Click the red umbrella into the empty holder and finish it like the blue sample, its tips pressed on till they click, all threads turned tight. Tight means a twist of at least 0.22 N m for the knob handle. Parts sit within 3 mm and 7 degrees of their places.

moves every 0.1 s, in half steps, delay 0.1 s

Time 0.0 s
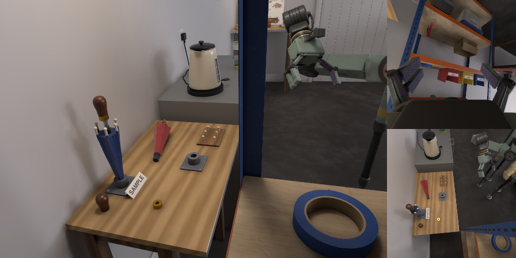C528 R581574435505563422597515518120e618591541

hold
R500494500
R500482500e500482500
R500470500e500468500
R500466500e503464500
R500476500e500476500
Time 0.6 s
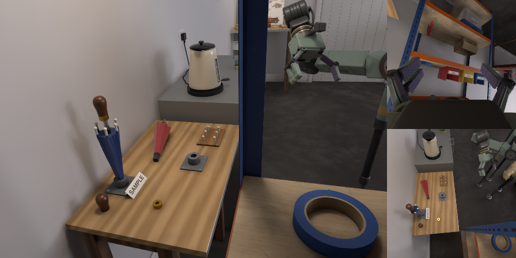C528 R581567435505562422597515518120e618586541

hold
hold
hold
hold
B501501499
B503504496
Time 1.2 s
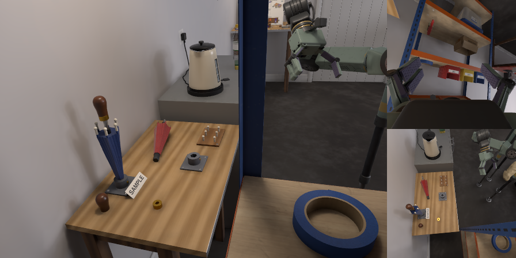C528 R581567435505563422597515518120e618585541

B508509492
B513515487
B518521482
B522526477
B527531473
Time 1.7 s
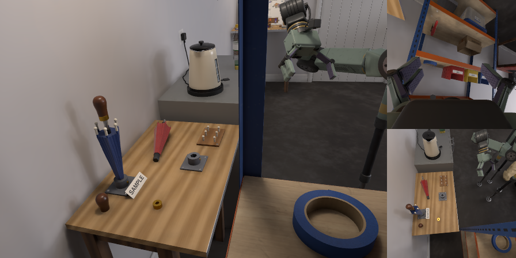C528 R574567432501562422598515513120e616585536

B531535469
B533537467
B536540464
B537541463
B538543462
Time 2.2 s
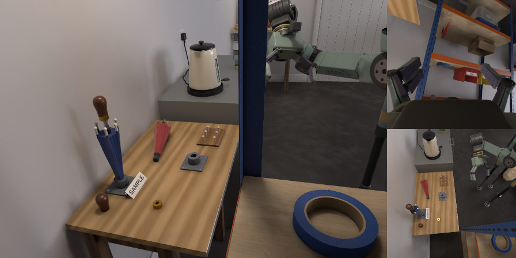C528 R553567427490563423599515500120e611585526

B538542462
B537542462
B537541463
B535540464
B533536467
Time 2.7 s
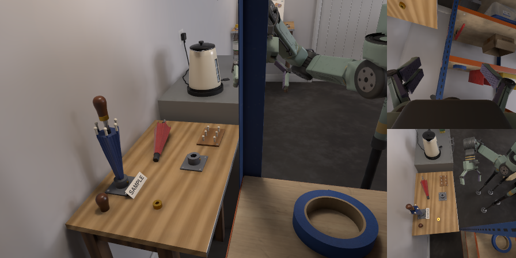C528 R533567426480563425598515486120e603585515

B529533470
B526529474
B521525478
B517520482
B512514487
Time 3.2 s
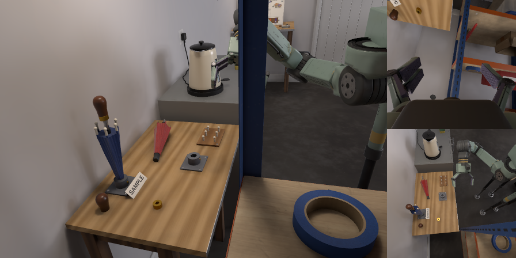C528 R521567426474563427596515478120e597585509

B508509492
hold
hold
hold
hold
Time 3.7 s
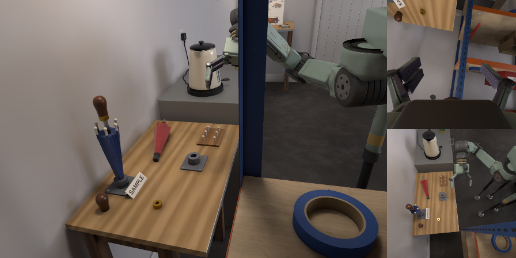C528 R519567426473562427596515477120e596585508

hold
R487508513500506492460
R473516530497514480460
R458526545496524467460
R448532555496534459464
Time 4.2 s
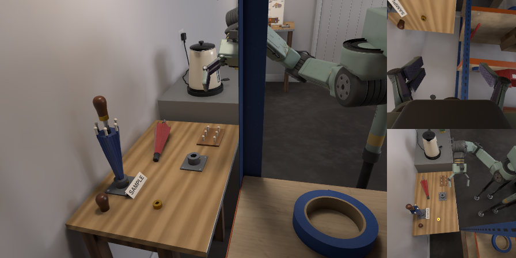C528 R513571433475565429594498465101e596583508

R441536563496542451500
R439536564495548445500
R441536563497550443500
R445534558498552445500
R448532555498554448500
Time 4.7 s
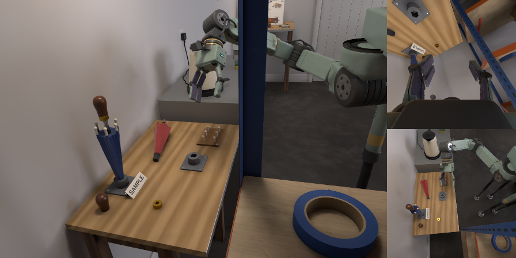C528 R499579447480573435565460435077e591570509

R451532553500554449500
R451532553500556449500
R451532553500558449500
R452532551501558453500
R454532547503558455500
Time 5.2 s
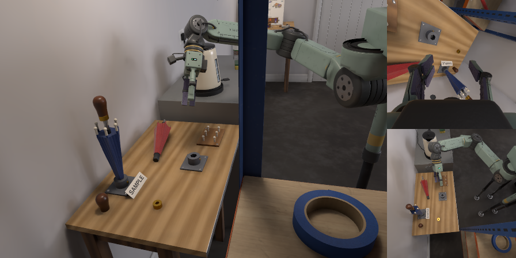C528 R486588461485581443503443418077e583558506

R452532548504560456500
R451532550504562456500
R452534548504560459500
R452536548505562460500
R451538550505562460500
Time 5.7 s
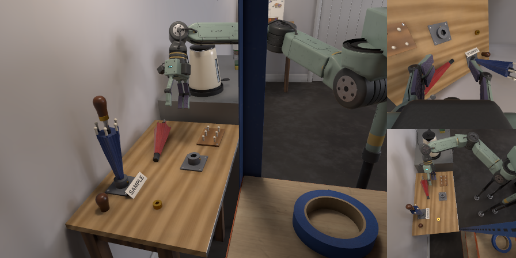C528 R472597475491588454434460437077e569551500

R449540551507562462500
R447546551508564463500
R445550550510564465500
R446556546510562467500
R452560540510554473500
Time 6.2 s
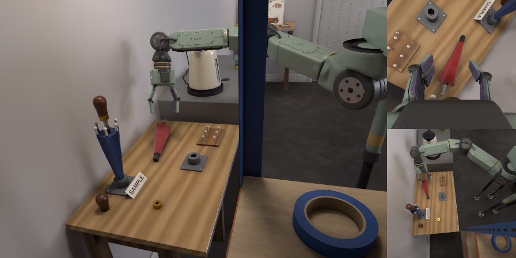C528 R459610488497593463402490483077e550553489

R462560527508544480500
R472558514507534484500
R484548501506520491500
R493538493504510496500
R499520493
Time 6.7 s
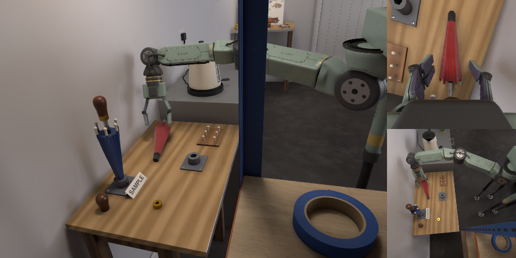C528 R454621490499595467400500504077e540560482

hold
hold
hold
hold
R503516494
R504532487
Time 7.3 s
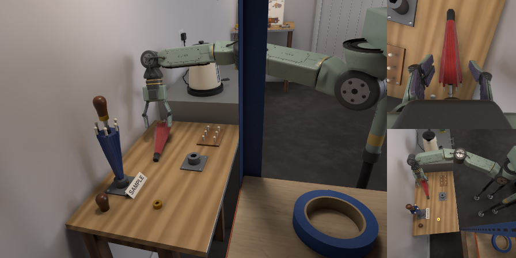C528 R454622490499595468400500505077e541560483

R504544484
R503546483499502501500
R501542484
R500540486
R499532490
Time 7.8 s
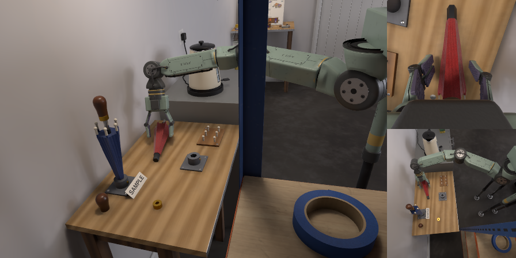C528 R454633486498594467400500506078e543565485

R500524492
R500512494
hold
hold
hold
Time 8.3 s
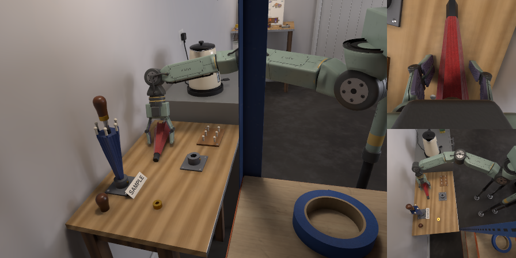C528 R454638484498594467400500505078e543566485

R500500500500500500467
hold
hold
hold
hold
hold
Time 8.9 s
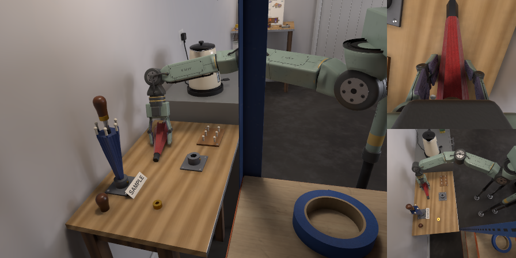C528 R455637484498594467400500506054e543566485

hold
hold
hold
hold
hold
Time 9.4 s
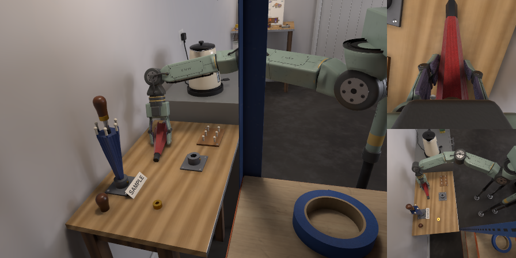C528 R455637484498595467400500506053e543566485

hold
R499482499
R499460499499496501500
R501436499497484508500
R507428496493468516500
R513430487489452523500
R520438480486442528500
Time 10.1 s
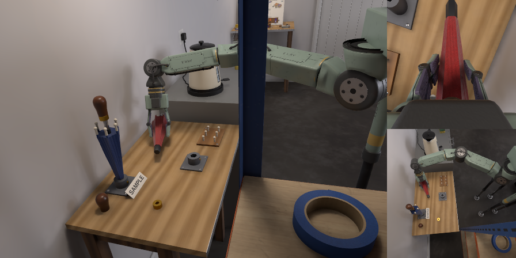C528 R455625483496593464401492490053e546560488

R523446474486438534500
R524450476486440537500
R524456473486442540500
R524462473487442541500
R525464472489442542500
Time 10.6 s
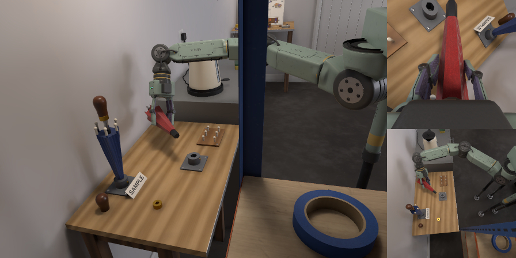C528 R462611476490585448433456441053e558561496

R525464474489446542500
R525466474489446545500
R525466474490446547500
R525468472492448551500
R525470472493450552500
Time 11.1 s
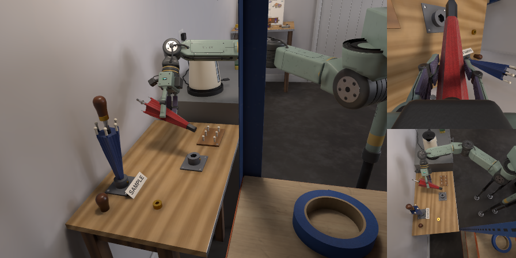C528 R468602469485575435491434426053e567568501

R528470472493452552500
R528470472493454552500
R530472470493456555500
R528472469495456557500e533542507
R530474467496458558500
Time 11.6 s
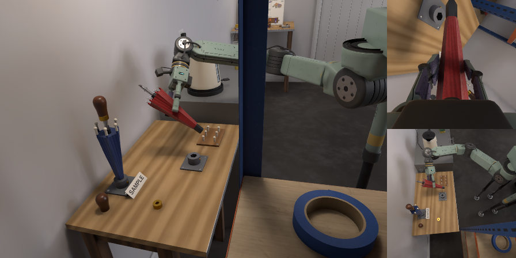C528 R475595462480563425547439436053e576579504

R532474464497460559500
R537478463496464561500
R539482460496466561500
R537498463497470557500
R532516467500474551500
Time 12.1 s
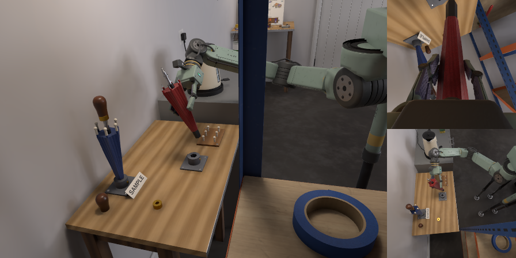C528 R484590452476549417589477460053e584595504

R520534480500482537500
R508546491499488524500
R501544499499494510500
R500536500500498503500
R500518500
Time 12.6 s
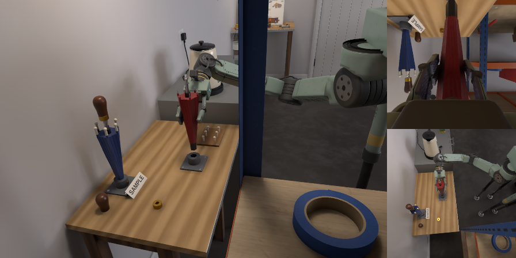C528 R488600449474543413596499471053e588607500

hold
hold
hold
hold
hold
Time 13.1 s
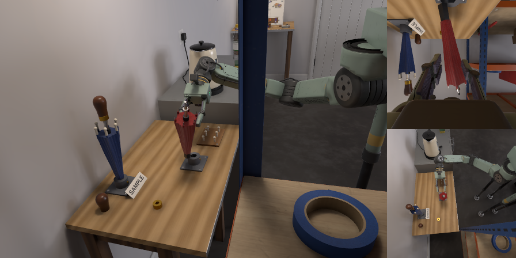C528 R488601449474543413596499471044e588607500

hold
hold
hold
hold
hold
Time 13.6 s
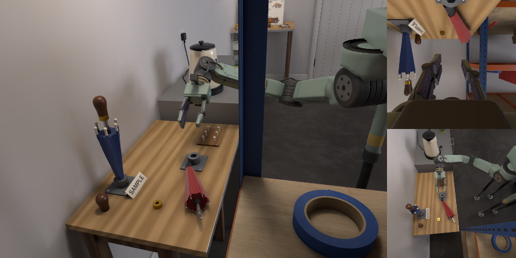C528 R488601449474543413596499471044e588607500

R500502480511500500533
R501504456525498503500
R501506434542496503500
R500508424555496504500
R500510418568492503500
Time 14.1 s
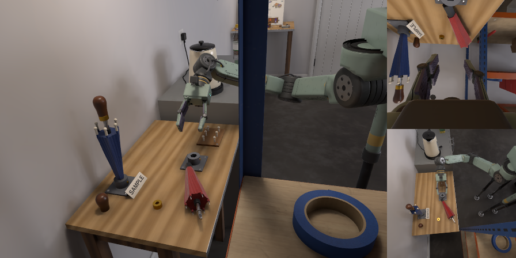C528 R488602439475561424596507474065e584597503

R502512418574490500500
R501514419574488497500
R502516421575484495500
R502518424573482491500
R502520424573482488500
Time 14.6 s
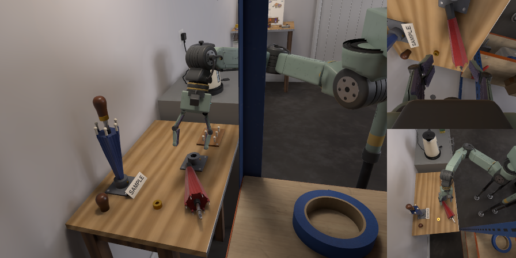C528 R488606416484597482599516497077e556561495

R500528429566486487500
R498536436561486487500
R498546456551488488500
R498550479538490490500
R499546499523494491500
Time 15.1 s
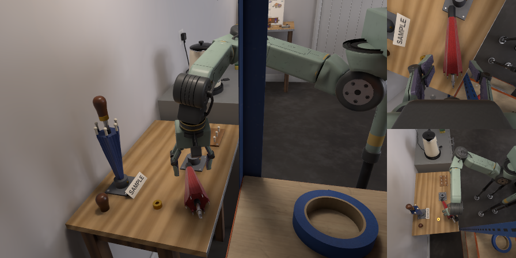C528 R488615403493596527599504512077e530547465

R500536506510498496500
R499520507
hold
hold
R501500499
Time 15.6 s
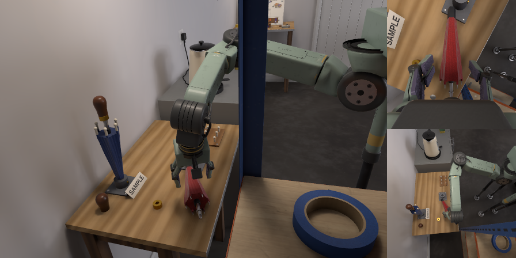C528 R488621403495594534599500514077e528549463

hold
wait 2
R499514510
R497528520
R496540524
R497544523
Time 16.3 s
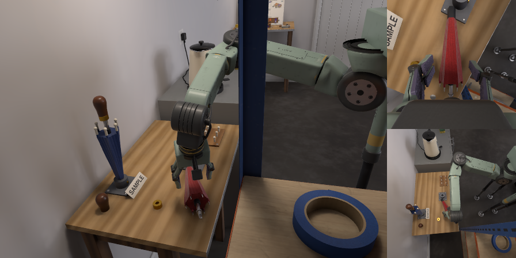C528 R487626407495594534599500514077e529551466

R497544520
R497540517
R497530511500500500500e499524504
R500524508
R501514504
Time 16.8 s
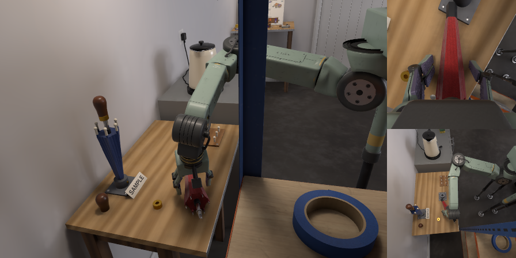C528 R487636410495594534599500514078e529557468

hold
hold
hold
R500498500500500500465
hold
R500500500
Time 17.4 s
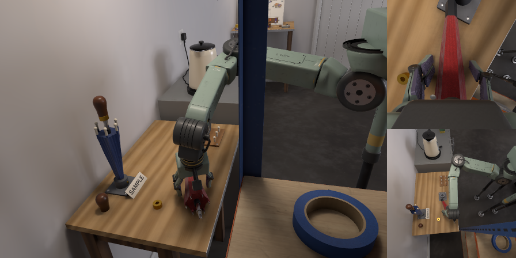C528 R487636411495594534599500514070e529557468

hold
hold
hold
hold
hold
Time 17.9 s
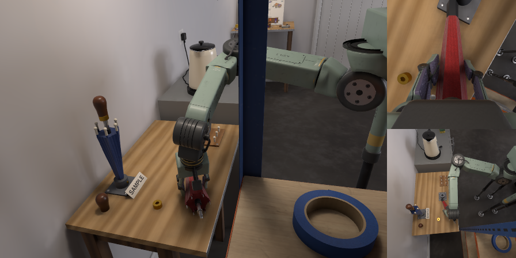C528 R487636411495594534599500514054e529557468

hold
hold
hold
hold
R500484500
R500468500
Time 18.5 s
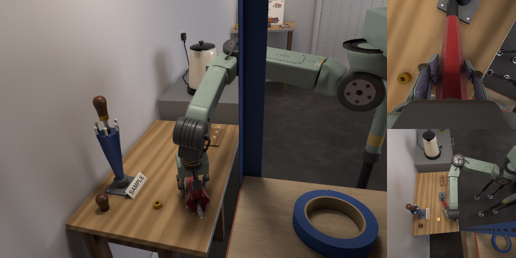C528 R487634411495594534599500514054e530557468

R499454501
R500456500
R500472500
R500490500
hold
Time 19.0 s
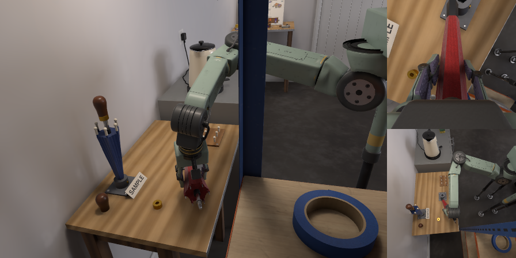C528 R487628411495594534599500514054e531553469

hold
hold
R500478500496502501500
R500458503490502504500
R500440511473506510500
R502432524456510513500
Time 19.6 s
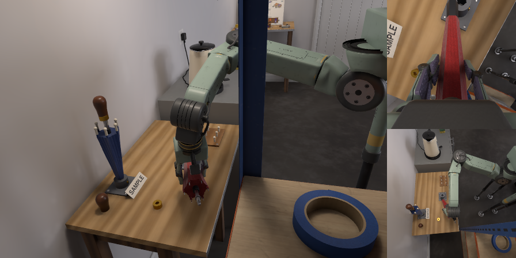C528 R487620411492596526599504512054e535550474

R500432540441514514500
R502440549435516514500
R500446557429516514500
R500452557429514512500
R499456561428514507500e611620556
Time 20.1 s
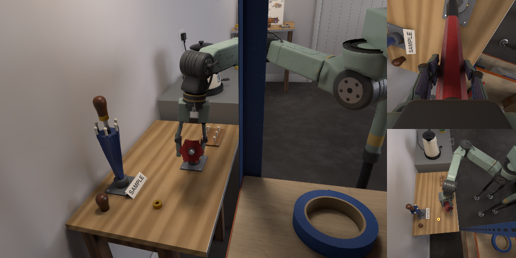C528 R487605424480594471598518492054e565565500

R500460562428514505500
R502462566428512502500
R502464569429510500500
R503468568436508499500
R503476568443506497500
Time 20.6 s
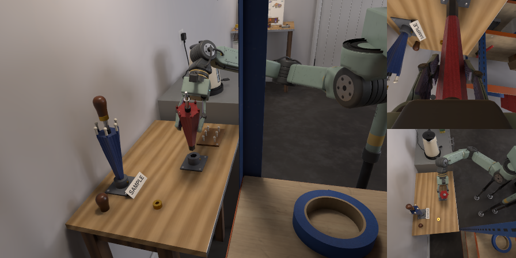C528 R487596439474563427596509474054e585594504

R502496552460502497500
R500520534475500497500
R500532517487500499500
R500530506
R500518500
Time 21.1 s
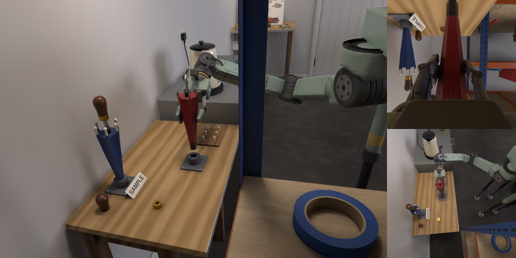C528 R488598450473541413596500471054e589606501

hold
hold
hold
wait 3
R500502500
R500506497
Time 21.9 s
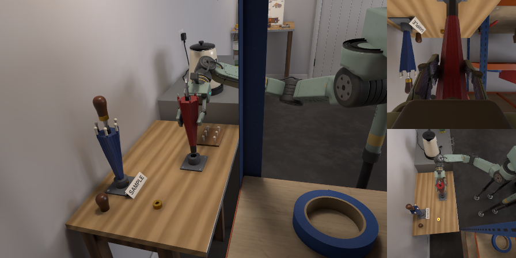C528 R488600449473542413596500471054e589606500

R500510497
R500510497
R499510499
R500510500
R500510500
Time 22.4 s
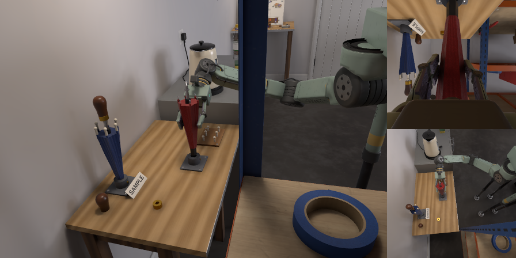C528 R487603449473542413596500471054e589608500

R500510500
R500510500
R500512500
R500512500
R500512500
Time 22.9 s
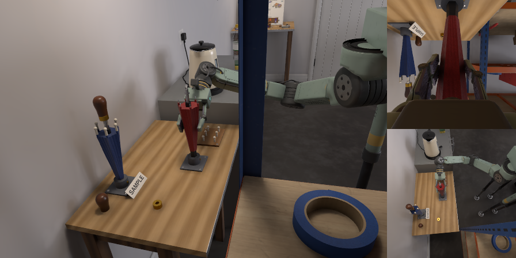C528 R487606449473541413596500471054e590609499

R501510501
R501510501
R500510500
R500512500
R500510500
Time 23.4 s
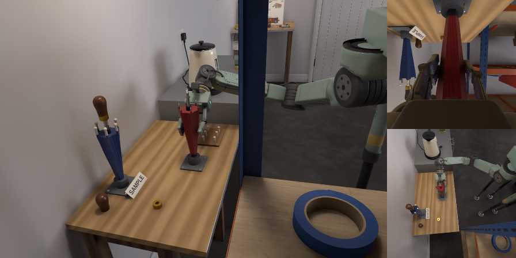C528 R487609449473542413596500471054e590611498

R500510500
R500510500
R500512500
R500516500
R500518500
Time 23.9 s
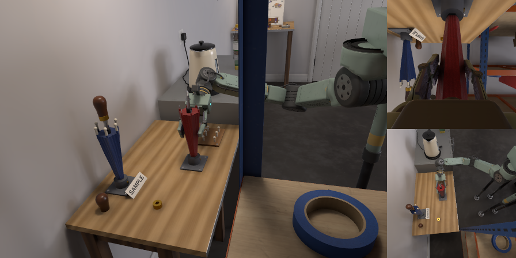C528 R488610449473541413596501471054e590612498

R499514499
R499508499
R501502499
R501500499
hold
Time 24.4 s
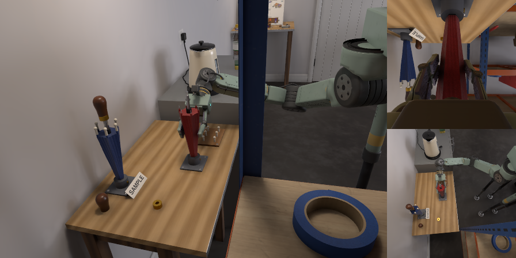C528 R487611449473541413596500471054e590612498

hold
R500500500501500499520
hold
hold
hold
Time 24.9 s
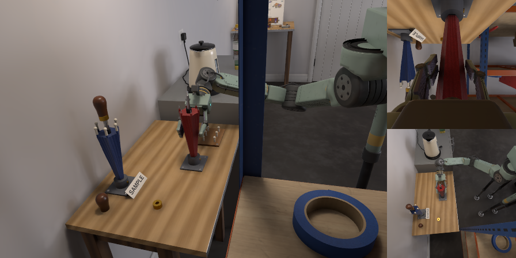C528 R488610449473542413596500471069e590611498

hold
hold
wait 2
R506492514
R511486531
R513480544
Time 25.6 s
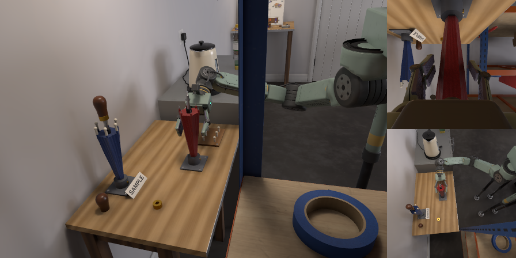C528 R489609453473542413596500471074e591610499

R514478545
R514478548
R514478542
R509486528
hold
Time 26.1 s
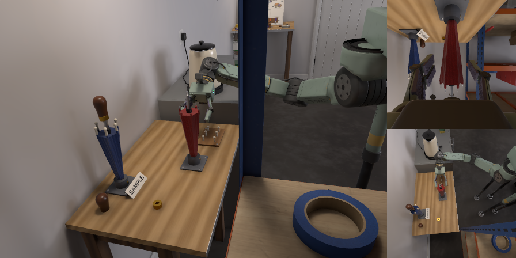C528 R492604463473542413596500471074e593606501

hold
hold
R506508506510498507460
R513516513523494514460
R518522518540492520460
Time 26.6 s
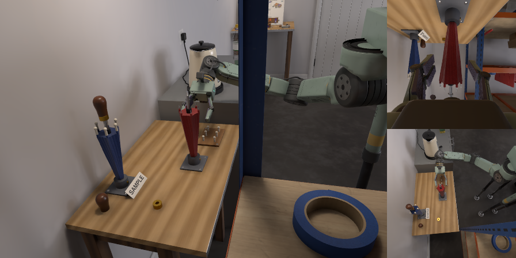C528 R493606464473547416596507473069e594606501

R520524520550488524460
R521526521558482527460
R521526524564476527462
R521526524567474524500
R520524523568470519500
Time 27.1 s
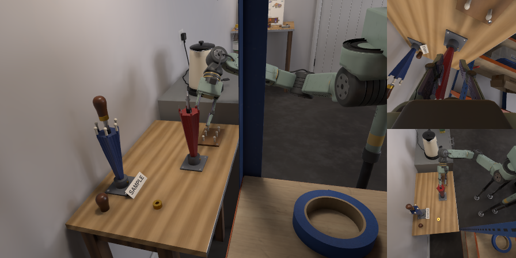C528 R499613470470580448592538506021e601599505

R521524521568468514500
R520524523567466510500
R521526524565464505500
R521526524564462501500
R521526521559464497500
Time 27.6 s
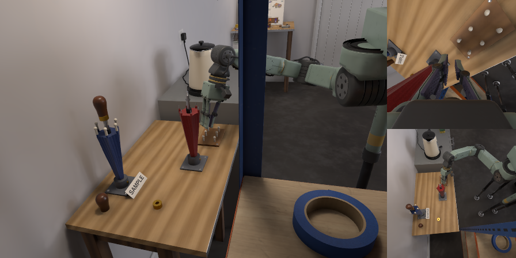C528 R504620476474596492579526555015e603587508

R518526518554466491500
R516526515545472491500
R510526513534478491500
R507528507521488493500
R503528503510494496500
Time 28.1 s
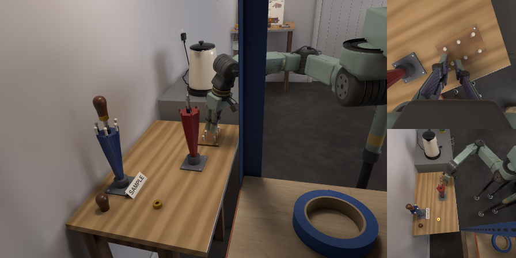C528 R507626480479596518567501574015e600578509

R500520500
hold
hold
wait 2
R500512500501500501500
R499524499
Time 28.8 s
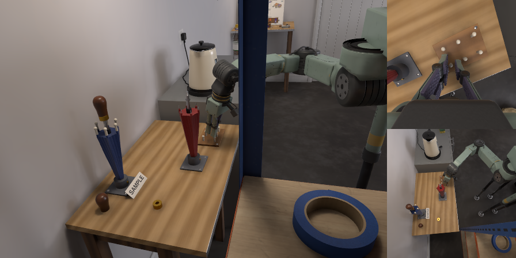C528 R507629480479596519567500574015e600579509

R499526499
R499520499
R500512500
hold
hold
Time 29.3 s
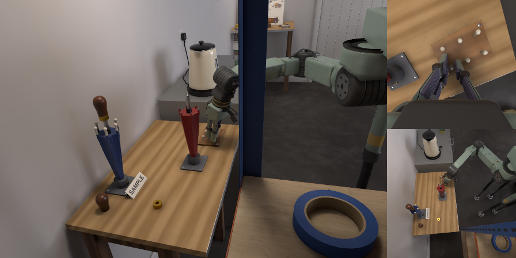C528 R507634480478596519567500574015e600581509

hold
R501500499500500500485
hold
R500500500
hold
hold
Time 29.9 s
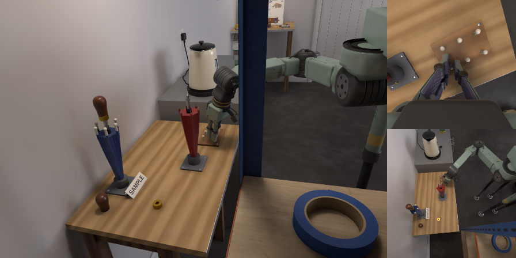C528 R507634479478596519567500574009e600581509

hold
hold
hold
hold
hold
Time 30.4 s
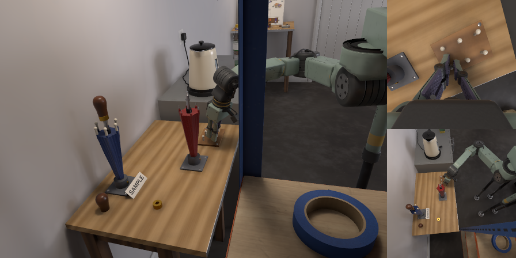C528 R507634479478596519567500574008e600581509

R500480500
R499456499500504500500
R494430494499514499500
R487416487497526497500e459462502
R477402477496540499500
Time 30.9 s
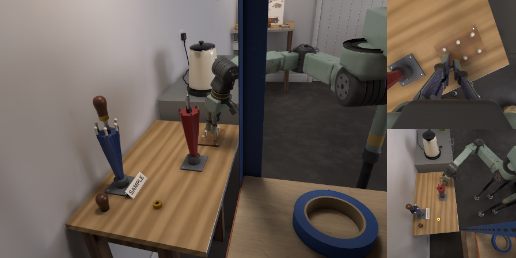C528 R506618478482596521576500565008e596574509

R469396469497550497500e425380485
R463392461497558497500e419344471
R460396458499560499500e423348455
R456404454500558500500e423390449
R453406454503556500500e422416445
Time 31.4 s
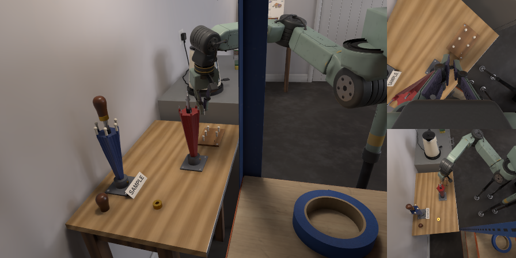C528 R496594468494597525597500524008e576542500

R456416456503550500500
R460424461503542500500
R463438463503532500500
R469458469504522501500
R480490480501512501500
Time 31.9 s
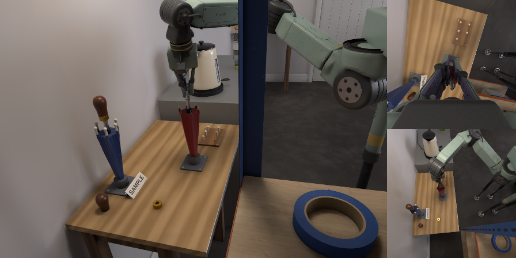C528 R487576458504596528599499489008e560530487

R491514492
R500520500
hold
hold
hold
hold
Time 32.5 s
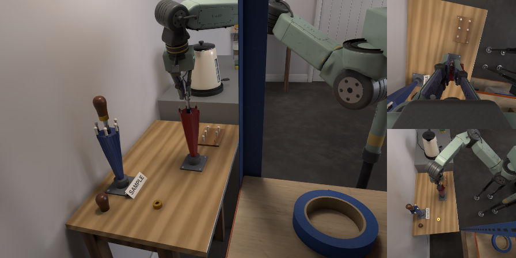C528 R486578457504596528599500488008e559531487

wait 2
R500502500
R501506501
R501510501
R501512501
R500512500
R500512500
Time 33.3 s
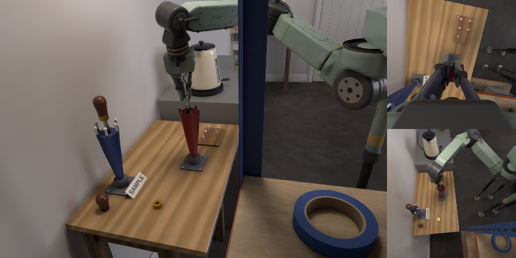C528 R486580457504596528599500488008e559532488

R500512500501500501500
R500514500
R500514500
R499516501
R499516501
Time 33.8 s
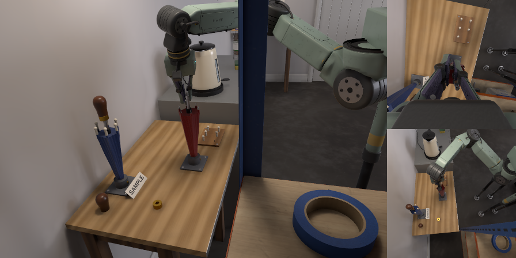C528 R486582457503596529599501488008e559533488

R500506500
hold
hold
R500502500500500497510
R499502501500500497507
R500502500500500500500
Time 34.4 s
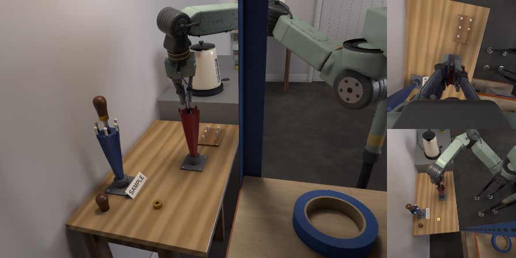C528 R486583457504596529599500488010e559533488

R500500500
hold
hold
hold
R500480500
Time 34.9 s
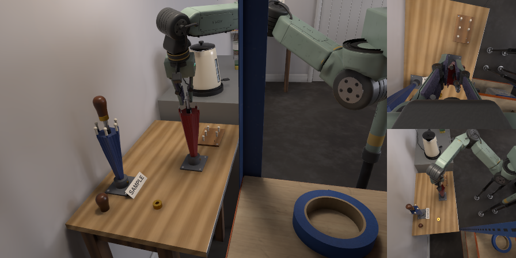C528 R486583457503596529599500487015e559533488

R501462501500498500500
R511458514500490500500
R526476531500482500500
R537516548497470500500
R543558556497460500500
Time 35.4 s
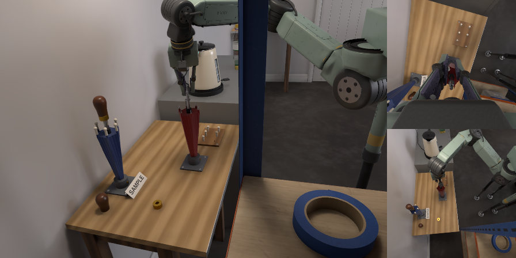C528 R490578463499596528600500500015e567532492

R544584558499454501500
R544590555501448501500
R541590552501446501500
R540590551503448503500
R538590549504450501500
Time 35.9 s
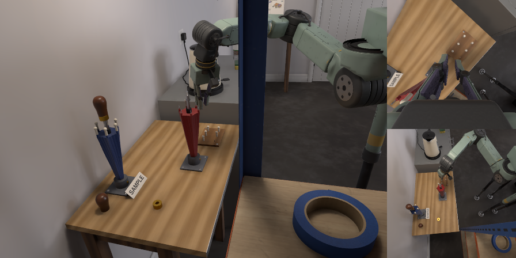C528 R502603478484595525588502548015e589548505

R538590546506452503500
R534584542506460503500
R528572534506468503500
R523564528504474501500
R516554521503482500500e534538503
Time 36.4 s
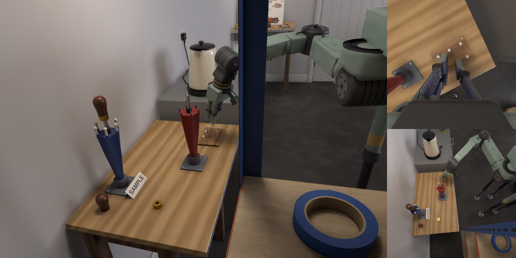C528 R510622488475594523568500573015e607561509

R509542511
R504532504500498500500
R503518500
hold
hold
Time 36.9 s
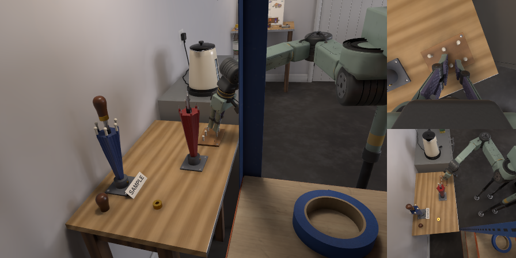C528 R510628489474594523567500575015e610565509

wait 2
R499512501
R499524501501498501500
R499528499
R500522500
hold
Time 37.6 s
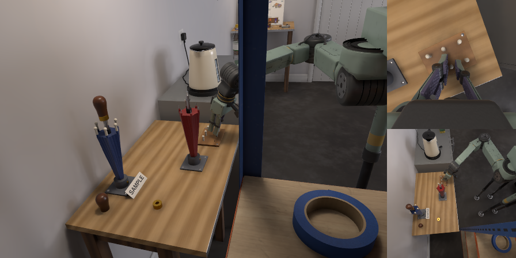C528 R510633489474594523566500575015e609568509

R500504500
hold
hold
R500500500500500500485
hold
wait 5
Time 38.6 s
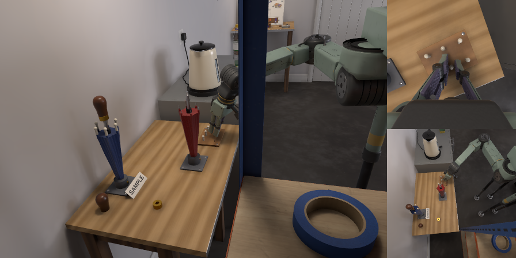C528 R510633489474594523566500575009e609568509

hold
hold
hold
hold
hold
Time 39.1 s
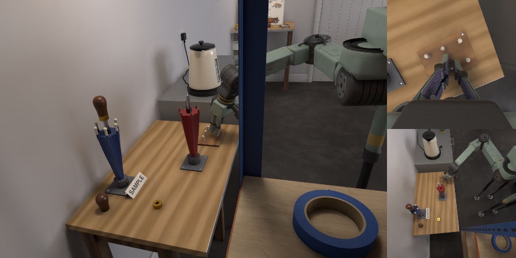C528 R510633489474594523566500575008e609568509

hold
hold
R500478500
R497454497
R490428487
R479412473499498499500
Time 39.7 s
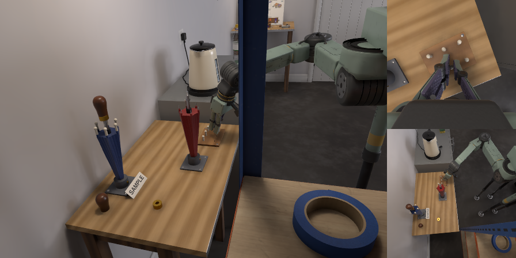C528 R510627488473594523566500575008e609563509

R467400462499496499500e456450496
R460392455500494500500e443450492
R459392451501494499500
R456392448500494500500
R452394444500494500500
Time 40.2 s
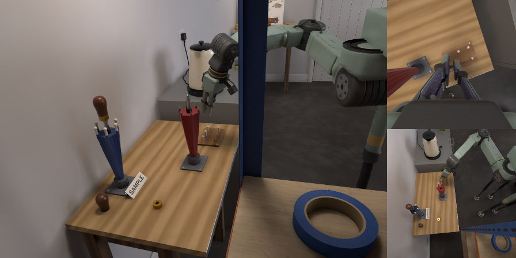C528 R501600477473594522563500578008e595549506

R450400442500494500500
R446404438500494500500
R446412435500494500500
R445430434500494500500
R445448434
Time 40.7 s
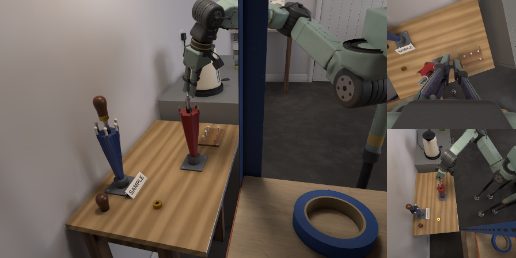C528 R486573459472594520558500581008e575535497

R457490449501496501500
R472524466
R484538485499498501500
R494534494
R500520500
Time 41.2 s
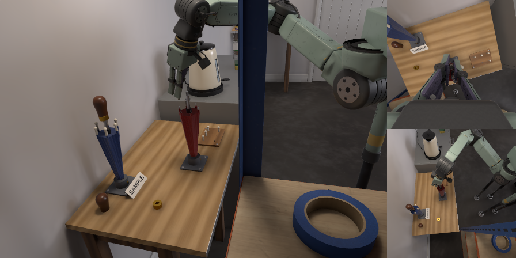C528 R479576451472594520556500583008e567535494

hold
R500502500
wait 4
R500502500
R499506499
R499510499
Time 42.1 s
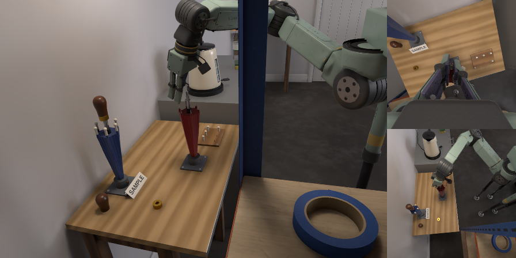C528 R479578451472594519556500583008e567536494

R500512500
R500510500
R500510500
R500510500
R500512500
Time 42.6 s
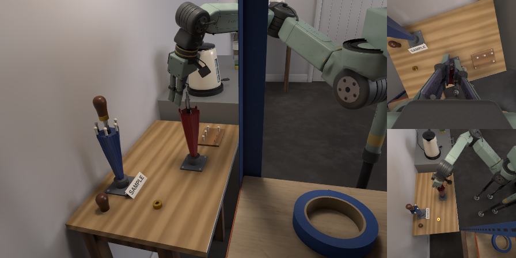C528 R479581451472594519556500583008e567537494

R500512500500500500500
R500514500
R500516500
R500516500
R500512500
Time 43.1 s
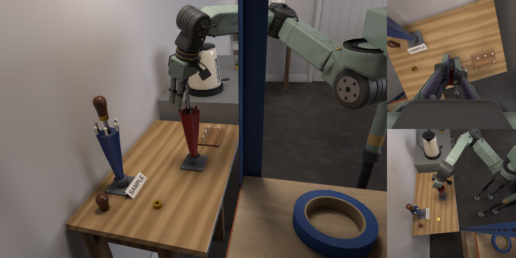C528 R479582451471594520556500583008e567537495

R500508500
R500506500
hold
hold
R500500500500500500500
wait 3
R500500500500500500510
R500500500500500500507
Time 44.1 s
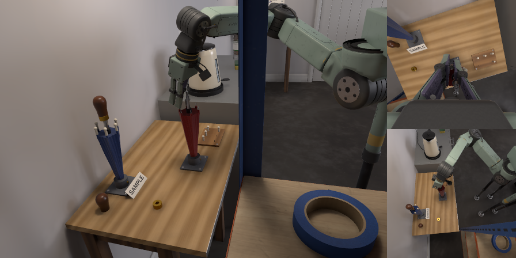C528 R479583451471594520556500583010e567537495

hold
hold
hold
hold
R500484500
R500468503
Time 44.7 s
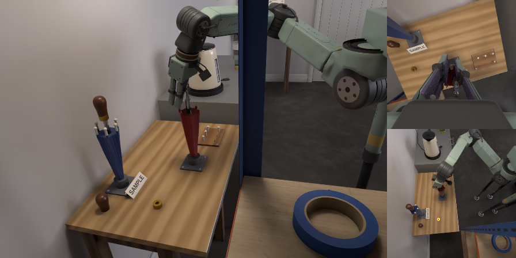C528 R479580451471594520556500583015e567537494

R502464521
R503476545499502499500
R510510572
R517540590499504499500
R530560595499504499500
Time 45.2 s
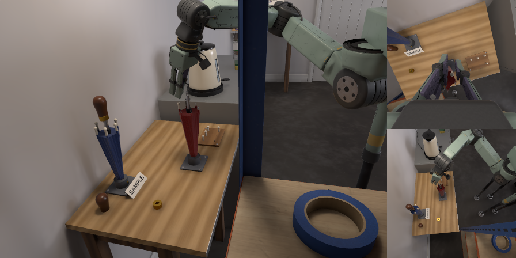C528 R482582467472594519558500581015e574539498

R540564593500506497500
R548566585499506496500
R556570580497506497500
R560572570499506499500
R567574563500506497500
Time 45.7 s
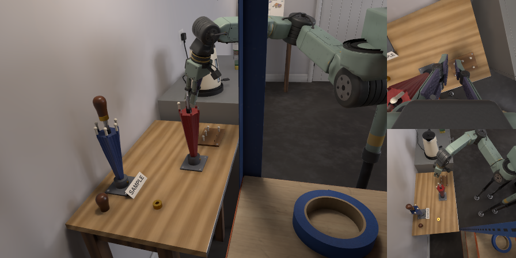C528 R496600488475595519562500578015e593550506

R568576553497506497500
R568576545497506497500
R560574534
R550568524500502497500e551540503
R535564515500502497500
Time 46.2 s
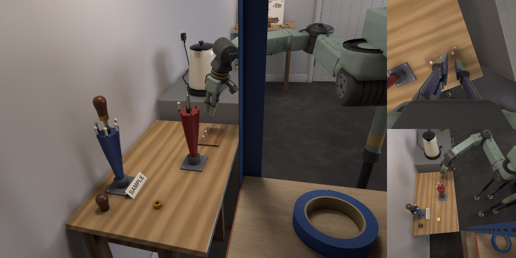C528 R511619498478596518565500576015e611561509

R523556508
R511544503500502500500
R506532500
R500518500
hold
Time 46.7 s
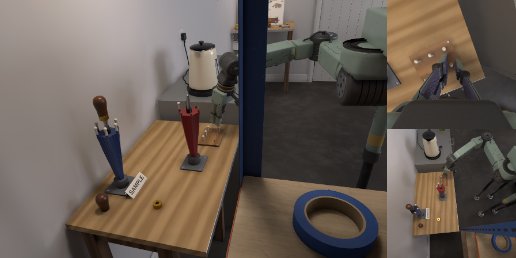C528 R513628498478596519566500575015e614566509

hold
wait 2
R500512500
R500524500
R500528500
R500522500
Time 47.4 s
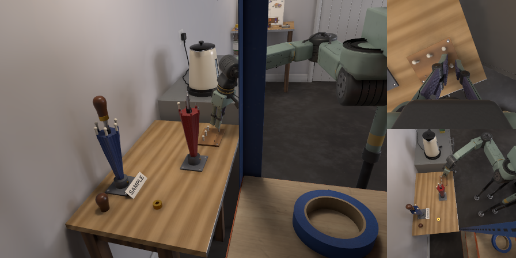C528 R513631498478596519566500575015e614568509

hold
R500504500
hold
hold
R500500500500500500485
hold
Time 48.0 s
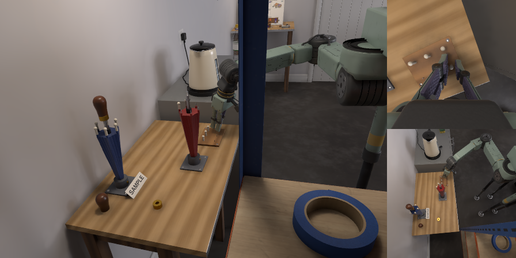C528 R513633498478596519566500575014e614568509

hold
hold
hold
hold
hold
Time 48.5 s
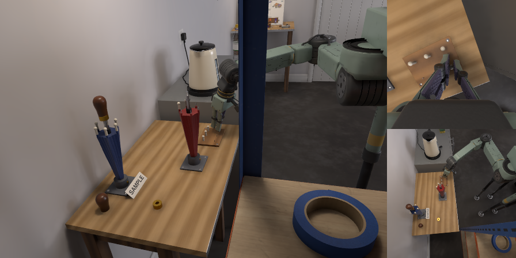C528 R513633498478596519566500575008e614568509

hold
R500478500
R499454499500498500500
R490428496499492499500
R479412490499486496500e480460500
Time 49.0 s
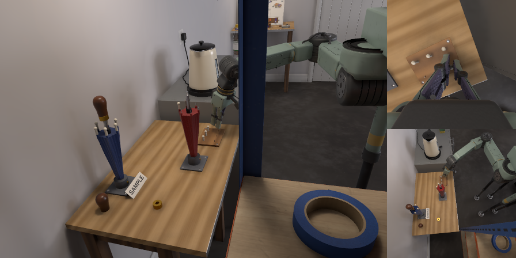C528 R512625498478596518564500577008e613564509

R466398480499478496500e465456499
R459392473500472497500e458456497
R452390466499468499500e449452495
R449392461499466499500
R447396454499464499500
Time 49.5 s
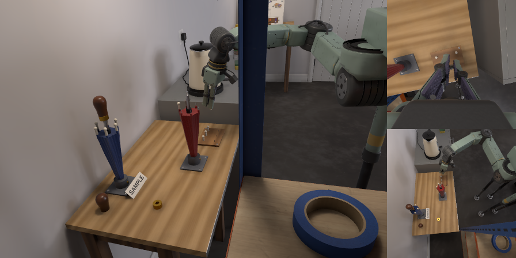C528 R503600492477597512546500589008e602552508

R447400448499462499500
R447404439500462500500
R447408431499460501500
R449418421499462501500
R453430414500464503500
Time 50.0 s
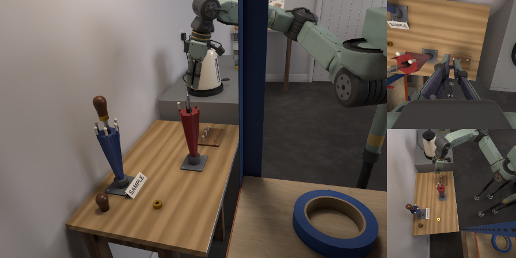C528 R488573474475597502510501600008e584541503

R459446400500464503500
R467468391500468503500
R477500398500472503500
R485526410500476503500
R495546436499482504500
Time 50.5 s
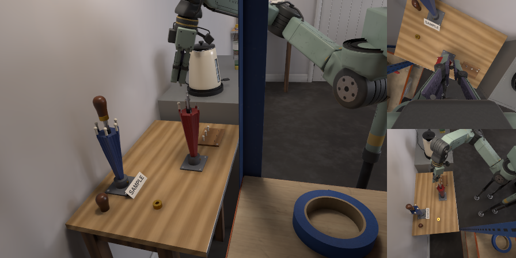C528 R481566450473596496484500599008e569538496

R500554460499488501500
R500548483499494501500
R500536494
R501520501
R501506501
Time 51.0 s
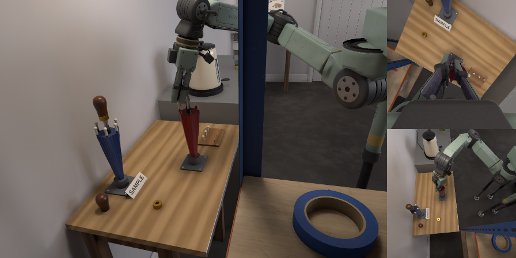C528 R481578443472596493476500597008e568544498

hold
hold
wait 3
R500502500500498500500
R499506499
R499512499
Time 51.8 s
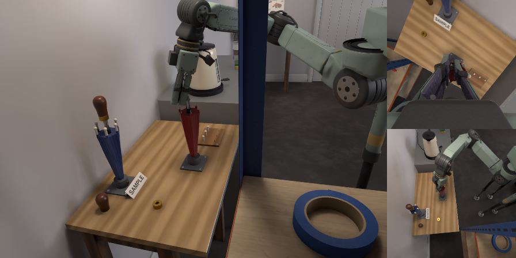C528 R481579443472596493475500597008e568544498

R499514499
R500512500
R500512500
R500512500
R500514500
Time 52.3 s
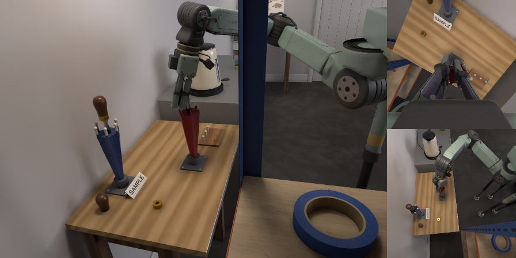C528 R481581442472596493476500597008e568545498

R500516500
R500518500
hold
R500506500
hold
hold
R500500500500500500500
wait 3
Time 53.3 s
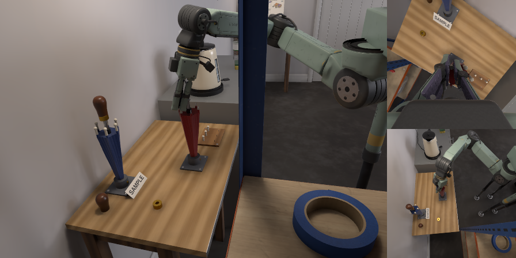C528 R481582443472596493476500597008e568546499

R500502500500500500510
R500502500500500500507
hold
hold
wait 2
R500480500
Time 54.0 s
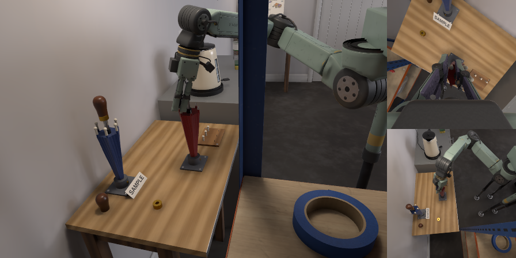C528 R481583443472596493476500597015e568546499

R497460503
R482452521501506499500
R462462547500514497500
R449490574500522500500
R447522594501526501500
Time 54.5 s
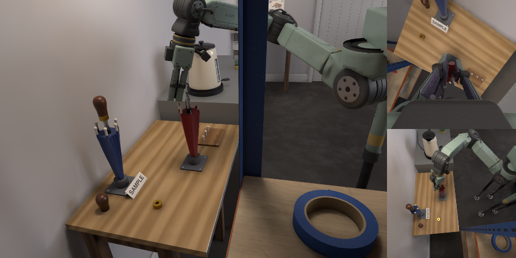C528 R475574449473596495482500598015e566542496

R459552598501530501500
R479570595501534501500
R507584586501536501500
R531590573503536503500
R554592556501536504500
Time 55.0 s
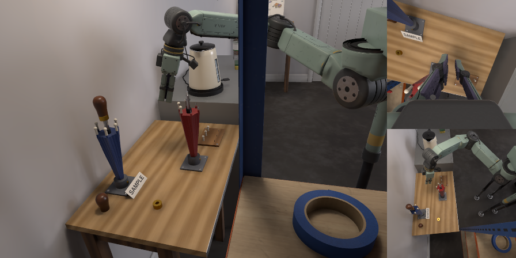C528 R470590472472596503510499599015e572550501

R571592542501536504500
R582588525501534504500
R584582515501532504500
R578578507500528503500
R569570501500522503500
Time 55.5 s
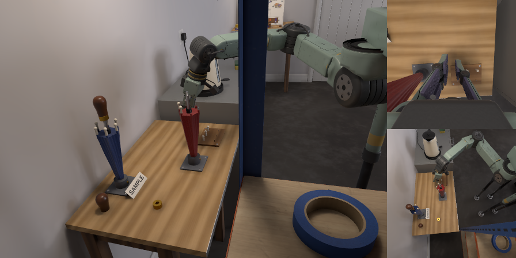C528 R489613481470595514540499591015e592558508

R554564497500516503500
R535556498500512500500
R518548498
R506536500500502500500
R500518500
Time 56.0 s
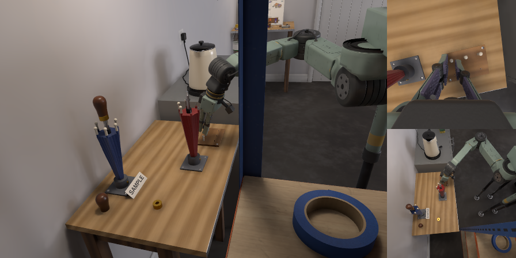C528 R499628481471594517551500586015e598564509

hold
hold
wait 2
R500512500e501514501
R500524500
R500528500
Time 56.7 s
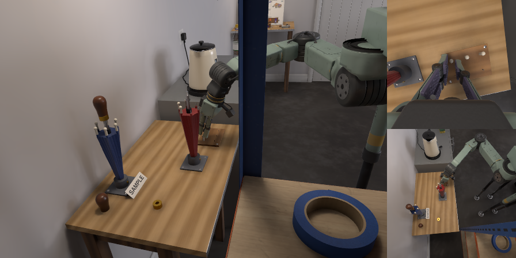C528 R499631481471594517551500586015e598566509

R499522499
R499512499
R500504500
hold
hold
R500500500499500499485
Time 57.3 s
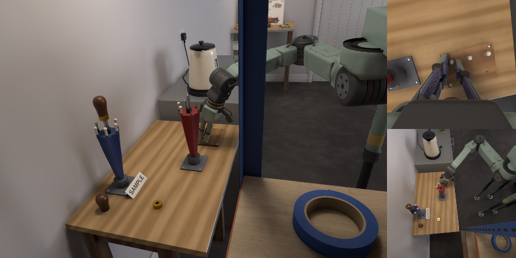C528 R499634481470594517551500586015e598568509

hold
hold
hold
hold
hold
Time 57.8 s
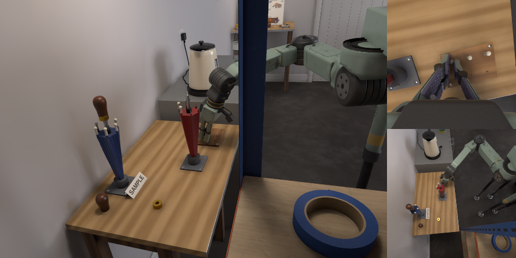C528 R499634481471594517551500586008e598568509

hold
hold
hold
hold
R500478500
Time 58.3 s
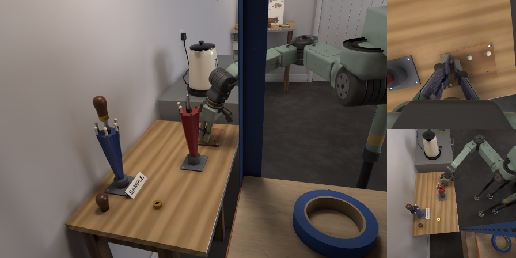C528 R499634481471594517551500586008e598568509

R501454499
R506424491500498500500
R511408483500496500500
R517394472500494500500e508450494
R518388462500492500500e506446491
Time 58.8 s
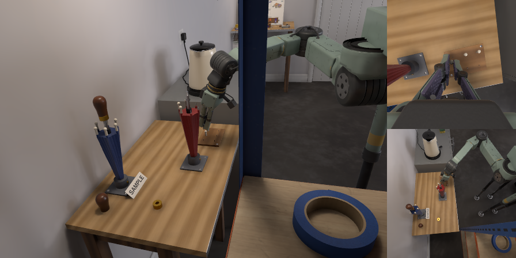C528 R502612476470594516548500588008e600557509

R517382452500492500500e497442489
R515384445500492497500e487442487
R511388438499492499500
R504392431500490500500
R491400421500490500500
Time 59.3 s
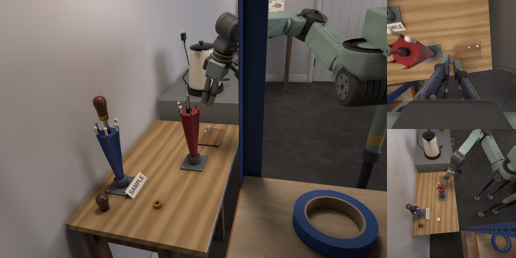C528 R505585463469594514542500591008e597542505

R477414415500492500500
R459440414499492499500e411466471
R447472420e398496475
R446506438500496500500e412508478
R453526456501496501500
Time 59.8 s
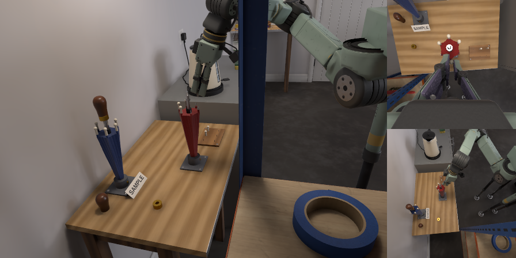C528 R494574441469594513536499593008e576535498

R472532478
R490530493
R500520500
hold
R500502500
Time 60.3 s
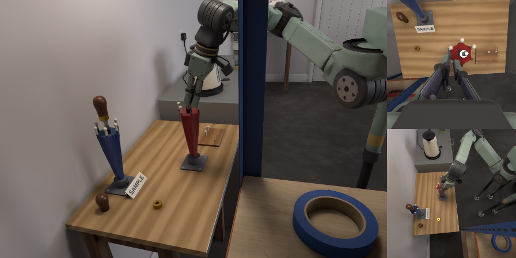C528 R492579440468594512535500594008e572537497

hold
hold
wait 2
R500502500
R500506500
R500510500
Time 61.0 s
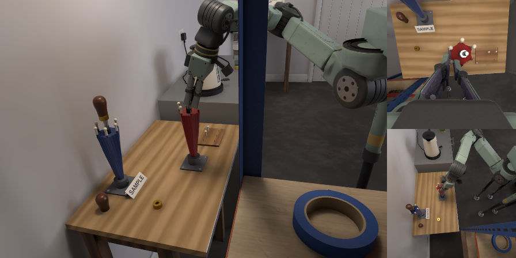C528 R491579440468594512535500594008e572537497

R499512501
R500512500497500500500
R500512500
R500514500
R500516500
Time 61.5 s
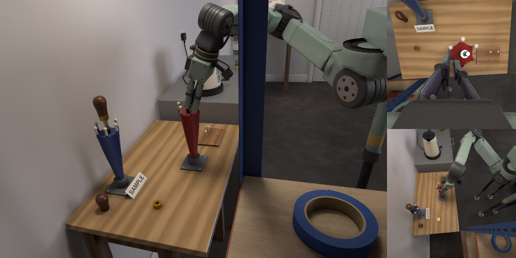C528 R491582440468594511535501594008e572539498

R500516500
R500518500
hold
R500506500
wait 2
R500500500500500500500
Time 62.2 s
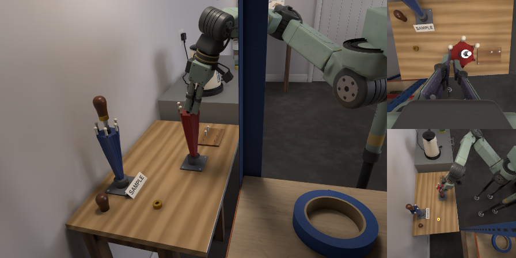C528 R491583440468594511535501594008e572540498

hold
hold
hold
R500500500500500500510
R500500500500500500507
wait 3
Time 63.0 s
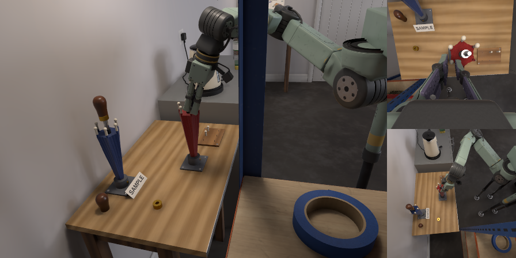C528 R491583440468594511535501594015e572540498

hold
R500480500
R503460503501500499500
R521450518501502499500
R541456541500506500500
R555494569500508500500
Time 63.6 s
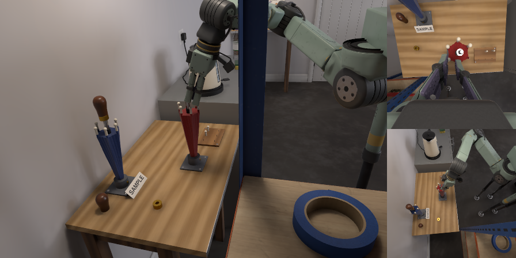C528 R496575444468594512537500593015e577537499

R557538587499510499500
R547572592499512499500
R533584589501512499500
R520594585501514499500
R510600583501514499500
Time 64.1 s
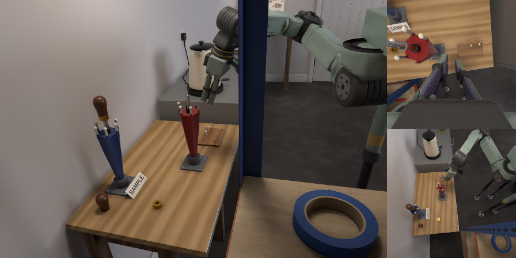C528 R506592467470594515546500589015e598550507

R500600579500512500500
R493602578500512500500
R486596568501512501500
R485588558501510501500
R483574545501506501500
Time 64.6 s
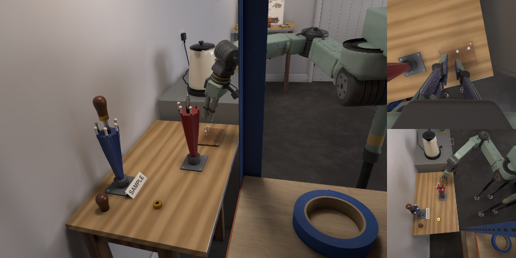C528 R504617485472594518555500583015e605564509

R485562535501504501500e496540501
R489550520
R496538507
R499520499
hold
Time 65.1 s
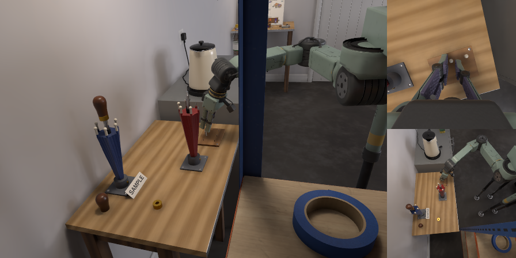C528 R502629490472594519557500582015e604571509

hold
R499498501
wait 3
R500512500
R500524503500502497500
R500526503
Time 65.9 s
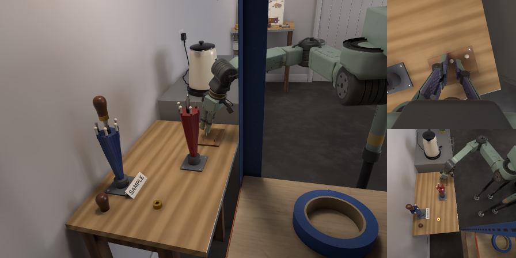C528 R502631490472594519557500582015e604571509

R500520500
R501512499
R500504500
hold
hold
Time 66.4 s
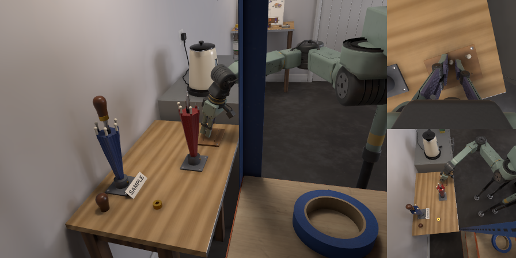C528 R502634490473594519558500582015e603573509

R500500500500500500485
hold
hold
hold
hold
hold
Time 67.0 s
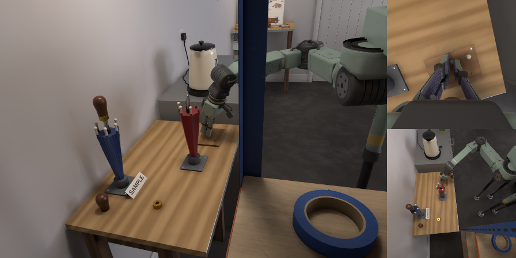C528 R502634490473594520558500582009e603573509

hold
hold
hold
hold
R500478500
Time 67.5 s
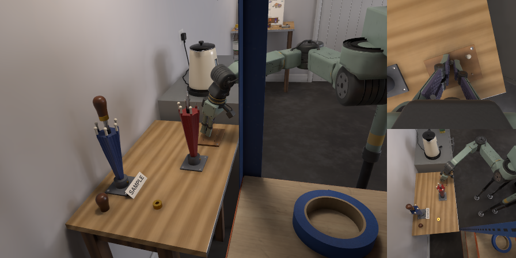C528 R502634490473594519558500582008e603573509

R500454497500496500500
R499428490500488500500
R497414480499478499500e499462499
R494398463497466497500e492458497
R490394448499456496500
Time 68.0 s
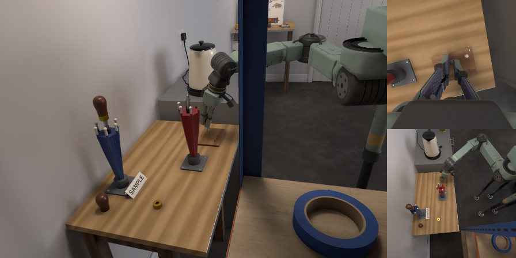C528 R502618488471594516548500588008e603564509

R487396436500450497500
R487402431499448499500
R486404427497448500500
R484406425499450501500
R486414427500456503500
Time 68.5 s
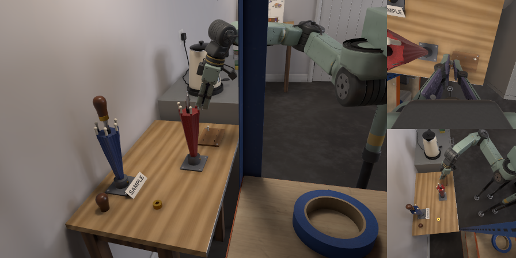C528 R498589469468595501501500600008e596553508

R487424431499462504500
R490440439497472503500
R491458449499480501500
R494490469
R497516489500496500500
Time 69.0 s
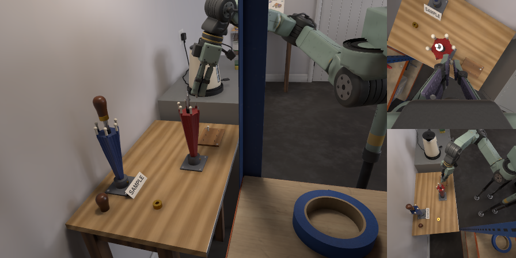C528 R496576455467594493479500598008e588548505

R499518499
hold
R500502500
hold
hold
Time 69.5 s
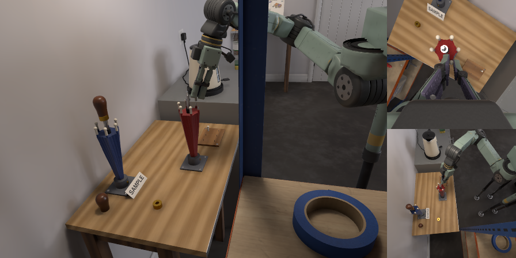C528 R496579454467594493478500598008e588549506

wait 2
R500502500
R499506501
R499510501
R499512501
R500512500
R501512501
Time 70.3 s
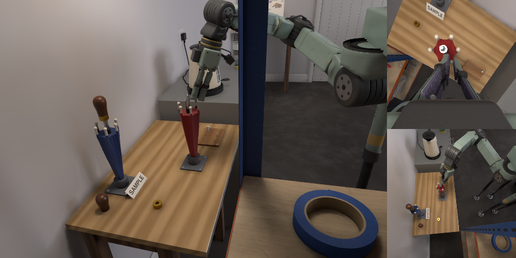C528 R495581454467594493478500598008e588551506

R500512500
R500514500500498500500
R500514500
R500518500
hold
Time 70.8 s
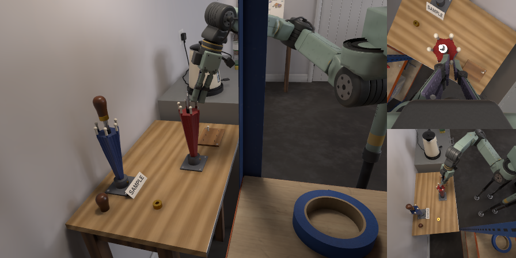C528 R495583454466594492477500597008e588552506

R500506500
R500504500
hold
hold
R500500500500500500500
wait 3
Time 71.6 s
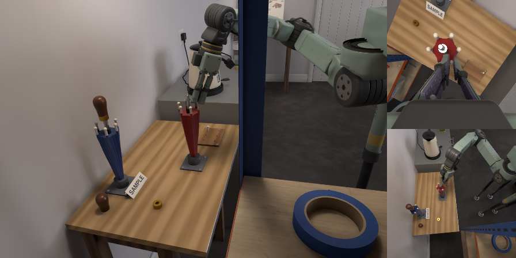C528 R495583454466594492477500597008e588552506

R500500500500500500510
R500500500500500500507
hold
hold
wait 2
R500482500
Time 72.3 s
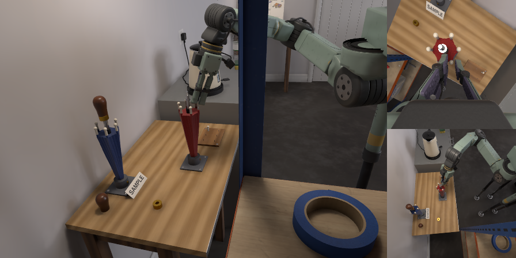C528 R495583454466594492477500597015e588552506

R504468504500502500500
R523480520500510497500
R544506541500518497500
R554536562500528497500
R553556575500538497500
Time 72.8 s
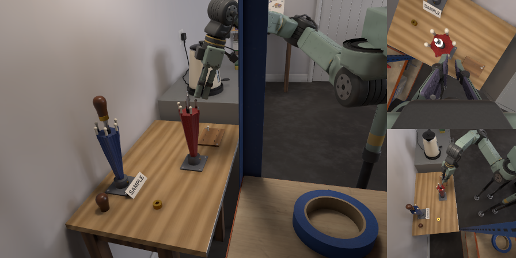C528 R501581460467594495486500599015e598552507

R541570580499544496500
R531574582500546494500
R517576585500548497500
R506578582503548500500
R495582582503548500500
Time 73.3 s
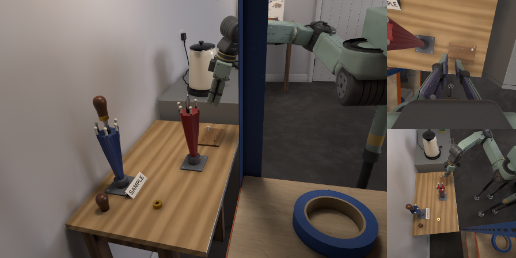C528 R510600481470595508527501596015e611559509

R486582574501546501500
R482578564503540503500
R482572550503532503500
R485564533503522503500
R487558518503516503500
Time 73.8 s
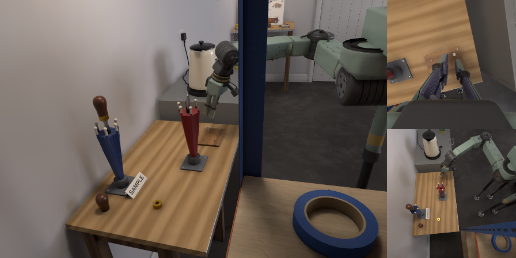C528 R506622499474594519560500580015e609567509

R493544507501508501500
R497532503
R500516500
R500506500
R500500500
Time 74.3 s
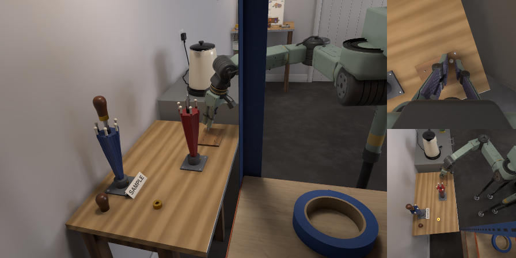C528 R505629500474594521563500578015e608570509

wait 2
R500512500500502500500
R500524500
R500528500e503520500
R500522500e503518500
R500514500
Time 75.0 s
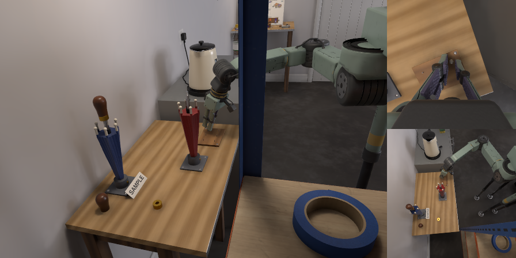C528 R505633500474594521563500577015e608573509

hold
hold
hold
R500500500500500500485
hold
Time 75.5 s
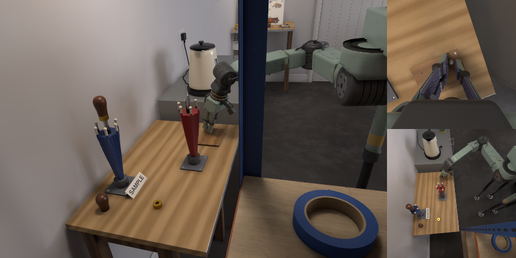C528 R505635500474594521563500577014e608573509

hold
hold
hold
hold
hold
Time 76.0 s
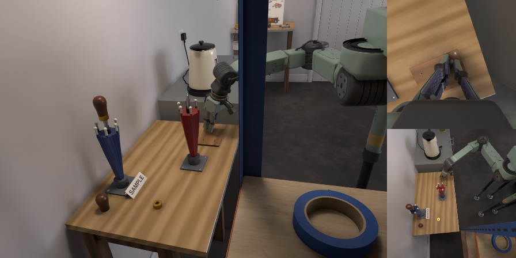C528 R505635500474594521563500577008e608573509

hold
hold
hold
R500478500
R500452497
R499426487500498500500
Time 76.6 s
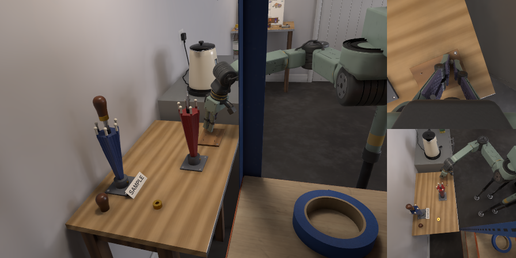C528 R505630499474594521563500577008e608571509

R496410476
R494400458500496500500e477452497
R491394441500496500500
R488396429500496500500
R487398422500496500500
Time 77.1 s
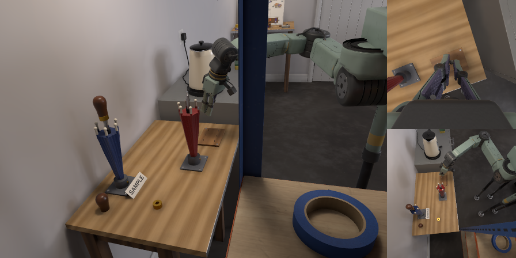C528 R503607489473594521561500579008e603557509

R487408417499496499500
R487410408499494499500
R485422404
R484426400500496500500
R484442402500496500500
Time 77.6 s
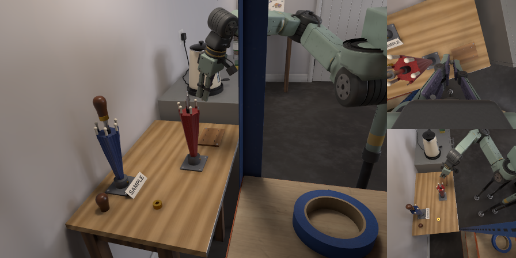C528 R500582464472594520558500582008e589542504

R485456407
R488476421499498499500
R490492434499498499500
R494512460
R499524484
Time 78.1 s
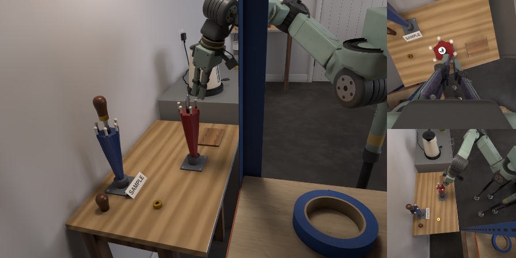C528 R497576445472594519556500583008e576534497

R499520499
hold
R500500500
hold
hold
hold
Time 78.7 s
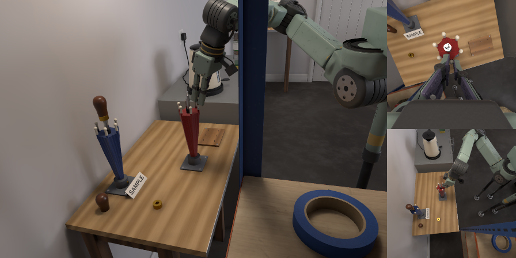C528 R497579444472594519556500583008e576535498

hold
R500504500
R501508501501498501500
R501512501
R501512501
R500512500
R500512500
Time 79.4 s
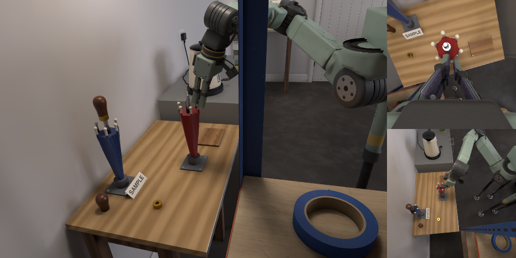C528 R497582445471594519555500583008e576536498

R500512500
R500514500
R500514500
R500516500
hold
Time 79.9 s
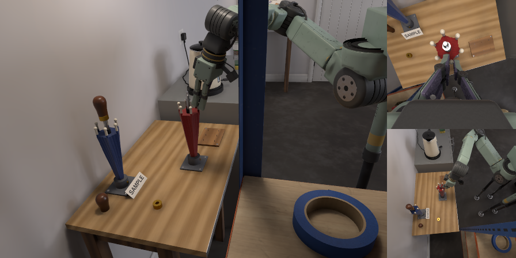C528 R497583445471594519555500583008e576537499

R500508500499500499500
R500504500
hold
hold
R500500500500500500500
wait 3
R500500500500500500510
R500500500500500500507
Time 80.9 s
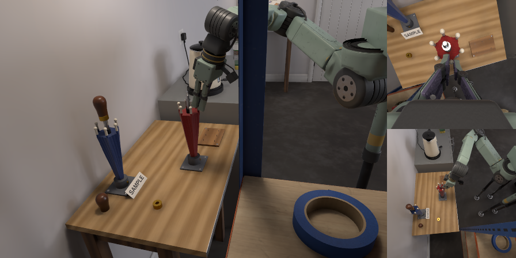C528 R497584445471594519555500583008e576537499

hold
hold
hold
hold
R500482500499500499529
R497462497499504499500
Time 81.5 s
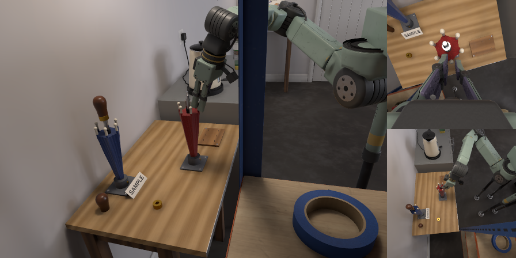C528 R497583445471594519555500583015e576537498

R486452483493520504500
R470460465486538509500
R457490449480554511500e442496473
R452520441476564513500e426522475
R453538442475568511500e431526476
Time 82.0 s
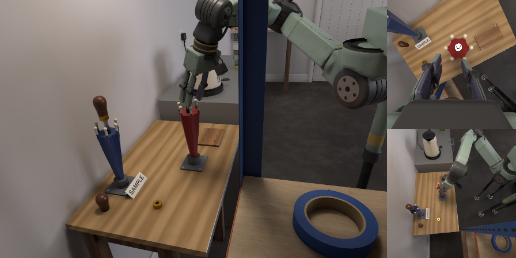C528 R489577435471594517581515557044e565535492

R457540449475568511500
R460542452475568514500
R463544455473568513500
R464544456475568511500
R466544458473568510500
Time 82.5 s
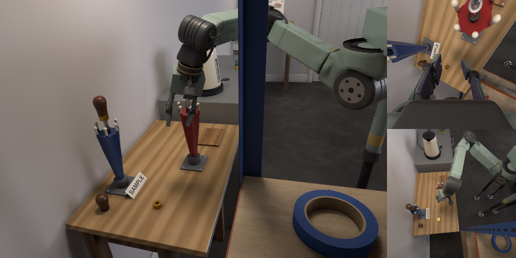C528 R479588422471595513595530495044e552538486

R467544459473566510500
R469544461473566510500
R467544462475568509500
R470546462475568509500
R469550461473568507500
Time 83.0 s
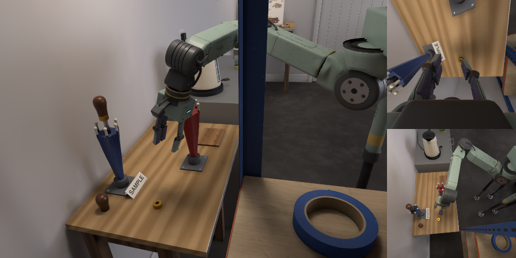C528 R471600412470595509571528435044e542543479

R467552462473566507500e466540480
R467556462473568507500
R470560462473568507500
R472560466476560504500
R476562470479554504500
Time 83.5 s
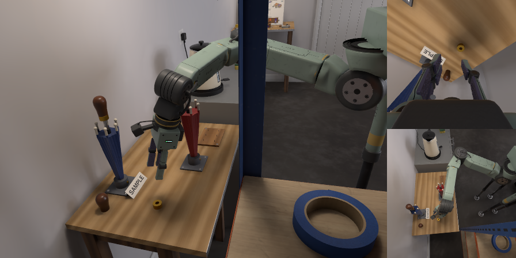C528 R463615402470595504520511403044e534553473

R483562477482546504500
R490554484486534503500
R494544494490520501500
R499534499496508501500
R501518501
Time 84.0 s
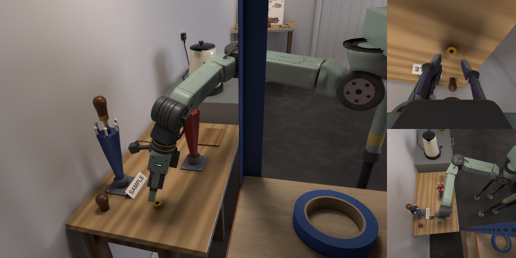C528 R460628399469595502493500400044e531562471

R500506500500500500500
hold
R500500500
hold
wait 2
R500512500
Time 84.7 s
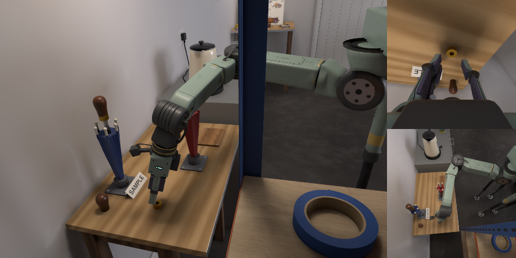C528 R460629399469595502493500400044e531562471

R500524500
R500530500
R500528500
R500522500
R500518500
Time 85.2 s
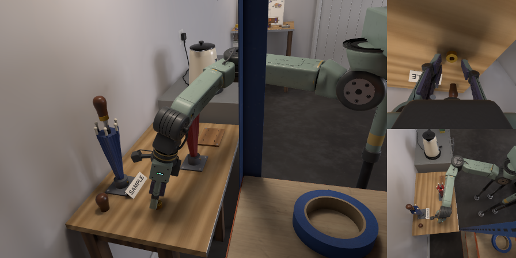C528 R460635399469595502493500400044e530565471

R500510500
hold
hold
R500500500500500500475
hold
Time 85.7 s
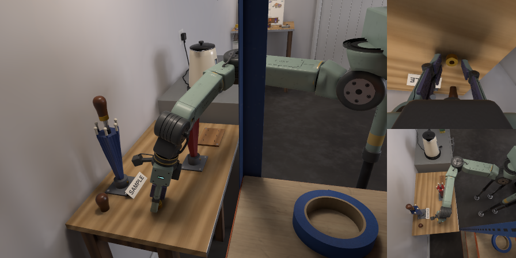C528 R460637399469595502493500400041e530566471

hold
hold
hold
hold
hold
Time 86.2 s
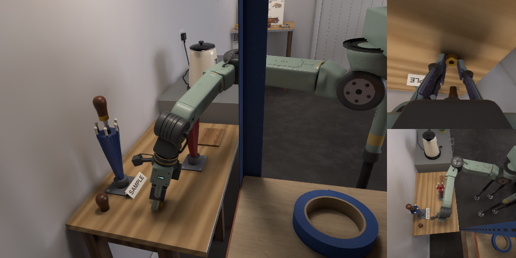C528 R460637399469595502493500400025e530566471

R500500500500500500492
hold
hold
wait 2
R500480500
R501456501
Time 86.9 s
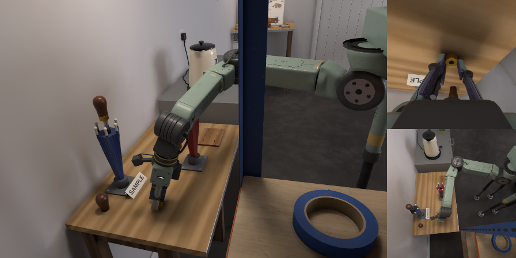C528 R460636399469595502493500400025e530565471

R509432514500504500500
R517420531500510500500
R523408545500514500500
R529400551500516497500
R533396558500520497500
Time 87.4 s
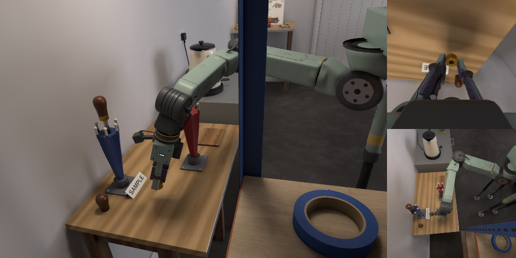C528 R463617406469595504486500401025e537554477

R534398562500522497500
R536400563501522499500
R536400566501522499500
R537404568501524499500e551456525
R539406569501524499500e554460525
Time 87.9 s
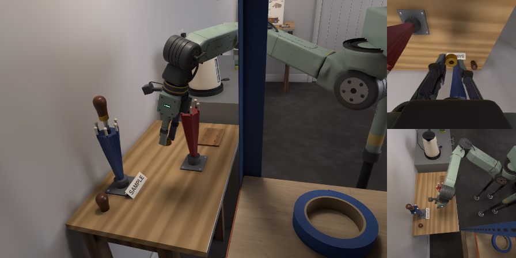C528 R473590422471595510467500406025e550540485

R539410572501522499500
R540414573500520500500
R539424572500518500500
R536436566500514500500
R531454559501512499500
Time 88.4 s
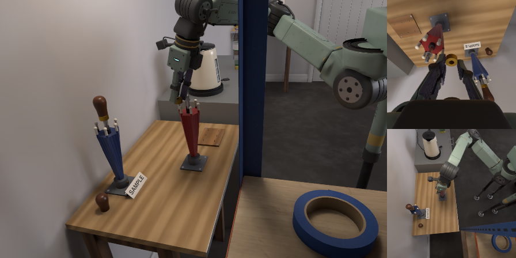C528 R483567442472595515450499413025e565532491

R527474549501508499500
R516498530
R507518513
R500518503
hold
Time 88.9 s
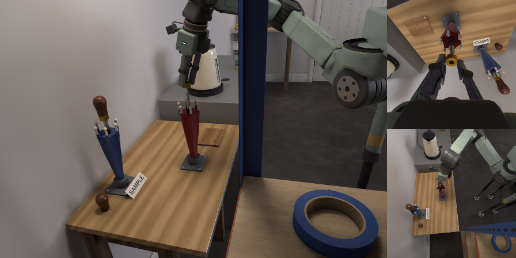C528 R487566448474595517447500415025e571532494

hold
hold
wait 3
R500504500
R501508499
R501510499
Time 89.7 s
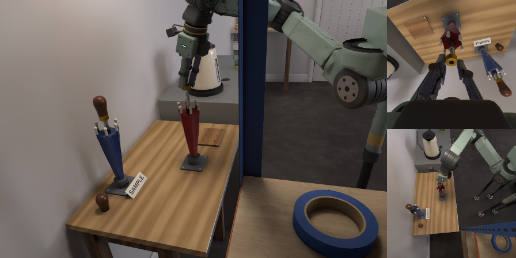C528 R487567448474595517447500415025e571532494

R501510499
R500510500
R500510500
R500510500
R500512500
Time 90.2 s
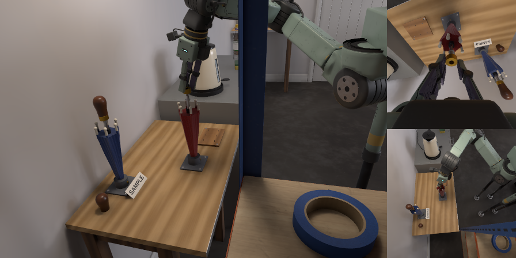C528 R487570448474595517447500415025e571533495

R500512500
R500510500
R500510500
R500510500
R500510500
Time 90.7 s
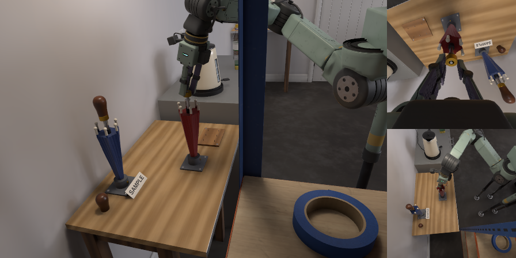C528 R487573448474595517447500415025e571535495

R500510500
R500510500
R500510500
R500506500
R500504500
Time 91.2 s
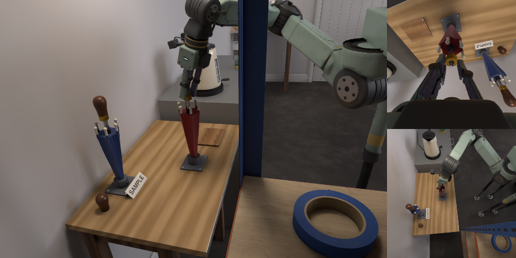C528 R487575448473595517447500415025e571536496

hold
hold
R500502500500502500519
hold
R500502500500500500500
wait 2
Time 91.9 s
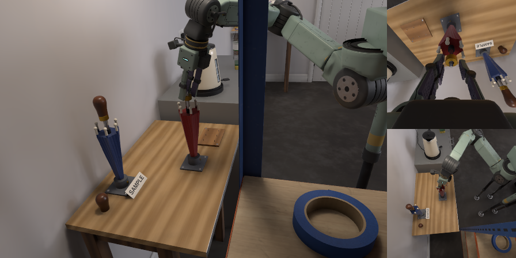C528 R487575448474595517447500415044e571536496

hold
hold
hold
R500478500500500500508
R500460494500498500500
R498462467506486497500e477484483
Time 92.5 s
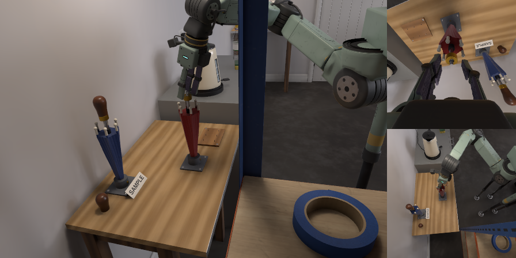C528 R487570447473595517448500415052e571534495

R495480439511470494500
R487506414516452490500
R480524401518440487500
R473532403521432487500
R466534410521430487500
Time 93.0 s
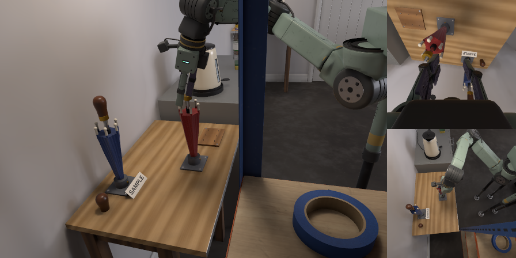C528 R484573427474595519489517402052e555531484

R460534421521430487500
R456536428523430486500
R452538435523432486500
R447538442521432484500
R445538451520432486500
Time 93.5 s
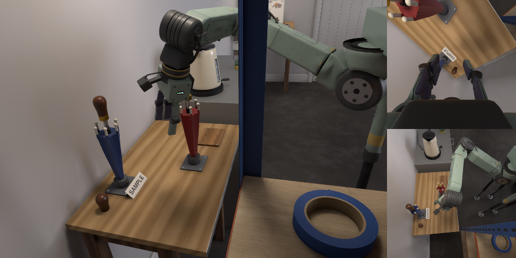C528 R470583407475594522556533424052e538534469

R439538456520430486500
R435540464521430484500
R432540469523430483500
R429542475523430483500
R426542481521432484500
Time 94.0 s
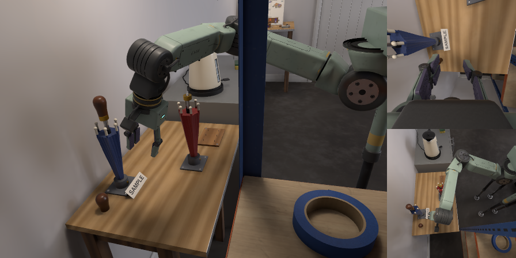C528 R453594398475594525593530480052e526540454

R422544488521432484500
R418548495520432483500
R415550500520432483500
R414552507520434483500
R417554510521438484500
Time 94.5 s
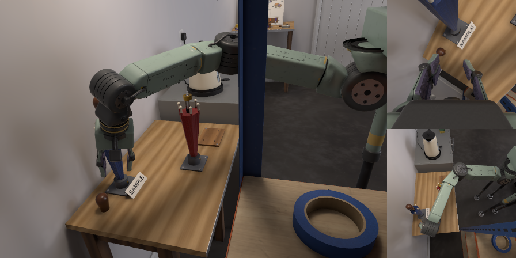C528 R432606397476593527590512541052e518549438

R427556514518448487500
R442556516514456489500
R460552514510468493500
R479544510506482497500
R492536506
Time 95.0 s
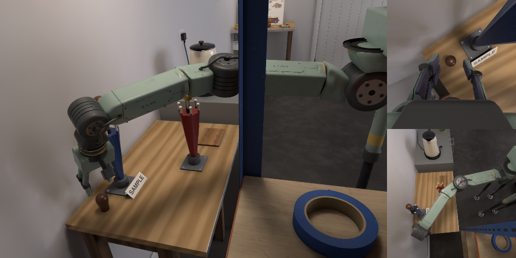C528 R421619399475592529575499567052e515559427

R497520503
R499506501499500501500
hold
hold
hold
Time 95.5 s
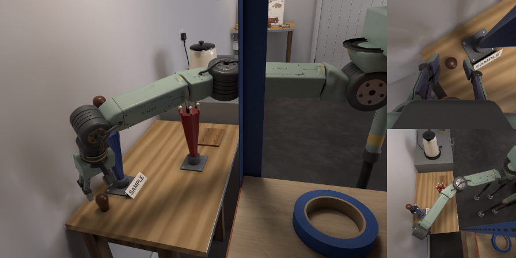C528 R421621399474592528575500567052e515560427

R499518501
R499534501
R499544501
R499540499
R500534500
R500526500
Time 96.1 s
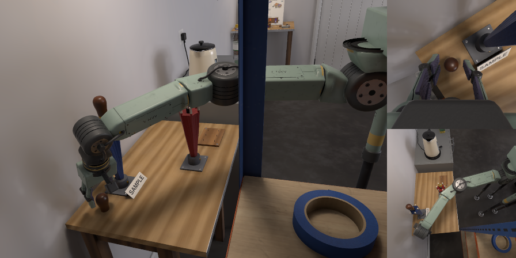C528 R421630399475592528575500567052e514565427

hold
R500504500
hold
hold
R500500500500500500477
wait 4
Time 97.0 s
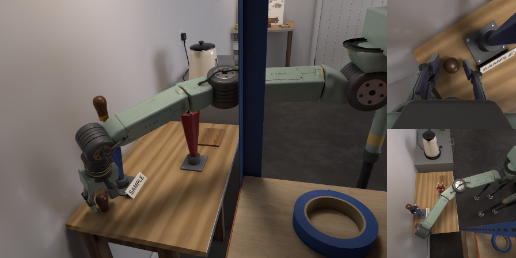C528 R421632399474592528575500567052e514566427

hold
hold
hold
hold
hold
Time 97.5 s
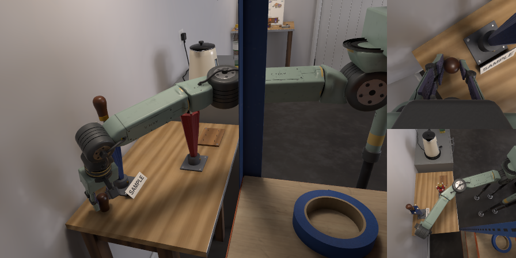C528 R421632399474592528575500567034e514566427

R500500500500500500494
hold
hold
hold
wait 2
R500478500
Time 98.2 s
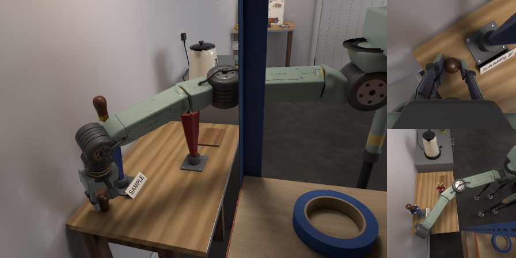C528 R421632399474592528575500567034e514566427

R504454501500498500500
R521426504500494500500
R542414508499490499500
R564408515499486499500
R579408522500484497500e539438597
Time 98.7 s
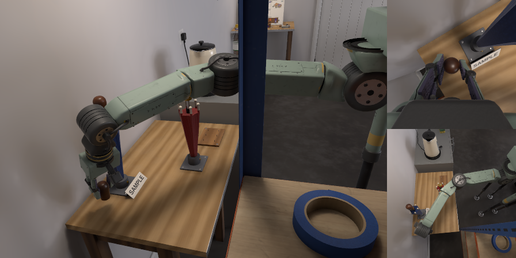C528 R427616400472592527571501571034e518554439

R591408531500482497500e547442600
R592414538499480496500
R591418542499478496500
R591420548499478496500
R588424553500478497500e570466583
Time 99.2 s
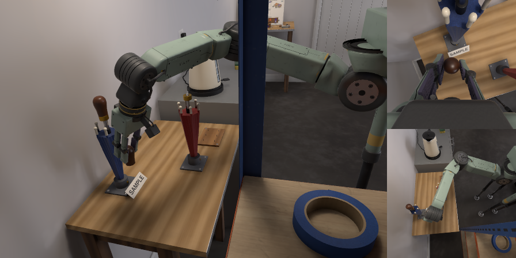C528 R450594410468593521557501582034e533539465

R587422558500476497500e568492585
R585422565500476497500e574496582
R581426569501478499500e580492573
R578428575501480499500e588486567
R574430579500480500500
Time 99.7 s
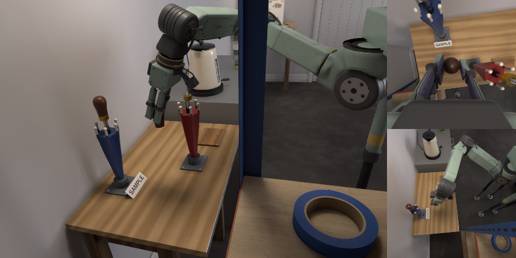C528 R472574426465592514538500592034e553536486

R567436580500482500500
R558444578501486499500
R544458566501490499500
R533472555500492500500e555498524
R519496535e538500515
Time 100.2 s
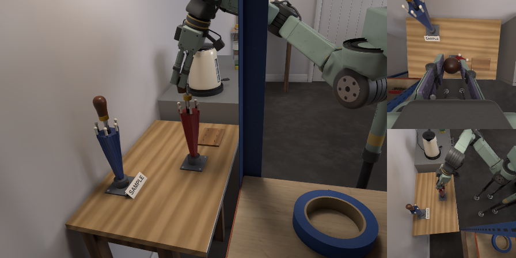C528 R487559446463592509525500597034e573536497

R509516514e517506508
R500518503e504506504
hold
R500500500
hold
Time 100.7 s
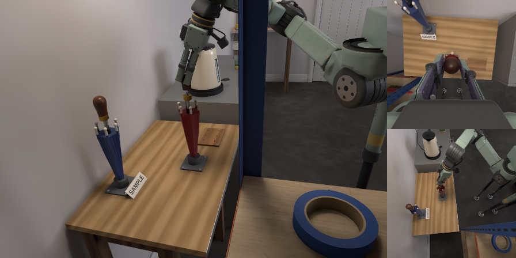C528 R488561448463592509525500597034e575537498

hold
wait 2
R500502500
R500506500501498499500
R500510500
R500510500
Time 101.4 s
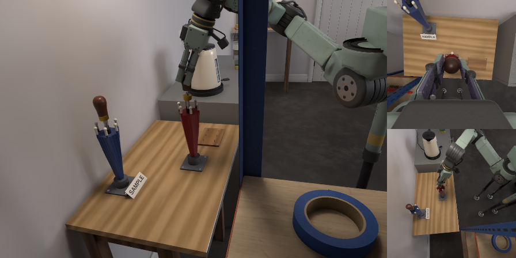C528 R488563448463592510524500597034e575537498

R500510500
R500510500
R500510500
R500508500
R500506500
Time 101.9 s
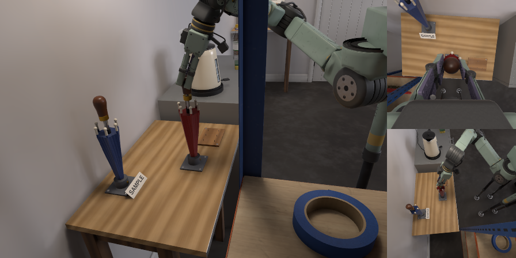C528 R488565448463592510524500597034e575538499

hold
hold
R500500500
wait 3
R500500500500500500514
hold
hold
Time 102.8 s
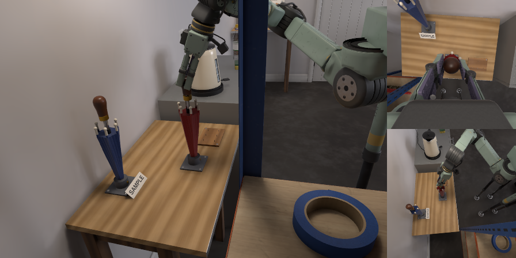C528 R488565448463592509524500597035e575538499

hold
hold
hold
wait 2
R500502500501490493500
R500502500503480483500
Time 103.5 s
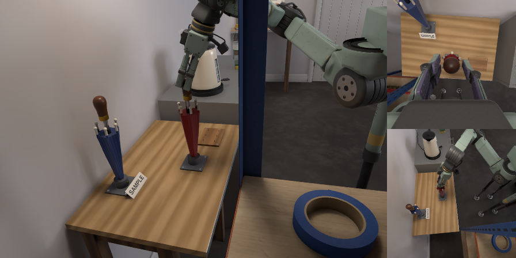C528 R488565448464593509522499598048e574538499

R500502500503468472500
R497500500503458466500
R497500500501452465500
R497500500498452465500
R497500500497460472500
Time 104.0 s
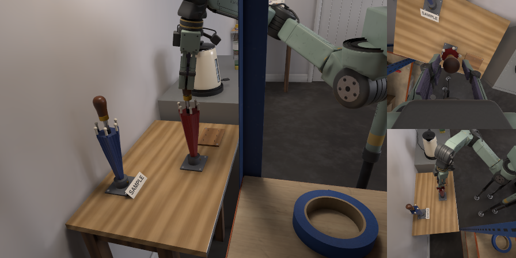C528 R488566448491600502484497599048e563539493

R499500501497472480500
R500500500499484490500
hold
hold
hold
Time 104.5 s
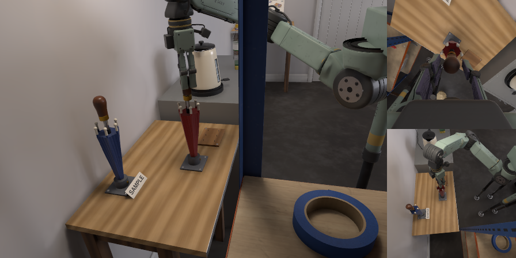C528 R488566448500600499470500595048e559539491

R500498500501502499483
hold
R500500500500500500500
hold
hold
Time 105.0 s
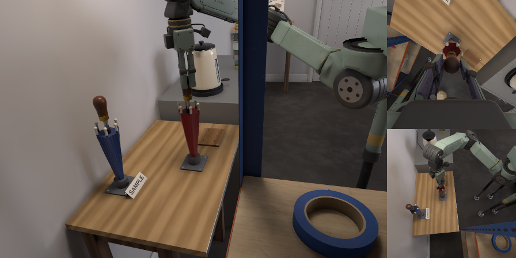C528 R488565448500600500470500596034e559539491

hold
R500500500500526500500
R500500500500570500497
R500500500500604500500
R500500500500616500500
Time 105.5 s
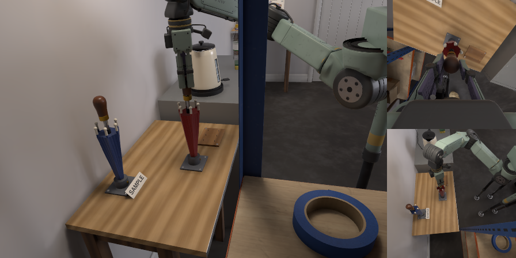C528 R488565448500600500513500599033e561536491

R500500500500616500500
R500500500500618500500e521460490
R500500500500618500500
R500500500500620500500e508482494
R500500500500616500500
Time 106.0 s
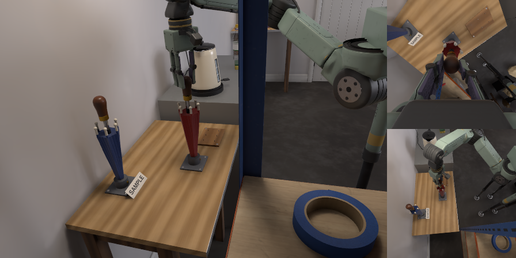C528 R488565448500600500593500537033e565528489

R500500500500616500500e500500500
R500500500500616500500e499502501
R500500500500618500500e496506501
R500500500500616500500e501496499
R500500500500618500500e500500500
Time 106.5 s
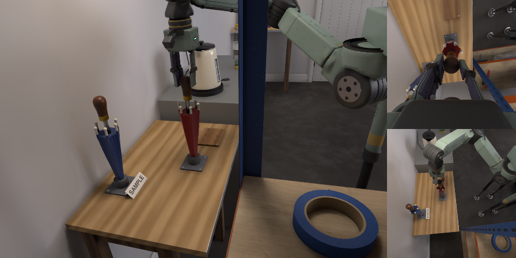C528 R488566448500600500572500431033e565527489

R500500500500618500500e501496499
R500500500500620500500e500500500
R500500500500618500500e499504501
R500500500499616499500e499502501
R500500500499616499500e500498500
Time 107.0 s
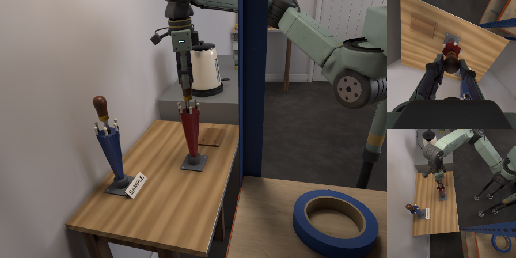C528 R487566448500600500485500401033e565527489

R501500501500618500500e503496500
R501500501500618500500e500506503
R500500500500618500500e501498499
R500500500500616500500e500502500
R500500500500616500500e501498499
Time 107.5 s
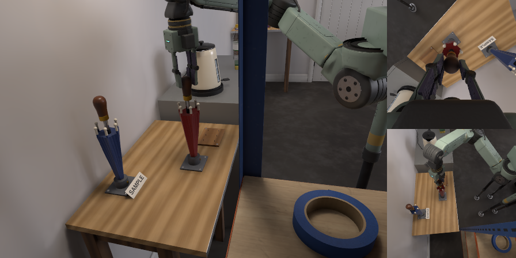C528 R487566448500600500403500475033e565527489

R500500500500616500500e499504501
R500500500500616500500
R500500500500604500500e510480493
R500500500500584500500
R500500500499552499500
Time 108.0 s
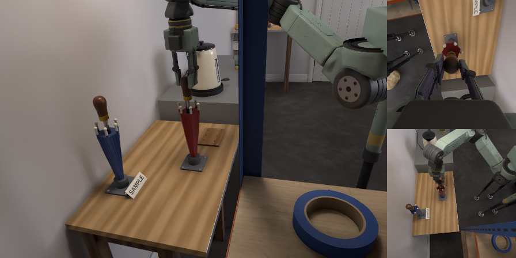C528 R487566448500600500417500556033e567524487

R500500500500522500500
R500500500500506500500
hold
hold
R500500500500500500509
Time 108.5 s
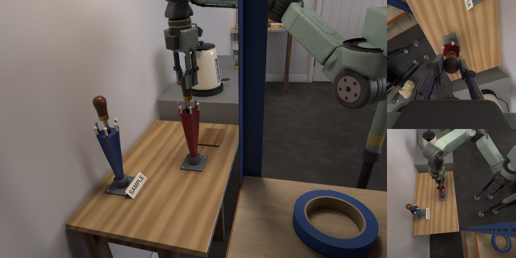C528 R487566448500600500423500564033e567523487

hold
hold
hold
R500500500500474500500
R500500500500426500500
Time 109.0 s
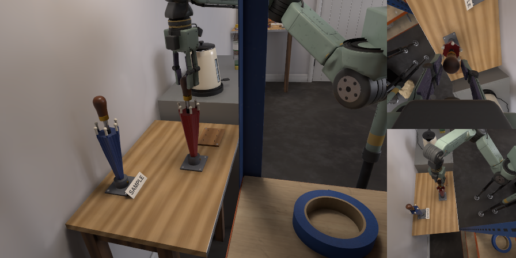C528 R488566448500600500416500554042e567523487

R500502500500392500500
R500502500500380500500
R501500499500380500500
R501500499500380500500e479542510
R500500500500380500500
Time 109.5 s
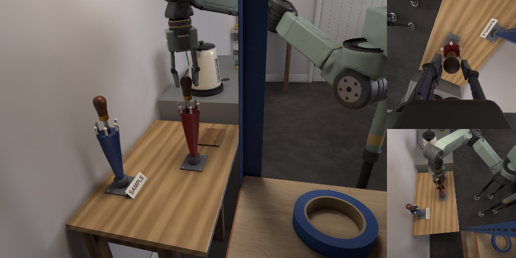C528 R488566448500600500413500451042e562533490

R499502501500378500500e492516503
R500500500500378500500
R500498500501376501500e500498500
R499500499500378500500e500500500
R500500500500380500500e504492499
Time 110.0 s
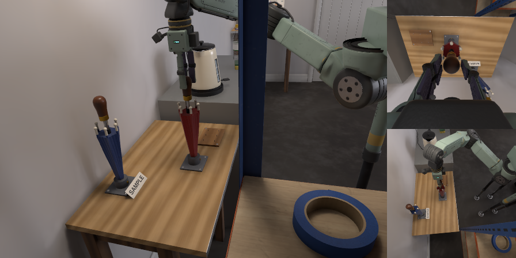C528 R488566448500600500504500400042e561536491

R500500500500378500500e500500500
R500500500500380500500e499504501
R500500500500376500500e500502500
R500500500500378500500e503498500
R500500500500380500500e503498500
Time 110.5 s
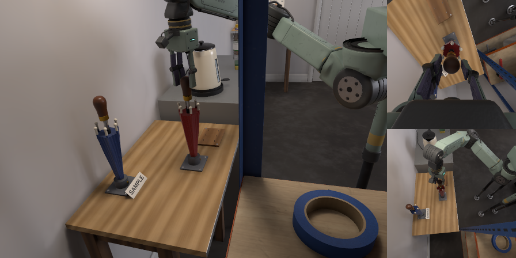C528 R488566448500600500586500448042e561536491

R500500500500380500500e501500501
R500500500500380500500e503496500
R500500500500378500500
R500500500500378500500e500500500
R500502500500378500500e500500500
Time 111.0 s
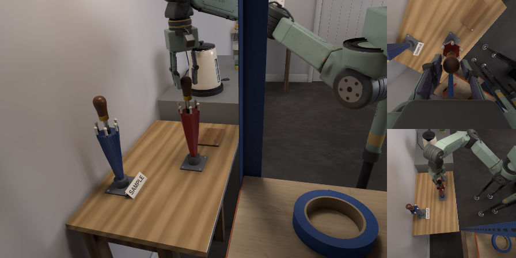C528 R487566448500600500579500561042e560536491

R501500501500392500500e507488499
R500500500500414500500
R499498501500446500500
R500500500500476500500
hold
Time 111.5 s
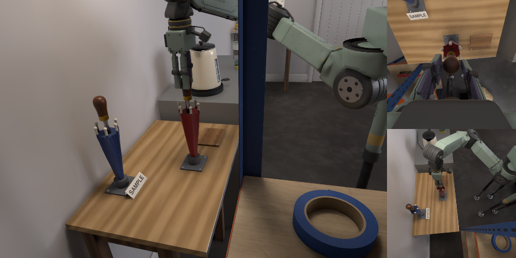C528 R488566448500600500536500593042e561536491

hold
hold
R500500500500500500489
hold
hold
hold
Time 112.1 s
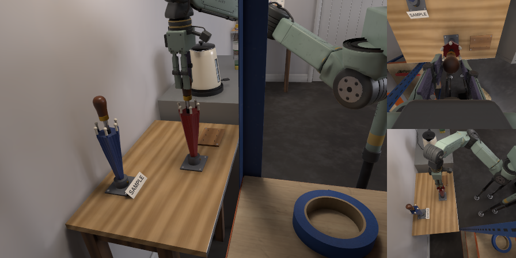C528 R488566448500600500536500593035e561537491

hold
hold
R500500500500526500496
R500500500500574500500e514472494
R500500500500608500500
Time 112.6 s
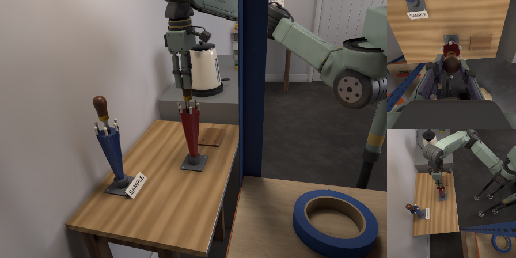C528 R488566448500600500556500583033e562534491

R500500500500620500500
R500500500500622500500
R500500500500622500500e508480494
R500500500500624500500e504492499
R500500500500620500500e499502501
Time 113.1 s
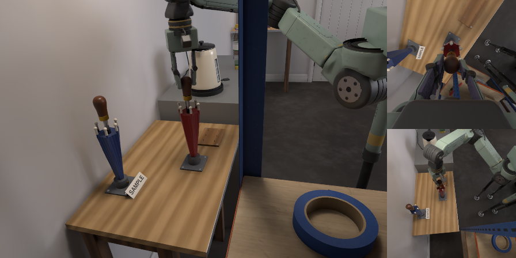C528 R488566448500600500599500488033e565527489

R500500500500622500500e501496499
R500500500500624500500e501498499
R501500501500620500500e500502500
R500500500500620500500e500500500
R500500500500622500500e496504501
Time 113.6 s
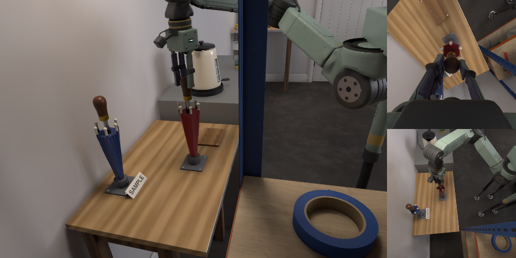C528 R488566448500600500545500411033e565527489

R500500500500622500500e500498500
R500500500499624499500e499504501
R500500500500622500500e503494497
R500500500500622500500e500500500
R500500500500622500500e501500501
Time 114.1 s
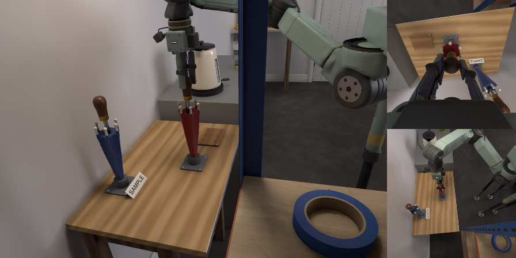C528 R487566448500600500441500419033e565527489

R500500500500624500500e499502501
R500500500500624500500e499504501
R500500500500622500500e501500499
R500500500500622500500
R500500500500610500500e504494499
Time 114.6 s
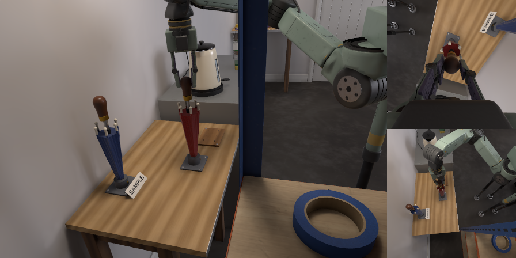C528 R488566448500600500401500515033e566526488

R500500500500588500500
R500500500500554500500
R500500500500524500500
hold
hold
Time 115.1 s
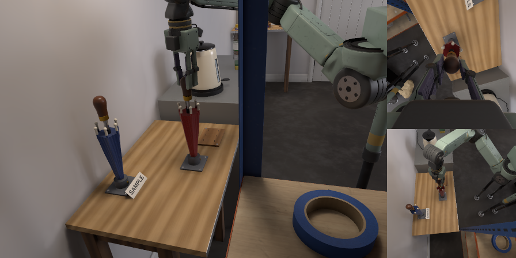C528 R488566448500600500424500565033e566525488

R500500500500500500510
R500500500500500500509
hold
hold
R500500500500492500500
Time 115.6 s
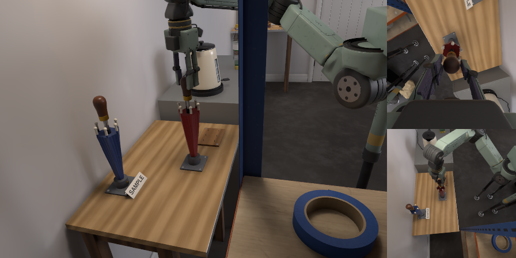C528 R488566448500600500424500565043e566525488

R500500500500452500500e490524510
R500500500500408500500
R500502500500384500500
R500500500500376500500
R500500500500378500500
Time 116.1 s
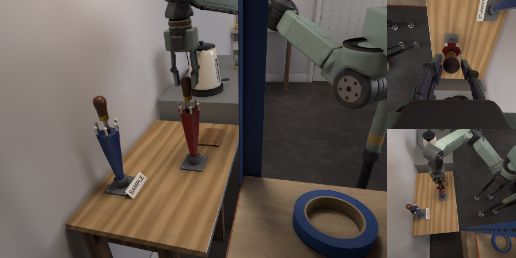C528 R488566448500600500400500505042e563532490

R500500500500378500500
R500502500500378500500e493512501
R500500500500378500500e499500499
R500500500500380500500e501494499
R500500500500380500500e500500500
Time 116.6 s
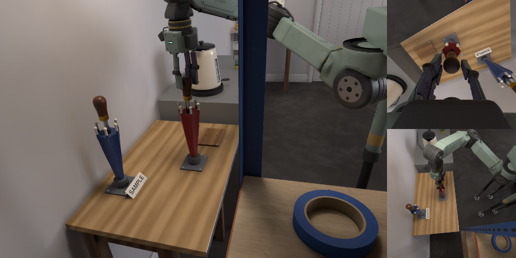C528 R488566448500600500450500413042e561536491

R500500500500378500500e503496500
R500500500500380500500
R500500500500378500500e500500500
R500502500500378500500e500502500
R500500500500378500500e506494500
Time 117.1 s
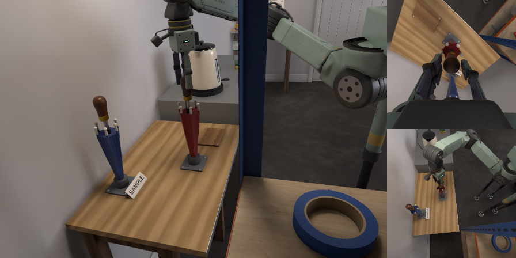C528 R488566448500600500562500422042e561536491

R500500500500378500500
R500498500500378500500e503498500
R500500500500376500500e501502501
R500498500500378500500e506492500
R500500500500380500500e501500501
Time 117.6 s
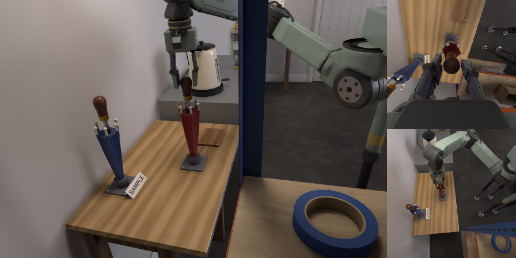C528 R488566448500600500599500510042e561536491

R500500500500380500500e504494499
R500500500500384500500e500500500
R500500500500402500500
R500500500500428500500e499504501
R500502500500460500500
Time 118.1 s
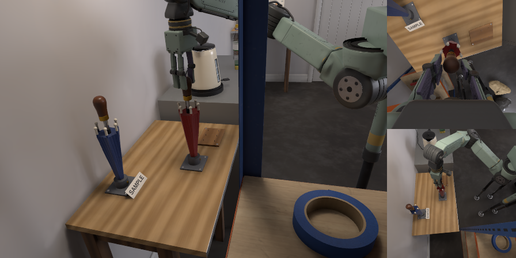C528 R488566448500600500548500588042e560537491

hold
hold
hold
R500500500500500500489
hold
hold
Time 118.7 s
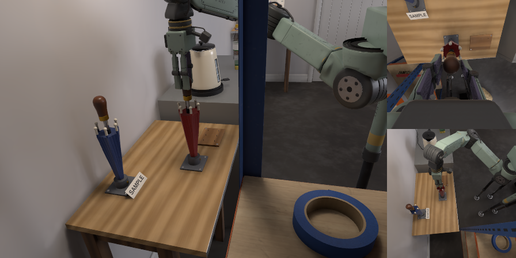C528 R488566448500600500538500593040e561536491

hold
hold
hold
R500500500500526500497
R500500500500572500500
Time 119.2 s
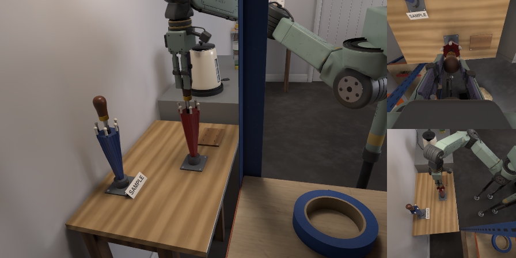C528 R488566448500600500543500590033e561536491

R500500500500608500500e521462493
R500500500500620500500
R500500500500620500500
R500500500500622500500e508484494
R500500500500620500500e503494497
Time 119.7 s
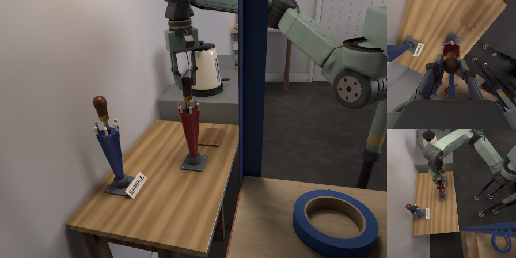C528 R488566448500600500600500509033e565527489

R500500500500622500500e499502501
R500500500500620500500e501496499
R500500500500622500500e500500500
R500500500500622500500e499504501
R500500500500622500500e500500500
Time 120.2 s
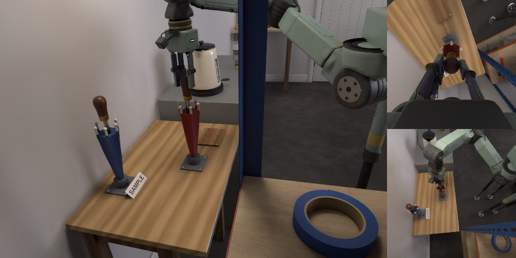C528 R488566448500600500544500410033e565528489

R500500500500622500500e499504501
R500500500500622500500e501496499
R500500500500622500500e500500500
R501500501500622500500e503496500
R501500501500620500500e499504501
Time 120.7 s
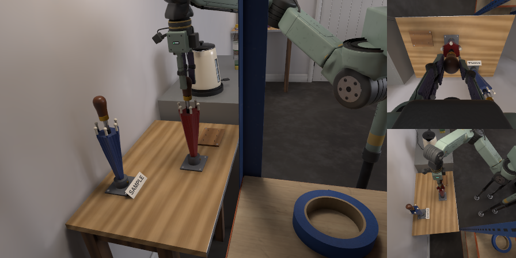C528 R487566448500600500450500413033e565527489

R501500501500622500500e500500500
R500500500500620500500e500502500
R500500500500620500500e501496499
R500500500499622499500e501496499
R501500501500622500500
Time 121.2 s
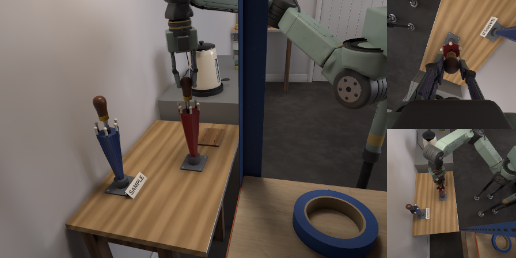C528 R487566448500600500401500516033e565527489

R501500501500610500500e506490497
R500500500500586500500e499504501
R500500500499554499500
R501500499500524500500
hold
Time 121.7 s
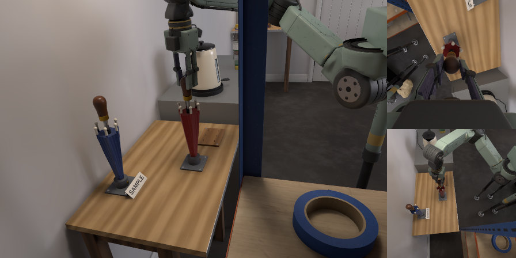C528 R487566448500600500424500565033e566525488

R500500500500500500500
hold
R500500500500500500509
hold
hold
hold
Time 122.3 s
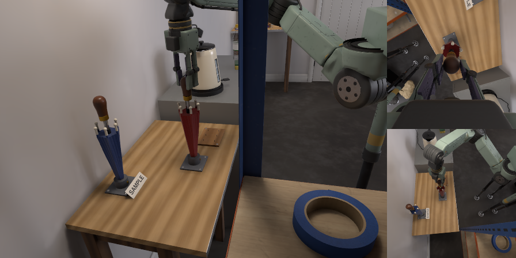C528 R487566448500600500424500565043e566525488

R500500500500474500500
R500500500500428500500
R500500500500392500500
R500500500500380500500e479544513
R500500500500380500500
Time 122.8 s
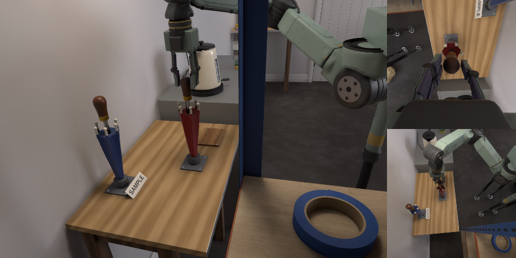C528 R488566448500600500400500504042e563532490

R500502500500380500500
R500502500500380500500e493510501
R500500500500376500500
R500498500500380500500e501496499
R500500500500378500500
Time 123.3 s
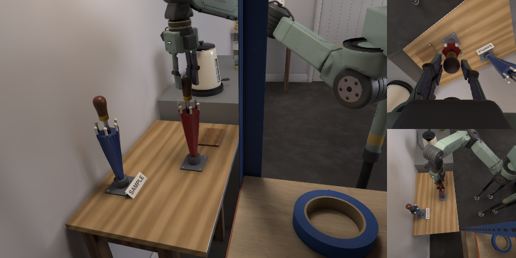C528 R488566448500600500441500419042e561536491

R500500500501380501500e504494499
R500502500500378500500e500500500
R500500500500378500500e500498500
R500500500500378500500e499502501
R500500500500378500500e503498500
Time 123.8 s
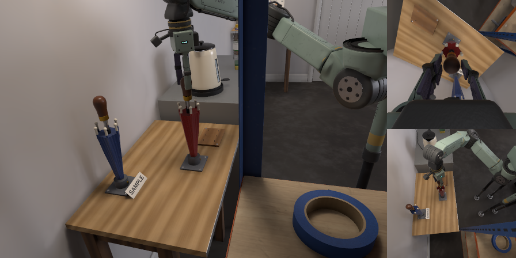C528 R487566448500600500545500410042e561536491

R500500500500378500500e503500500
R500500500500378500500e503498500
R500500500500378500500e503496500
R500500500500380500500
R500500500500380500500e501502501
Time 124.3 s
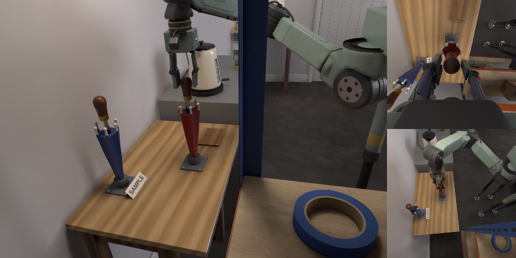C528 R488566448500600500599500510042e560537491

R500500500500380500500e504498501
R501498501500378500500e504492499
R500500500500390500500
R500500500500414500500e496508501
R499500499500444500500e500498500
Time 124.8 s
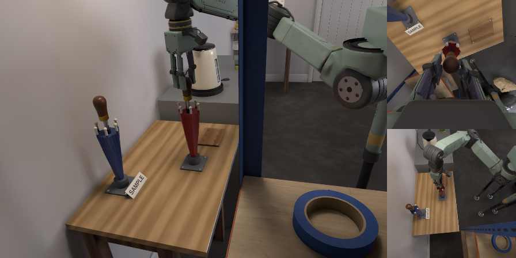C528 R488566448500600500552500585042e560537491

R500500500500476500500
hold
hold
hold
R500500500500500500489
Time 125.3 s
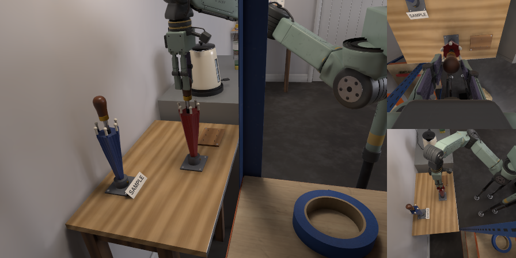C528 R488566448500600500537500593042e561536491

hold
R500500500
hold
R500500500500526500500
R500500500500572500496
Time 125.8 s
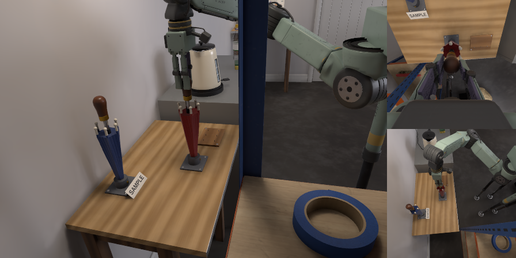C528 R487566448500600500549500587034e561536491

R500500500500608500500
R500500500500620500500e520458489
R500500500500622500500
R500500500500622500500e508480494
R500500500500624500500e503492497
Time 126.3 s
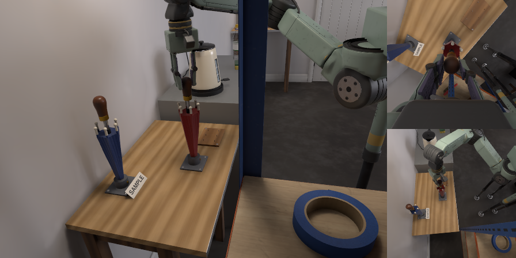C528 R488566448500600500600500508033e565528489

R500500500500620500500e497502500
R500500500500622500500e500496497
R500500500500622500500e499498499
R500500500500620500500e497502500
R500500500499622499500e499500499
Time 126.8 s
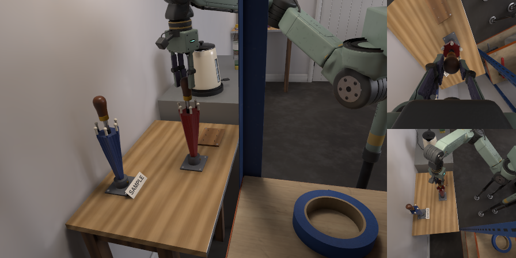C528 R488566448500600500544500410033e565528489

R500500500499620499500e499504501
R500500500500622500500e501498499
R500500500500622500500e499502501
R500500500500620500500e501496499
R500500500500620500500e499502501
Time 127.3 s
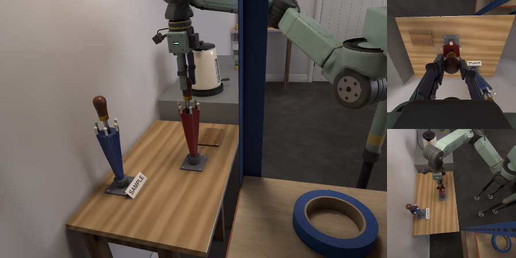C528 R488567448500600500450500414033e565527489

R500500500500622500500e499504501
R500500500500620500500e499502501
R500500500500620500500e501496499
R500500500500622500500e501498499
R500500500500620500500
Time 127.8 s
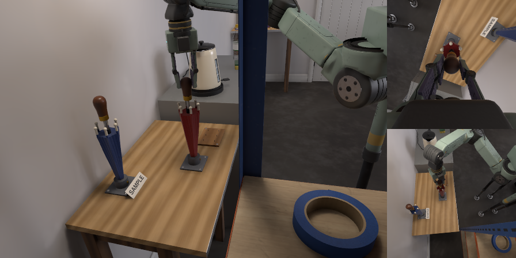C528 R488567448500600500400500505033e565527489

R500500500500610500500e511478491
R500500500500584500500e501500501
R500500500500554500500
R500500500500524500500
R500500500500506500500
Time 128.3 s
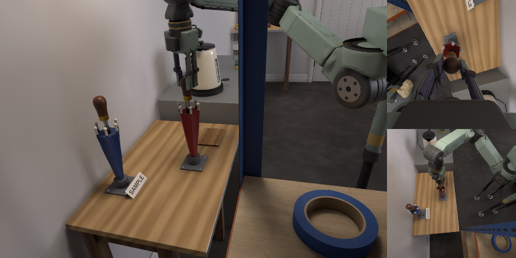C528 R488567448500600500424500565033e566525488

hold
hold
R500500500500500500510
R500500500500500500509
hold
hold
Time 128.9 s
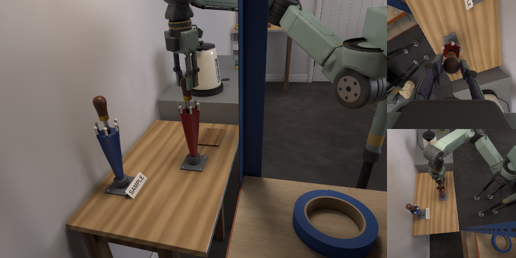C528 R488567448500600500424500565043e566525488

R500500500500474500500
R500500500500428500500
R500500500500392500500e480544514
R500500500500382500500
R500502500500380500500
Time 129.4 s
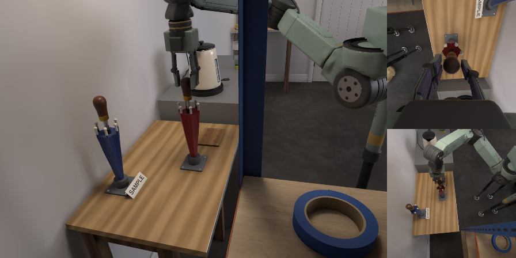C528 R488566448500600500401500515042e563532490

R500502500500378500500
R500500500500378500500e493510501
R500500500500380500500
R500500500500378500500e503492497
R500502500500380500500
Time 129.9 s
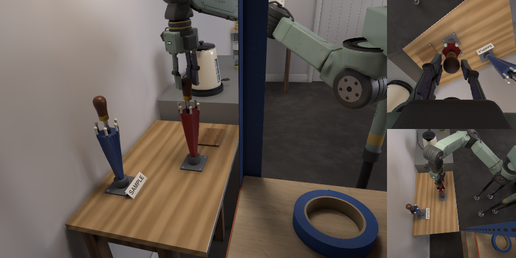C528 R488567448500600500442500419042e561536491

R501498501501380501500e503496500
R500500500500378500500e499504501
R500500500500378500500e504492499
R500500500500378500500e500500500
R500498500500378500500e500500500
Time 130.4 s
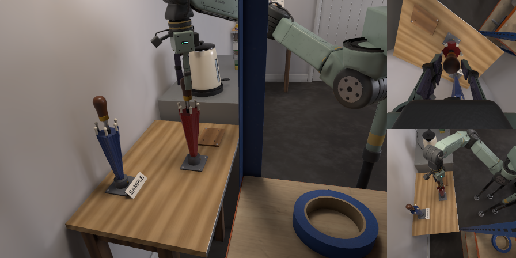C528 R488567448500600500544500410042e561536491

R500500500500378500500e499504501
R500502500500380500500e503498500
R500500500500378500500e503498500
R500500500500378500500e497504500
R500500500500380500500e500500500
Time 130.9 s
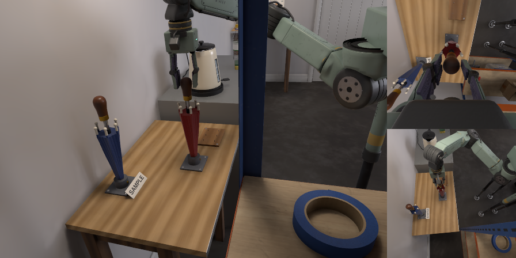C528 R488567448500600500600500499042e561536491

R500500500500380500500e500500500
R500498500500378500500e503496500
R500500500500392500500
R500500500500418500500e496508501
R500502500500446500500e500500500
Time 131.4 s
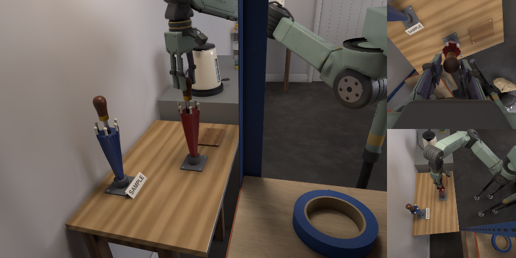C528 R488567448500600500552500585042e560537491

R500500500500476500500
hold
R500500500500500500500
hold
R500500500500500500486
hold
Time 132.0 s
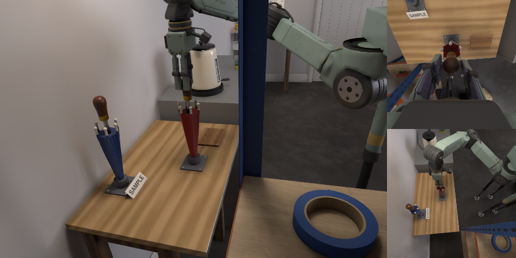C528 R488567448500600500537500593042e561537491

hold
hold
hold
hold
R500500500500500500494
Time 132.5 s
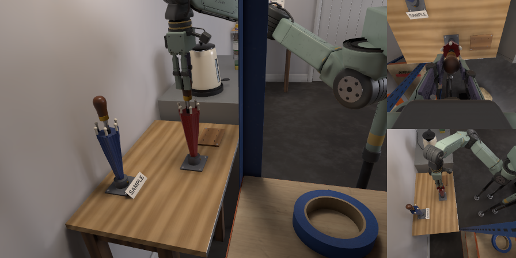C528 R488567448500600500537500593033e561537491

hold
R500500500500524500500
R500500500500566500500
R500500500500598500500
R500500500500610500500e518460490
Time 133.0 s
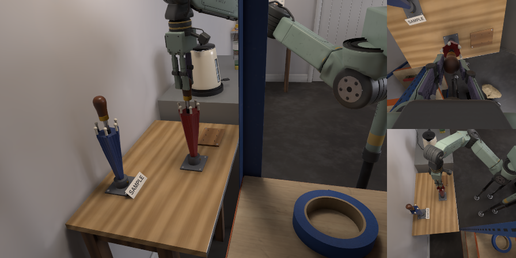C528 R488567448500600500571500570033e562534491

R500500500500610500500
R500500500500612500500e513470490
R500500500500614500500e504488496
R500500500500612500500e501496499
R500500500500610500500e499498499
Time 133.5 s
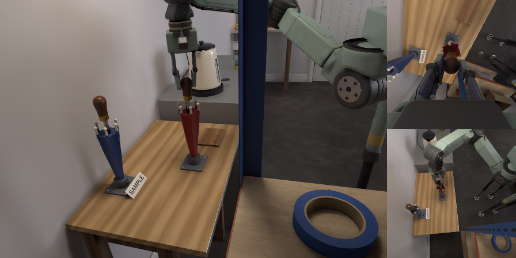C528 R488567448500600500598500478033e565528489

R500500500500614500500e499500499
R500500500500614500500e497502500
R500500500500612500500e499498499
R500500500500610500500e499498499
R501500501499610499500e500500500
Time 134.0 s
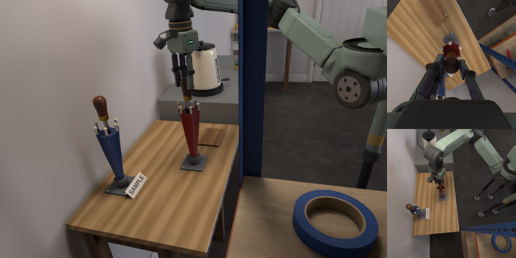C528 R488567448500600500542500409033e565527489

R501500501499612499500e500500500
R500500500500612500500e500500500
R500500500500612500500e500500500
R500500500500610500500e497508503
R501500501500612500500e500500500
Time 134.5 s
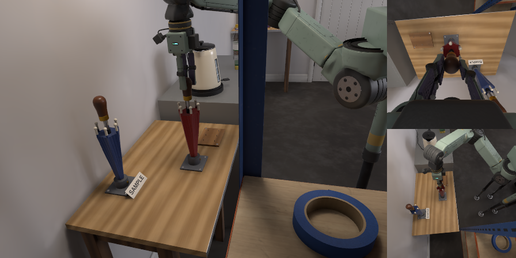C528 R487567448500600500446500416033e565528489

R501500501499612499500e499504501
R501500501500614500500e503498500
R500500500500612500500e499504501
R500500500500600500500e500500500
R500500500500580500500
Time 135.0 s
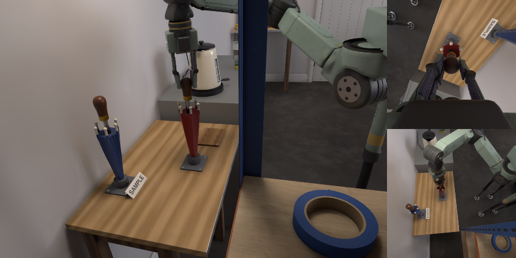C528 R487567448500600500400500507033e565528489

R500500500500552500500
R501500501500526500500
hold
hold
R500500500500518500500
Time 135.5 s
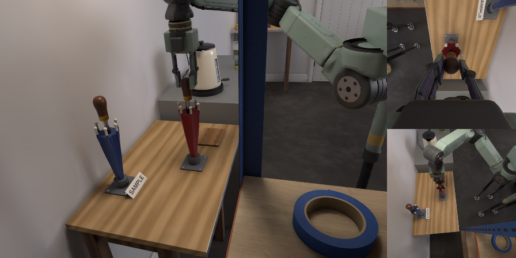C528 R487567448500600500405500530033e566526488

R500500500500532500500
R500500500500526500500
hold
hold
R499500499500502500492
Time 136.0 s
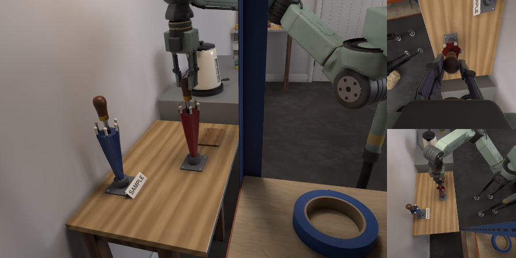C528 R488567448500600500410500544033e567524488

hold
R499500499500504500500
R499500499500516500500
R499500499500528500500
R499500499499522501500
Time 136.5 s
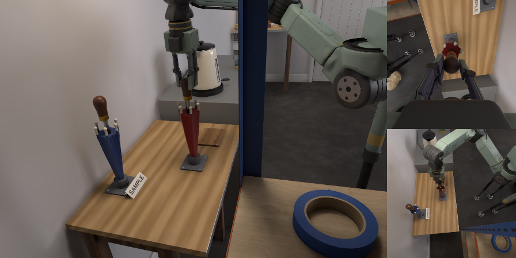C528 R488567448500600500413500550033e567523487

R499500499499512501500
hold
hold
R499500499500502500519
hold
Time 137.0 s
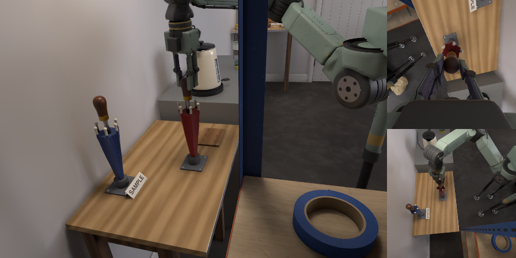C528 R488567448500600500417500556033e567523487

hold
hold
hold
hold
hold
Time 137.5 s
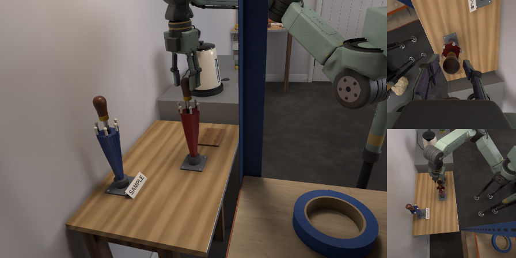C528 R487567448500600500417500556052e567523487

hold
R500478500
R503456500e499492493
R516436496501500507500e506498503
R531430491503500514500e526496511
R557436486507500524500e567484521
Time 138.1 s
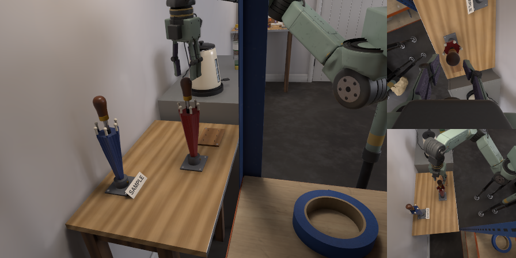C528 R491555447495600501417495556052e570521488

R575450481510500532500e596482525
R578464481509500534500e599490525
R568472483506500528500e572510527
R554480486504500518500e534526525
R540486488503500511500e518524518
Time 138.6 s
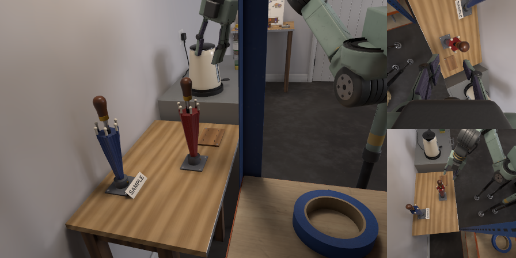C528 R508545443469595508422470555052e589522494

R520494494
R507498499500500500500
hold
hold
hold
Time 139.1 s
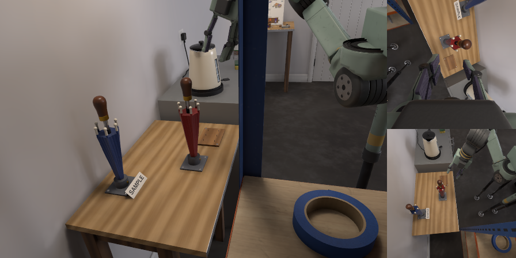C528 R511544442467594509423468555052e591523495

hold
hold
hold
hold
hold
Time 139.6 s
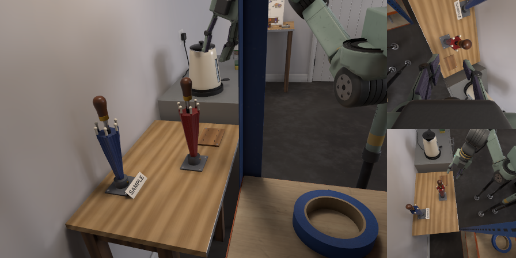C528 R511544442467594508423468555052e590523495

hold
hold
hold
hold
hold
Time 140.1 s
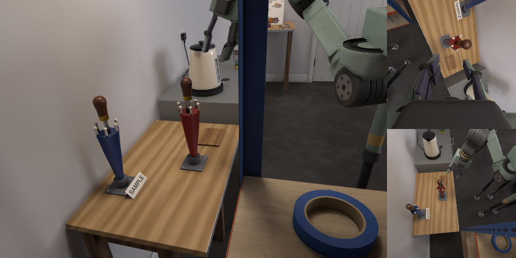C528 R511544442467594508423468555052e590523495

done
